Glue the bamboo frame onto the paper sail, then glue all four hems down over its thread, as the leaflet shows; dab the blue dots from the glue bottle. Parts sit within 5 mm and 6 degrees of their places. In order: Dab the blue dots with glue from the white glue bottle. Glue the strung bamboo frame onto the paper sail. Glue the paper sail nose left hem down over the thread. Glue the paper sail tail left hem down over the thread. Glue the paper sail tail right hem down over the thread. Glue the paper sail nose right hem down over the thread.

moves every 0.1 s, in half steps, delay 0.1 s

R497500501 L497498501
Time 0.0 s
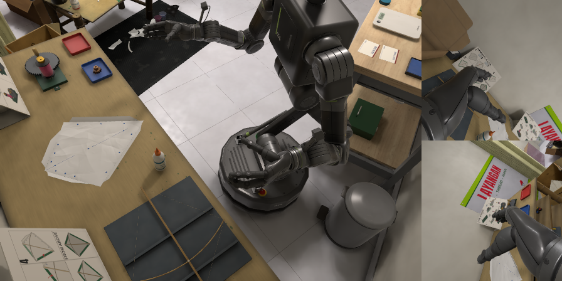C556 R452692500435483426424510565096t515488623i521606624m504606625r487607622l472604602e551744559 L521681359405495532532502595096t515512623i521394624m504394625r487393622l472396602e614740405

B503498502
B510494509
B521489518
B532484527
B542479534
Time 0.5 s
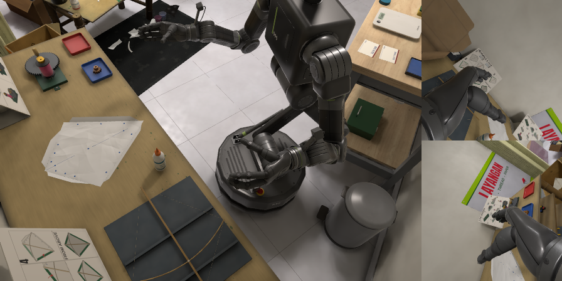C556 R446692497437482424422510562096t515488623i521606624m504606625r487607622l472604602e545744559 L520681358404494529528502596096t515512623i521394624m504394625r487393622l472396602e612741406

B548476540
B554473545
B558472549
B559472550
B558472549
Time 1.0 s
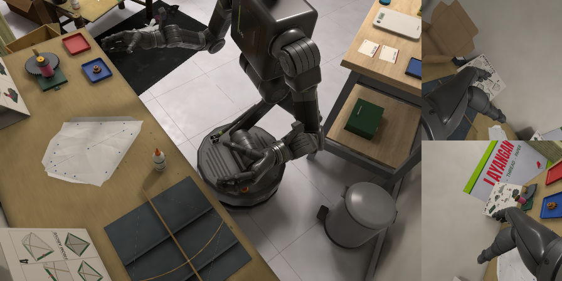C556 R414692480450483415413510548096t515488623i521606624m504606625r487607622l472604602e505744557 L510681355401495513513502599096t515512623i521394624m504394625r487393622l472396602e595740417

B557472548
B551475543
B544478538
B536481531
B527486523
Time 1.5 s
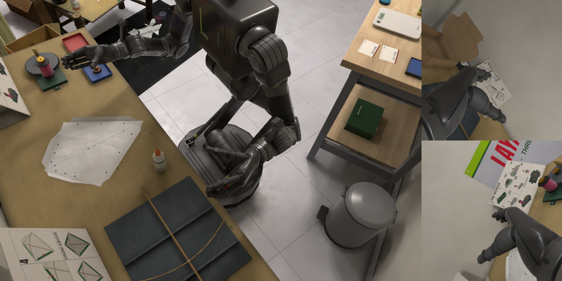C556 R387693458465483408406510534096t515488623i521606624m504606625r487607622l472604602e463744549 L501681350400495497496502600096t515512623i521394624m504394625r487393622l472396602e575740426

B517491514
hold
hold
hold
hold
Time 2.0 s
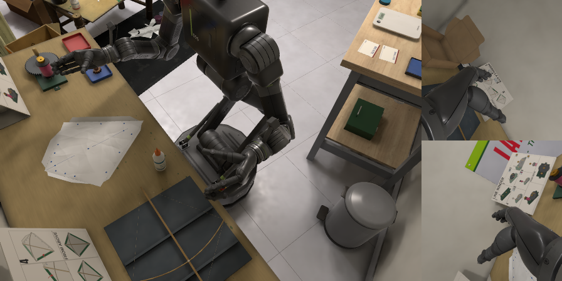C556 R382693453468483407405510531096t515488623i521606624m504606625r487607622l472604602e452744545 L500681349400495493493502600096t515512623i521394624m504394625r487393622l472396602e569740427

hold
L493500500
hold
hold
hold
E498509
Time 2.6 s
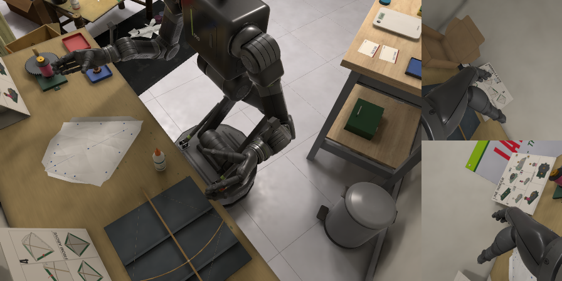C556 R382692453468483407405510531096t515488623i521606624m504606625r487607622l472604602e452744545 L500681349400495493493502600096t515512623i521394624m504394625r487393622l472396602e569741428

E494529
E490549
E489554
E492539
hold
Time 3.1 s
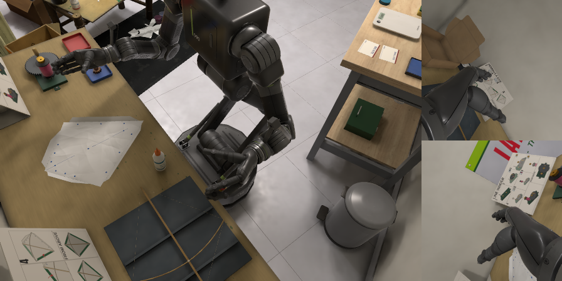C556 R382692453468483407405510531096t515488623i521606624m504606625r487607622l472604602e452744545 L500681349400495493493502600096t515512623i521394624m504394625r487393622l472396602e569740428

hold
hold
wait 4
Li499500500m500508500r500503501
Li497500500m500530494r500525500l501510505
Li495500500m501553474r501555484l504540505
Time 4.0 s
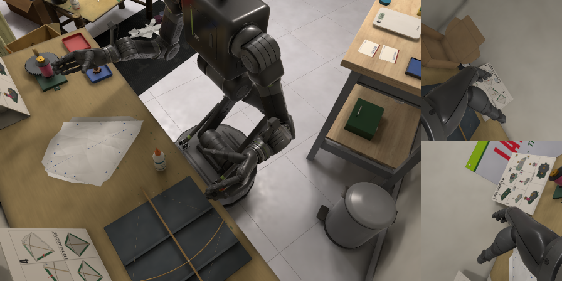C556 R382692453468483407405510531096t515488623i521606624m504606625r487607622l472604602e452744545 L501681349400495493493502600096t515512623i521394624m504395625r487394622l472396602e569740428

Li495500500m502552453r502559458l507562484
Lm502531457r502539446l506552457
Ll503525456
Lr501502484l500503472
Lm500500498r501500496l500500493
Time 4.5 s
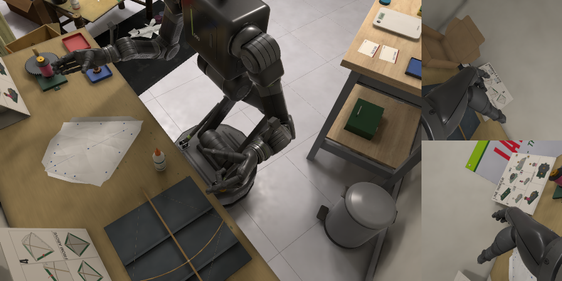C556 R382692453468483407405510531096t515488623i521606624m504606625r487607622l472604602e452744545 L501681349400495493493502600072t515512623i515395624m506456577r490460570l479462570e569740428

Ll501500498
Ll501500498
Ll501500498
hold
Ll500500499
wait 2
R506508485503492500500t500503501i500497501m500497500r500497500l500498501 L488510495491500489500t500497501i500509502
R516516466504484499500t500508501i500492501m500491500r500491500l500494503 L477524488478500474500t500491502i500514502
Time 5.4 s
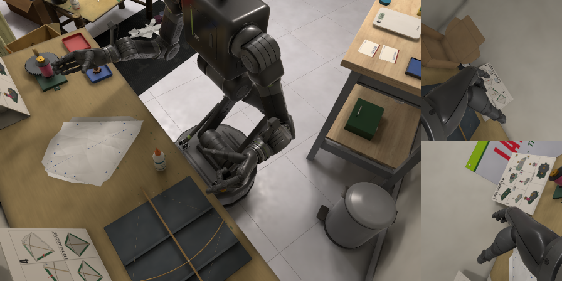C556 R382692453468483407405510531096t515488623i521606624m504606625r487607622l472604602e452744545 L501681349400495493493502600072t515512623i515395624m506456575r491460566l479461560e569740428

R531528441508470501500t500512501i500489501m500488500r500488500l500492504 L462546479462500451500t500489501i500516497
R549540418511458501500t500506500i500495500m500490500r500490500e454480520 L449564472448500434500t500488501i500512493
R563550407514450504500t500504500i500496500m500495500r500495500l500495502e438472522 L441574469438504422500t500491498i500511486
R573554406514446504500t500504500m500499500r500498500e427466519 L441578469433508415500t500491493i501511486
R581556413515442506500t500513501i500493501m500498500 L448576468433510415500t500489485i501510490
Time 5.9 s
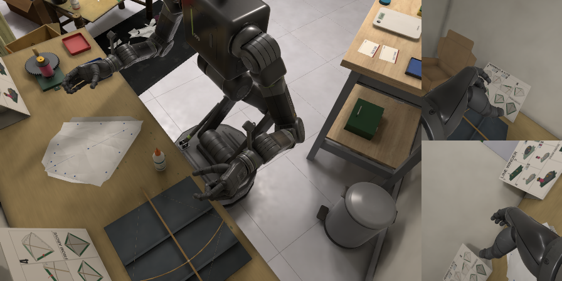C556 R394700437495489401400507504081t515498624i521596625m504594625r488594622l472596607e444741548 L491695344407535489503537593046t515498625i515417618m506456575r491460566l479461560e576735420

R590556421515440509500t500502500i500499500m500499500 L450574468433512415500t500489484i501510495
R596558431515438511500i500499500 L453566471438516422500t501490488i501507499
R601560440515438511500i500501499 L454558476446518431500t501489495i501505500
R601560453513438513500 L462542485465516451500t501493499i500501500
R597562464510440512500 L469524494481512471500t500496499i501506498m500500498r499500498l500499499
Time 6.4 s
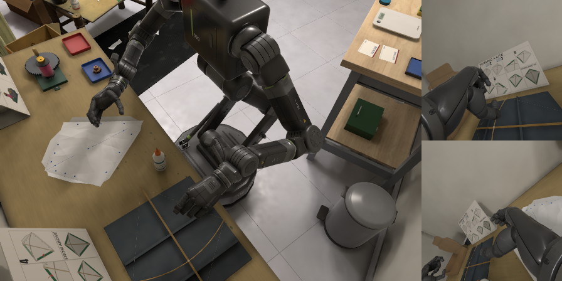C556 R419715418544502410410502456075t515502624i521592626m504592625r488593622l472594607e424729548 L481714335445576466550563560023t516481607i517431608m506456575r491460566l479461560e582722402

R582566471509452511500 L482510500493506488500t500502500i500501500m500500499r499500500l500499500
R571570473506464508500 Lt500499499
R557572471504480505500 Lt500496499i500502499r500499500
R542566473 Lt501489497i502509496m500500497r500500497l500500498
R529552479501498502500 Lt500499500i500499500m500500501r501500500l500501500
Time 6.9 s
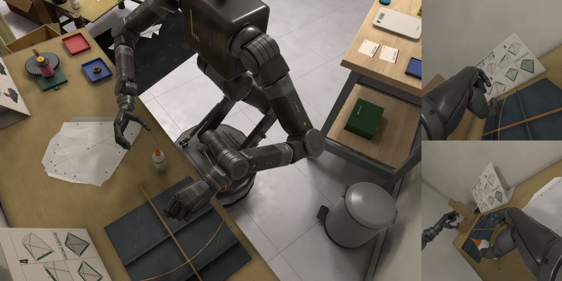C556 R440732410573511432432500427075t515502624i521592625m504592625r488593622l472594607e413720537 L477718334454580462562560551017t517476606i517433607m506457574r490460566l479460559e581719397

R517534486 Lr500500501
R508516494 Lt500504502
hold
hold
hold
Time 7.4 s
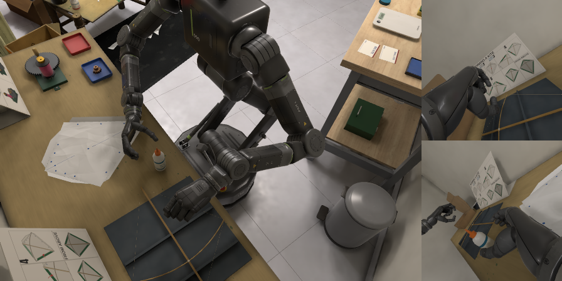C556 R445741407573512433433500426075t515502624i521592625m504592625r488593622l472594607e418725533 L477718334454580462561560551015t517475606i517432607m506457574r490460566l478461559e581719397

hold
hold
R497498503 L497496503
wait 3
R506502498t500503500i500496500m500497500r500497500l501491502
R515508493t500505500i500494500m500495500r500495500l501488502
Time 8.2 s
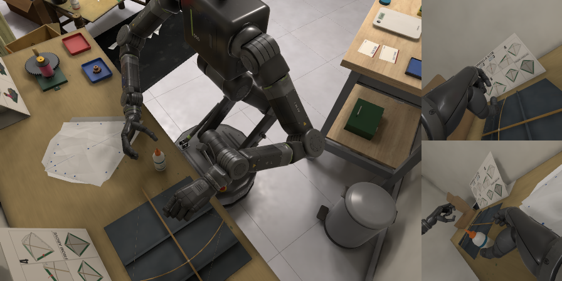C556 R444741407573512433433500426075t515502624i521592625m504592625r488593622l472594607e417725533 L477718334454580462561560551016t517475607i517432607m506457574r490460566l478461559e581719397

R526512484t500505500i500494500m500495500r500495500
R532514476t500505500i500494500m500495500r500495500l500493500
R535510471t500505500i500494500m500495500r500495500l500494500
R532506473i500494500m500495500r500495500l500494500
R523504478t500504500i500495500m500495500r500495500l500494500
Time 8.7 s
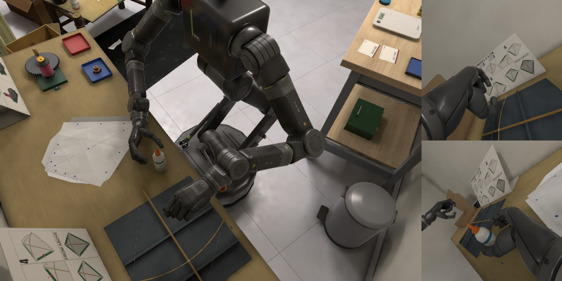C556 R452744401573512433433500426059t515509624i521582625m504585625r488585622l473578609e422729529 L477718334454580462561560551016t517475607i517432607m506457574r490460566l478461559e581719397

R517502486t500504500i500495500m500495500r500495500l500494500
R508500494t500504500i500495500m500495500r500495500l500494500
Rt500504500i500495500m500495500r500495500l500495500
Rt500505500i500496500m500495500r500495500l500495500
Rt500505500i500496500m500495500r500495500l500495500
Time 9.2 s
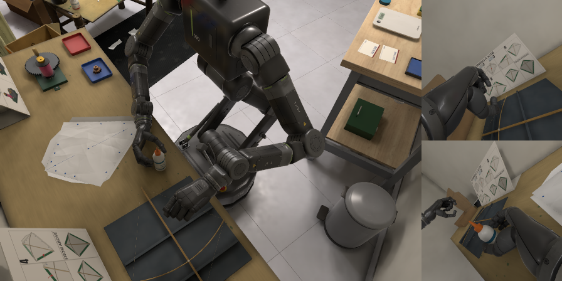C556 R455744399573512433433500426046t515515624i521574625m504577625r488577622l473570609e425731525 L477718334454580462561560551016t517475607i517432607m506457574r490460566l478461559e581719397

Rt500505500i500496500m500495500r500495500l500495500
Rt500505500i500496500m500495500r500495500l500495500
Rt500505500i500496500m500495500r500495500l500496500
Rt500499500i500501500m500495500r500495500l500496500
Rt500504499i500498499m500499499r500495500l500504500
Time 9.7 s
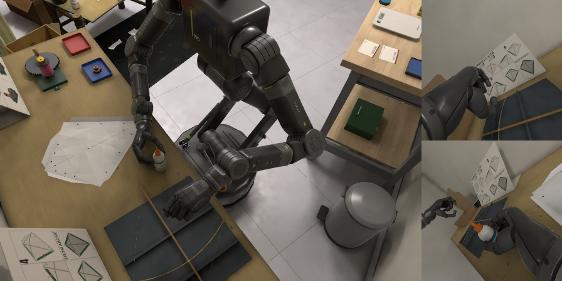C556 R455744399573512433433500426036t515520625i521570625m504571626r488570622l472563609e425731525 L477718334454580462561560551016t517475607i517432607m506457574r490460566l478461559e581719397

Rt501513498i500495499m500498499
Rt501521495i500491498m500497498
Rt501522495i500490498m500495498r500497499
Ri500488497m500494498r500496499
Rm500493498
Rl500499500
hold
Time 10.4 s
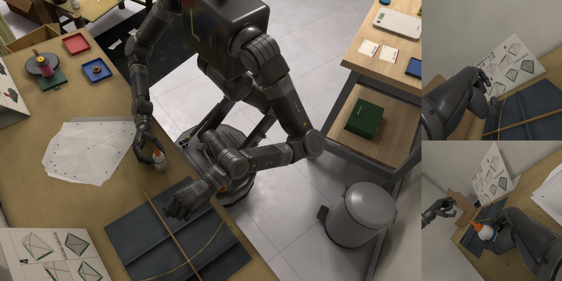C556 R455744399573512433433500426033t516522624i521570625m504570625r487567622l472567609e425731525 L477718334454580462561560551016t517475607i517432607m506457574r490460566l478461559e581719397

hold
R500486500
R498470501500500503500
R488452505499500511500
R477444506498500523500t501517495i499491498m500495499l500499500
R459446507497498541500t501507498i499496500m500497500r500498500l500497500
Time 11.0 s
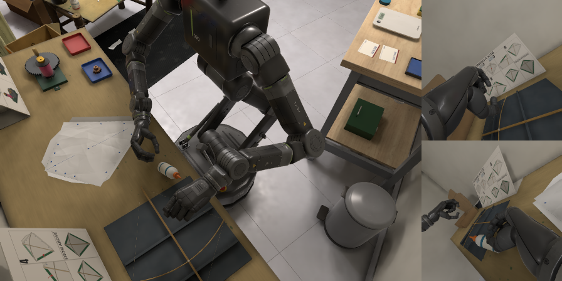C556 R453738399572516433433496426007t516540620i521559622m504564623r488564621l472566609e423729526 L477718334454580462561560551016t517475607i517432607m506457574r490460566l478461559e581719397

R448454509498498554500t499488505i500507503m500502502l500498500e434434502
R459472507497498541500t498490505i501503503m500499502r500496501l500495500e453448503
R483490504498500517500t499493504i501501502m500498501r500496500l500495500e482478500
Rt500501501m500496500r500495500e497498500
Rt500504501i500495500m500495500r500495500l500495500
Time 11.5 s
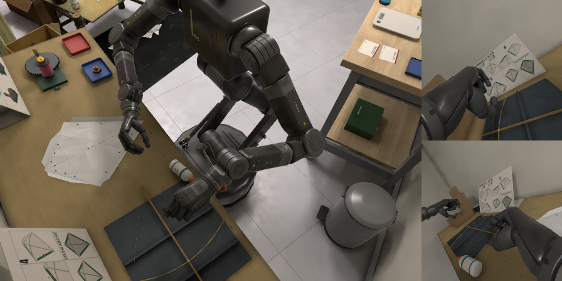C556 R445731400566535433437476426014t515533624i521562625m504562625r488560622l472561609e412718526 L476718334454580462561560551016t517475607i517432607m506457574r490460566l478461559e581719397

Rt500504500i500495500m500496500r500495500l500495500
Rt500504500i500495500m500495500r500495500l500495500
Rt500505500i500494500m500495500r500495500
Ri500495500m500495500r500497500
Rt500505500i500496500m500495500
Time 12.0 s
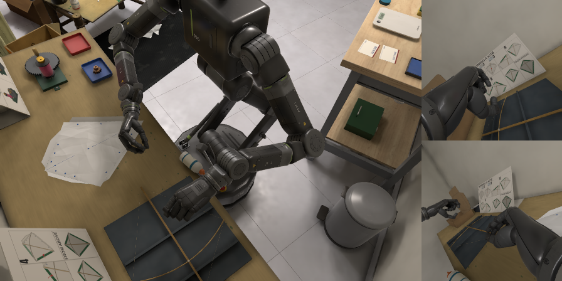C556 R445731400566535433437476426000t515539625i521554626m504555625r488552622l472553609e412718526 L477718334454580462561560551016t517475607i517432607m506457574r490460566l478461559e581719397

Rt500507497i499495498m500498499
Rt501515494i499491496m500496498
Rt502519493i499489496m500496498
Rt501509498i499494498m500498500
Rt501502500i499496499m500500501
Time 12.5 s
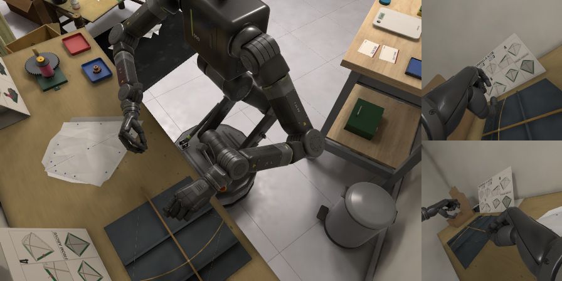C556 R445732400566535433437476426000t515545623i522552626m504551624r488551622l472553609e412718526 L477718334454580462561560551016t517475607i517432607m506457574r490460566l478461559e581719397

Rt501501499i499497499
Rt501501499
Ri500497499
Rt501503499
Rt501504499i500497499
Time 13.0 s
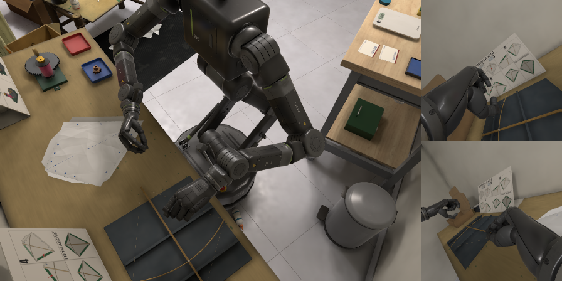C556 R445731400566535433437476426000t514542624i521552626m504551625r488551622l472553609e412718526 L477718334454580462561560551016t517475607i517432607m506457574r490460566l478461559e581719397

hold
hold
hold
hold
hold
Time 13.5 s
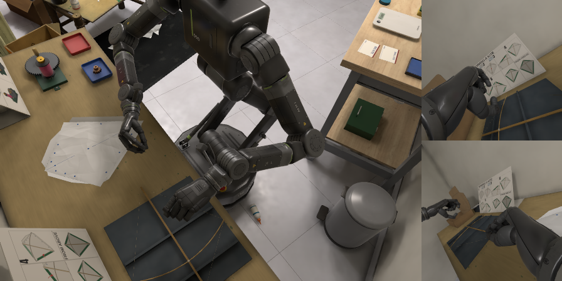C556 R445731400566535433437476426000t515542624i522552626m504551625r488551622l472553609e412718526 L477718334454580462561560551016t517475607i517432607m506457574r490460566l478461559e581719397

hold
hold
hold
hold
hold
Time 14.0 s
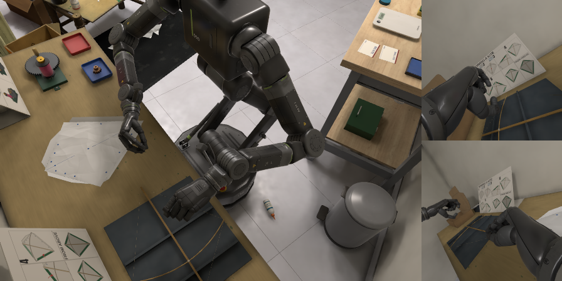C556 R445731400566535433437476426000t515542624i522552626m504551625r488551622l472553609e412718526 L477718334454580462561560551016t517475607i517432607m506457574r490460566l478461559e581719397

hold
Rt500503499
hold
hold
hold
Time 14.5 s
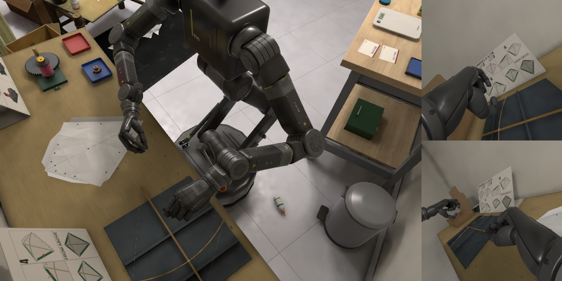C556 R445731400566535433437476426000t514542624i522552626m504551625r488551622l472553609e412718526 L477718334454580462561560551016t517475607i517432607m506457574r490460566l478461559e581719397

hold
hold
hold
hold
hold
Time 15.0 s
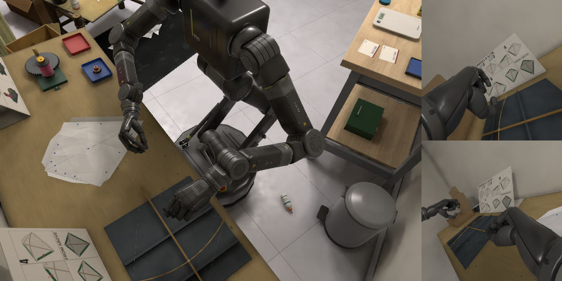C556 R445731400566535433437476426000t514542624i522552626m504551625r488551622l472553609e412718526 L477718334454580462561560551016t517475607i517432607m506457574r490460566l478461559e581719397

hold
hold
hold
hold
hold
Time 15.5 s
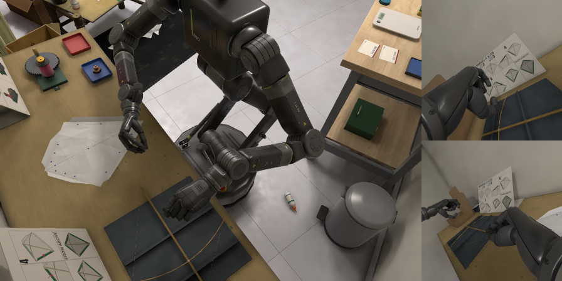C556 R445731400566535433437476426000t514542624i522552626m504551625r488551622l472553609e412718526 L477718334454580462561560551016t517475607i517432607m506457574r490460566l478461559e581719397

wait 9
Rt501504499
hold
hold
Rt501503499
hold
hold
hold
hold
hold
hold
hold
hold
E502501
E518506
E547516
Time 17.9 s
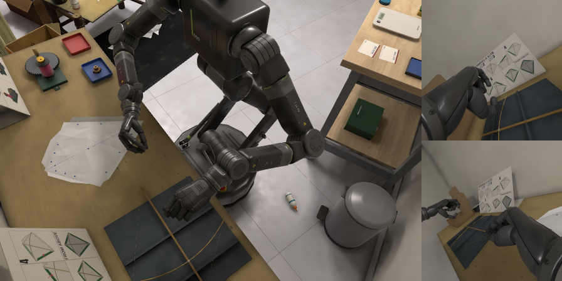C556 R445731400566535433437476426000t515542624i522552626m504551625r488551622l472553609e412718526 L477718334454580462561560551016t517475607i517432607m506457574r490460566l478461559e581719397

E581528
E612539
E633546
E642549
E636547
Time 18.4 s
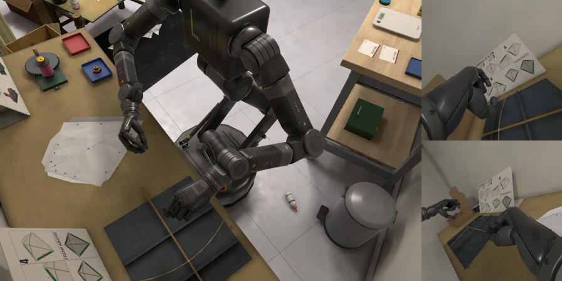C556 R445731400566535433437476426000t515542624i522552626m504551625r488551622l472553609e412718526 L477718334454580462561560551016t517475607i517432607m506457574r490460566l478461559e581719397

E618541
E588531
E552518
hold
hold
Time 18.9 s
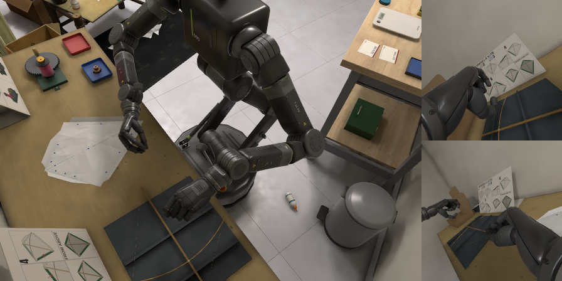C556 R445731400566535433437476426000t515542624i522552626m504551625r488551622l472553609e412718526 L477718334454580462561560551016t517475607i517432607m506457574r490460566l478461559e581719397

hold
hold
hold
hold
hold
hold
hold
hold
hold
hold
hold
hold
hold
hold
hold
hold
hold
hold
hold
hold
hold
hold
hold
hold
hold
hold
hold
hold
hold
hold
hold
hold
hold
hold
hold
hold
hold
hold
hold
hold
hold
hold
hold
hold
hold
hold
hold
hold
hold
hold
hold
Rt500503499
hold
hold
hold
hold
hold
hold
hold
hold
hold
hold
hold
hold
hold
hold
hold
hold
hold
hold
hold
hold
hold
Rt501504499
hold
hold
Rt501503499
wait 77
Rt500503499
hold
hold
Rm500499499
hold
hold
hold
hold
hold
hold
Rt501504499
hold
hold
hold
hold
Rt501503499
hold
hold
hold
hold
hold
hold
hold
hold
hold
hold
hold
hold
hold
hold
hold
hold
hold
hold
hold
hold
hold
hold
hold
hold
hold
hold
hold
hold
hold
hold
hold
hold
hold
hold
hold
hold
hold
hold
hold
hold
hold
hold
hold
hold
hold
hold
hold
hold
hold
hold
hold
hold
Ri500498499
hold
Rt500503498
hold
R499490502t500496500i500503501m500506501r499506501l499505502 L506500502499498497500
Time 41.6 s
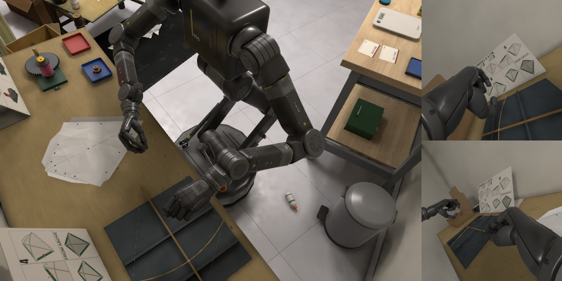C556 R445731400566535433437476426000t515543624i522552626m504551625r488551622l472553609e412718526 L477718334454580462561560551016t517475607i517432607m506457574r490460566l478461559e581719397

R499476502t500478503i502520503m499523503r499520503l497519503 L516504504496494492500
R494456511500504500500t500464502i501537501m499533502r500532501l498531501 L536508507493486485500
R489440524497510501500t500463500i500537499m501532500r500531499l500530498 L554512509491480478500
R477436545496520500500i498523497r501520498l503522496 L566514512491476473500
R466442564494528500500m501511498r501512498l502511496 L572518512490476469500
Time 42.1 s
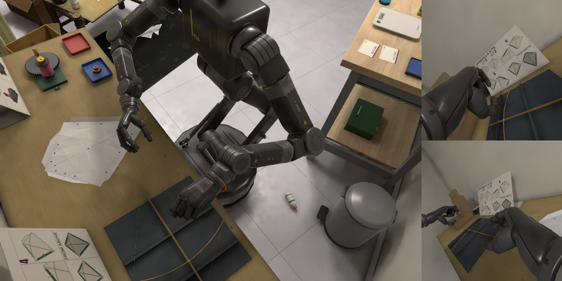C556 R444724402563534431435476428056t514511626i523584628m503581627r487581623l469583611e410716528 L484720334464582455562556554016t517475607i517432607m506457574r490460566l478461559e583721400

R456450580493536502500t501497500i499501499l502505498e528530581 L577518511492474465500
R453454585491540501500e535532583 L579520510494474464500
R453454587491542501500t501501500 L580520508498474465500
R451456586491542501500 L580522508501474464500
R452458584492540504500 L580522508503474463500
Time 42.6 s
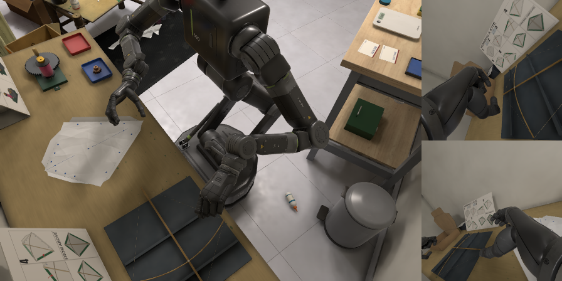C556 R433711420539530413417471452076t515501625i521592626m504592625r488592621l473592608e416722547 L504725337499585447564542565016t517475607i517432607m506457574r490460566l478461559e588721407

R454462579492538504500e532510557 L581522507505476463500
R464468563494532504500e523506541 L583524505507476464500
R473476543495522502500 L585524506511476466500
R483488522497512501500 L585530508515478465500
R490494509 L581538511517478466500e519478501
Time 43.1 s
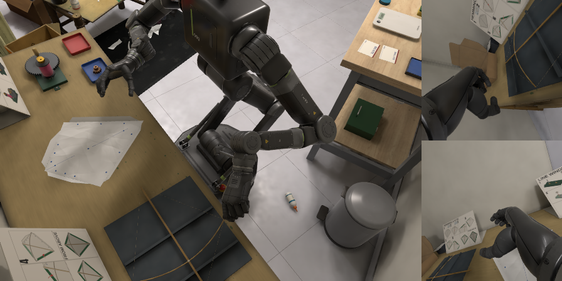C556 R423702437512526404408467480076t515502625i521592626m504592625r488593621l473592608e423725560 L527731339534582454558520579016t517475607i517432607m506457574r490460566l478461559e594717410

L575552515519478466500
L568564523523478468500
L567574527526478471500
L566578529529478474500
L569582532530480477500
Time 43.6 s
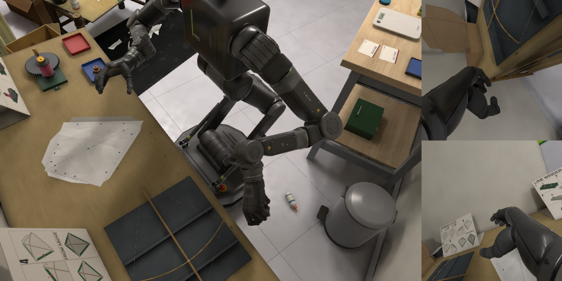C556 R422701438509526404408466482076t515502625i521592626m504592625r488593621l473592608e424725560 L547745344562575477543491590016t517475607i517432607m506457574r490460566l478461559e597715411

L568584534533480480500e507502515
L563588538533480485500e503504514
L555594546536482488500
L544598555537482492500
L533602559536484496500
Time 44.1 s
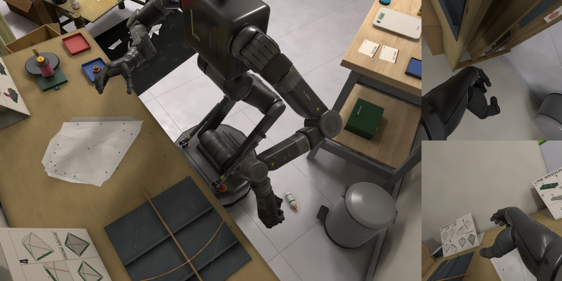C556 R422701438510526404408466482076t515502625i521592626m504592625r488593621l473592608e424725560 L565767355575566510524459588016t517475607i517432607m506457574r490460566l478461559e598716416

L528604564533484502500
L529606566534484506500
L531606567531486509500
L531604567527488512500
L529600566524488515500
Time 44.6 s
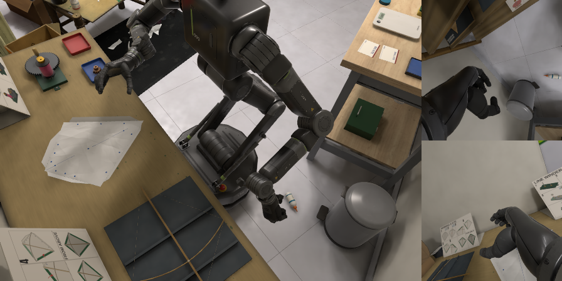C556 R422701438510526404408466482076t515502625i521592626m504592625r488593621l473592608e424725560 L573793372570559539514435574016t517475607i517432607m506457574r490460566l478461559e595723423

L528596564521488518500
L524578551515492516500
L516554538510494512500
L508528520
L502510507
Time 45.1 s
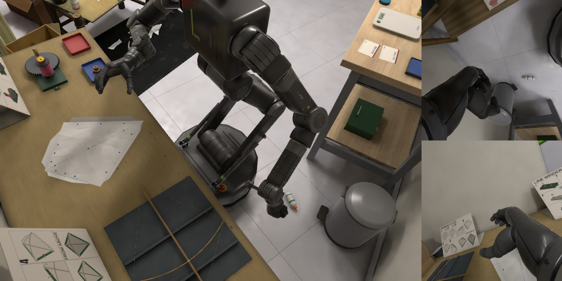C556 R422701438510526404408466482076t515502625i521592626m504592625r488593621l473592608e424725560 L579815387559560555517425564016t517475607i517432607m506457574r490460566l478461559e593727430

L498500499499500502500
L498498499
hold
hold
hold
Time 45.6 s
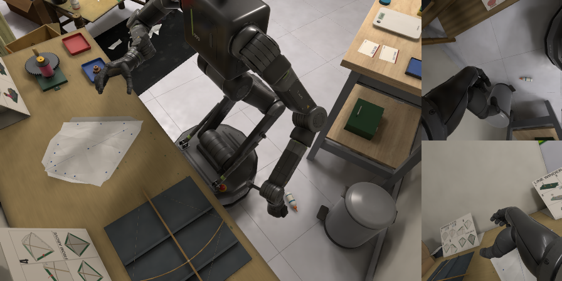C556 R422701438510526404408466482076t515502625i521592626m504592625r488593621l473592608e424725560 L580816388557561555518425564016t517475607i517432607m506457574r490460566l478461559e593727431

R496502499
hold
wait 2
L497502501498494499500
L497506501496488500500
L496512500491478501500
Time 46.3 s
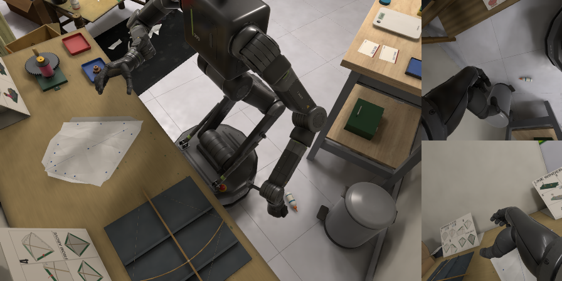C556 R422702438510526404408467482076t515502625i521592626m504592625r488593621l473592608e424725560 L580817388557561556517425564016t517475607i517432607m506457574r490460566l478461559e592727431

L496518500487470501500
L494522500483464500500
L493522502482462502500
L493524502482462502500
L494524504484462503500
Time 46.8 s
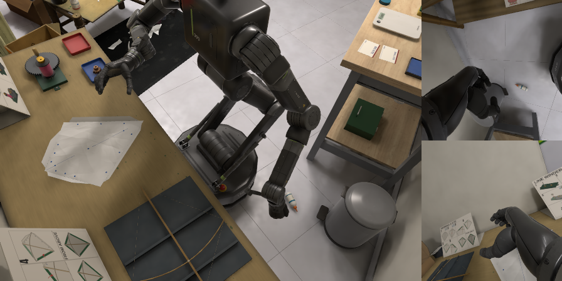C556 R422702438510526404408467482076t515502625i521592626m504592625r488593621l473592608e424725560 L578822388541568561500433574016t517475607i517432607m506457574r490460566l478461559e589731435

L495524502484460503500
L495524502484460503500
L495524502486460503500
L494524504486460503500
L494524504486460503500
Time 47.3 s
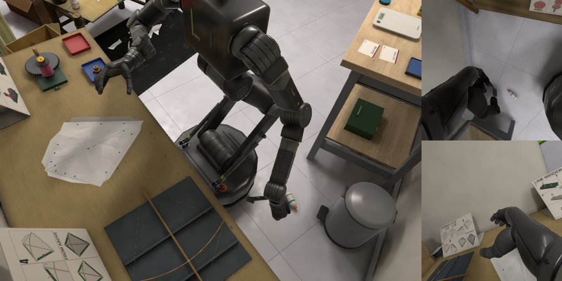C556 R421702438510526404408467482076t515502625i521592626m504592625r488593621l473592608e424725560 L576829389515578561472444578016t517475607i517432607m506457574r490460566l478461559e584735441

L494526504486460503500
L494524504486460503500
L494524504486460503500
L493524506488460504500e493504508
L493526506488460504500e499500502
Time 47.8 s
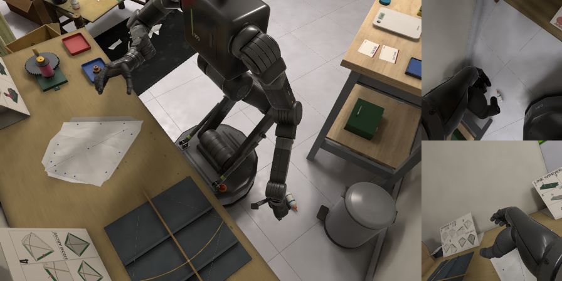C556 R421702438510526404408467482076t515502625i521592626m504592625r488593621l473592608e424725560 L574835389494584554450451571016t517475607i517432607m506457574r490460566l478461559e577739446

L494524504488460504500e503498499
L493526506490460505500e497502501
L494524504490460505500e501502498
L493526506490460505500e496502500
L493524506490458505500e496500499
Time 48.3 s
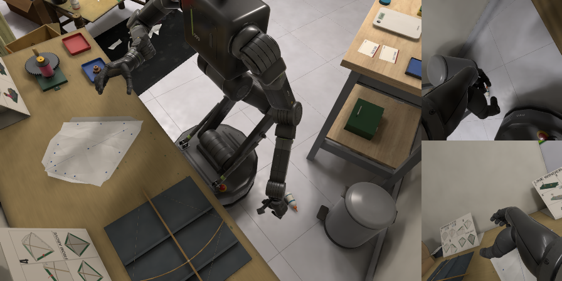C556 R421702438510526404408467482076t515502625i521592626m504592625r488593621l473592608e424725560 L572843390472588538428455552016t517475607i517432607m506457574r490460566l478461559e577739446

L493526506490458505500e492504499
L492526504492460505500e495504496
L491526507492460505500e490506498
L493524506492460504500e482508502
L493522508494462504500
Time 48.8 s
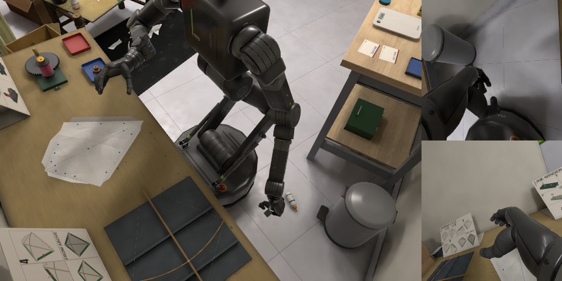C556 R421702438510526404408466482076t515502625i521592626m504592625r488593621l473592608e424725560 L569850391458589518415454527016t517475607i517432607m506457574r490460566l478461559e575740445

L494518504495472502500
L495512502497482503500
L499504502497490501500
hold
hold
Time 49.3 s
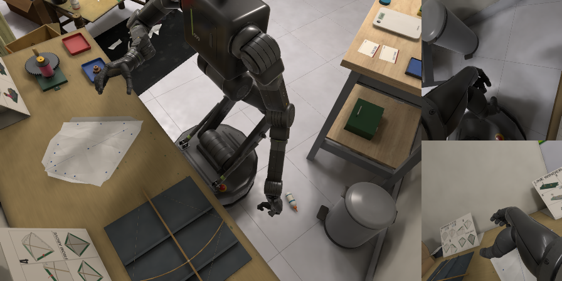C556 R421702438510526404408467482076t515502625i521592626m504592625r488593621l473592608e424725560 L568854392453588506413453512016t517475607i517432607m506457574r490460566l478461559e571742446

hold
hold
hold
L499500497
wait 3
B499500501
B495503508
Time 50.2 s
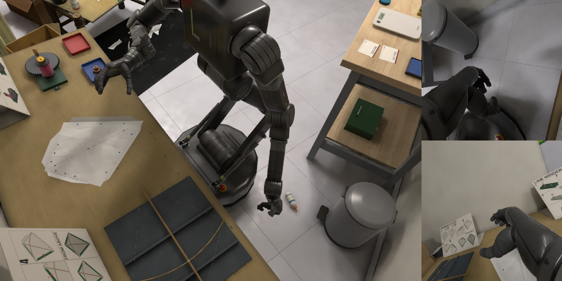C556 R421702438510526404408467482076t515502625i521592626m504592625r488593621l473592608e424725560 L568854391453588506413453512016t517475607i517432607m506457574r490460566l478461559e571742446

B487508520
B477514535
B467519549
L504500500 B460523560
B454526568
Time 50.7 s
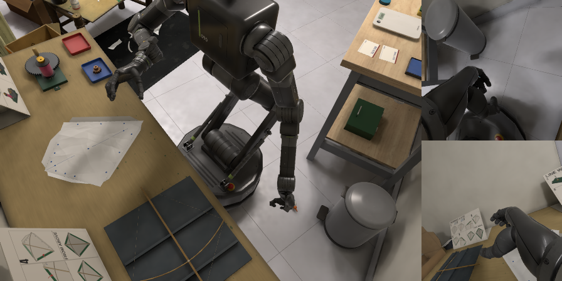C556 R436702431519526405410467473076t515502625i521592626m504592625r488593621l473592608e428725553 L588853398453588502412453504016t517475607i517432607m506457574r490460566l478461559e585742453

B451527572
B450527574
B452526572
B455525567
B461522558
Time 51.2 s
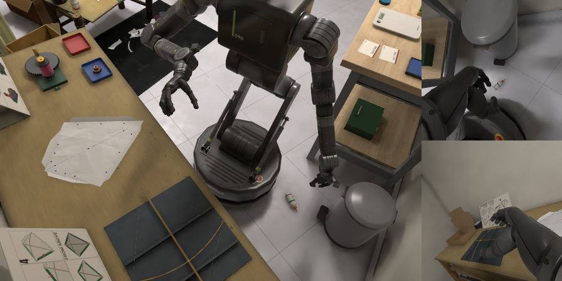C556 R485702419543526413420466450076t515502625i521592626m504592625r488593621l473592608e444725534 L639854427454588489414453481016t517475607i517432607m506457574r490460566l478461559e622742479

B468518548
B477513535
L496498498501500499500 B487508521
hold
hold
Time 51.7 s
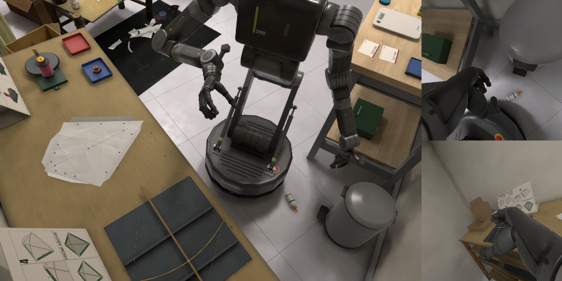C556 R514701418556526421429466438076t515502625i521592626m504592625r488593621l473592608e455725526 L665854451456588482418453467016t517475607i517432607m506457574r490460566l478461559e640742499

hold
hold
hold
hold
hold
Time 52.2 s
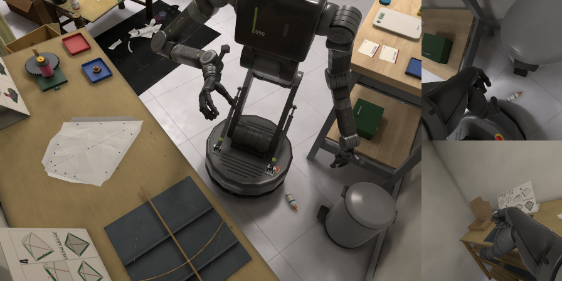C556 R514702418556526421429467438076t515502625i521592626m504592625r488593621l473592608e455725525 L665854451456588483418453467016t517475607i517432607m506457574r490460566l478461559e640742499

hold
hold
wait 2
Li500499501
Lt501504506i499493509m500500508r500501503
Lt501516516i500480517m499492528r500502518l502503509
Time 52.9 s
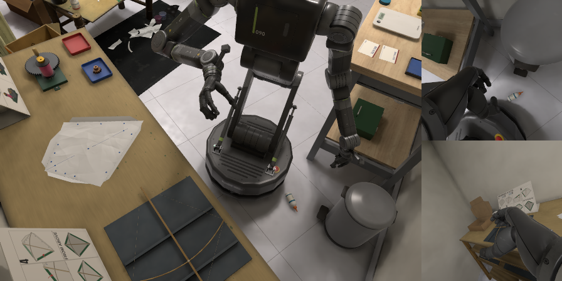C556 R514702418556526421429467438076t515502625i521592626m504592625r488593621l473592608e455725525 L665854451456588483418453467016t517475607i517432608m506457574r490460566l478461559e640742499

Lt499528517i501469515m498465546r498481546l500494534
Lt499531510i503474508m498443541r494445552l496465548
Lt499522501i504484500m499445522r498441536l490437534
Lt498511498m499468504r500456510l492445511
Li502497499m500488499r502481498l498471496
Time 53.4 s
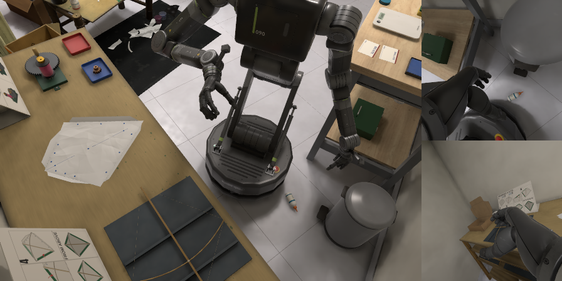C556 R514702418556526421429467438076t515502625i521592626m504592625r488593621l473592608e455725525 L665854451456588483418453467092t517508624i519397625m504406626r486416623l475431610e640742499

Lr501488498l501490495
Lr500493499l501493496
Ll500493496
hold
hold
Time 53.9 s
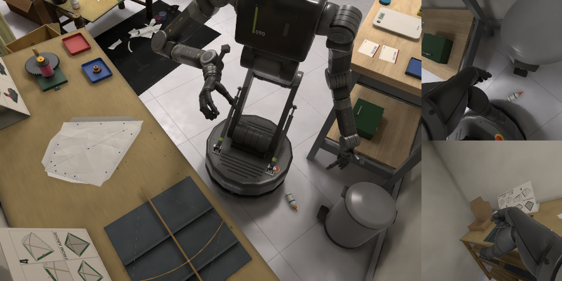C556 R514702418556526421429467438076t515502625i521592626m504592625r488593621l473592608e455725525 L665854451456588483418453467096t515512623i521396625m504394625r488394622l473400605e640742499

hold
hold
R492514506501502504500 L492498496t500494502i500502501m500502500r500501500l499502501
R484532518504506507500 L481496495500500497500t500488502i500507501m500507500r500507500l500507504
R473560536504510515500 L465494493502502496500t500485501i500512501m500512500r500511500l500510505
R463580549507512520500e501492585 L454492492502502496500t500489500i500512500m500512500r500511500l500505502
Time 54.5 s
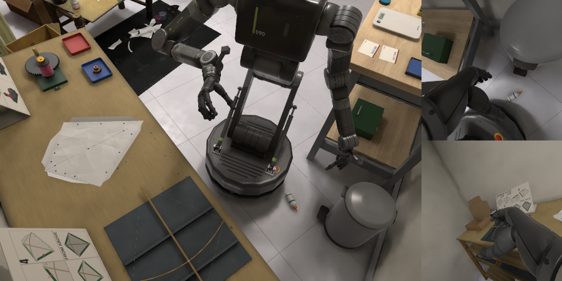C556 R512706420553529420428465440076t515502625i521592626m504592625r488593621l473592608e455725529 L662853450457589483417454467089t515504625i521401626m504398625r488398622l472403606e639742499

R455598558509514524500e501484595 L446492488503502495500t500501500i500500499m500501500r500506500l500501500e479504512
R453602560510516525500e503480591 L443492488502502493500t500490500i500505500m500504500r500506500l500501500e488502510
R453606562510516525500e506478586 L442494486502504493500t500498500i500501500r500501500e494500508
R454602564510516525500e506474576 L441494489502504496500t500499499i500504500m500505500r500503500e494500505
R452598571513514525500e504468570 L443494488502502496500t500499500i500502500e496500501
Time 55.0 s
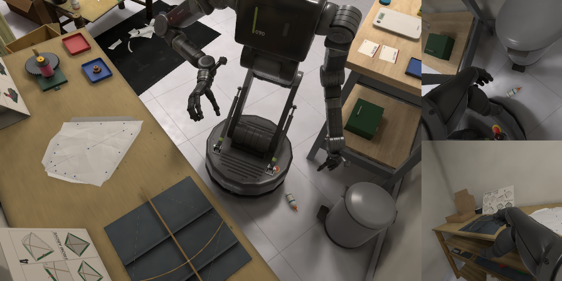C556 R501728434537543418430455445076t515502625i521592626m504592625r488593621l473592608e456721550 L651852448461591485415459468069t515493625i521410626m504407625r488408622l473411609e634743502

R455592577515514524500e500464562 L447492489502502496500t501486500i500508500m500504500e499500498
R453586581515514524500 L460494492502502496500t500501500i500500499m500501500e502500496
R453584584515514524500 L474496493i500498500e505500496
R452582587516514523500 Le503500497
R454582588518514522500 L496500498500500500500
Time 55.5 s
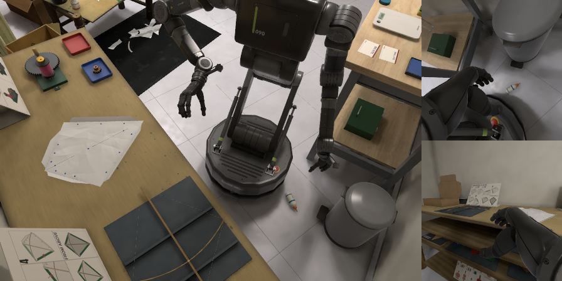C556 R489752454516558420434446448076t515502625i521592626m504592625r488593621l473592608e456712565 L639851446464593487413462469066t515492625i521412625m504411625r488410622l474412609e634743501

R454578582517512520500 L499500498
R456574578517512520500
R466558559513508515500
R478538539509506511500
R488518517
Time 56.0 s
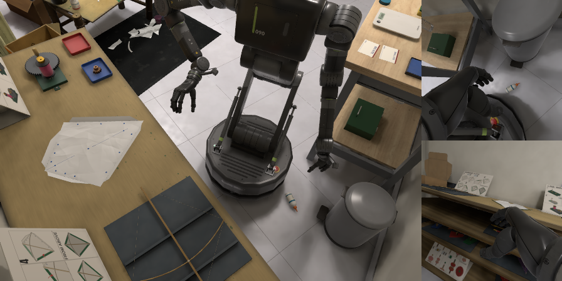C556 R476772476497570428438442447076t515502625i521592626m504592625r488593621l473592608e456707572 L639851446464593487413462469070t515496625i521411626m504410625r488410622l474412609e634743501

hold
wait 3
R502498496
hold
hold
hold
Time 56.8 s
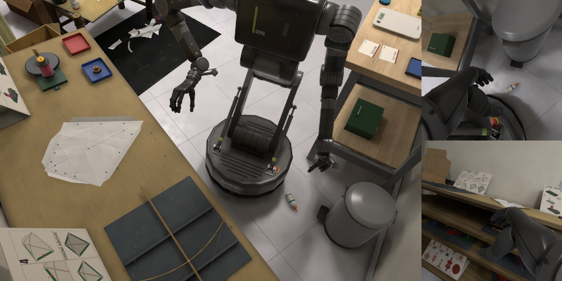C556 R476774477495570429439442447076t515502625i521592626m504592625r488593621l473592608e456707572 L639851446464593487413462469070t515496625i521411626m504410625r488410622l474412609e634743501

R502502499 L500502500e507502499
R502510499e503510503 L500510500e520506496
R502522499e505522506 L501522502502500499500e528514493
R500534497e506534508 L501532502e531526490
R502544499502500499500e508542506 L501544502e529534488
R500554500e509548505 L501552502e520540486
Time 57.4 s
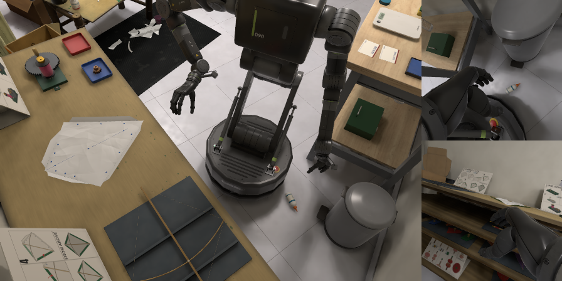C556 R476778477495571429439442447076t515502625i521592626m504592625r488593621l473592608e457711573 L639855446465593488412463469070t515496625i521411626m504410625r488410622l474412609e638746500

R500554500e511548504 L500554500e505542488
R499548498e507544502 L502546499e501542494
R500542500e503542500 L500542500e500542500
R500542497e500540500 L501542502e501542502
R502546499e502542499 L501546502502500499500e499542498
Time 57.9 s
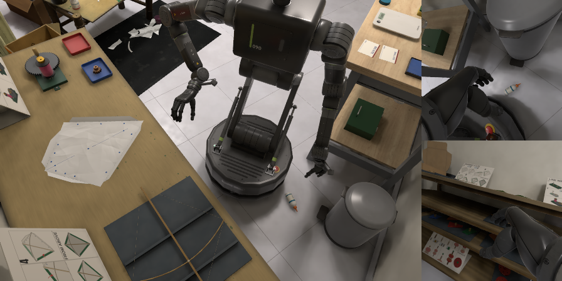C556 R476791477495571430438443446076t515502625i521592626m504592625r488593621l473592608e459722574 L639867446465593488412463469070t515496625i521411626m504410625r488410622l474412609e640756497

R500542497e500540497 L500542500e499542498
R499544498501500502500e500540497 L500544500e499542498
R499542498e499538498 L500542500e501540502
R500544500e499540498 L500542500e502542499
R502544499e499540496 L500544500e502542499
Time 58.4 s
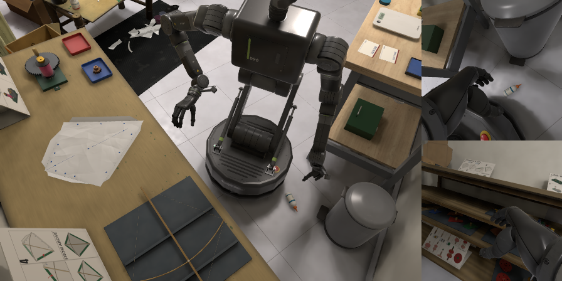C556 R476802477495571430439443446076t515502625i521592626m504592625r488593621l473592608e459733573 L639879447465593488412463469070t515496625i521411626m504410625r488410622l474412609e640767497

R502544499e499540496 L500544500e499542498
R500538497e496536495 L500540497e500540500
R499540498e497538497 L499540498e500540500
R499542498e496538495 L500542500e502542499
R500542500e498540494 L499544498e500542497
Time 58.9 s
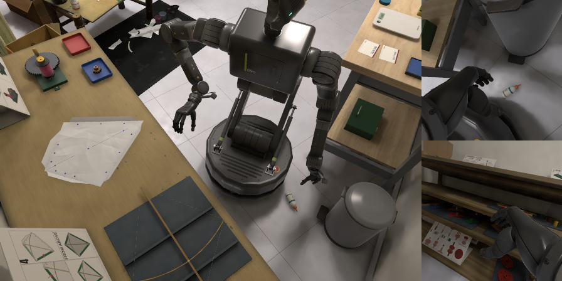C556 R476813477495571430439443446076t515502625i521592626m504592625r488593621l473592608e459743572 L639890447465593488412464469070t515496625i521411626m504410625r488410622l474412609e640777496

R502542499e496540493 L500542497e500542497
R500538497e495536494 L499538496e500540500
R497530497e492532494 L499532496498500501500e504536505
R499518498e491522495 L498522494e505528506
R500506497497500500500 L498508494498500501500
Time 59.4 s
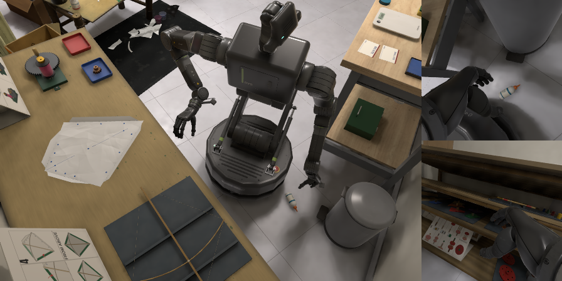C556 R476823477495571430439443446076t515502625i521592626m504592625r488593621l473592608e458752570 L639900446465593488412463469070t515496625i521411626m504410625r488410622l474412609e640787496

hold
hold
R500502500
hold
hold
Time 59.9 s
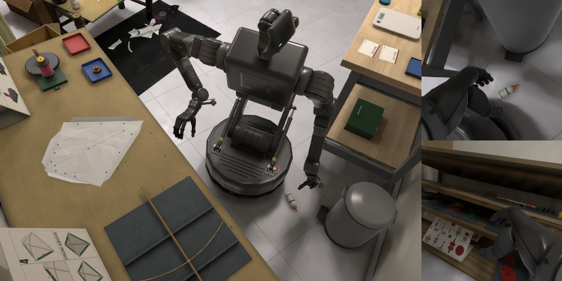C556 R476824477495570429439442447076t515502625i521592626m504592625r488593621l473592608e457754570 L639901446465593487413462469070t515496625i521411626m504410625r488410622l474412609e641789497

R502504499 L501504502
R500518500503500500500e504514502 L502518506502500499500e499514498
R501538502e503530497 L504534507e499530498
R501554502e502542493 L504550507503500500500e497544497
R500560500502500499500e502550490 L503558503503500500500e495550491
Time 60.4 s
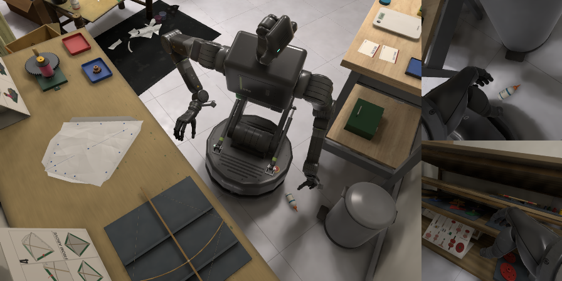C556 R476828477495571430439443446076t515502625i521592626m504592625r488593621l473592608e458757570 L639904447465593488412463469070t515496625i521411626m504410625r488410622l473412609e640792496

R500554500e497546490 L500554500e496548493
R502548499e493542488 L500548500e499544496
R500538497e490540485 L499540498e502540499
R499534498498500501500e487536485 L498536494497500500500e503538500
R497522497e483530483 L497526490e505534503
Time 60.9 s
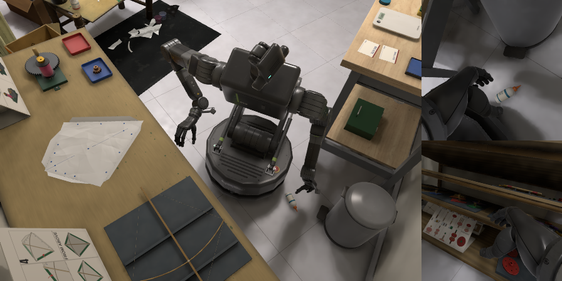C556 R476842477495572431438443445076t515502625i521592626m504592625r488593621l473592608e457768567 L639918447465593489412464469070t515496625i521411626m504410625r488410622l474412609e640803495

R499508496496500501500e485516489 L497512490497500503500
hold
hold
hold
hold
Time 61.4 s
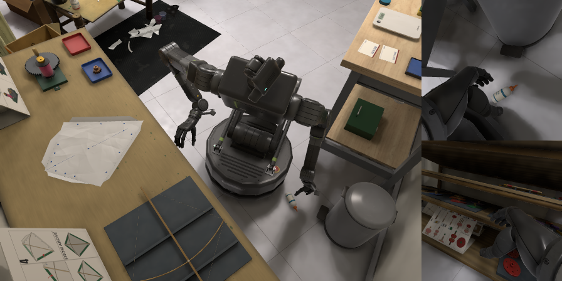C556 R476843477495570429439442447076t515502625i521592626m504592625r488593621l473592608e454771565 L639920446464592487413462469070t515496625i521411626m504410625r488410622l474412609e641807495

L500502500502500499500t500501500i500499500m500499500l499495499
L496506501502500496500
L493516504502500493500
L489532506505500488500e480524483
L485544507507500484500e479534468
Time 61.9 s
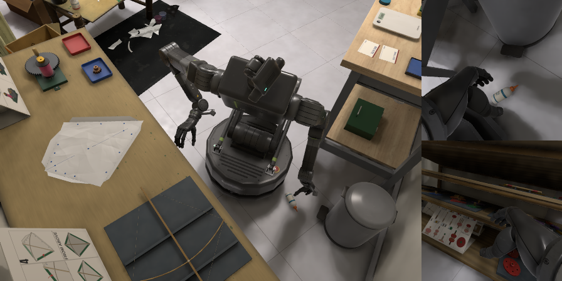C556 R476843477495570429439442447076t515502625i521592626m504592625r488593621l473592608e454772565 L638922446466593488412464469072t515496625i521410626m504410625r488410622l473408608e639809495

L484552508507500481500e466540463
L484552508507500481500e454542463
L485550507506500482500e451538463
L488546505505500488500e459534464
L493542504e471526465
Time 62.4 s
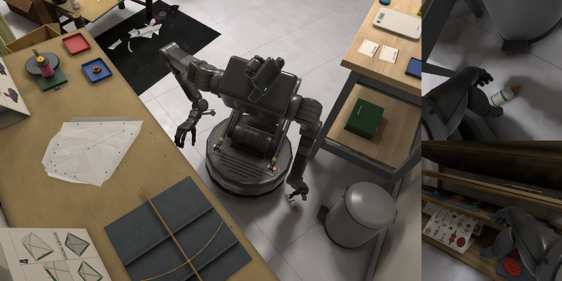C556 R476843477495570429439442447076t515502625i521592626m504592625r488593621l473592608e454772565 L635935448482598493407481468072t515496625i521410626m504410625r488410622l472407608e630818486

L498538501e479522468
L500526500e487514475
L501518502e490510482
L500508500e495506491
Le497504497
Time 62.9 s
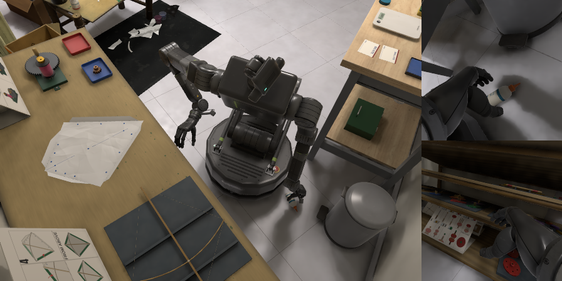C556 R476843477495570429439442447076t515502625i521592626m504592625r488593621l473592608e454772565 L634943448483598494407482468072t515496625i521410626m504410625r488410622l472407608e625823480

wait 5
L501500502
hold
hold
hold
L500502500
L500506500
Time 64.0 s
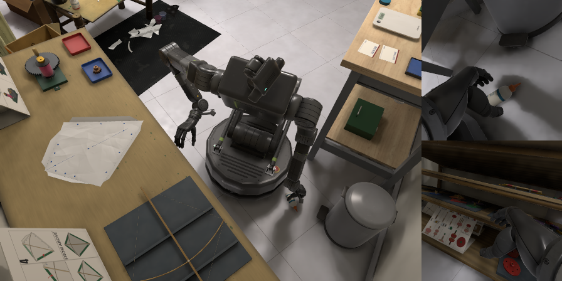C556 R476844477495570429439442447076t515502625i521592626m504592625r488593621l473592608e454772565 L634943449483598494407482468072t515496625i521410626m504410625r488410622l472407608e624823479

L500508500498500501500
L500510500
L500512500
L500512500
L501512502
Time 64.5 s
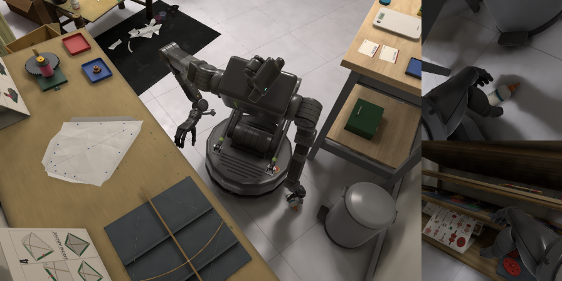C556 R476844477495570429439442447076t515502625i521592626m504592625r488593621l473592608e454772565 L634945449483598493407482468072t515496625i521410626m504410625r488410622l472407608e623824477

L500512500
L499510498
L498510501
L500512500
L500512500
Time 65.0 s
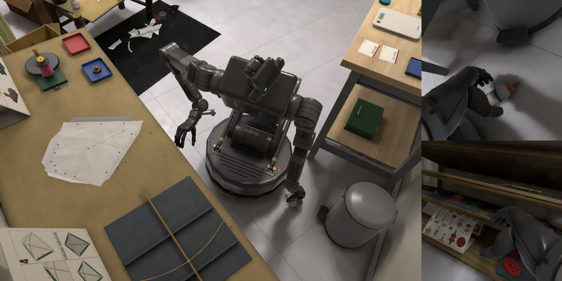C556 R476844477495570429439442447076t515502625i521592626m504592625r488593621l473592608e454772565 L634948449483598494407482468072t515496625i521410626m504410625r488410622l472407608e621825474

L500512500
L500510500
L500510500
L500512500
L500512500
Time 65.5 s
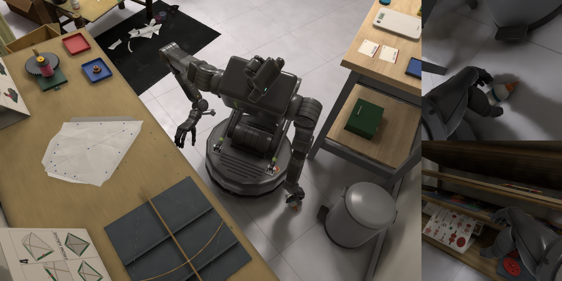C556 R476844477495570429439442447076t515502625i521592626m504592625r488593621l473592608e454772565 L634952449483598494407482468072t515496625i521410626m504410625r488410622l472407608e619827470

L500512500
L500510500
L500512500
L500512500
L500512500
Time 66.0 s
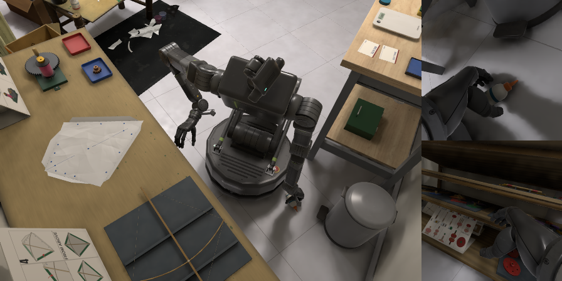C556 R476844477495570429439442447076t515502625i521592626m504592625r488593621l473592608e454772565 L634955449483598494407482468072t515496625i521410626m504410625r488410622l472407608e616828464

L500510500
L499498498
Li500497500
hold
hold
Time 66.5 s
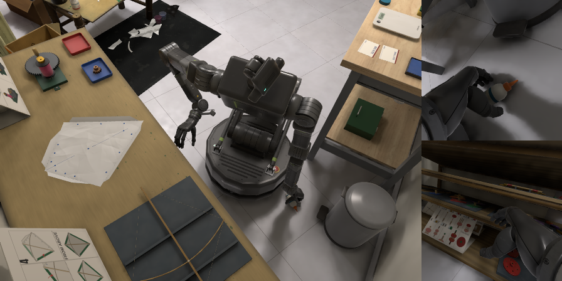C556 R476844477495570429439442447076t515502625i521592626m504592625r488593621l473592608e454772565 L634955449484598494407483467072t515496625i521410626m504410625r488410622l472407608e615829462

hold
hold
L499500498500502503500t500496500i500504500m500505500r500504500l500509501
L497500497
L497500497500500503500i500505500m500505500r500505500l500507501
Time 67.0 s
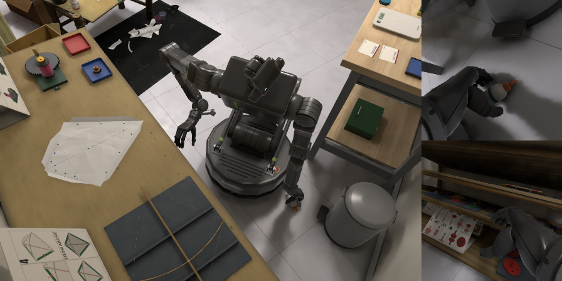C556 R476844477495570429439442447076t515502625i521592626m504592625r488593621l473592608e454772565 L634955448482598494407481468069t515495625i521411625m504412625r488412622l473413609e615829462

Lt500496500i500505500m500505500r500505500l500506500
Li500505500m500505500r500505500l500506500
L500498500t500496500i500505500m500505500r500505500
Lt500496500i500505500m500505500r500505500l500505500
Lt500496500i500505500m500505500r500505500l500506500
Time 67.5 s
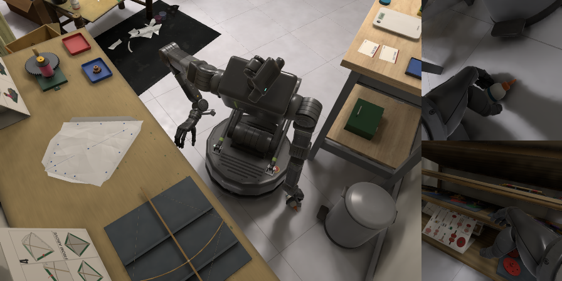C556 R476844477495570429439442447076t515502625i521592626m504592625r488593621l473592608e454772565 L634955448481598494407480468056t515490625i521418625m504419625r488419622l472422609e616829463

L500500500t500496500i500505500m500505500r500505500
Lt500496500i500505500m500505500r500505500l500505500
Lt500496500i500505500m500505500r500505500l500505500
Lt500495500i500505500m500505500r500505500l500505500
Lt500495500i500505500m500505500r500505500l500505500
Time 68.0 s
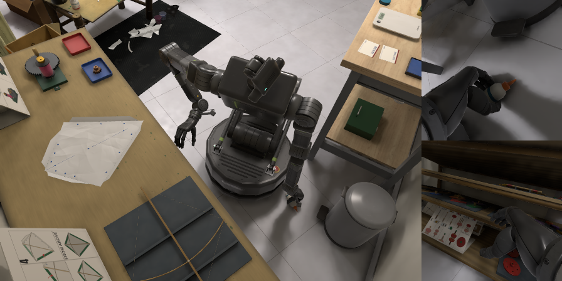C556 R476844477495570429439442447076t515502625i521592626m504592625r488593621l473592608e454772565 L634955448481598494407480468044t515484625i521425625m504427625r488426622l472430609e616829463

Lt500495500i500505500m500505500r500505500l500505500
Lt500499500i500505500m500501500r500506500l500505500
Lt500498500i500501500m500501500r500501500l500503500
Lt500489498i500503499m500502499r500501499l500498500
Lt501481496i500506498m500504498r500502499
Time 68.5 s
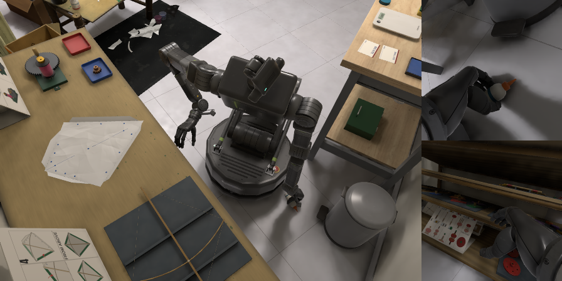C556 R476844477495570429439442447076t515502625i521592626m504592625r488593621l473592608e454772565 L634955448481598494407480468037t515483625i521430626m504431626r488432622l472437609e616829463

Lt501476494i500510497m500506498
Lt501479495i500511497
Lt500479495i500512497m500508498l501500500
L500496500
L500490500
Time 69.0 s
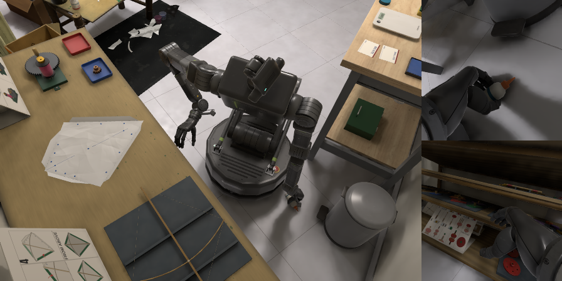C556 R476844477495570429439442447076t515502625i521592626m504592625r488593621l473592608e454772565 L634955448481598494407480468034t516479624i521430625m504431625r488431622l472434609e616829463

L502476499498500501500
L502458496498500504500
L505438493498500507500
L504420489498500510500
L506408485495500512500e564450580
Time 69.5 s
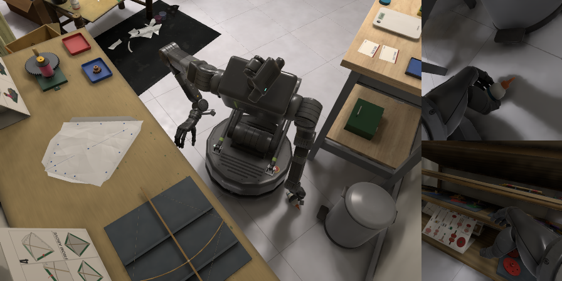C556 R476844477495570429439442447076t515502625i521592626m504592625r488593621l473592608e454772565 L634946447479597493408477468034t516479624i521430625m504431625r488431622l473434609e622825475

L507400481493500514500e575442565
L506400482493502516500e576440551
L505398481493502516500t499480495r500504499e570440543
L505402481494500515500e562440537
L506406479494500515500
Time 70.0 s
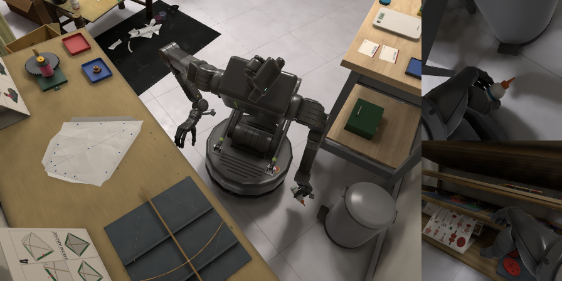C556 R476844477495570429439442447076t515502625i521592626m504592625r488593621l473592608e454772565 L635921443467594488411465470034t516479624i521430625m504431625r487431622l473434609e640811491

L504420483496500514500
L505442488496500511500
L502466493
hold
hold
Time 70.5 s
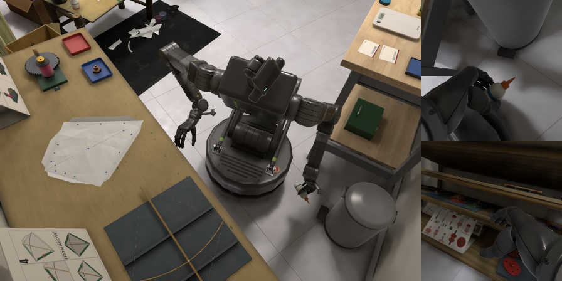C556 R476844477495570429439442447076t515502625i521592626m504592625r488593621l473592608e454772565 L635905440459590486415457471034t516479624i521430625m504431625r487431622l473434609e649800496

L502500499
hold
Lt498480495
hold
R500496500 L500496497
R499488498e503492503 L499490496e488498507
R499478498498500501500e505484506 L499480496498500501500e476494518
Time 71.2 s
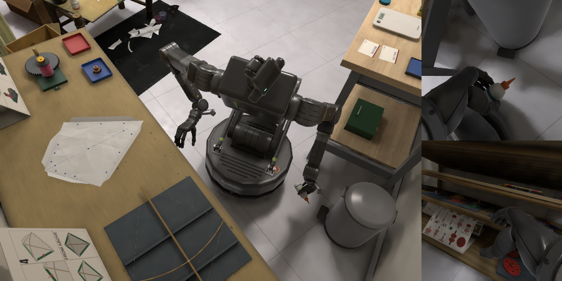C556 R476843477495570429439442447076t515502625i521592626m504592625r488593621l473592608e454772565 L635905439459590486415457471034t515480624i521430625m504431625r487431622l473434609e649800496

R500468497e509476511 L497470497e468486521
R502462499e512468514 L499462498e470480520
R500454500500500500500e510460515 L499454496e471474519
R500446500e507454515 L499446498500500500500e473468520
R499442498500500500500e504452515 L499442498e475464520
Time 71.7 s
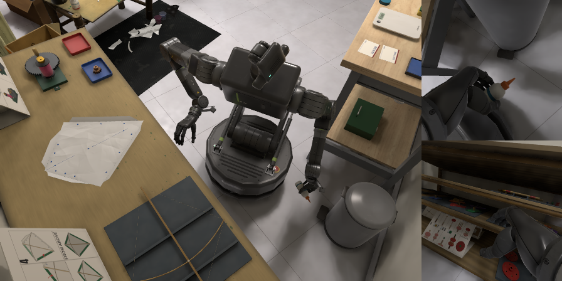C556 R476835476494569428439441447076t515502625i521592626m504592625r488593621l473592608e456765567 L635897438459590485415456471034t515480624i521430625m504431625r487431622l473434609e643796500

R500448500e507456515 L500450500e479466515
R500456500e510460515 L500456500e483466511
R502458499e512462514 L502456499e485466507
R500454497e512462514 L500454500e485464510
R499456498e510462512 L500456500e485466507
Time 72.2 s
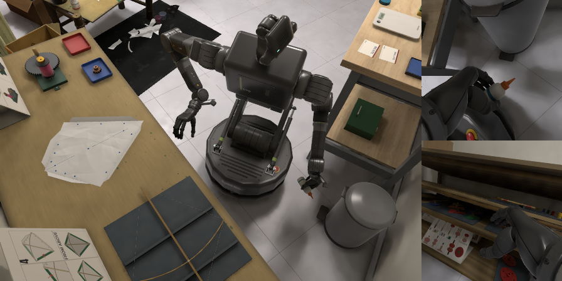C556 R476822476494569428439441448076t515502625i521592626m504592625r488593621l473592608e458754571 L635885438459590485415456471034t515480624i521430625m504431625r487431622l473434609e638787504

R499456498e509462514 L500456500e485464507
R502456499e510462512 L502456499e487462506
R500454500e510460512 L500454500e487462506
R499456498e510462512 L500456500e488462505
R499454498e510460512 L500454500e488462507
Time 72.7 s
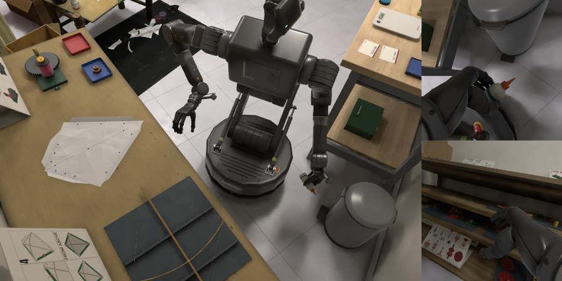C556 R476811476494569428439441448076t515502625i521592626m504592625r488593621l473592608e460744574 L635874438459590485415456472034t515480624i521430625m504431625r487431622l473434609e634778505

R502456499e509462511 L502456499e488462505
R500456500e509462511 L500456500e488462505
R500456500e509462511 L500456500e488462505
R499458498e509462511 L500456500e488462505
R500458497e508462509 L500456500e488462505
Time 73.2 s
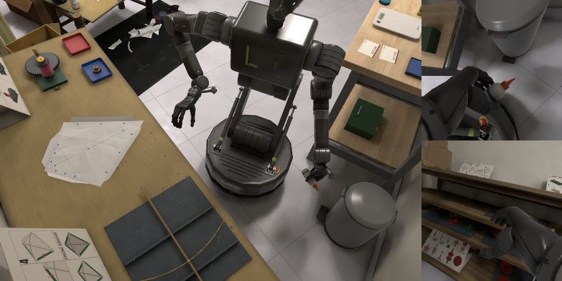C556 R475800477494569428439441448076t515502625i521592626m504592625r488593621l473592608e463734577 L635862438459590485415456471034t515480624i521430625m504431625r487431622l473434609e631769507

R502458499e508462509 L500458500e490462503
R502458499e508460509 L500458500e488462505
R500458500e508460509 L501458502e487462503
R499456498502500499500e508458509 L501456502502500499500e487460503
R500456500e508458509 L501454502e487460503
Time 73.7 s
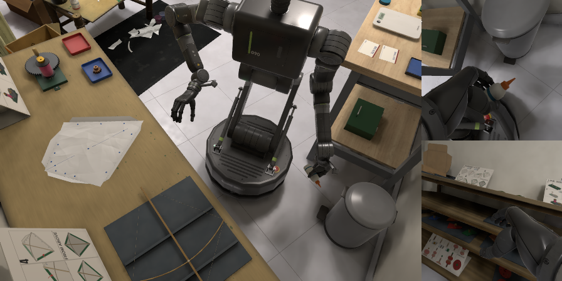C556 R476790477494569428439441448076t515502625i521592626m504592625r488593621l473592608e465725579 L635852438459590485415456471034t515480624i521430625m504431625r487431622l473434609e628760507

R502456499e508460509 L500454500e484460503
R502456499e509460508 L500456500e484460503
R499456498e509460508 L502458499e483460501
R499460498e512462508 L503460500e482460500
R502468499e514466507 L501468502e482460497
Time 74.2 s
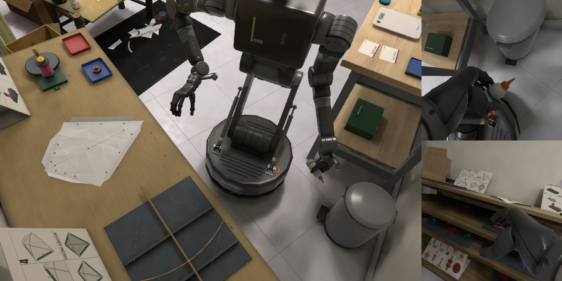C556 R476779477495570429439441447076t515502625i521592626m504592625r488593621l473592608e467715581 L635841439459590485415456471034t515480624i521430625m504431625r487431622l473434609e625749508

R502478499e512476505 L501476502502500499500e482472497
R502486499e507484505 L500486500e480484498
R500494497503500500500e504494505 L500494500e484498500
hold
hold
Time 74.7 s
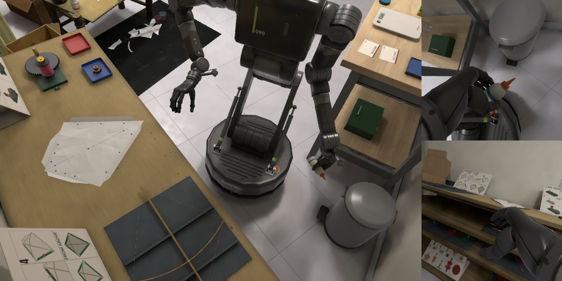C556 R476774477495570429439442447076t515502625i521592626m504592625r488593621l473592608e469710582 L635836439459590486414457471034t515480624i521430625m504431625r487431622l473434609e620744507

hold
hold
R504486492496498495500 L493486485499502496500e509500498
R509472482494494492500 L484470469499508490500e522500495
R516448466491488486500 L470446442497516481500e543500483
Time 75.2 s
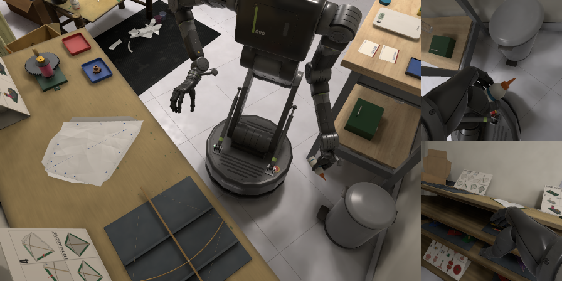C556 R476772476497570428438442447076t515502625i521592626m504592625r488593621l473592608e469710582 L635834438461591486413458472034t515480624i521430625m504431625r487431622l473434609e620744507

R521432454489484481500 L459430425497520474500e560500466
R525418445485482476500 L449418410490524469500e570500444
R528416443485480473500 L447416409487526469500e556502435
R529412442487480472500 L446412407480528470500t500479495m501508497r501505498e527506441
R528412440487478472500 L446412410475528474500e502506452
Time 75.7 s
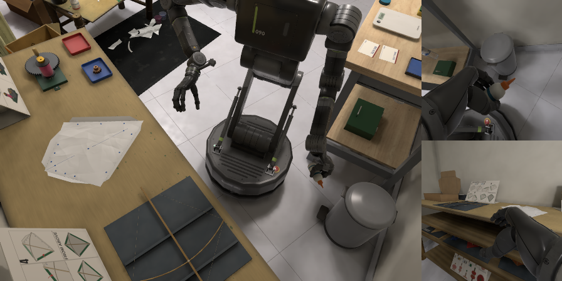C556 R482756465517561423436447444076t515502625i521592626m504592625r488593621l473592608e461705579 L626818420479597485403478490034t515480624i521431625m504431625r487431622l473434609e633744497

R528414440490478472500 L447414411471530477500e497506459
R528414437490478472500 L447414409466532481500i499511498r501503499e501504460
R528420430491478471500 L450416409463532487500e506502464
R525426424493478470500e479524447 L453414412461534491500e512498467
R523434415496478470500e479530434 L453414425459534495500e522494476
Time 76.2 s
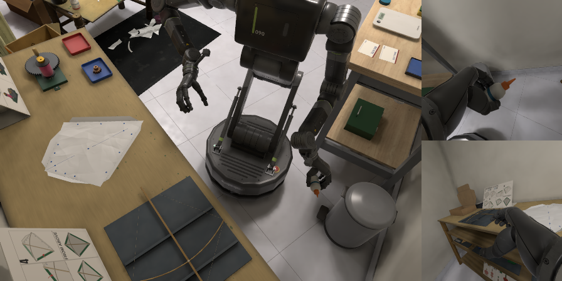C556 R491733448548545424436459435076t515502625i521592626m504592625r488593621l473592608e453705570 L612795395491592461402500521034t515480624i520431625m504431625r488431621l473434609e634745485

R524438410496478470500e472526417 L453412440457534499500e531490487
R523440408496478470500 L455408467460534505500e542486504
R523440408498476470500 L454402489461536509500e551482517
R522442411501476470500 L454398504463538515500e558478522
R520448418501480473500 L456400510464538519500e559474521
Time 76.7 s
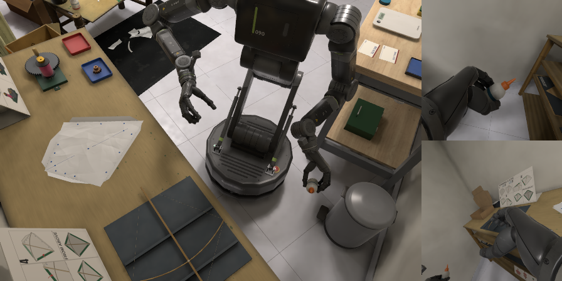C556 R499717427572527436441474423076t515502625i521592626m504592625r488593621l473592608e446710549 L599771384474573437413510548034t515480624i520431626m504431625r488431621l473434609e642743483

R516460435503484479500 L458402512467538523500e562470516
R510474455501490486500 L458404512468538524500e559468508
R504488476502496493500e498500476 L460406508472538526500e557468499
L460408508475538529500e555466494
R499498498500500500500 L461408506477540532500e551466486
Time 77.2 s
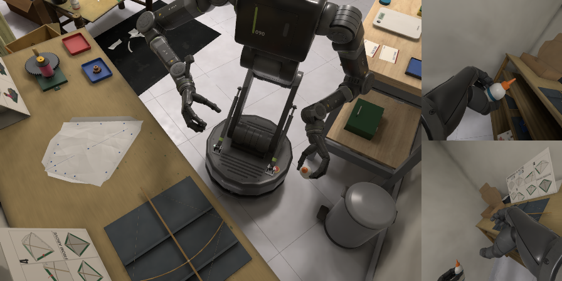C556 R502709415581517444447483417076t515502625i521592626m504592625r488593621l473592608e442708532 L588748386444549434428511569034t515480624i520431626m504431625r488431621l473434609e656736486

L461412506480540532500e547468482
L461414504483540533500
R500500497 L461416504487540531500
L463420502490540532500
L467424501493538532500
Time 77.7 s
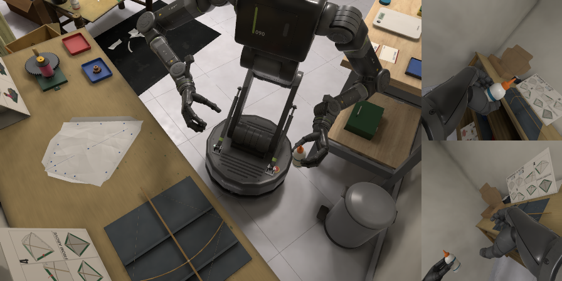C556 R502709415581517444447483417076t515502625i521592626m504592625r488593621l473592608e442708532 L576723389412517456456507590034t515480624i520431626m504431625r488431621l473434609e667728481

L474444501495528525500
L483462501497520515500e500498484
L492482499498510507500e498500494
hold
L499498498
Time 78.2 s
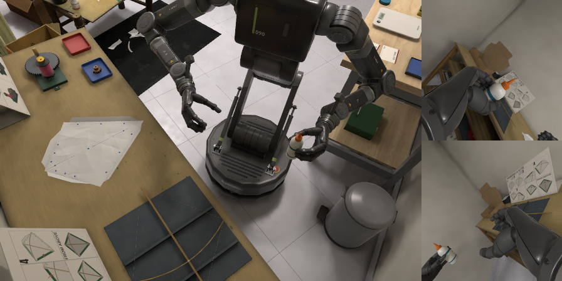C556 R502709415581517444447483417076t515502625i521592626m504592625r488593621l473592608e442709532 L571711390404501473473504596034t515480624i520431626m504431625r488431621l473434609e669726475

hold
Lt501479496i500511497m500507498r500503499
hold
hold
R498500501 L499498498
hold
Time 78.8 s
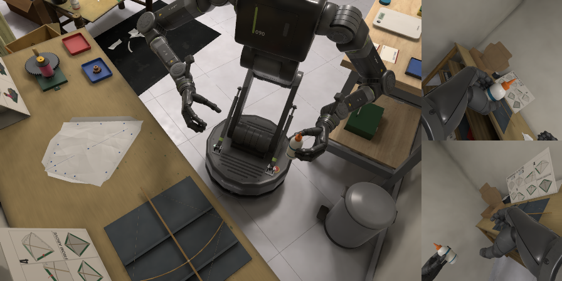C556 R502709415581517444447483417076t515502625i521592626m504592625r488593621l473592608e442709532 L571711390404501473473505596034t515480625i520431625m504431625r488431621l473434609e669726475

R498500501
hold
hold
B502499497
B508494487
B517487472
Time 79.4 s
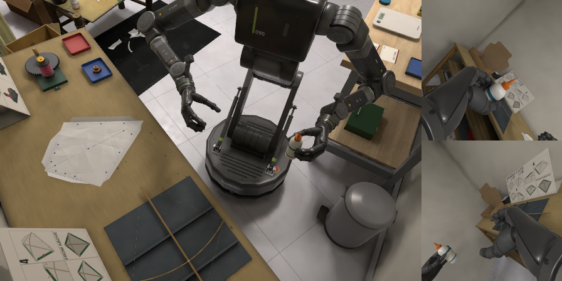C556 R502709416581517444446483417076t515502625i521592626m504592625r488593621l473592608e442709532 L571711390404501473473505596034t515480625i520431625m504431625r488431621l473434609e669726474

L490500495 B526480458
B533474446
L492500497r500502500 B539470437
B542467430
B544464426
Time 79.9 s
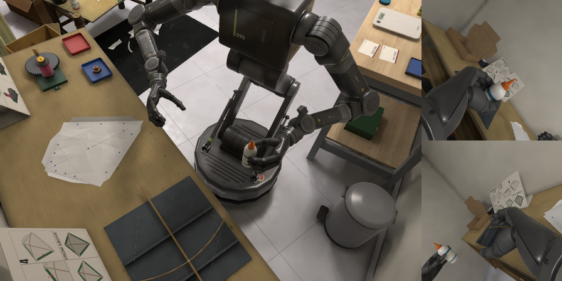C556 R465709420569517429432483429076t515502625i521592626m504592625r488593621l473592608e431709544 L528712381400501492492504600034t515480625i520431625m504431625r488431621l473434609e645726449

B545463425
B543465428
B539469435
B534473444
B528479455
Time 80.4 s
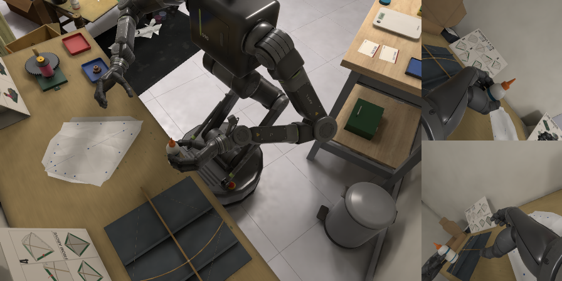C556 R418709438548517414416483449076t515502625i521592626m504592625r488593621l473592608e418709567 L469712384402501518518504598034t515480625i520431625m504431625r488431622l473434609e600726419

B520485468
B510492483
hold
hold
hold
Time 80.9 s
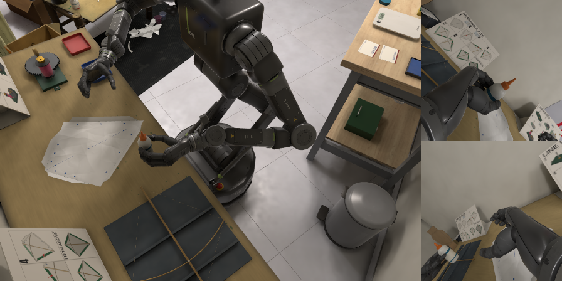C556 R405709446541517410412483456076t515502625i521592626m504592625r488593621l473592608e414709577 L451712388403501526526504596034t515480625i520431625m504431625r488431622l473434609e580726411

hold
hold
hold
hold
hold
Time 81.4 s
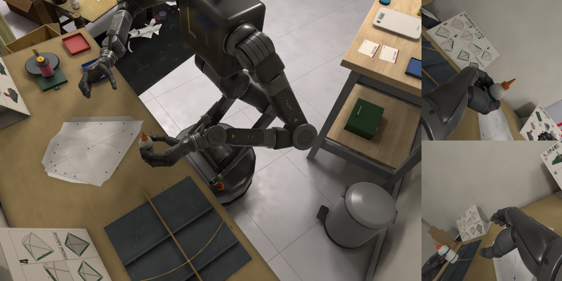C556 R406709446541517410412483456076t515502625i521592626m504592625r488593621l473592608e414709576 L452711388403501526526504596034t515480625i520431625m504431625r488431622l473434609e580726411

E499499
E484494
E457485
E422473
Lt502479495 E391463
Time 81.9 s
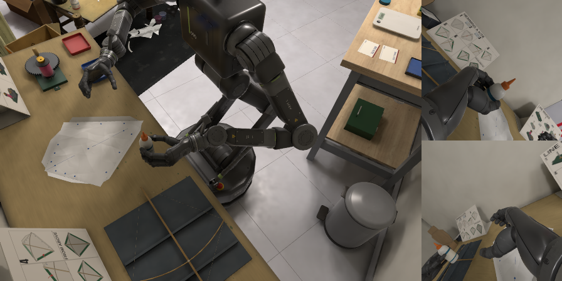C556 R406709446541517410412483456076t515502625i521592626m504592625r488593621l473592608e414709576 L452711388403501526526505596034t515480625i520431625m504431625r488431622l473434609e580726411

E369455
E359451
E362452
E378458
E408468
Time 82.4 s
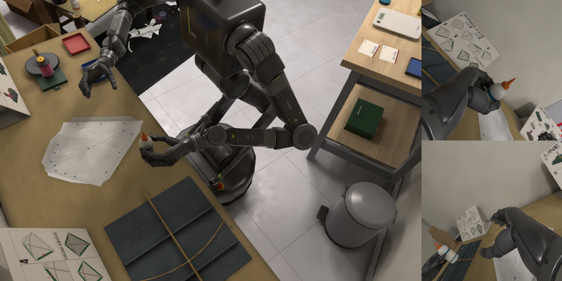C556 R406709446541517410412483456076t515502625i521592626m504592625r488593621l473592608e414709576 L452711388403501526526505596034t515480625i520431625m504431625r488431622l473434609e580726411

E444481
hold
hold
hold
hold
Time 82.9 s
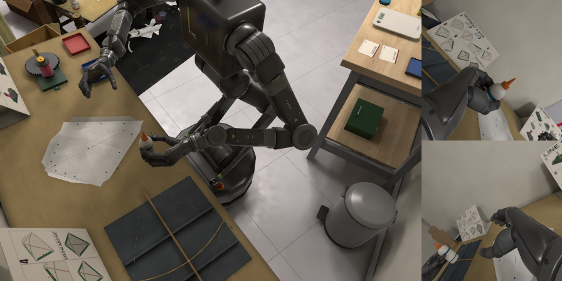C556 R406709446541517410412483456076t515502625i521592626m504592625r488593621l473592608e414709576 L452711388403501526526505596034t515480625i520431625m504431625r488431622l473434609e580726411

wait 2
L501510504
L505524509
L510546518500500497500
L515562524502498496500
L517574530502498496500
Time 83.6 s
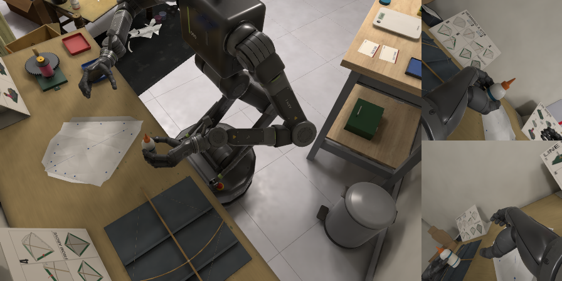C556 R406709446541517410412483456076t515502625i521592626m504592625r488593621l473592608e414709576 L453716390403501526526504596034t515480625i520431625m504431625r488431622l473434609e581728417

L519578528
L515574524500500497500
L510568515500500497500
L504558507500500497500
L501550502
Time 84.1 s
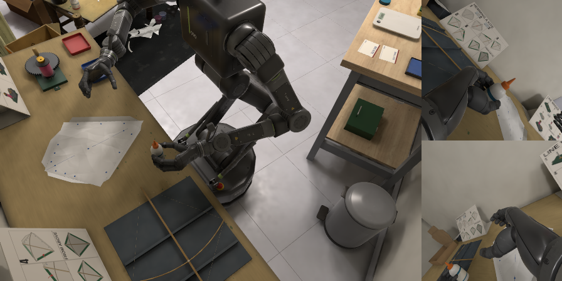C556 R406709446541517410412483456076t515502625i521592626m504592625r488593621l473592608e414709576 L458736397403504525525503597034t515480625i520431625m504431625r488431622l473434609e581734437

L500536500
L499524498
L499512498
hold
hold
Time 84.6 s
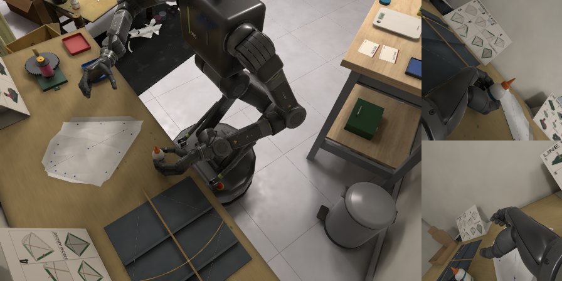C556 R406709446541517410412483456076t515502625i521592626m504592625r488593621l473592608e414709576 L458743397403504525525503597034t515480625i520431625m504431625r488431622l473434609e579736443

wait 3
L499502498
L499506498t500479495
L499508498
L500508497
L500508497
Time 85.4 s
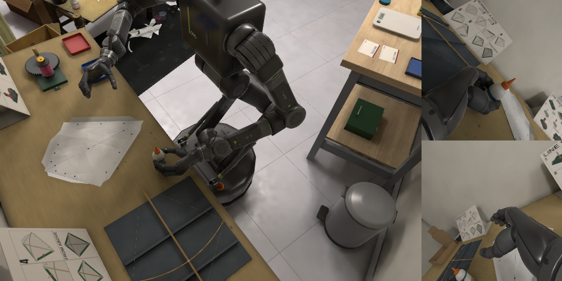C556 R406709446541517410412483456076t515502625i521592626m504592625r488593621l473592608e414709576 L458744397403504525525503597034t515480625i520431625m504431625r488431622l473434609e578736444

L499506498
L499504498
L499504498
L499506498
L499500498
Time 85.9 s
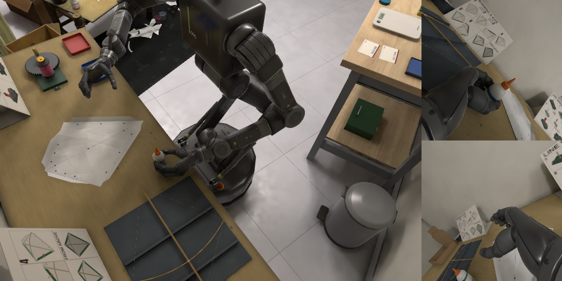C556 R406709446541517410412483456076t515502625i521592626m504592625r488593621l473592608e414709576 L458746397403504525525503597034t515480625i521431625m504431625r488431622l473434609e577737444

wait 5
Lt500480495
Lt500490498i500505499m500503499r500501500
Lt500501500i500499500m500499500r500499500
Ll500499500
Lt500501500i500498500m500498500r500498500l500498500
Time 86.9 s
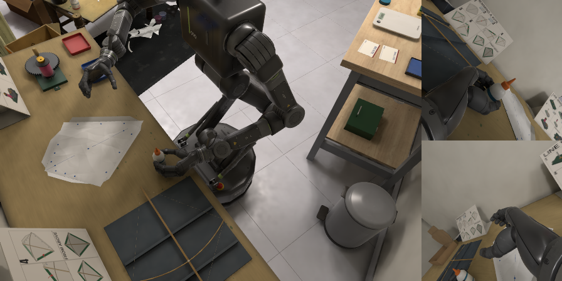C556 R406709446541517410412483456076t515502625i521592626m504592625r488593621l473592608e414709576 L458746397403504525525503597037t515481625i521430625m504430625r488430622l473434609e577737444

Lt500501500i500498500m500498500r500497500l500497500
Lt500503500i500497500m500497500r500496500l500496500
Lt500507500i500491500m500491500r500490500l500486500
Lt500511500i500487500m500486500r500487500l500480500
Lt500515500i500483500m500483500r500485500l500479498
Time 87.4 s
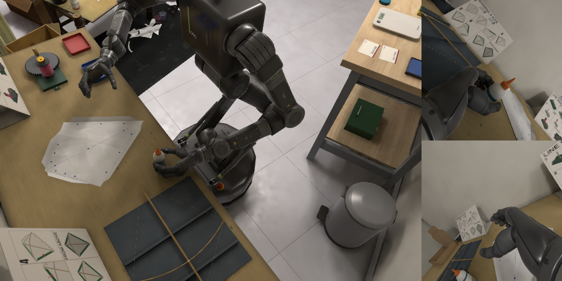C556 R406709446541517410412483456076t515502625i521592626m504592625r488593621l473592608e414709576 L458746397403504525525503597045t515485625i521425626m504426626r488425622l473428609e577737444

Lt500513500i500485500m500485500r500485500l500485497
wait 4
Lt500499500
hold
hold
hold
L506498498
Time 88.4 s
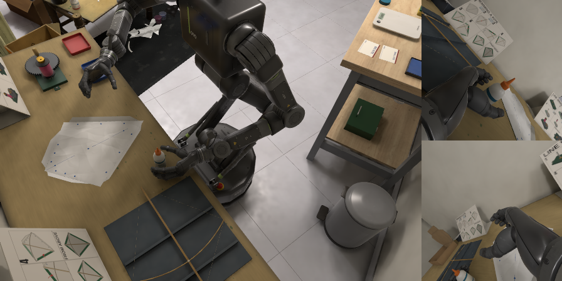C556 R406709446541517410412483456076t515502625i521592626m504592625r488593621l473592608e414709576 L458746397403504525525503597080t515500625i521405626m504406626r488405622l472404607e577737444

L516496494
L535492489
L554486483
L567474483
L568458481
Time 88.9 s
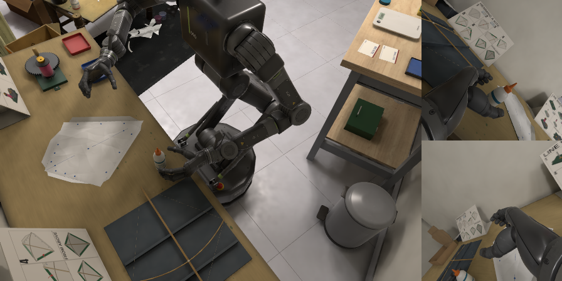C556 R406709446541517410412483456076t515502625i521592626m504592625r488593621l473592608e414709576 L466744394403505525525503597080t515500625i521405626m504406626r488405622l472404607e583733445

L564442482
L555432485
L544436486
L528452489
L515472493
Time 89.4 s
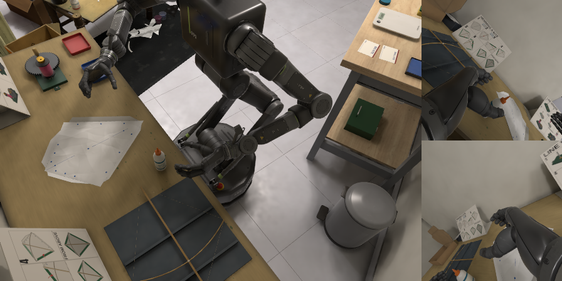C556 R406709446541517410412483456076t515502625i521592626m504592625r488593621l473592608e414709576 L480730391403505525525503597080t515500625i521405626m504406626r488405622l472404607e597720442

L506488498
hold
hold
hold
L497500497
L496500493497498500500
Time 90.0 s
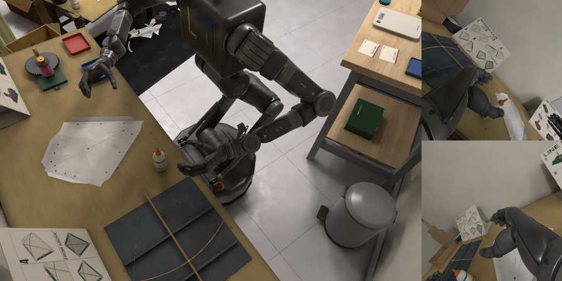C556 R406709446541517410412483456076t515502625i521592626m504592625r488593621l473592608e414709576 L482727391403504525525503597080t515500625i521405626m504406626r488405622l472404607e600717442

L495498485492496497500
L493498477486494493500
L491496465482492491500
L489496457477490488500
L488496449473488486500
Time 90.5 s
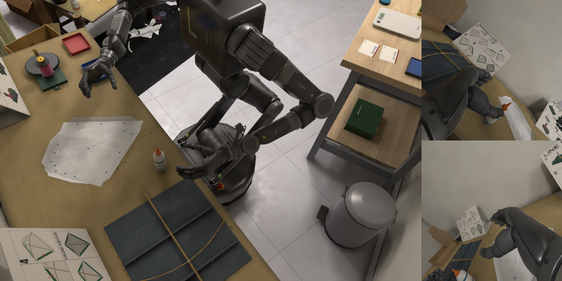C556 R406709446541517410412483456076t515502625i521592626m504592625r488593621l473592608e414709576 L481727386403510521522510597080t515500625i521405626m504406626r488405622l472404607e598719440

L489496444469486482500
L486496438466484479500e481512466
L485496434464484476500e479514463
L486496431465486472500e476514460
L487494429464488467500e476510457
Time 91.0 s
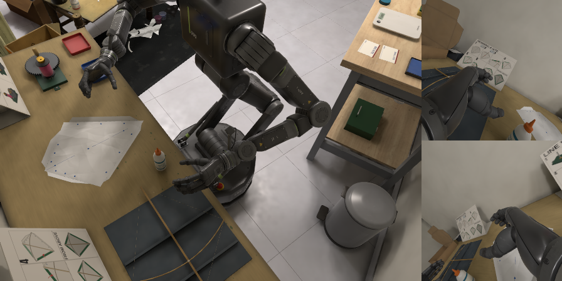C556 R406709446541517410412483456076t515502625i521592626m504592625r488593621l473592608e414709576 L479727373404527506514531594080t515500625i521405626m504406626r488405622l472404607e594722431

L489492428463488463500e474508454
L490492430463490463500e474508454
L491492434463492460500e474506454
L492492441468496459500e474502457
L493488446469500458500e474500457
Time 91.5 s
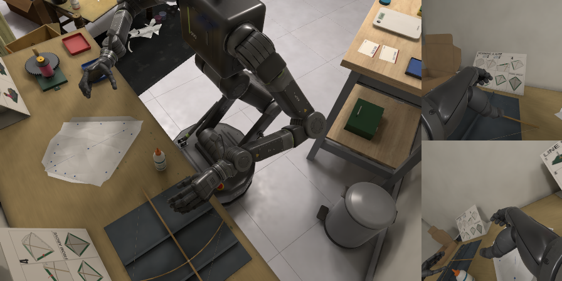C556 R406709446541517410412483456076t515502625i521592626m504592625r488593621l473592608e414709576 L477727352418554483520556581080t515500625i521405626m504406626r488405622l472404607e588724419

L494486450471502459500e475498458
L495486457473504462500e478496461
L496484464476506465500e479494466
L498484470477508467500e481494469
L499484474478510471500e484494472
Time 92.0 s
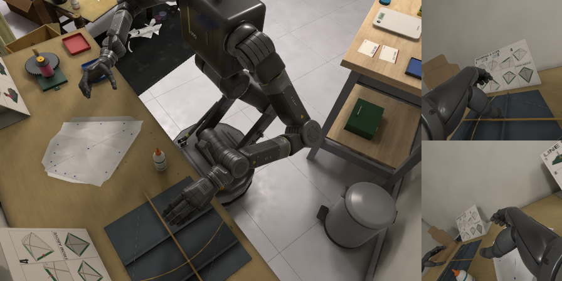C556 R406709446541517410412483456076t515502625i521592626m504592625r488593621l473592608e414709576 L476724340439573469542563566080t515500625i521405626m504406626r488405622l472404607e582723409

L499486480482510476500e485496476
L497486484486508480500e487496479
L498488488490506485500e490494485
L499492493494504490500e494496490
L500494497495502494500e496498495
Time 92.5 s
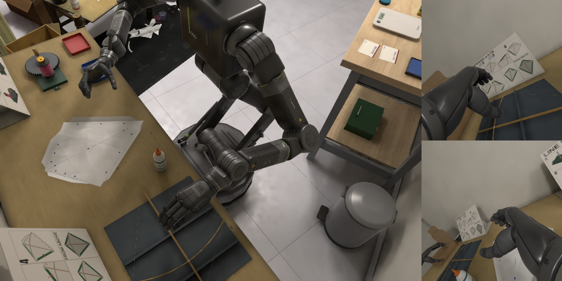C556 R406709446541517410412483456076t515502625i521592626m504592625r488593621l473592608e414709576 L477721335452579463559561553080t515500625i521405626m504406626r488405622l472404607e579721403

Le499500498
hold
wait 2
Lt500501500i500499500m500502499
Lt500504500i498496500m500518495r499509500l500504501
Lt500508499i496492499m501542477r500539487l502525503
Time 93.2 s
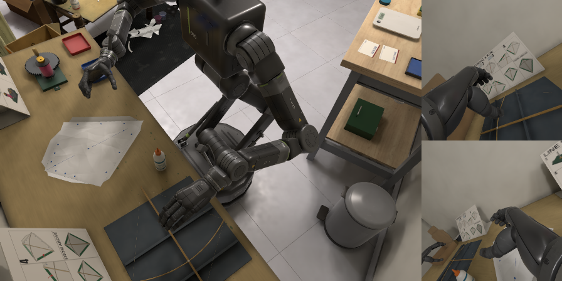C556 R406709446541517410412483456076t515502625i521592626m504592625r488593621l473592608e414709576 L477721334454580461561560551080t515500625i521405626m504406625r488405622l472404607e578721402

Lt500510498i495491498m502545461r502553462l506551488
Lm502530457r503541448l507552461
Lt500505499i498497499m501511475r502516459l505530454
Ll501506469
Lm500500495r500500495l499497488
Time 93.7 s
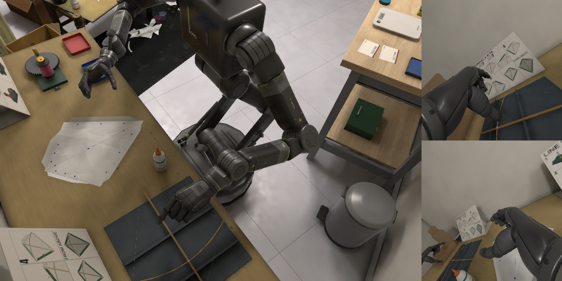C556 R406709446541517410412483456076t515502625i521592626m504592625r488593621l473592608e414709576 L477721334454580461561560551070t515511623i516395624m506456582r490460578l479462583e578721402

Lr500500498l500499495
Ll500499497
hold
Ll500500499
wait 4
R507510486502500499500 Lt500497501i500509502
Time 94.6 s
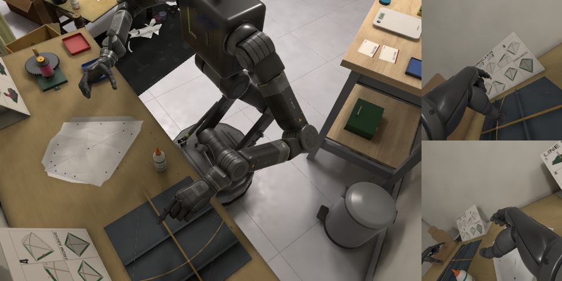C556 R406709446541517410412483456076t515502625i521592626m504592625r488593621l473592608e414709576 L477721334454580461561560551072t515512623i515395624m506456574r490460566l478461560e578721402

R518526472503502497500 Lt500491502i500514502
R538548449506500495500 Lt500489501i500516497
R558564432509498492500 Lt500488501i500512493
R580568424511492491500 Lt500491498i500511486
R594564425509486489500e505542422 Lt500491493i501511486
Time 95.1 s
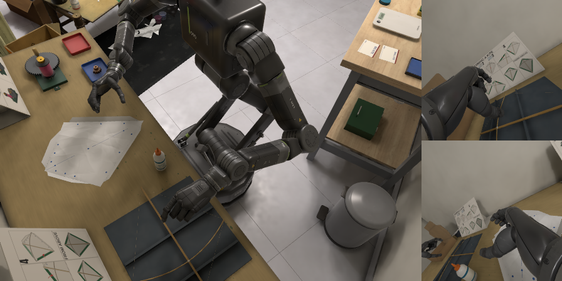C556 R413718436542519411411487455076t515502625i521592626m504592625r488593621l473592608e415716567 L477721334454580461561560551051t515501625i515413622m506456574r490460566l478461560e578721402

R602550431505482488500e507538425 Lt500489486i501510490
R603538436501480486500e518540429 Lt500489484i501510495
R590536442497486487500e538550436 Lt501490488i501508499
R568542447494492487500 Lt502489494
R546554455 Lt501492499i500501500
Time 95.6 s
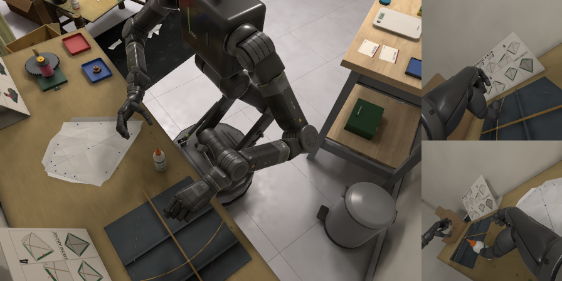C556 R440731418556515419418498443076t515502625i521592626m504592625r488593621l473592608e420727549 L477721334454580461561560551025t516483607i517431608m506456574r490460566l478461560e578721402

R531558463 Lt500499499i501504499m500500499r500500499l501500499
R518550474 Li500500499m500501500r500501500
R510534484 Lt500499500i499500500r500501500
R503516495 Li499498500m500500501r500500501
R502504499 Lt501496500r500499500
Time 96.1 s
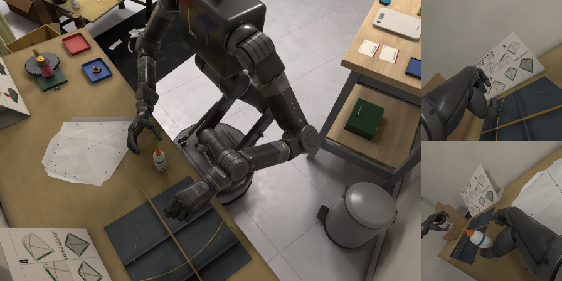C556 R447743410557512419418500442076t515502625i521592626m504592625r488593621l473592608e433737541 L477721334454580461561560551019t517478607i517432607m506457574r490460566l479461559e578721402

Lt500497499i500504499m500500499r500499499
Li500501500m500500499r500499500
Lt500497499i500503499r500500499
Lt500500501i500498501m500500501r500500501
Lt500501501
R497498503
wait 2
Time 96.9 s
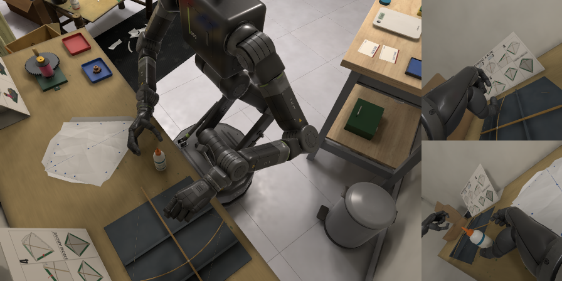C556 R447743410557513419418500442076t515502625i521592626m504592625r488593621l473592608e433738541 L477721334454580461561560551016t517475607i517432608m506457574r490460566l479461559e578721402

hold
R503500495t500504500i500496500m500495500r500495500l500495501
R508502488
R517504477t500504500i500496500m500495500r500495500l500495501
R522504471t500504500i500496500m500495500r500495500l499500499
R524504466t500504500i500496500m500495500r500495500l499502499
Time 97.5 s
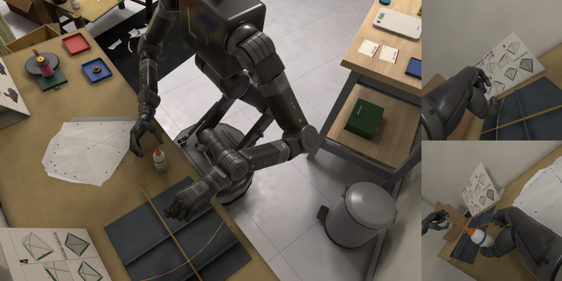C556 R450744407557512419418500442067t516506625i521588626m504587625r488587621l474583611e435739538 L477721334454580461561560551016t517475607i517431608m506457574r490460566l479461559e578721402

R521504469t499504500i500496500m500495500r500495500l499503498
R519504470t499504500i500496500m500495500r500495500l499503498
R518504474t500504500i500496500m500495500r500495500l499503498
R514502480t500504500i500495500m500495500r500495500l499508498
R510500487t500504500i500495500m500495500r500495500
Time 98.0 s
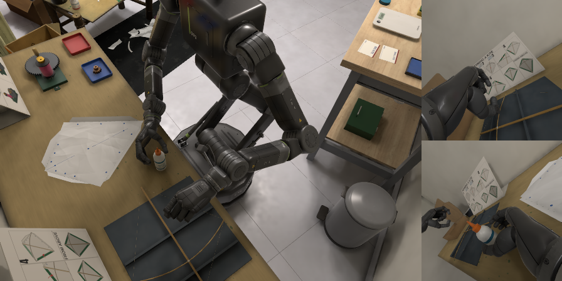C556 R455745399557512419418500442054t515511625i521582626m504579625r488579621l473582611e440741530 L477721334454580461561560551016t517475607i517431608m506457574r490460566l479461559e578721402

R503500492t500504500i500495500m500495500r500495500
Rt500504500i500495500m500495500r500495500
R498498501t500504500i500494500m500495500r500495500
Rt500504500i500494500m500495500r499495500
Rt500505500i500494500m500495500r499495500
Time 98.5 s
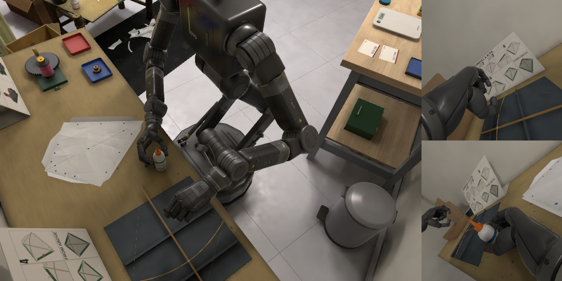C556 R456745398557513419418500442040t515517625i521573626m504571625r488572621l472590609e442741528 L477721334454580461561560551016t517475607i517431608m506457574r490460566l479461559e578721402

Rt500499500i500494500m500495500r500495500
Rt500499500i500494500m500500499r500495500
Rt500506499i500498499m500499499r500499500
Rt501516498i499496499m500498499r500499500
Rt502524495i499493498m500495499r500498499l500499500
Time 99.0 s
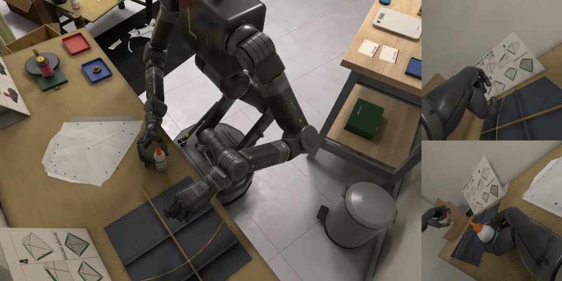C556 R456745398557513419418500442037t515516625i521568626m504569625r487567622l472590609e442741528 L477721334454580461561560551016t517475607i517431608m506457574r490460566l479461559e578721402

Rt501523495i499490497
Ri500488497m500493498
Rm500492498l500498500
hold
hold
R498488501t500521495l500499500e482492497
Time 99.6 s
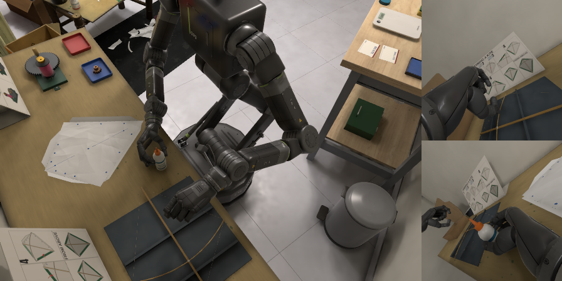C556 R456745398557513419418500442034t516519624i521569626m504568625r487568622l472587609e442741528 L477721334454580461561560551016t517475607i517431608m506457574r490460566l479461559e578721402

R496474501e469486495
R488454502501498507500e448474494
R480446504504498520500l500499500e430462492
R461446507506496537500e408444491
R448454507507494552500e398428492
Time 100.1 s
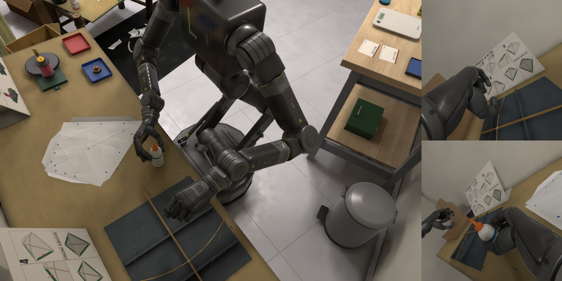C556 R454737398556519420419493442034t516519624i521569626m504568625r487568622l472586609e432737528 L477721334454580461561560551016t517475607i517431608m506457574r490460566l479461559e578721402

R440460509508492559500l500499500e397414493
R440464509509492563500e405406494
R438466511509492563500e415402493
R438466511509490563500e424398494 L498498501
R441468511509490563500t499521495l500499500e434396496
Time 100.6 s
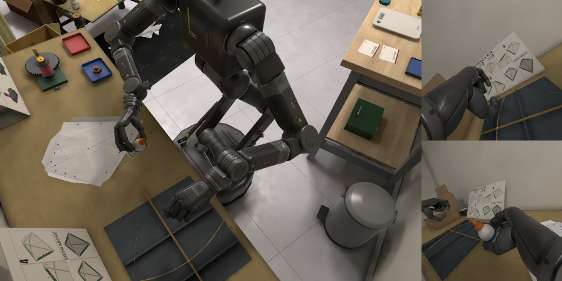C556 R438729400543551425436459435034t516519624i521569626m504568625r487568622l472585609e408716526 L477721334454580461561560551016t517475607i517431608m506457574r490460566l479461559e578721402

R441466511509488563500e444394496
R441466511510488565500
R442470510511488562500
R442476510511488562500
R441484511511486562500
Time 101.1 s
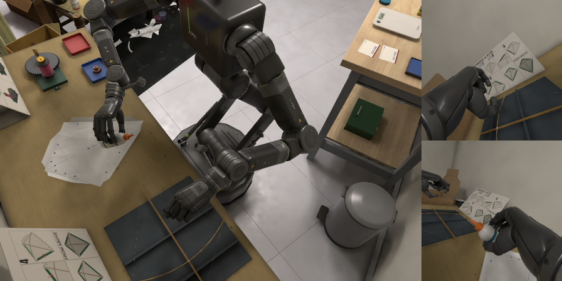C556 R423722403514573434472439426034t515519624i521568626m504568625r487568622l472584609e395690525 L476721334454580461561560551016t517475607i517431608m506457574r490460566l479461559e578721402

R442496512511486562500l500499500
R441506511512484563500
R442516512511484562500e495450491
R439518512511484562500
R442522512512482561500
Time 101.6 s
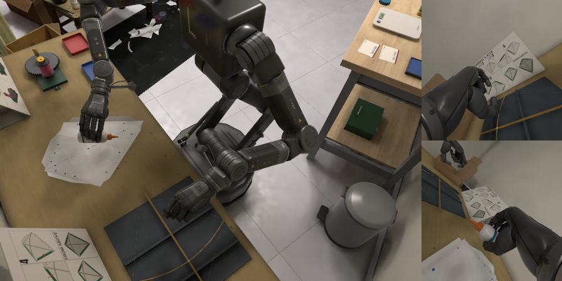C556 R406724405480578440516442420034t515519624i521568626m504568625r487568622l472583609e392674525 L476721334454580461561560551016t517475607i517431608m506457574r490460566l479461559e578721402

R441520511512482561500
R441522511512482561500
R439522512512480561500
R441522514511480559500
R439526515510480558500
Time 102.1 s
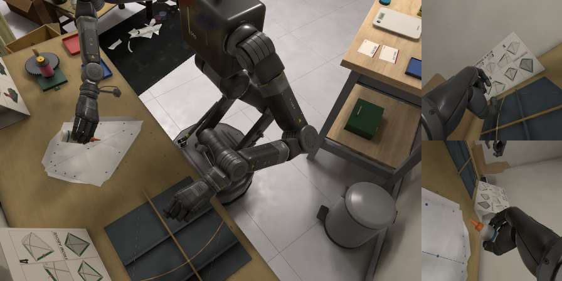C556 R390729408451565442554470421034t515519624i521569626m504568625r487568622l472583609e392668523 L476721334454580461561560551016t517475607i517431608m506457574r490460566l479461559e578721402

R449540514509484548500
R459550511508486538500
R477552507505492522500
R490540503501496510500
R497522503
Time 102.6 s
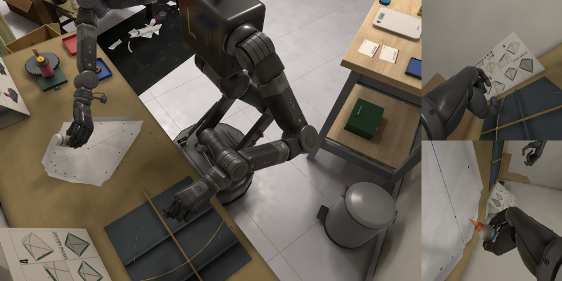C556 R380739410439551439568495427034t515519624i521569626m504568625r487568622l472583609e392676524 L476721334454580461561560551016t517475607i517431608m506457574r490460566l479461559e578721402

hold
hold
Rt499521495m501492497l500499500
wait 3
R503496503
hold
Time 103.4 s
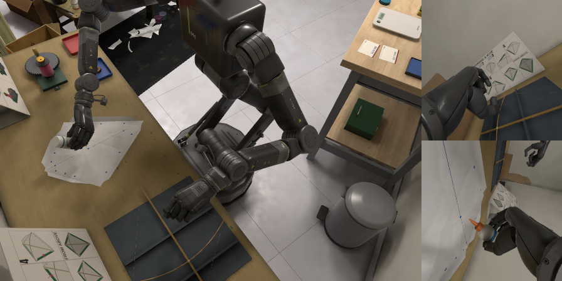C556 R379742410439550439569495428034t515519624i521568626m505568625r487568622l472582609e393681525 L476721334454580461561560551016t517475607i517431608m506457574r490460566l479461559e578721402

hold
hold
R498512501
R496524501
R497528503
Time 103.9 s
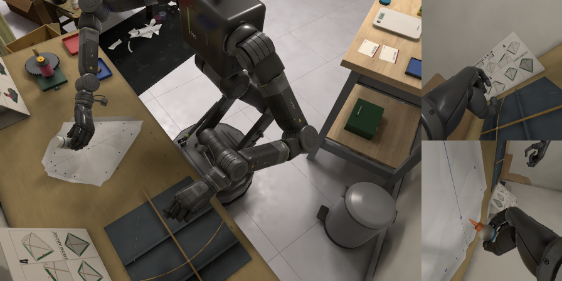C556 R379742410439550439569495428034t515519624i521568626m505568625r487568622l472582609e393681525 L477721334454580461561560551016t517475607i517431608m506457574r490460566l479461559e578721402

R500518503
R500510503e502502496
R503500503e499492496
R511488509500498500500e495482504
R527482519500494500500
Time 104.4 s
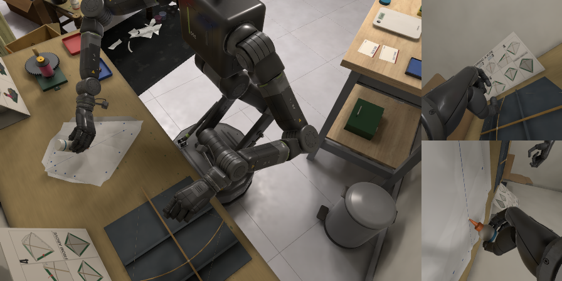C556 R379747410439550439569495428034t515519624i521568626m505568625r487567622l472582609e394686525 L476721334454580461561560551016t517475607i517431608m506457574r490460566l479461559e578721402

R547478534500490500500
R565482545500484500500
R574488550500482500500
R577494550500482500500
R577498550500482500500
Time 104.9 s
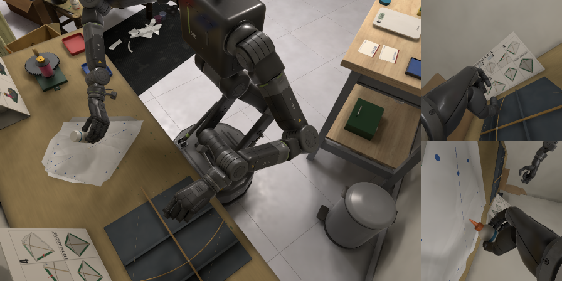C556 R394743419446550432577495436034t515519624i521568626m505568625r487567622l472582609e392680532 L476721334454580461561560551016t517475607i517431608m506457574r490460566l479461559e578721402

R574500550500482500500e498498538
R566504544500484500500e500504531
R555508537500486500500e502508524
R534514524e504516517
R517520514500496500500e505522509
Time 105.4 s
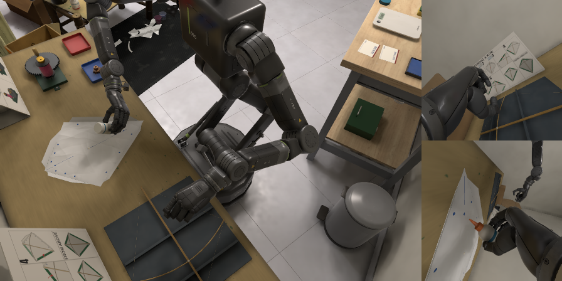C556 R410744429456550426585496447034t515519624i521568626m505568625r487567622l472582609e391680541 L477721334454580461561560551016t517475607i517431608m506457574r490460566l479461559e578721402

R504514505e504518505
R500502503e501506504
R496490511499498498500e500496513
R495484522e501494528
R494486539500496500500e507506552
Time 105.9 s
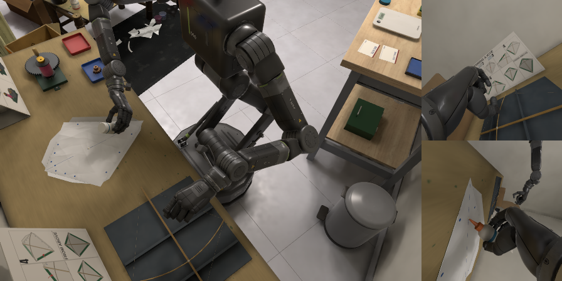C556 R412747431457550425585495448034t515519624i521568626m505568625r487567622l472582609e392682543 L477721334454580461561560551016t517475607i517431608m506457574r490460566l479461559e578721402

R496494548500496500500e516526568
R496506538
R500514521
R499512508
R496502501
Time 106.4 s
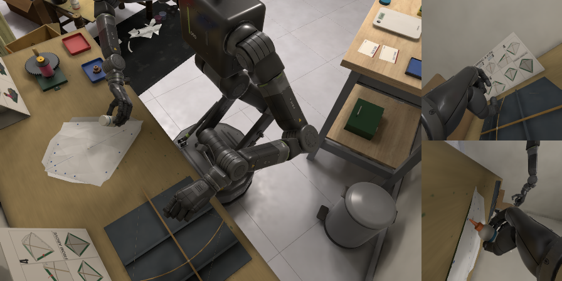C556 R411746439458550424586495450034t515519624i521568626m505568625r487567622l472582609e395687555 L477721334454580461561560551016t517475607i517431608m506457574r490460566l479461559e578721402

R483490499500502500500
R467480499500504500500m500491496l500499500
R436478499500510500500
R411486500500514500500
R402498499500516500500
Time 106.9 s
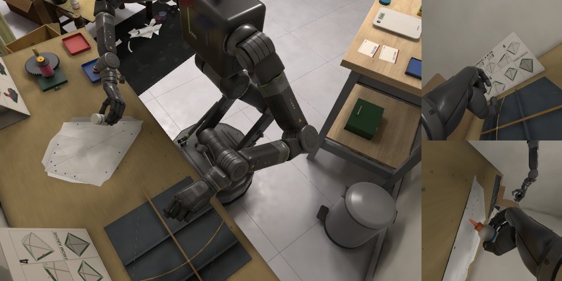C556 R404744439456550425585495447034t515519624i521568626m504568625r487567621l472581609e396689557 L477721334454580461561560551016t517475607i517431608m506457574r490460566l479461559e578721402

R412506502500514500500
R443512501500510500500i500490497l501499500
R476518502
R496514501
R497504503
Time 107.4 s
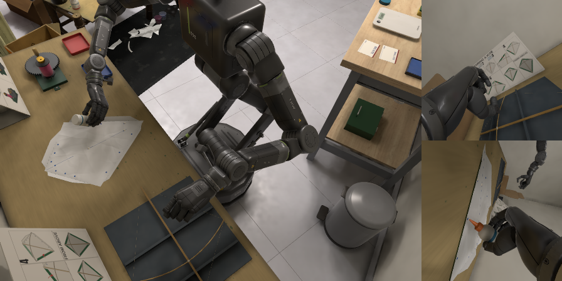C556 R387747439449551430579495439034t515519624i522568625m504568625r487567621l473580609e400697559 L476721334454580461561560551016t517475607i517431608m506457574r490460566l479461559e578721402

R484488500498502501500
R466480500498506501500
R436478499500510500500
R411486500500514500500
R403496501500516500500
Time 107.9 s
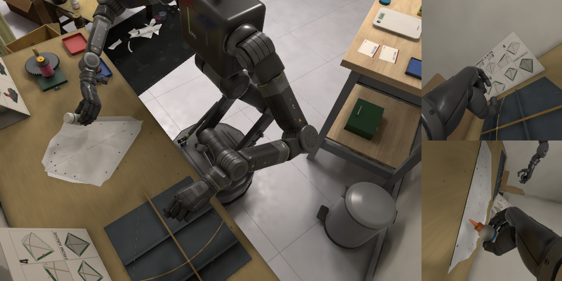C556 R378744439446550433576495435034t515519624i522568625m504568625r487567621l473580609e399697558 L477721334454580461561560551016t517475607i517431608m506457574r490460566l479461559e578721402

R413506500500516500500
R446514501
R476518502
R495514504500502500500
R497502500
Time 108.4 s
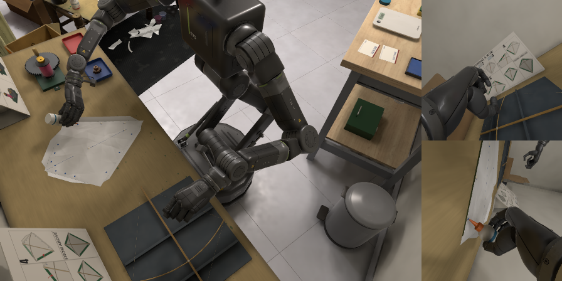C556 R363747439441550437571495429034t515519624i522568625m504568625r487567621l473580609e400701554 L476721334454580461561560551016t517475607i517431608m506457574r490460566l479461559e578721402

R492488488500504500500
R482478473498506501500
R470478452498510501500
R464486436500512500500
R458488426500516500500
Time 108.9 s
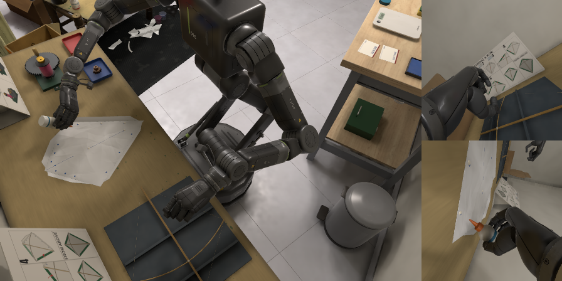C556 R358744432437550440566495425034t515519624i522568625m504568625r487567621l473580609e398699549 L476721334454580461561560551016t517475607i517431608m506457574r490460566l479461559e578721402

R457494429500516500500
R461502436500514500500
R470508449500512500500
R482514470
R494518490
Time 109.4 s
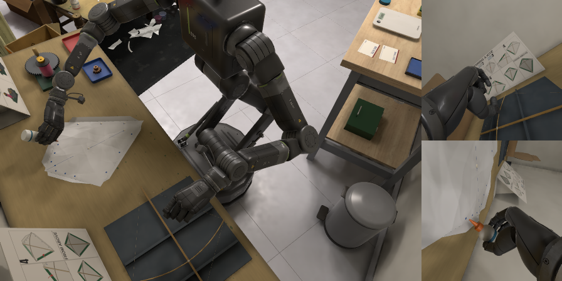C556 R349744417431550448558495419034t515519624i522568625m504568625r487567621l473580609e397697529 L476721334454580461561560551016t517475607i517431608m506457574r490460566l479461559e578721402

R500514503500502500500
R500502503
R498488491
R497482479500502500500
R497484460500506500500
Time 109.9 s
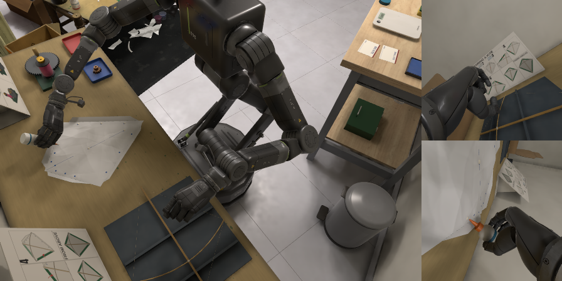C556 R348746414430550449556495418034t515519624i522568625m504568625r487567621l473580609e398699525 L476721334454580461561560551016t517475607i517431608m506457574r490460566l479461559e578721402

R497494453500506500500
R499506464500504500500
R500514484
hold
R501502502
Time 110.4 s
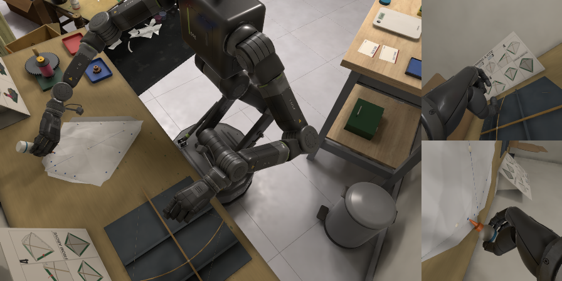C556 R347747406428550452553495416034t515519624i522568625m504568625r487567621l473580609e400698515 L476721334454580461561560551016t517475607i517431608m506457574r490460566l479461559e578721402

R499488493498502501500
R497482479498504501500
R495484460500506500500
R495492451500506500500
R500496466
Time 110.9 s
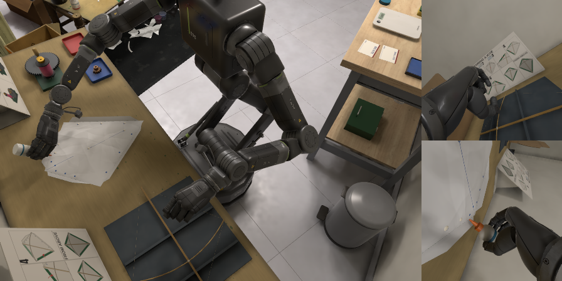C556 R347745400427550454551495414034t515519624i522568625m504568625r487567621l473580609e401697510 L476721334454580461561560551016t517475607i517431608m506457574r490460566l479461559e578721402

hold
Rt500521495l500499500
hold
R500498503
hold
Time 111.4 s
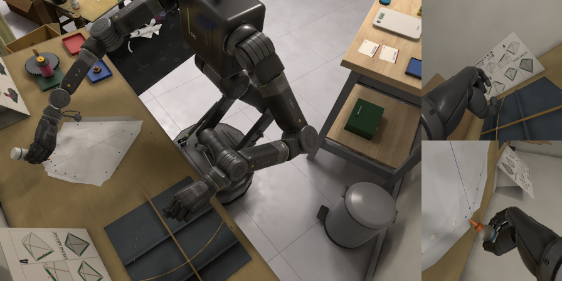C556 R346745397426550454550495414034t515519624i522568625m504568625r487567621l472580609e404697505 L476721334454580461561560551016t517475607i517431608m506457574r490460566l479461559e578721402

hold
R500506497
R502514496
R503514497
R502502499
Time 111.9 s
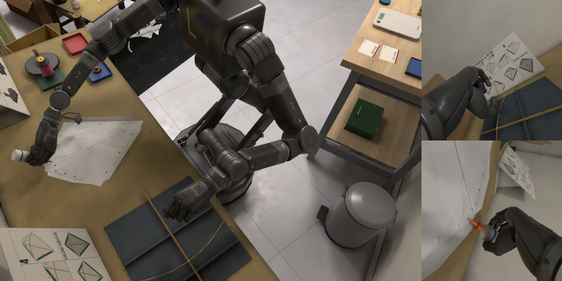C556 R347747396426550454550495414034t515519624i522568625m504568625r487567621l472580609e406699503 L476721334454580461561560551016t517475607i517431608m506457574r490460566l479461559e578721402

R503490497
R509482492
R517482486
R524492482
R522504486
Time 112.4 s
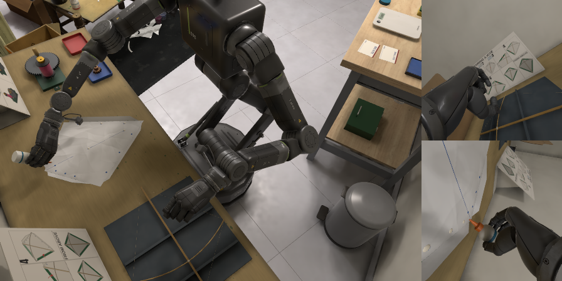C556 R348745394426550455550495414034t515519624i522568625m504568625r487567621l472580609e405697502 L476721334454580461561560551016t517475607i517431608m506457574r490460566l479461559e578721402

R512512495
R504510502
R501502502
R502490496
R502482487
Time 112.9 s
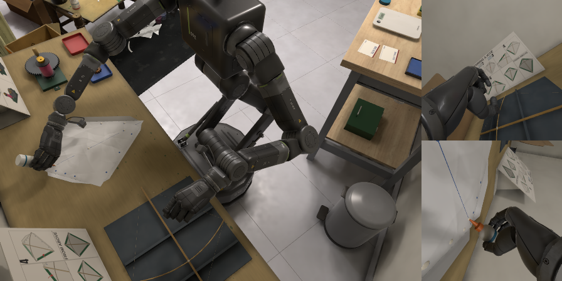C556 R351747392426550455550495414034t515519624i522568625m504568625r487567621l472580609e407698500 L476721334454580461561560551016t517475607i517431608m506457574r490460566l479461559e578721402

R509482477
R512492471
R512504480
R506514492
R501512502
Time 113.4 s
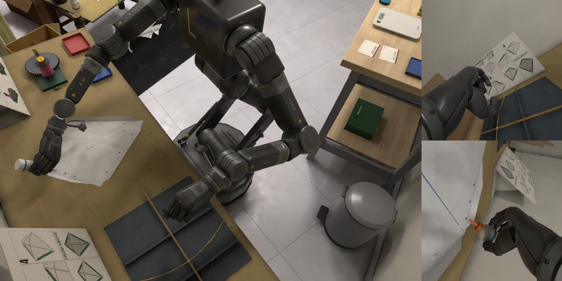C556 R353746387426550455550495414034t515519624i522568625m504568625r487567621l472580609e410697494 L477721334454580461561560551016t517475607i517431608m506457574r490460566l479461559e578721402

R504502502
R508488501
R520480496500498500500t501522495i499491498r501497499l500499500
R538482489500496500500
R551494486500494500500
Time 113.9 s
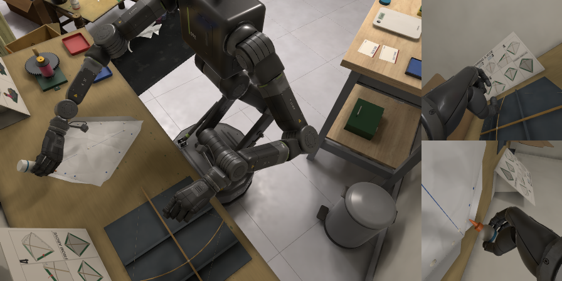C556 R356745386427550454551495414034t515519624i521568625m504568624r488567621l472579609e409697494 L476721334454580461561560551016t517475607i517431608m506457574r490460566l479461559e578721402

R540506492
R520514499r500499500l500499500
R507510502500498500500
R504502502
R510488499500498500500
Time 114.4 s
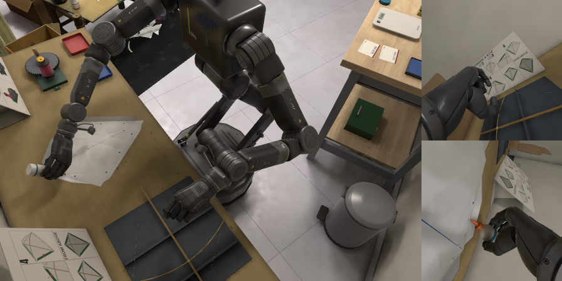C556 R363747383428550452553495415034t516519624i521568625m504568625r488567621l472578609e408694495 L476721334454580461561560551016t517475607i517431608m506457574r490460566l479461559e578721402

R522482495500498500500
R538484489500494500500
R549492487500494500500
R539506490500496500500
R520512499
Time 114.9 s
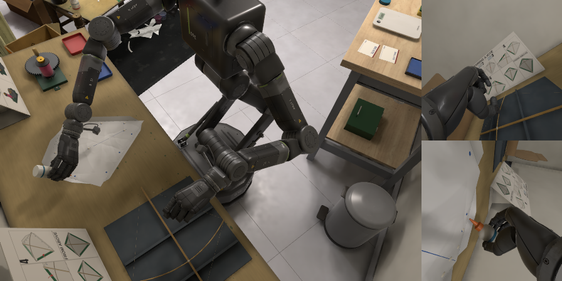C556 R370745381430550450556495417034t516519624i521568625m504568625r488567621l472578609e406687493 L476721334454580461561560551016t517475607i517431608m506457574r490460566l479461559e578721402

Rt499521496r500498499l500499500
R504500502500498500500
R514488501500496500500e497480497
R531480502500494500500e492458497
R556476507498490501500e486442499
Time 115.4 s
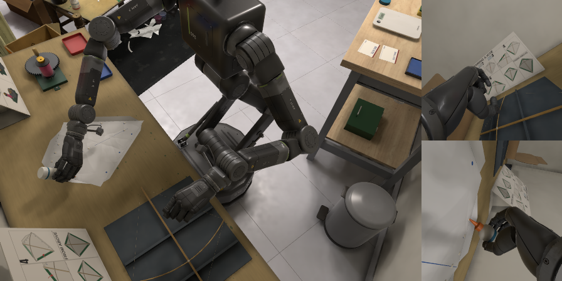C556 R374746381431550448558496418034t516519625i521568625m504568625r488567621l472577609e407686492 L476721334454580461561560551016t517475607i517431608m506457574r490460566l479461559e578721402

R576484512500486500500e487452506
R587490515500484500500e486470512
R588494514500484500500e489488515
R578502512500486500500e493500511
R565506508500488500500
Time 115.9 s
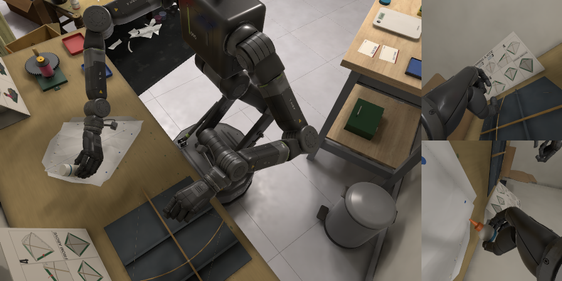C556 R394744383437550440567496426034t516519625i521568625m504568625r488567621l472577609e403677494 L476721334454580461561560551016t517475607i517431608m506457574r490460566l479461559e578721402

R541514507
R521518506
R505512503
R501502504
R505490515499496498500t498522495r500499500l500499500
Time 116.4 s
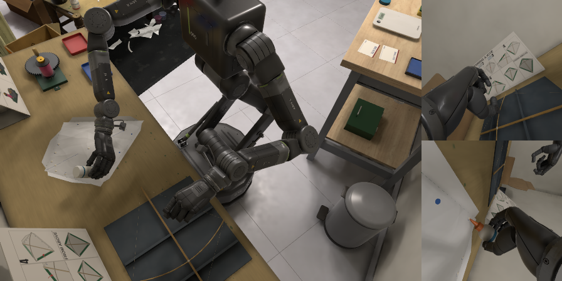C556 R401747384440550438570496428034t515519625i521568625m504568625r488567621l472577609e403679494 L476721334454580461561560551016t517475607i517431608m506457574r490460566l479461559e578721402

R511480528499494498500
R521478556500490500500e471484549
R535484578500486500500
R537494587500484500500t500521495l500499500
R535502578500486500500
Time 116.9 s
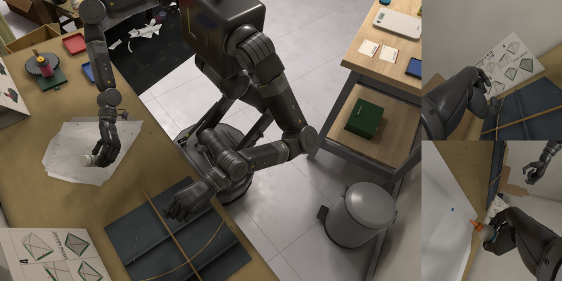C556 R405744393444550434574495433034t514519625i521568625m504568625r487568621l472576609e398676504 L476721334454580461561560551016t517475607i517431608m506457574r490460566l479461559e578721402

R524514553500490500500
R512520526
R504514507l500498500
R501504504
R503488513500498500500
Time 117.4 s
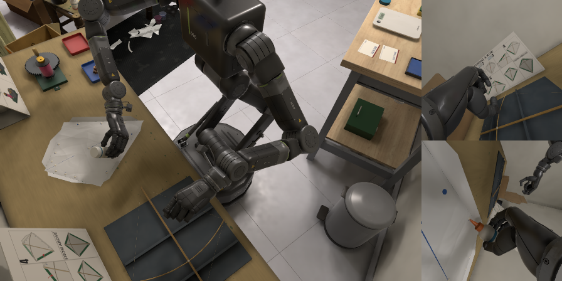C556 R411747404449550430579495439034t515519625i521568625m504568625r487568621l472574609e395680514 L477721334454580461561560551016t517475607i517431608m506457574r490460566l479461559e578721402

R511480528500494500500
R523478554500490500500l501498500e487480543
R533486579500486500500e485488563
R538496588500484500500e487498574
R535504581500486500500e493512569
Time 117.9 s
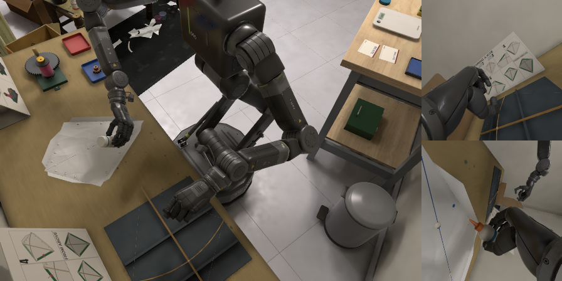C556 R416744416454550427583496445034t515519625i521568625m504568625r487568621l473572609e392676522 L476721334454580461561560551016t517475607i517431608m506457574r490460566l479461559e578721402

R524514553500490500500e499520545
R512518526e503522521
R504514507e502516506
R501504502e501506502
R500490503e499490498
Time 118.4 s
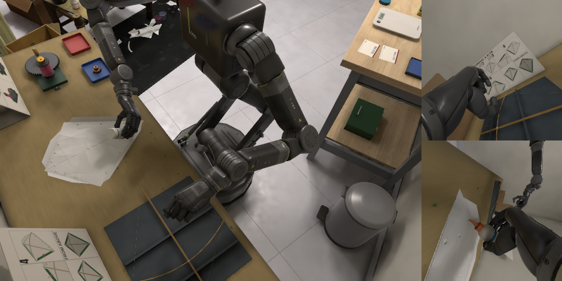C556 R421747425458550424586496450034t515519625i521568625m504568625r487568621l473572609e392680533 L477721334454580461561560551016t517475607i517431608m506457574r490460566l479461559e578721402

R501480504e497480500
R501482504e497484500
Re499494498
hold
hold
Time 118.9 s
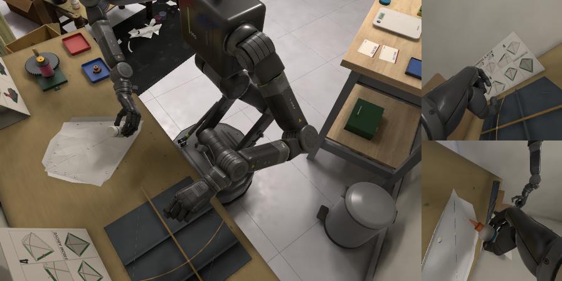C556 R421745426459551424586496450034t515519625i521568625m504568625r487568621l473572609e391677533 L477721334454580461561560551016t517475607i517431608m506457574r490460566l479461559e578721402

hold
R498486501499500498500
R500472500499502496500
R502454493500508484500
R504448486502514472500
R506448479504522455500e498474494
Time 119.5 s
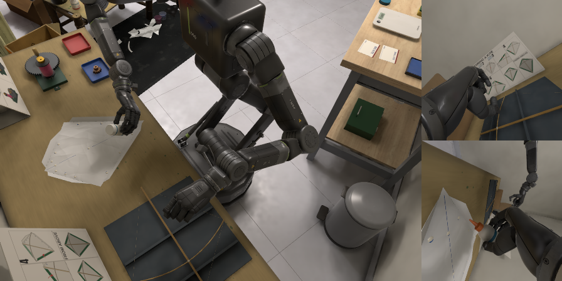C556 R421740425459552425585492448034t515519625i521568625m504568625r487568621l473572609e391674533 L477721334454580461561560551016t517475607i517431608m506457574r490460566l479461559e578721402

R506452474503526445500t501521495l500499500e499486490
R505456472503528439500
R505456472502526438500
R505456472501526436500
R506460474501526436500
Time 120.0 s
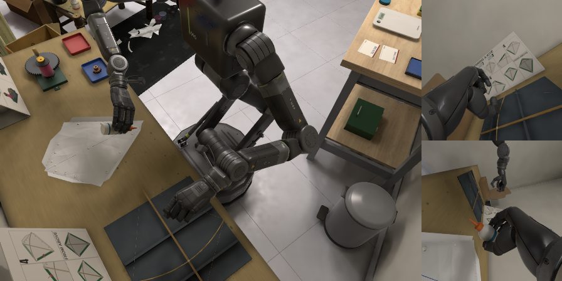C556 R423729418473571435560459431034t515519625i521568625m504568625r487567621l473571609e391671531 L477721334454580461561560551016t517475607i517431608m506457574r490460566l479461559e578721402

R508462475499526438500
R509466474499526438500
R516480476499524438500e507536489
R523494478500522435500
R530508483498522436500
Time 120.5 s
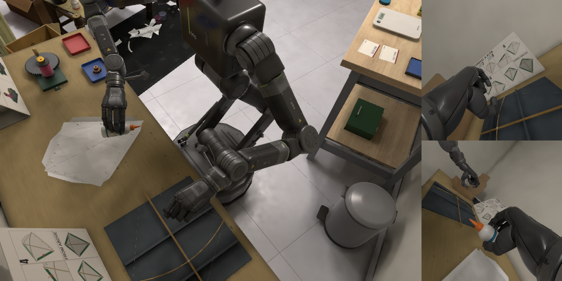C556 R427722412502579438514439422034t515519624i521568625m504568625r487567621l473571609e391677529 L477721334454580461561560551016t517475607i517431608m506457574r490460566l479461559e578721402

R534516484497522434500
R534518484497522434500
R535520483497520434500e536594496
R535520483495520436500e544594496
R537522484495520436500
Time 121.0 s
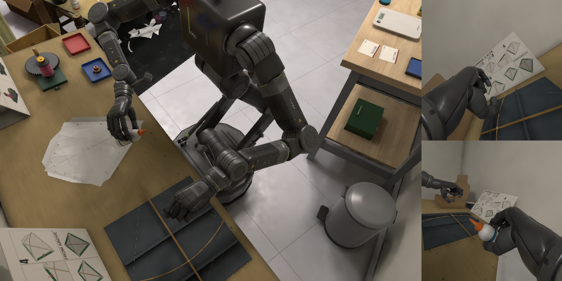C556 R436725406533568434465444425034t515519624i521568625m504568625r487567621l473571609e398699528 L477721334454580461561560551016t517475607i517431608m506457574r490460566l479461559e578721402

R537520484494518434500
R537522484492516436500
R540522485492516436500
R540524485492516436500
R541530483492514441500
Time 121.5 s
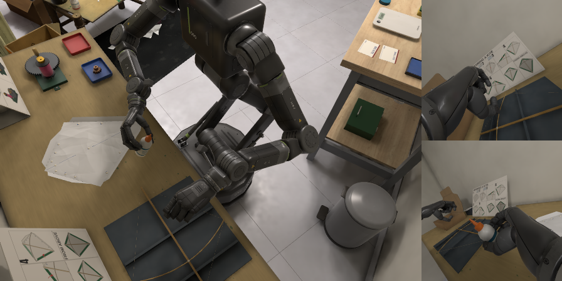C556 R447730402553539425429472435034t515519624i521568625m504568625r487567621l473571609e415723528 L477721334454580461561560551016t517475607i517431608m506457574r490460566l479461559e578721402

R538536483494512453500e597568494
R532546488497508469500e581550494
R520550493497504484500e564534498
R509548498e547524502
R502538499499500498500
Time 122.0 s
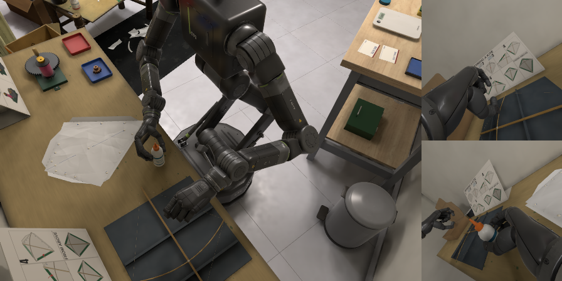C556 R456739398557516419418498442034t515519624i521568625m504568625r487567621l473571609e436739528 L477721334454580461561560551016t517475607i517431608m506457574r490460566l479461559e578721402

R498524501
R498510501
hold
R498500501
hold
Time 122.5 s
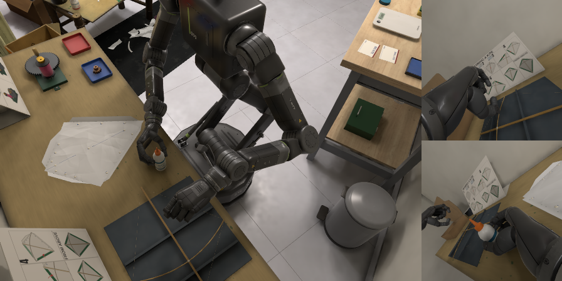C556 R456745398557515419418498442034t515519624i521568625m504568625r487567621l473571609e441741528 L477721334454580461561560551016t517475607i517431608m506457574r490460566l479461559e578721402

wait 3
R497500500
hold
hold
Rt499521495m500491496r500499500l500499500
hold
hold
Rt499511498i500495499m500495498 L497504500505500496500
Rt501500500i500500501m501500500r500499500l500501500 L494512500508500491500
Rt500499500i500501500m500501500r500501500l500502500 L489524496514500483500
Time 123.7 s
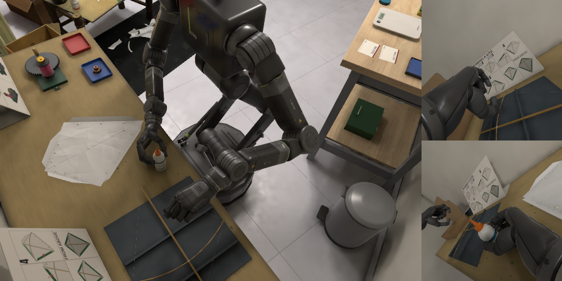C556 R456745397557515419418498442035t515518624i521568625m504568624r487567621l473570609e441741528 L477722334455581463562559552016t517475607i517431608m506457574r490460566l479461559e578721402

R497498503t500499500i500502500m500502500r500502500l500503500 L488532495519500476500
R492496509t500499500i500502499m500502500r500503500l500503500 L486538493523500472500
R484492521t500498500i500503500m500503500r500504500l500503500 L486540493525500471500
R473484539t500493500i500510500m500509501r500511500l500508500 L485542495525500468500
R463474552t500489500i500515500m500515501r500516500l500515500 L485542495525500468500
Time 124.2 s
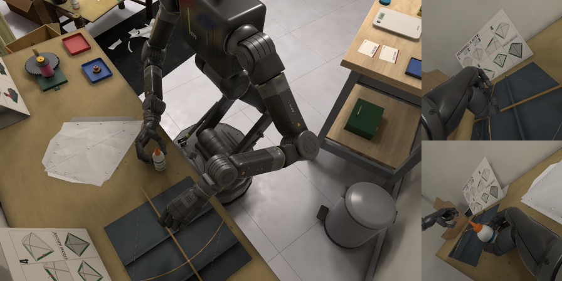C556 R454744400557515419418498442041t515515625i521572625m504572625r487571621l473574609e440741530 L475732333474594479572533561016t517475607i517431608m506457575r490460566l479461559e574714391

R458458559t500486500i500518500m500518501r500519500l500518498 L486542493525500471500
R458444559t500491500m500513500 L486544493523500472500
R463430552 L489544496519502476500
R470424544e433450536 L492546497514502483500
R476434534 L496546498508500491500
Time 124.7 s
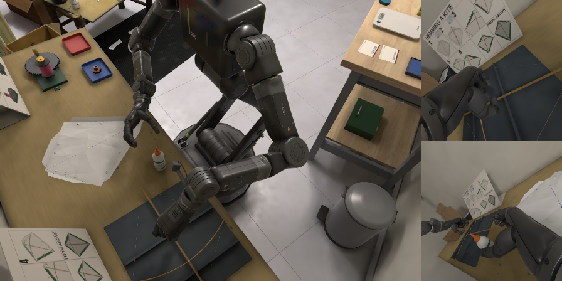C556 R444732414557515419418498442075t515502625i521591626m504591626r487592621l472593607e427734543 L472743332497600498577503564016t517475607i517431608m506457575r490460566l479461559e563710382

R482458526500500500500 L497544500
R485482526503500503500 L500534503
R480496535508502509500 L500522503
R468508558514504517500 L500508503
R455516580522504523500
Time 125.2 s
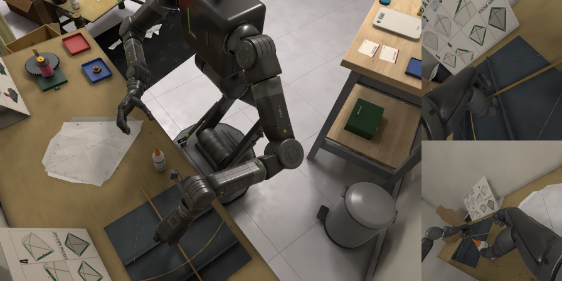C556 R439725421555521419418497443075t515501625i521591626m504592625r487592621l472594607e417725549 L472752332500600501577499564016t517475607i517431608m506457575r490460566l479461559e560713383

R447520595526504528500e456418584
R444520601527504529500e461408586
R442520602529502528500
R444520601531500527500 L500498500
R441522600531498527500
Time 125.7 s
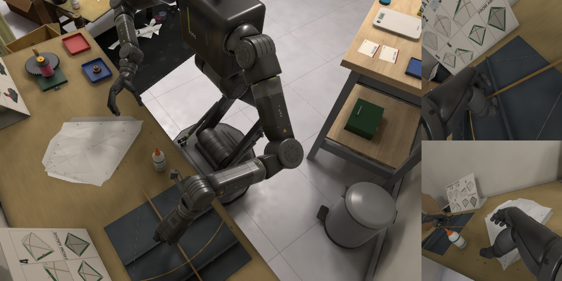C556 R425731445544551426417490444075t515501625i521591626m504592625r487592621l472594607e408706569 L472753332500600501577500564016t517475607i517431608m506457575r490460566l479461559e560713383

R442522599531498524500
R444522595529496522500
R451520587527496519500
R461516568523496515500
R474510546516498510500 L500498500
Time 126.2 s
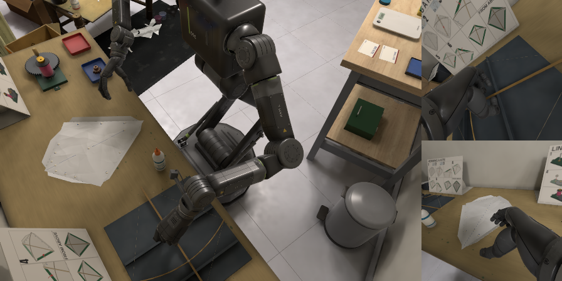C556 R411738469533575442421489440075t515501625i521592626m504592625r487592621l472594607e409685586 L472753332500600501577500564016t517475607i517431608m506457575r490460566l479461559e560713383

R487504522
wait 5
R500500500
hold
hold
hold
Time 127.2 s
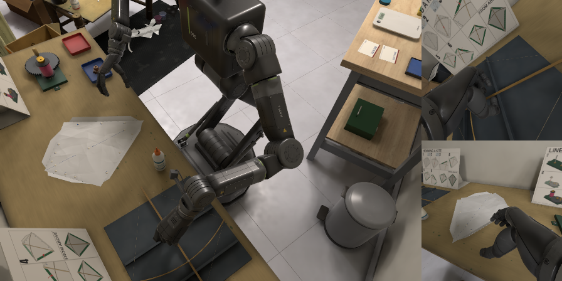C556 R409739474531579446422489439075t515501625i521592626m504592625r487592621l472594607e411681589 L472752332500600501577500564016t517475607i517431608m506457575r490460566l479461559e560713383

Rt505503500i500503499m500501500
Rt532521499i501514497m500510500r500504500l500501500
Rt553547487i503533487m500532497r499514498l497506498
Rt551570468i504540479m500545489r497535491l494512494
Rt518578454i504533479m500547478r496540483l490522484
Rt488561461i503519485m500530480r497531483l491521482
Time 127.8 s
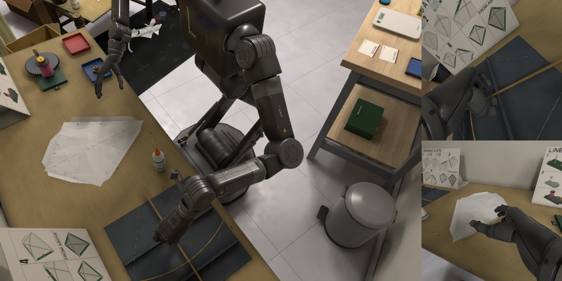C556 R409739474531579446421489439058t575556605i524628610m504630620r485617617l468602604e411681589 L472752332500600501577500564016t517475607i517431608m506457575r490460566l479461559e560713383

Ri502510490m500513489
Rt489509496i499501499m500502498r499505496
Rt496494506i493479518m500481514r500492506l499502497
Rt495480512i490445530m500428518r502452518l501481511
Rt485467511i493418523m501400485r505412496l509441508
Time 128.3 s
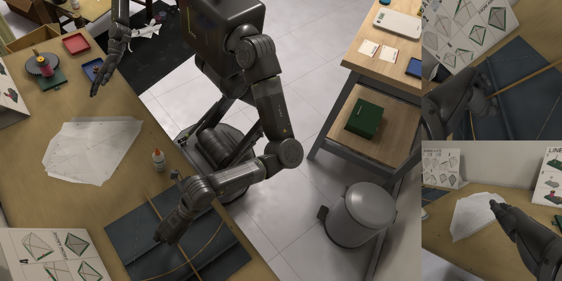C556 R409739474531579446422489439027t558600578i524637604m504647608r483638604l461618591e411681589 L472753332500600501577500564016t517475607i517431608m506457575r490460566l479461559e560713383

Rt473457502i497428508m502418457r507415459l515424480
Rt470461494i501458497m502463454r506450450l513444458
Rt480475494m501493477l509479461
Rt490488497i500495499
Rt496497497i500496499m500500497r500500495
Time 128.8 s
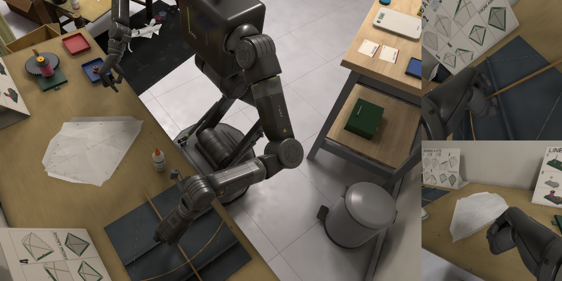C556 R409739474531579446421489439000t525547583i518550625m506544576r490539571l477539563e411681589 L472752332500600501577500564016t517475607i517431608m506457575r490460566l479461559e560713383

Rt497497498r500501496l500500498 L500504500t501495500i501505500
Rt498498499i500500501 L500514500
Rt499499499i500501500 L500522500i500505500
Ri500501500 L498522501i500505500
Ri500501500 L498518501t500499500i500505500
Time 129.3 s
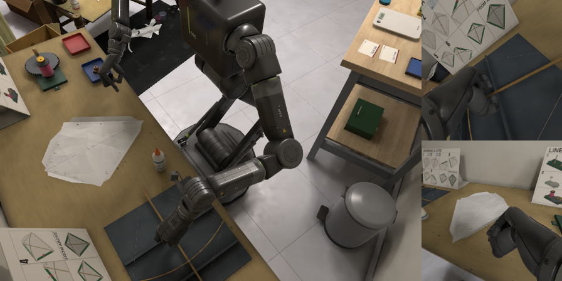C556 R409739474531579446422489439000t521544580i517547624m506544574r490540566l477539559e411681589 L472755332500600501577500564009t518470607i518436608m506457574r490460566l479461559e560714384

L498512501t500498500i501505500
Ri500502501 Lt500497500i501506500
Lt500496500i501505500
Lt500496500i500506500
Lt500496499i500505499
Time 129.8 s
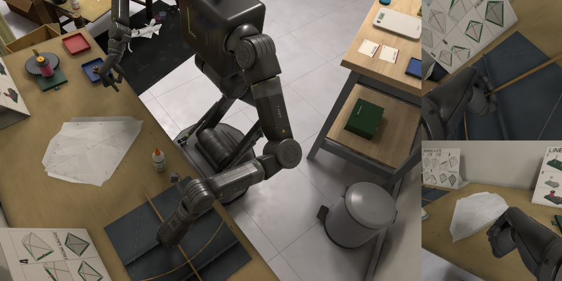C556 R409739474531579446422489439000t521544580i518547624m506544574r490540566l477539559e411681589 L472758332500600501577500564002t518467607i519444608m506457574r490460566l479461559e559715384

hold
Lt500497499
Lt500500499m500499499r500500499
Lm500499498r500500498l500500499
Lt500500499i501503498m500500497r500500497l500500498
hold
Li500502499m500500498r500500498
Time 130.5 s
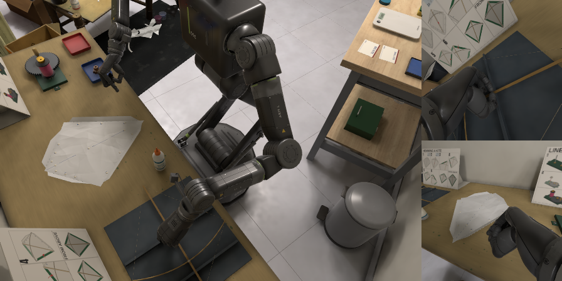C556 R409739474531579446422489439000t521544580i518548625m506544574r490540566l477539559e411681589 L472758332500600501577500564000t518465606i519448608m506456572r490460565l479461558e559715384

Lt500499500i500501500l500500499
Lt500499500
Li500501500
Lt500499500r500499499
hold
Lt500498500
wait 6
Lt500504501i499495500m500500501r500500501l500500501
Lt499508501i498486501m500500502r500500502l500500502
Lt500510500i498483500m500501503r500501503
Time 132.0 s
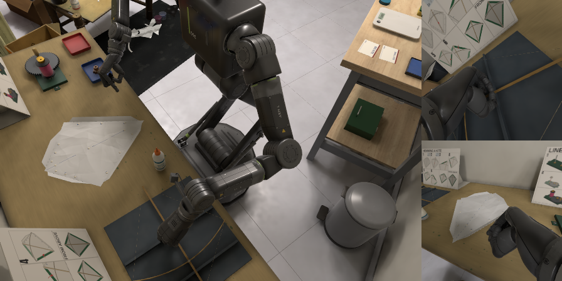C556 R409739474531579446422489439000t521544580i518548625m506544574r490540566l477539559e411681589 L472758332500600501577500564000t518463606i519450607m506456570r490459562l479461557e559715384

Lt500510501m500500502r500501503l500500502
Lm500500502
Lt500503500
hold
hold
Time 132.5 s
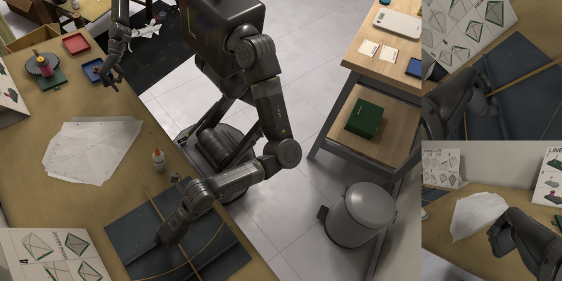C556 R409739474531579446422489439000t521544580i518548625m506544574r490540566l477539559e411681589 L472758332500600501577500564016t517475607i517432607m506457574r490460566l478461559e559715384

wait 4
L500492500
L500486500
L500478500
L498476501
L500478500
L500486500
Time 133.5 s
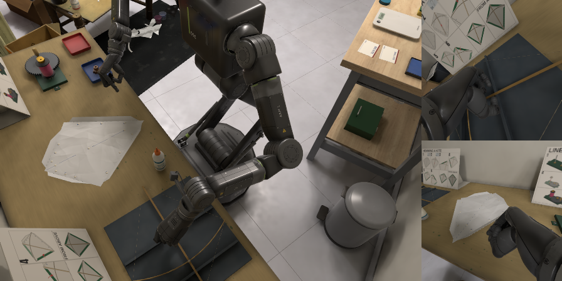C556 R409739474531579446422489439000t521544580i518548625m506544574r490540566l477539559e411681589 L472754332500600500577500564016t517475607i517432607m506457574r490460566l478461559e560714384

L500492500
hold
hold
hold
L503510500500502500500t500496500i500503501
L506520500t500495500i500504501
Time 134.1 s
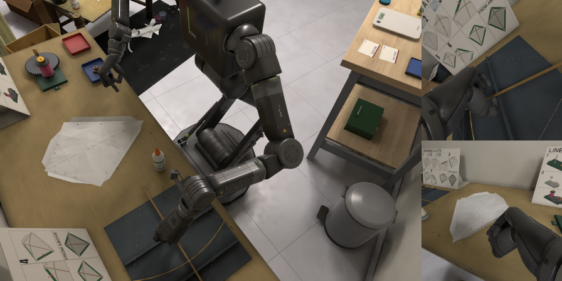C556 R409739474531579446422489439000t521544580i518548625m506544574r490540566l477539559e411681589 L472753332500600501577500564016t517475607i517432607m506457574r490460566l478461559e560713383

L504526502499502498500i500505500
L503522500t500497500i501505500
L500516500i501505500
Lt500498500i501505500
L498502501t500498500i500505500
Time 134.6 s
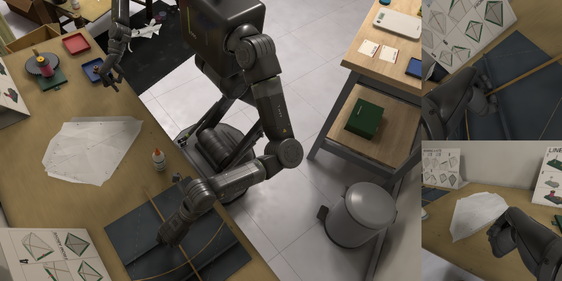C556 R409739474531579446422489439000t521544580i518548625m506544574r490540566l477539559e411681589 L473758332501600500578500563007t517469607i518438608m506457574r490460566l478461559e560714384

Lt500497500i500505500
Lt500497500i500505500
Lt500496500i501505500
Li501505500
Lt500497500
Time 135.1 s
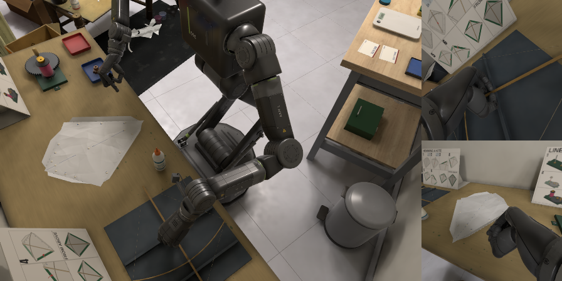C556 R409739474531579446422489439000t521544580i518548625m506544574r490540566l477539559e411681589 L473758332501600500578500563000t517466607i519445608m506457574r490460566l478461559e560715384

Lt500501499i500501499
Lt500500498i500502498m500500499r500500499l501500499
Lm500500498r500499498l501500498
Lt500498499i500502499m500500497
Lr500499498
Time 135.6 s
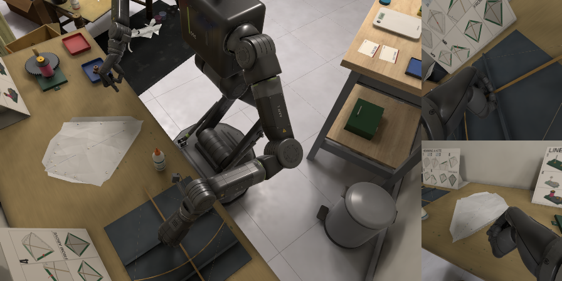C556 R409739474531579446422489439000t521544580i518548625m506544574r490540566l477539559e411681589 L473758332501600500578499563000t517465606i519448608m506457573r490460565l479461558e560715384

Ll500500499
Lm500500499
L500496500r499500499
L500492500
L500480500
L500460500
L500434500
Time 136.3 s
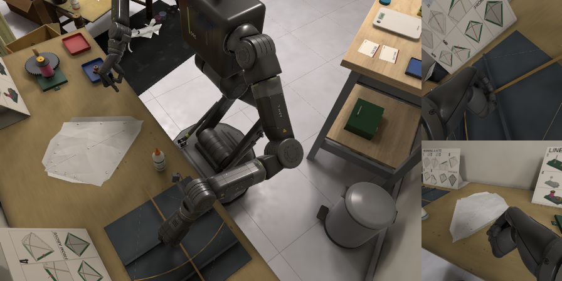C556 R409739474531579446422489439000t521544580i518548625m506544574r490540566l477539559e411681589 L473757332501600500578499563000t517465606i519448608m507457570r490459563l479461557e560714384

L500408500
L495394504
L492388509500502500500
L478396524501506502500
L461408541500512500500
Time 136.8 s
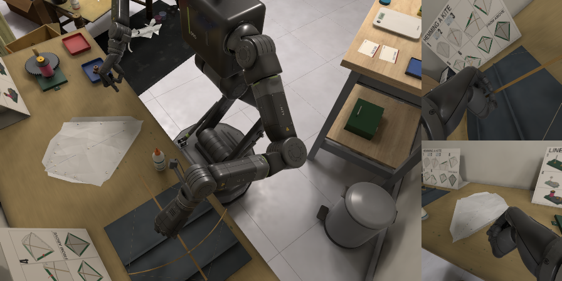C556 R409739474531579446422489439000t521544580i518548625m506544574r490540566l477539559e411681589 L472735333500600500578500563000t517465606i519448608m507457570r490459563l479461557e560707379

L444434561502522499500
L432454574502534499500
L425472582502540499500
L421486586502542499500
L418494589502544499500
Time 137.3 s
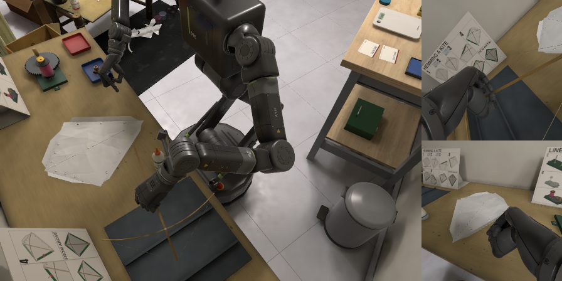C556 R409739474531579446421489439000t521544580i518548625m506544574r490540566l477539559e411681589 L458719348501600500590499544000t517465606i519448608m507457570r490459563l479461557e548705374

L419498587502544499500
L421498589500544500500
L421500589500544500500
L419500590500544500500
L419498587500542500500
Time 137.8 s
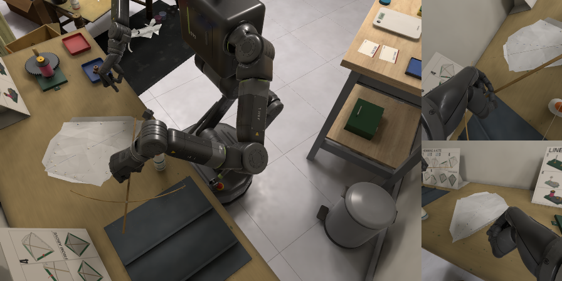C556 R409739474531579446421489439000t521544580i518548625m506544574r490540566l477539559e411681589 L438719370502600500600498507000t517465606i519448608m507457570r490459563l479461557e528707376

L419498587500542500500
L421498589500544500500
L422500587500544500500
L424502586500544500500
L425514585500544500500
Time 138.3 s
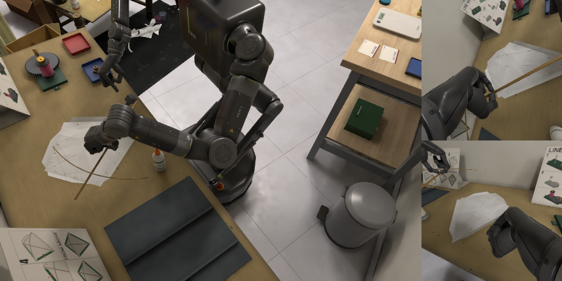C556 R408739474531579446421489439000t521544580i518548625m506544574r490540566l477539559e411681589 L419719390503600499596497473000t517465606i519448608m507457570r490459563l479461557e506706381

L428532582500542500500
L433550576500542500500
L436560570500542500500
L444568564500540500500
L453568553498534501500
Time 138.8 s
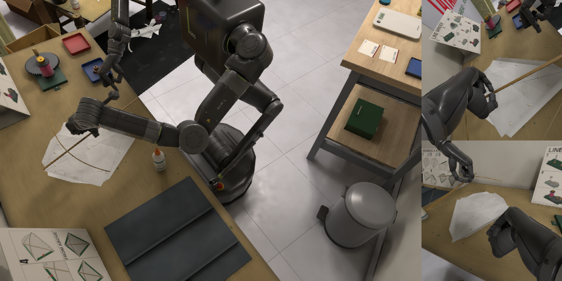C556 R408739474531579446421489439000t521544580i518548625m506544574r490540566l477539559e411681589 L398729412504600497577495436000t517465606i519448608m507457570r490459563l479461557e486704393

L469568537500524503500
L486566520500512503500
L498566507501504502500
L503562500
L502552499
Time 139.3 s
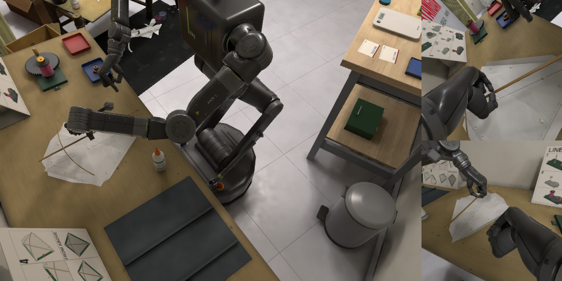C556 R408739474531578446421489439000t521544580i518548625m506544574r490540566l477539559e411681589 L391746421503600497564495423000t517465606i519448608m507457570r490459563l479461557e479706403

L500538500
L500520500
L503506500
hold
hold
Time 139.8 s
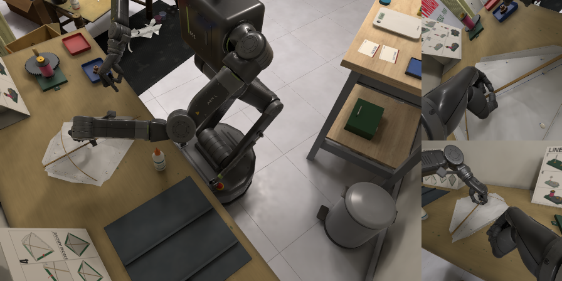C556 R408739474531578446422489439000t521544580i518548625m506544574r490540566l477539559e411681589 L390755421503600497564496423000t517465606i519448608m507457570r490459563l479461557e479708405

hold
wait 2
L504496499
hold
hold
L504498499
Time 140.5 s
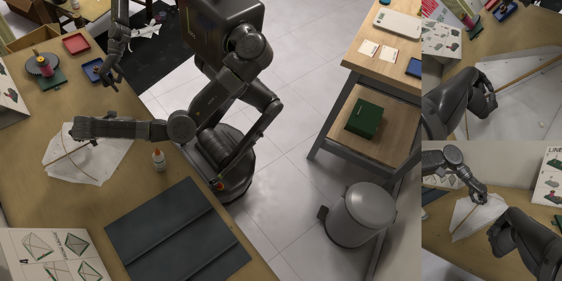C556 R408739474531578446421489439000t521544580i518548625m506544574r490540566l477539559e411681589 L391755421503600497564496423000t517465606i519448608m507457570r490459563l479461557e479709405

hold
hold
R512504490 L503500500498500501500
R523510481 L503502500498500504500
R537518466 L504506502498500510500
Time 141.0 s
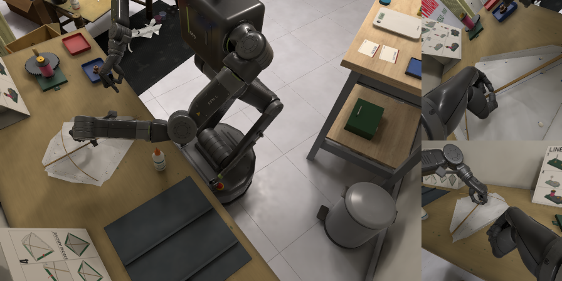C556 R409740473531578446421489439000t521544580i518548625m506544574r490540566l477539559e410681589 L391755420503600497564496423000t517465606i519448608m507457570r490459563l479461557e480709405

R545524457 L504506502499502511500
R552528450 L504508502499502511500
R551528452 L503508500499500508500
R551528452 L503508500
R548528454e494554447 L501506502
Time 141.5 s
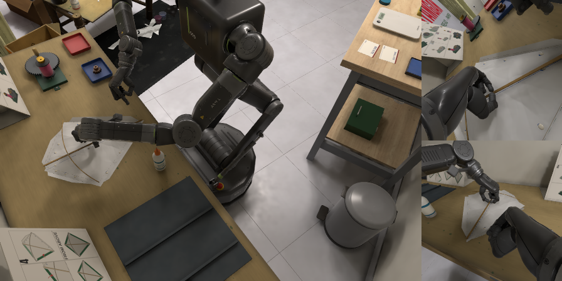C556 R420747462531578446422489439000t521544580i518548625m506544574r490540566l477539559e408694579 L391758421494600495564500423000t517465606i519448608m507457570r490459563l479461557e483713404

R541522462 L503504500
R531516471 L503502500
R518508484 L503500500
hold
hold
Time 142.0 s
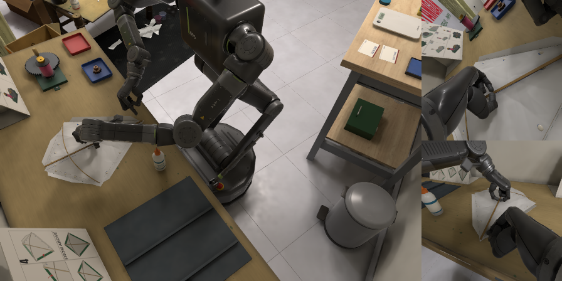C556 R428752454531579446421489439000t521544580i518548625m506544574r490540566l477539559e407704569 L391759421494600495564500423000t517465606i519448608m507457570r490459563l479461557e484714404

hold
hold
hold
R504496499
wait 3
R506502495
R511506488
R514510480
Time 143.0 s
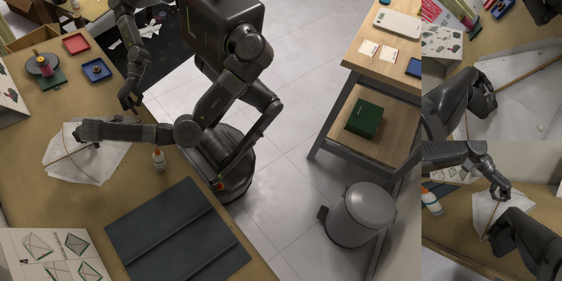C556 R429752454531578446422489439000t521544580i518548625m506544574r490540566l477539559e407705569 L391759421494600495564500423000t517465606i519448608m507457570r490459563l479461557e484714404

R515514477
R513516481
R508516491
R503514497
R503512500
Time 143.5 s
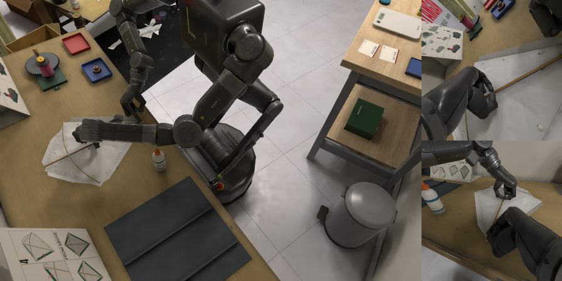C556 R431756450531579446421489439000t521544580i518548625m506544574r490540566l477539559e408710564 L391759421494600495564500423000t517465606i519448608m507457570r490459563l479461557e484714404

R503508500
R502506499 L502498499
hold
Ri499501500
hold
hold
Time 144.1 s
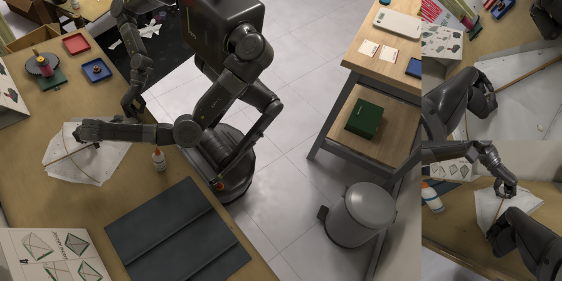C556 R431757450531578446422489439000t521544580i518547624m506544574r490540566l477539559e409711564 L391759421494600495564500423000t517465606i519448608m507457570r490459563l479461557e484714405

L502498499502500499500
Ri499503501 L502500499503500497500
L502502499503500495500
L502506499503500495500
Ri499504501 L500506500503500495500
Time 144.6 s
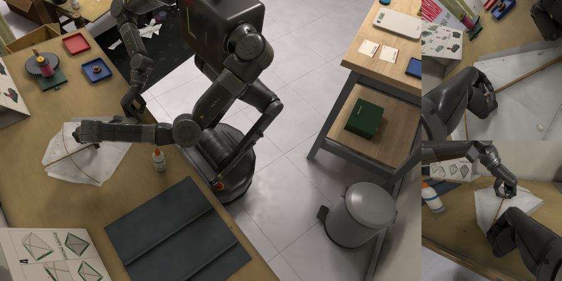C556 R431757450531578446422489439000t521544580i517546624m506544574r490540566l477539559e409711564 L391759421496600497564500423000t517465606i519448608m507457570r490459563l479461557e483713405

L502508499
L503504500
Ri499505501 L503504500
hold
hold
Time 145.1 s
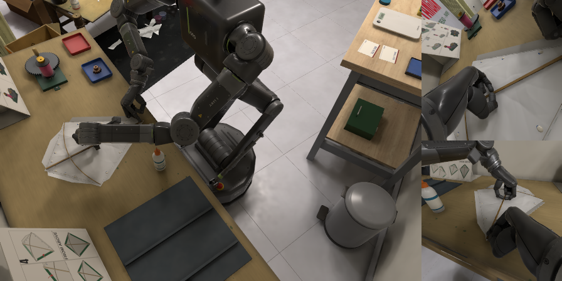C556 R431758450531578446422489439000t521544580i517546624m506544574r490540566l477539559e409711564 L391761421499600498564499423000t517465606i519448608m507457570r490459563l479461557e481712406

hold
Ri499506502 Lt500499500i500501499
Lt500501500i500501500
Li500499500
Ri499505501 Lt500502500i500498500
Lt500505500i499491500m500500501r500500501l500500501
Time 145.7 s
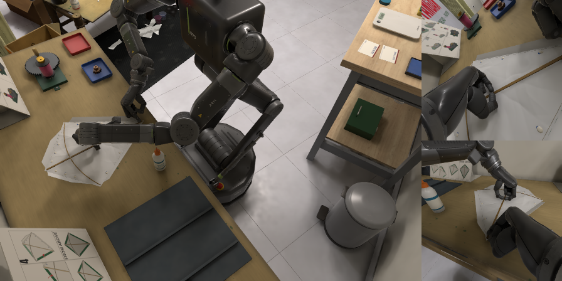C556 R431757450531578446422489439000t521544580i517548625m506544574r490540566l477539559e409711564 L391762421499600498564499423000t517466606i519448608m507457570r490459563l479461557e481712406

Ri499503501 Lt500509501i498487500m500500502r500500502l500500502
Ri498508502 Lt500506501
Ri499503501 Lt500502500m500500502r500500502
Lm500500502
Lr500501501l501500501
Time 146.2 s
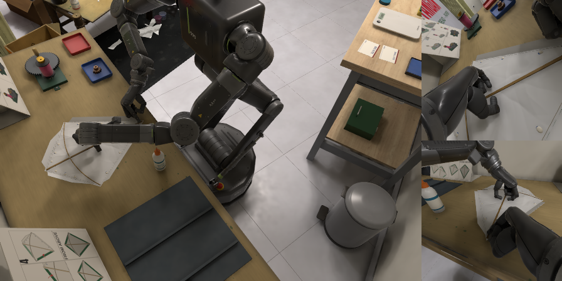C556 R431757450531578446422489439000t521544580i517550625m506544574r490540566l477539559e409711564 L391762421499600498564499423012t517473607i517435608m507457573r490459565l478461559e481712406

Lt500499500
Ri499502501
L502492499
Ri499501500 L502486499
L500476497501498502500
L500466494503494500500
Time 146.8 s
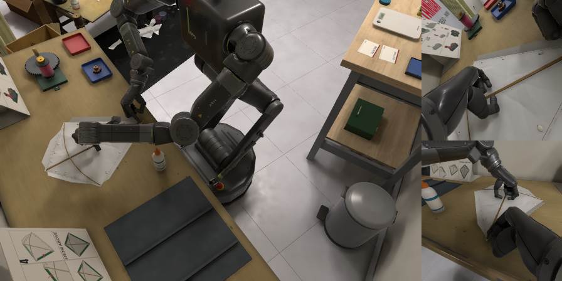C556 R431757450531578446422489439000t521544580i517550625m506544574r490540566l477539559e409711564 L391760421499600498564499423011t517472607i517434608m507457574r490460566l479461560e481712406

Ri500498499 L495462485504484499500
L491468477506472498500
R503496500 L486478468510462497500
R500484497i500499500 L482484460513454497500
R483472486i500500501e481478487 L482486457514450498500
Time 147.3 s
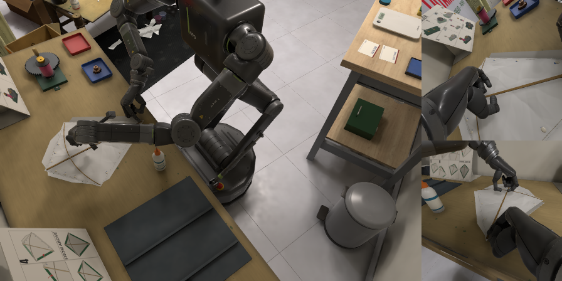C556 R431757450531578446421489439000t521544580i517549624m506544574r490540566l477539559e409711564 L389753417500600503576502436011t517472607i517434608m507457574r490460566l479461560e482711403

R455466465i500497499e469468473 L482488457514448498500
R428474446i500499500e465466459 L482488457514450501500
R408486432e465470446 L481488456514450501500
R394494425i500502501e467470436 L484488456514450501500
R391494422e470468431 L483488459514450501500
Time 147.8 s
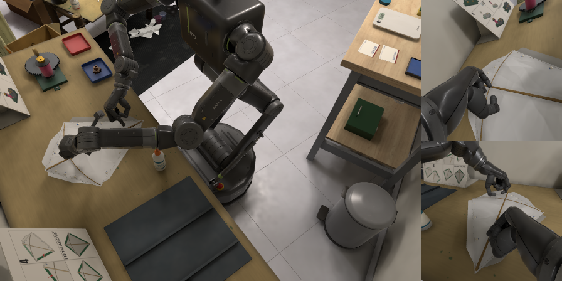C556 R415752438531578446422490439000t521544580i517547624m506544574r490540566l477539559e402704556 L383751406497599516597507479011t517472607i517434608m507457574r490460566l479461560e484711402

R391494422e472464424 L483486459515450503500
R393496423e474460417 L483486459514450504500
R401502430e480462415 L485488458514450504500
R413510438 L483488459515450505500
R441522458 L485488460514450507500
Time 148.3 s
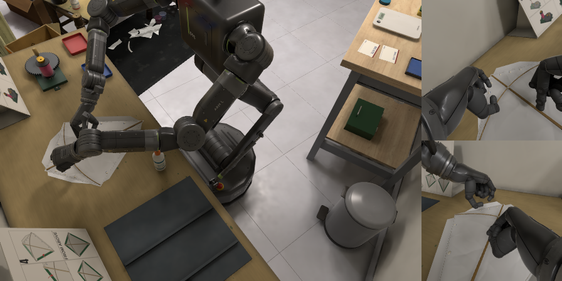C556 R388752419532578446422490439000t521544580i518547624m506544574r490540566l477539559e395695537 L378748395485596525597509523011t517472607i517434608m507457574r490460566l479461560e485713401

R471530478 L485488460514450507500
R493530495 L485486460513450510500
R501522502 L483486462513450510500
R501510502 L484488463513452510500
Ri499501500 L484490463513454510500
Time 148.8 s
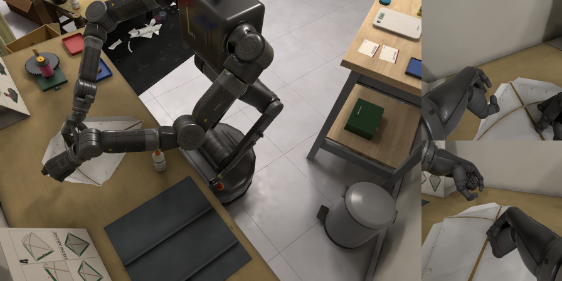C556 R382758414531578446422489439000t521544580i518547624m506544574r490540566l477539559e396694528 L373745385467591527577509563011t517472607i517434608m507457574r490460566l479461560e485714404

L486492468511460509500
Ri499502501 L491494477506470508500
Ri499500500 L495494488503484503500
L500496494501492502500
Ri499503501
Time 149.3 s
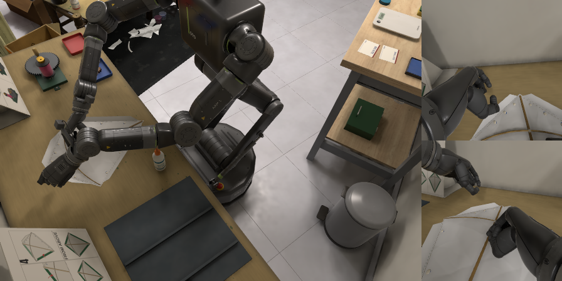C556 R381758414531578446422489439000t521544580i518546624m506544574r490540566l477539559e396695527 L370744379456587523558508581011t517472607i517434608m507457574r490460566l479461560e482714407

R504508505
hold
Ri499504501
Ri499504501
Ri499505501
L500498503
hold
L500498500
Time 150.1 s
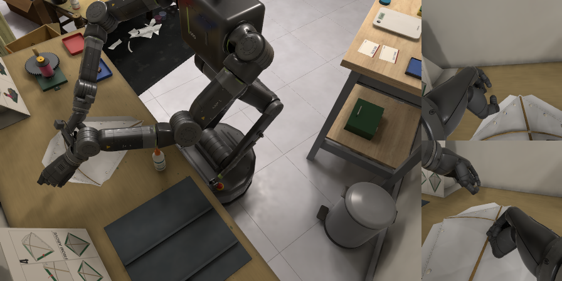C556 R382758414531578446422489439000t521544580i518546624m506544574r490540566l477539559e396695527 L370743379455587523557508582011t517472607i517434608m507457574r490460566l479461560e482714407

Ri499506502 L502498499
hold
hold
Ri498507502 Lt513494502i500495503m499500505r500500501
Lt535477500i497465509m498489532r500500517l500501504
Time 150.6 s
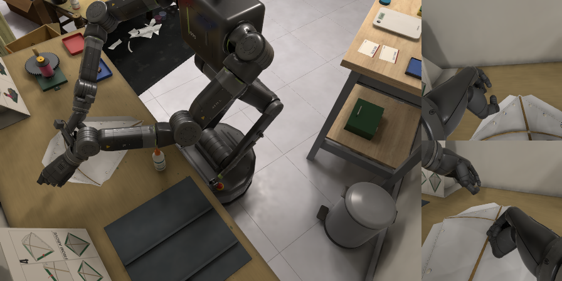C556 R382757414531578446422489439000t521544580i517547624m506544574r490540566l477539559e396695528 L370743379455587523557508582011t517472607i517434608m507457574r490460566l479461560e482714407

Lt546459489i503440502m496446551r497473549l497493528
Lt536446475i506434486m498402530r492421546l488461544
Lt509445467i508460484m500402495r493402516l479425525
Lt490460473i508484489r496425487l483424498
Ri498507502 Lt487480486i505495495m501489492l493458487
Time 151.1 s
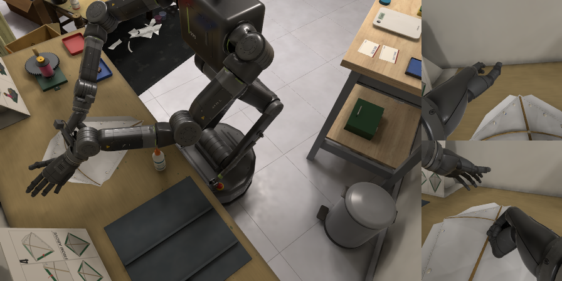C556 R382757414531578446422489439000t521544580i517547624m506544574r490540566l477539559e396695528 L370743379455587523557508582033t569408580i522362602m504357612r483377614l462408604e482713407

Lt496499501i500507507m500508506r500490491l499486490
Lt498514510i492536524m499544520r501520512l501505503
Lt490529515i490570527m500586501r504567515l507539514
Lt478540509i494579515m502591465r507595483l515574496
Ri498508502 Lt468545499i499553502m503559453r506574454l516569468
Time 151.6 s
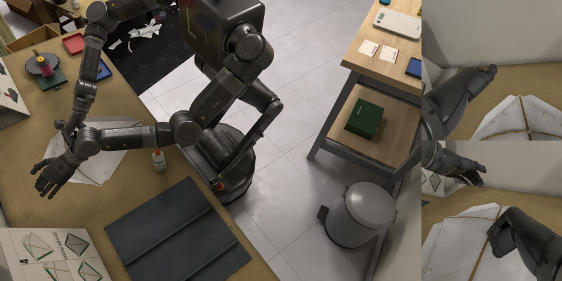C556 R382757414531578446422489439000t521544580i517547624m506544574r490540566l477539559e396695528 L370743379455587523557508582000t555410585i518394624m503398625r484385617l461393598e482714407

Lt476530494i501525497m502519467r504533450l505539457
Lt485516496i500506499l505509472
Lt495506497i500504499m500501494
Lt499502499i500502500m500500495l502500497
Lt498502498i501504499
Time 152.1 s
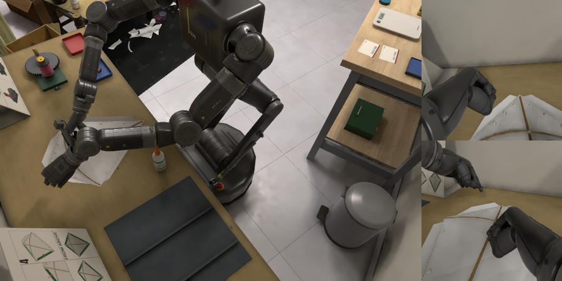C556 R382757414531578446422489439000t521544580i517548624m506544574r490540566l477539559e396695528 L370744379455587523557508582000t523454582i517448626m506457577r490459566l477461561e482714407

Lt498502499i501503499e501496492
Lt498502498e505488478
Lt499501499e508480467
Le509474461
Le509472461
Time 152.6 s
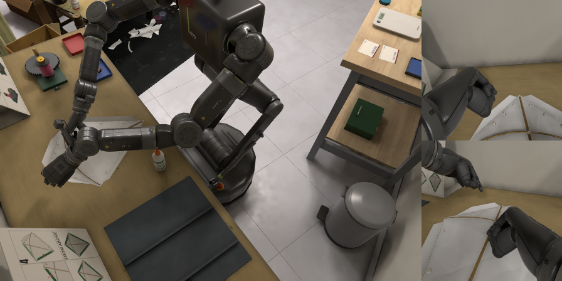C556 R382757414531578446422489439000t521544580i517548624m506544574r490540566l477539559e396695528 L369743379455587523557508582000t521456580i518452625m506457574r490459566l478461560e483712404

Le506470464
Le506466466
Le502464469
Le501462470
L501498502e499462474
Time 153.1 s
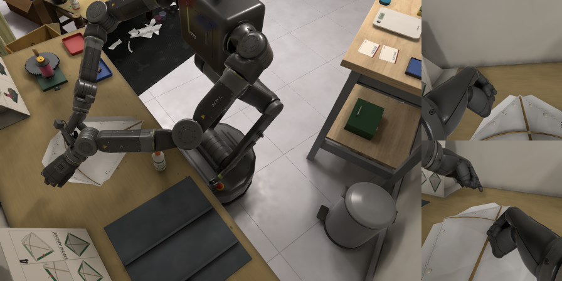C556 R382757414531578446422489439000t521544580i517548624m506544574r490540566l477539559e396694528 L370743379455587522557508582000t521456580i518452625m506457574r490459566l478461560e485704395

Ri498508502 Le498460476
Le496458480
Le496458483
Le493456485
Le491458489
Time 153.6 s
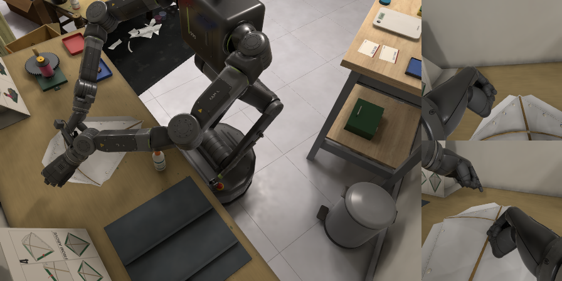C556 R382757414531578446422489439000t521544580i517548625m506544574r490540566l477539559e396695528 L369743379455586522557508582000t521456580i518452625m506457574r490459566l478461560e484694389

hold
hold
L503500500
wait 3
L502512499497500497500
L500528497496500493500
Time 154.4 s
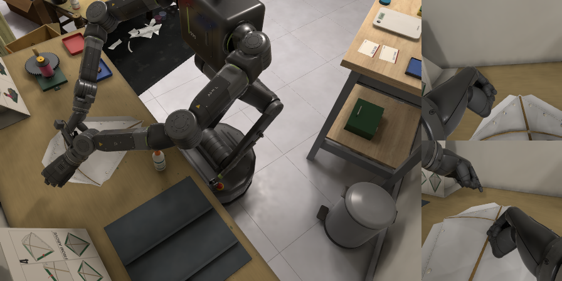C556 R382757414531578446422489439000t521544580i517548625m506544574r490540566l477539559e396695528 L370744379455586523557508582000t521456580i518452625m506457574r490459566l478461560e483689387

L500546497495500491500
L499552496495500491500e478512529
L500546497
L500528497
L504518505
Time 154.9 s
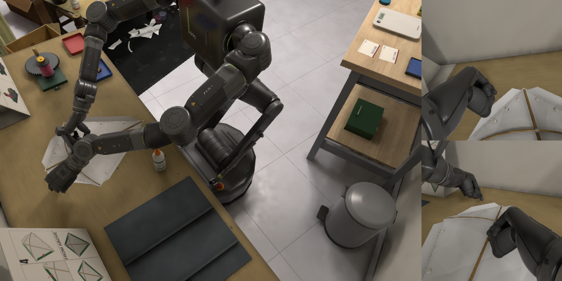C556 R382757414531578446422489439000t521544580i517548625m506544574r490540566l477539559e396695528 L369754378461590520558507581000t521456580i518452625m506457574r490459566l478461560e479691393

L505510512
L507504518
L510500521
L508494525
L508490528i499499500
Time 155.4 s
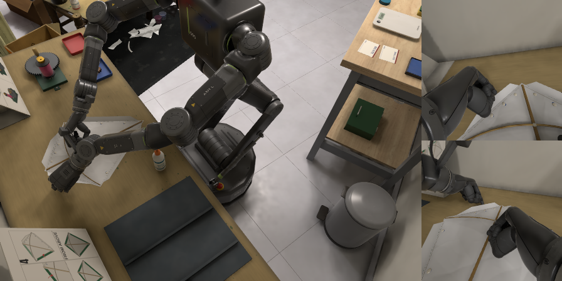C556 R382757414531578446422489439000t521544580i517548625m506544574r490540566l477539559e396695528 L370757380461590520558507581000t521456580i518452625m506457574r490459566l478461560e480693393

L508488528
L509490526i499499500
L508496525i499498501
L507504520
L506512513i501505499
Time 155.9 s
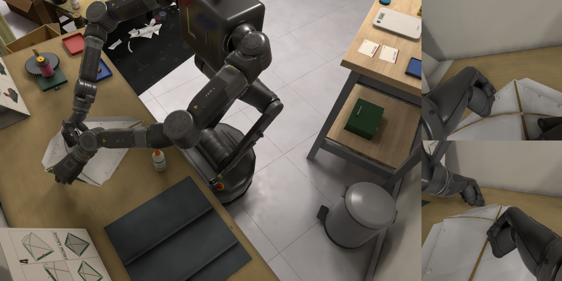C556 R382757414531578446422489439000t521544580i517548625m506544574r490540566l477539559e396695528 L372755387461590519558508581000t521456580i517448625m506457574r490459566l478461560e482693391

L502516506i501507498
L501512502i501505499
Ri498509502 Li501504498
hold
hold
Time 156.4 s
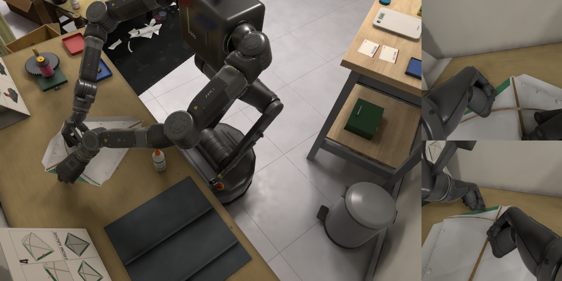C556 R382757414531578446422489439000t521544580i517548625m506544574r490540566l477539559e396695528 L373758388461590520558508581000t521456580i518454624m506457574r490459566l478461560e482695392

Ri498510502 Li499498501
Li499497501
Ri498511502 L501488502
L503476500i499499500
Ri498511502 L502464499i500499500e500476487
L502462499
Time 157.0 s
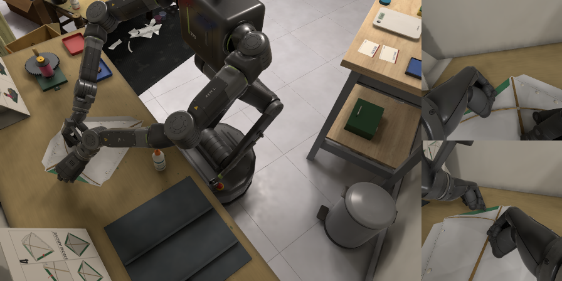C556 R382757414531578446422489439000t521544580i517548625m506544574r490540566l477539559e396695528 L373756389461590520558507581000t521456580i518455624m506457574r490459566l478461560e482694391

Ri498512502 L500472500
hold
hold
Ri498512502
Ri498513502
L511498504499498498500
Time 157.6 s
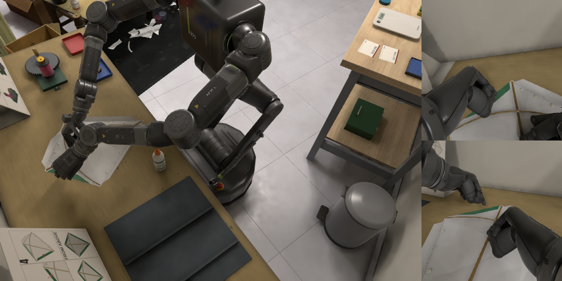C556 R382757414531578446422489439000t521544580i517548625m506544574r490540566l477539559e396695528 L373751389461590520558508581000t521456580i518455623m506457574r490459566l478461560e482691389

L529498509499494498500
L557498517499490496500
L587496528496484493500
L608494537497480490500e551500462
L613496540497478490500e548500467
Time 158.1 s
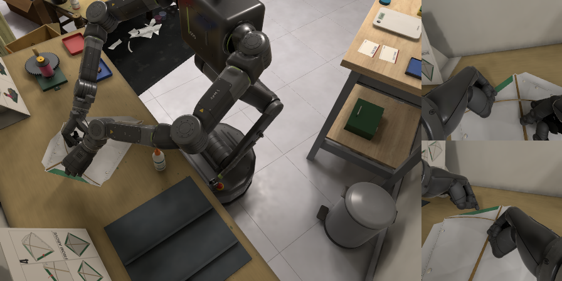C556 R382757414531578446422489439000t521544580i517551625m506544574r490540566l477539559e396695528 L383751392462591516552507585000t521456580i518455623m506457574r490459566l478461560e489692384

L616496540497476490500e542502472
Ri498509501 L617498542498476488500e539506478
Ri498508501 L616496540498478488500e534506484
L616498540498478488500e531508487
L604506535499480490500
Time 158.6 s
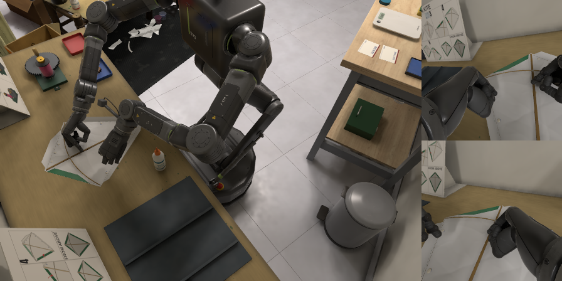C556 R382757414531578446422489439000t521544580i517552626m506544574r490540566l477539559e396695527 L409750401467594507537506593000t521456580i518455623m506457574r490459566l478461560e500693377

Ri498507501 L580520526501484492500
L551528517499490493500
L525530508500496494500
Ri499506501 L505524503
L494518502
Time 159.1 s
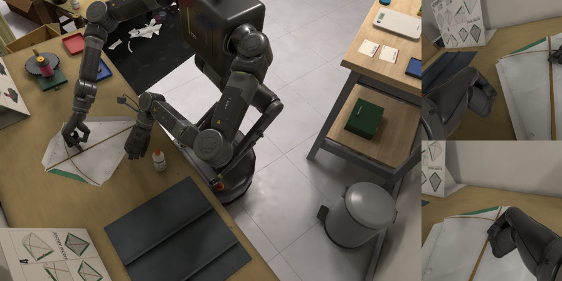C556 R382757414531578446422489439000t521544580i517552626m506544574r490540566l477539559e396695527 L429755407472596502524505597000t521456580i518455623m506457574r490459566l478461560e504697377

L487510506
L481502508
Ri498506501 L478496511e477496509
L477490509
Ri499505501 L475488511
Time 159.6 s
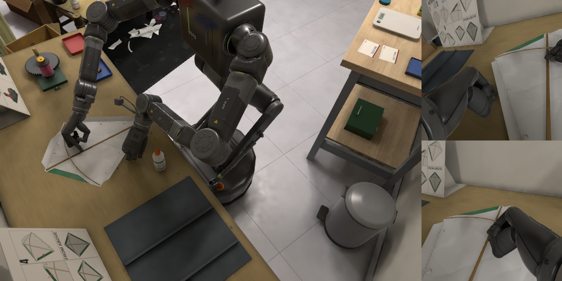C556 R382757414531578446422489439000t521544580i517551626m506544574r490540566l477539559e396695527 L426757409473596503524504597000t521456580i518455623m506457574r490459566l478461560e501699379

L475490511
L476494512i499497501
L479500510
Ri499505501 L485506507i499496501
L493514504i499496501
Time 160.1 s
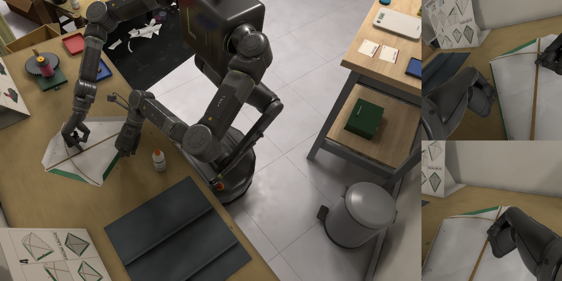C556 R382757414531578446422489439000t521544580i517551625m506544574r490540566l477539559e396695527 L420756411473596503524504597000t521456580i518454624m506457574r490459566l478461560e496698382

L498514501i499496501
Ri499504501 L501510502i499495502
Ri499503500
Ri499504500
Ri499503500 Li499495502
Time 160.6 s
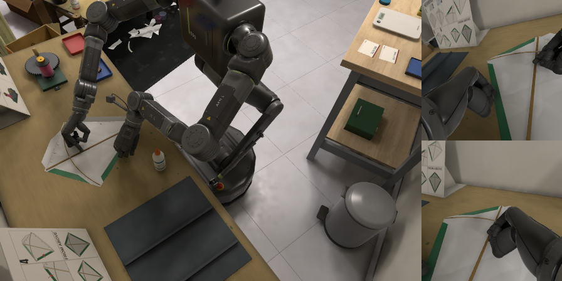C556 R382757414531578446422488439000t521544580i517551626m506544574r490540566l477539559e396695527 L418758412473596502524504597000t521456580i517453624m506457574r490459566l478461560e495700383

Ri499502500 Li499496501
L502498499
L502486499i499495502
L502472499i499494502e498482494
L501462502i500499500
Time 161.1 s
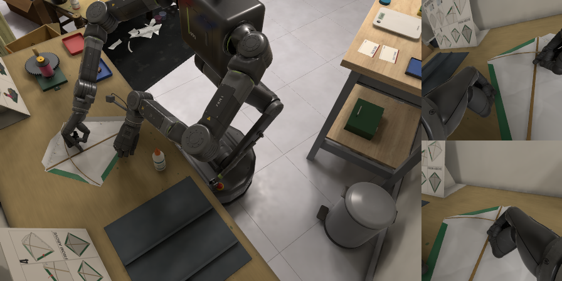C556 R381757414531578446422489439000t521544580i517550625m506544574r490540566l477539559e396695527 L418756412473596503524504597000t521456580i517450625m506457574r490459566l478461560e495699383

L503468500i500503499
L503480500
hold
Ri499504500 Li500501500
hold
R504508505 L498500501
R505496506 L483498501500508503500
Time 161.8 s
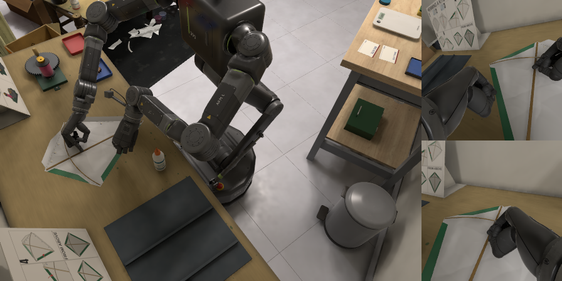C556 R381757414531578446422489439000t521544580i517550625m506544574r490540566l477539559e396695527 L419751412473596503524504597000t521456580i517452625m506457574r490459566l478461560e495696382

R505484509 L460498503501518507500
R509468526502506499500 L429496503502532514500
R515460548502512499500i500499500 L405496502503542519500e488486502
R525472579501520502500 L392496503506548519500e484484503
R529484602501526502500i500499500 L389496503507550520500e482490507
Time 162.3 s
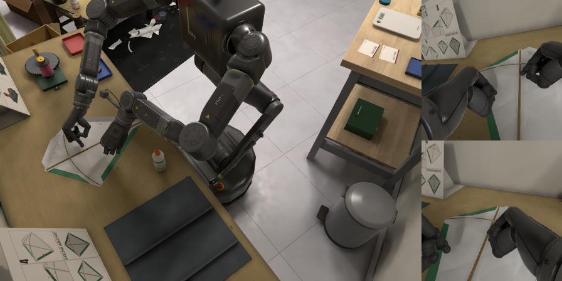C556 R383753419529579446419490442000t521544580i517549625m506544574r490540566l477539559e395694534 L405752412467594510542506591000t521456580i517453624m506457574r490459566l478461560e493695382

R532494615501528502500e524528608 L405508502509544516500e482500513
R531494613503528500500e526512601 L430518502506532513500e482506516
R532498612503528500500e528506594 L460528500505518509500
R531500607503528500500 L484530500502508506500
R527512587503522500500 L500522500
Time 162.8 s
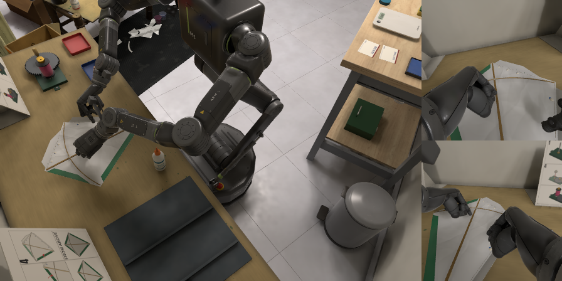C556 R388750443516580442409490460000t521544580i517547624m506544574r490540566l477539559e401700560 L385754413462589525567507574000t521456580i517453624m506457574r490459566l478461560e489695385

R521524561503516500500 L503514500
R512530532 L503506497500500500500
R505528512
R502520496500500500500 Li500498501
R504514486
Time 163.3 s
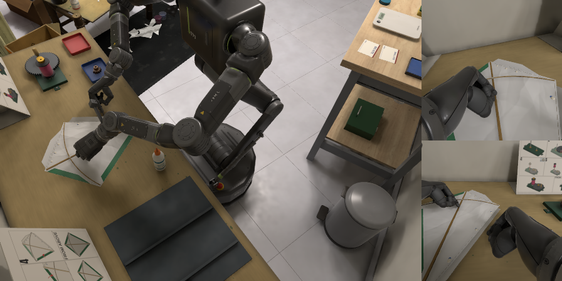C556 R392756460507581442404490474000t521544580i517547624m506544574r490540566l477539559e406702571 L383757413461588527569508572000t521456580i517454624m506457574r490459566l478461560e489697386

R503506479 L503506500
R502500477 Li499497501
R501492473
R502488472
R502488472 Li499496501
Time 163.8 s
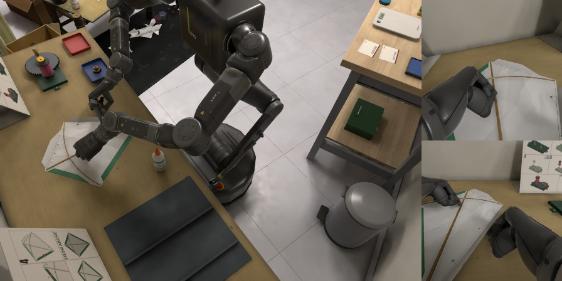C556 R393758456507581441404490474000t521544580i517547624m506544574r490540566l477539559e406705566 L383757413461588527569508572000t521456580i518454624m506457574r490459566l478461560e489697386

R502492472e491500474
R502496475
R502502477
R504512486 Li499495502
R502516493
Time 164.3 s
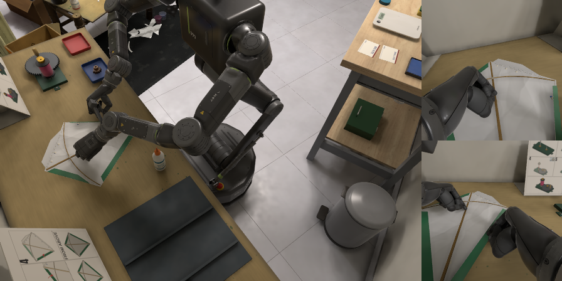C556 R393756449507581441404490474000t521544580i517547624m506544574r490540566l477539559e405706560 L383757413461588527569508572000t521456580i518454624m506457574r490459566l478461560e489696386

R503512500i500502501 Li499494502
R501506502
Li499496501
Li499495501
Li499496501
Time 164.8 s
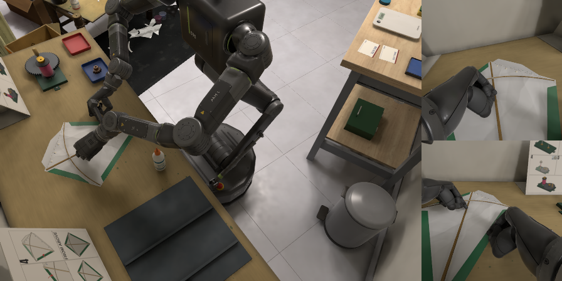C556 R393758448507580441404489474000t521544580i518548624m506544574r490540566l477539559e405707560 L384757413461588527569508572000t521456580i517453624m506457574r490459566l478461560e489696386

R503504500 Li499496502
R503494500i499501500
R503482500 Li499496501
R500468500
R500462500i500499500 Li499494502
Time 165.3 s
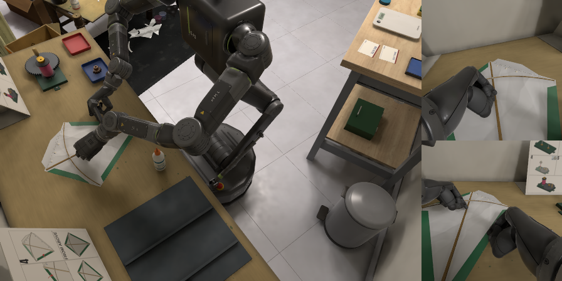C556 R393757448507581441404490474000t521544580i517548624m506544574r490540566l477539559e405707560 L383757413461588527569508572000t521456580i517453624m506457574r490459566l478461560e489696386

R500472500i500498500
Ri500499500
hold
Ri500501500 Li499494502
hold
R494498492
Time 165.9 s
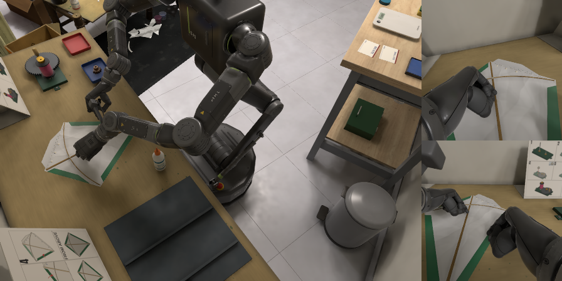C556 R393752448507581441404490474000t521544580i517547624m506544574r490540566l477539559e404705560 L383757413461588527569508572000t521456580i517453624m506457574r490459566l478461560e489696386

R479496481
R453494464i500502501e484490466
R426494447e478486450 Li499494502
R409494433e477484436
R403496430e480486427
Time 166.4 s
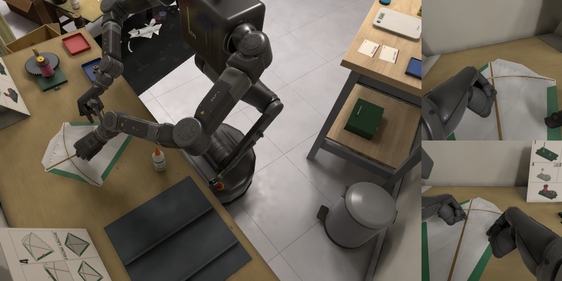C556 R384751442507581441404490474000t521544580i518547624m506544574r490540566l477539559e401703554 L384757413461588527569508572000t521456580i517452624m506457574r490459566l478461560e489696386

R401496430e482484421
R401496430e485482415 Li499494502
R401496430e490478406 Li499494502
R402496428e495474396
R413502438e504476400
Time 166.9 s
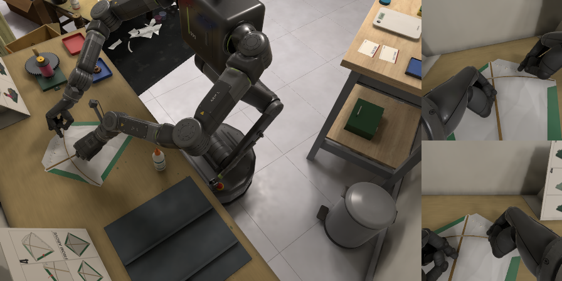C556 R362751425508581441404490474000t521544580i518548625m506544574r490540566l477539559e397699534 L383757413461588527569508572000t521456580i517453624m506457574r490459566l478461560e489696386

R434516454
R458524473
R480528488 Li498493502
R496522498
R508518501
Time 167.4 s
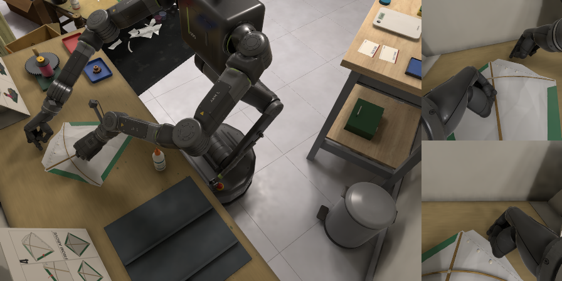C556 R344755413508581441404490474000t521544580i518548625m506544574r490540566l477539559e399696514 L383757413461588527569508572000t521456580i517453624m506457574r490459566l478461560e489696386

R517510499
R523506499 Li498493502
R526496499
R527490498
R530488498i499500500
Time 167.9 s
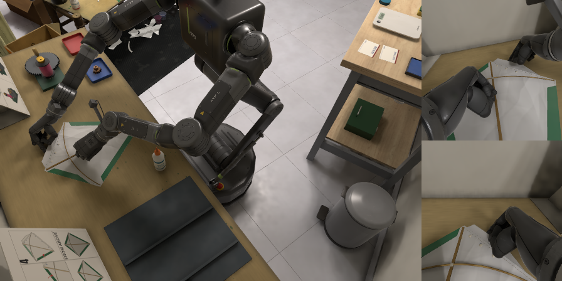C556 R348758413507581441404490474000t521544580i518548625m506544574r490540566l477539559e400699516 L383757413461588527569508572000t521456580i517453624m506457574r490459566l478461560e489696386

R528490499
R527494498 Li498492502
R524500498i500498499
R518508500
R511514501
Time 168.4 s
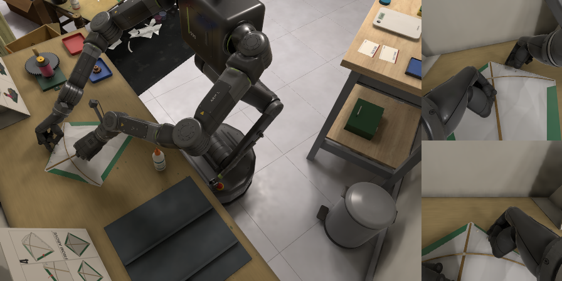C556 R354756412507581441404490474000t521544580i517549625m506544574r490540566l477539559e400701519 L383757413461588527569508572000t521456580i517452625m506457574r490459566l478461560e489696386

R504514502i500498499
R503508500i500499500
R503506500
Ri500499500 Li499494501
Ri500501500
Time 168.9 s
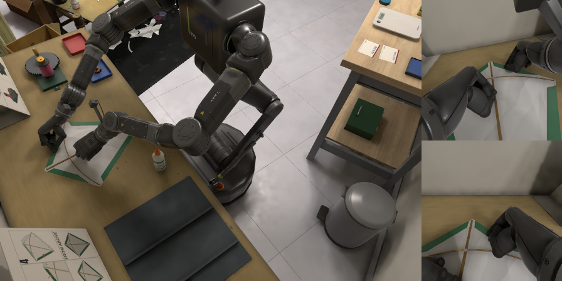C556 R356758412507581441404489474000t521544580i517547624m506544574r490540566l477539559e401702519 L383757413461588527569508572000t521456580i517452625m506457574r490459566l478461560e489696386

Li499493501
R503498500
R503486500e493488504 Li498492502
R501474502i499502501e490480506
R501462502
R501466502
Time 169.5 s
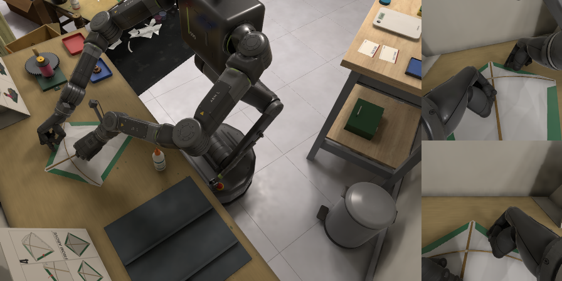C556 R356755412507581441404490474000t521544580i518546624m506544574r490540566l477539559e400701520 L383757413461588527569508572000t521456580i517452625m506457574r490459566l478461560e489697386

hold
R500492500 Li498492502
hold
hold
R503486500 L503494497
R501472502 L505478496i498493502
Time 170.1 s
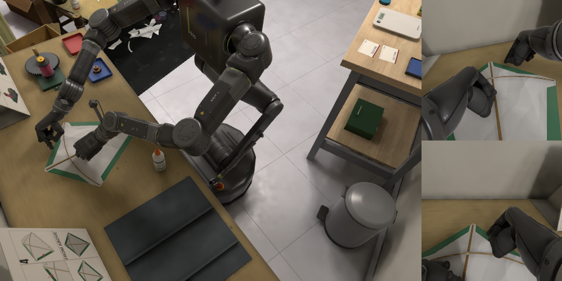C556 R356752412507581441404490474000t521544580i517547624m506544574r490540566l477539559e399698521 L383757413461588527569508572000t521456580i517452625m506457574r490459566l478461560e489696386

R503450510497502500500 L511452491501496502500
R508436525 L524430485504494505500i500503499
R513428549494506500500e482476562 L543424471505490509500i501506498e545468457
R516432571492508499500e485480581 L560424457505486512500
R519440587490510501500e492486599 L571428447506484513500
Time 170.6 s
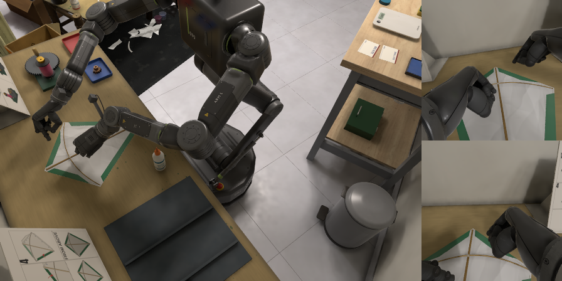C556 R357740417506580440403489476000t521544580i517547624m506544574r490540566l477539559e396694529 L388746410458587527565509575000t521456580i517449625m506457574r490459566l478461560e494692380

R520444594490510501500 L575430444507482515500i500501500
R521444595489510499500 L576430441509482516500
R521442595489510499500 L578432441509482516500i500501500
R521442595489510499500 L578432441507482518500e593476471
R521442595489510499500 L577432442507482518500
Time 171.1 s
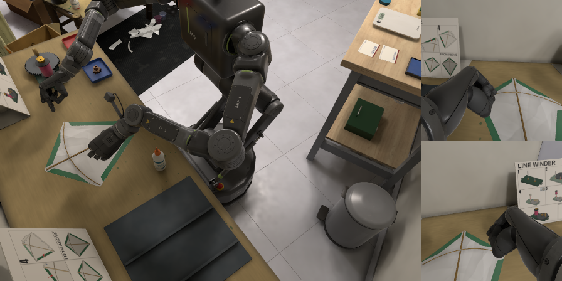C556 R361725440500574432402487487000t521544580i517547624m506544574r490540566l477539559e396691554 L405728395443578524551512585000t521456580i517452625m506457574r490459566l478461560e516687369

R520446594489510499500 L574432442507484518500
R517450585490508498500 L568440450507486515500
R515462566493506498500 L553454460505488512500
R509474545494504500500 L533468474504492507500
R504488520 L517484486
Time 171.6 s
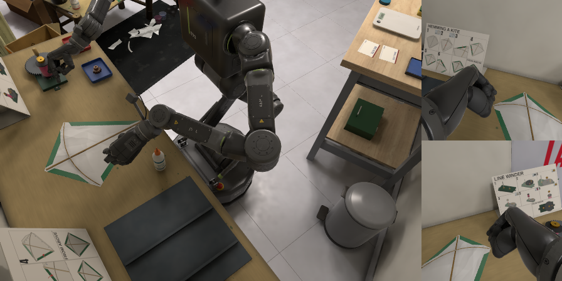C556 R365712461494568426401487496000t521544580i517547624m506544574r490540566l477539559e402684576 L422712382430568519538513592000t521456580i517452625m506457574r490459566l478461560e538681365

R501496507 L506494495501500502500
hold
hold
hold
hold
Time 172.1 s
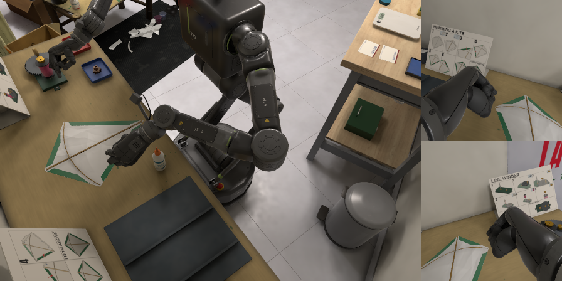C556 R365711464494566426401487497000t521544580i517547624m506544574r490540566l477539559e404683579 L424710381428567519536512592000t521456580i517452625m506457574r490459566l478461560e541681365

hold
L500498500
hold
hold
hold
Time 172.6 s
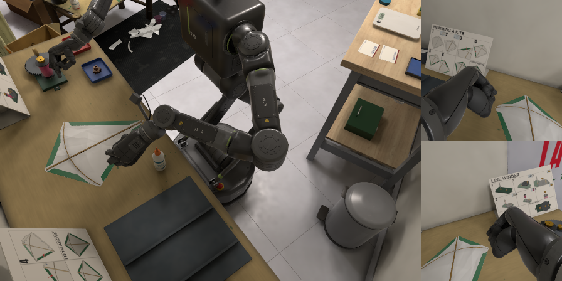C556 R365711464494566426401487497000t521544580i517547624m506544574r490540566l477539559e403683578 L424710380428567519536513592000t521456580i517452625m506457574r490459566l478461560e541681365

hold
hold
hold
hold
hold
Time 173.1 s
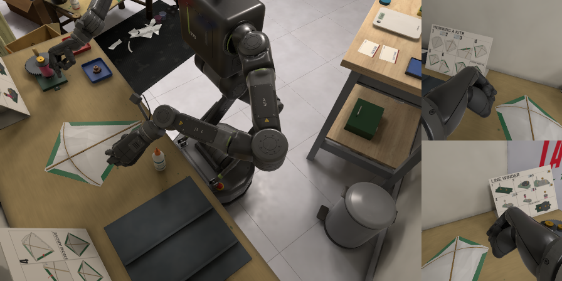C556 R365711464494566426401487497000t521544580i517547624m506544574r490540566l477539559e403683578 L424710380428567519536513592000t521456580i517452625m506457574r490459566l478461560e541681365

done
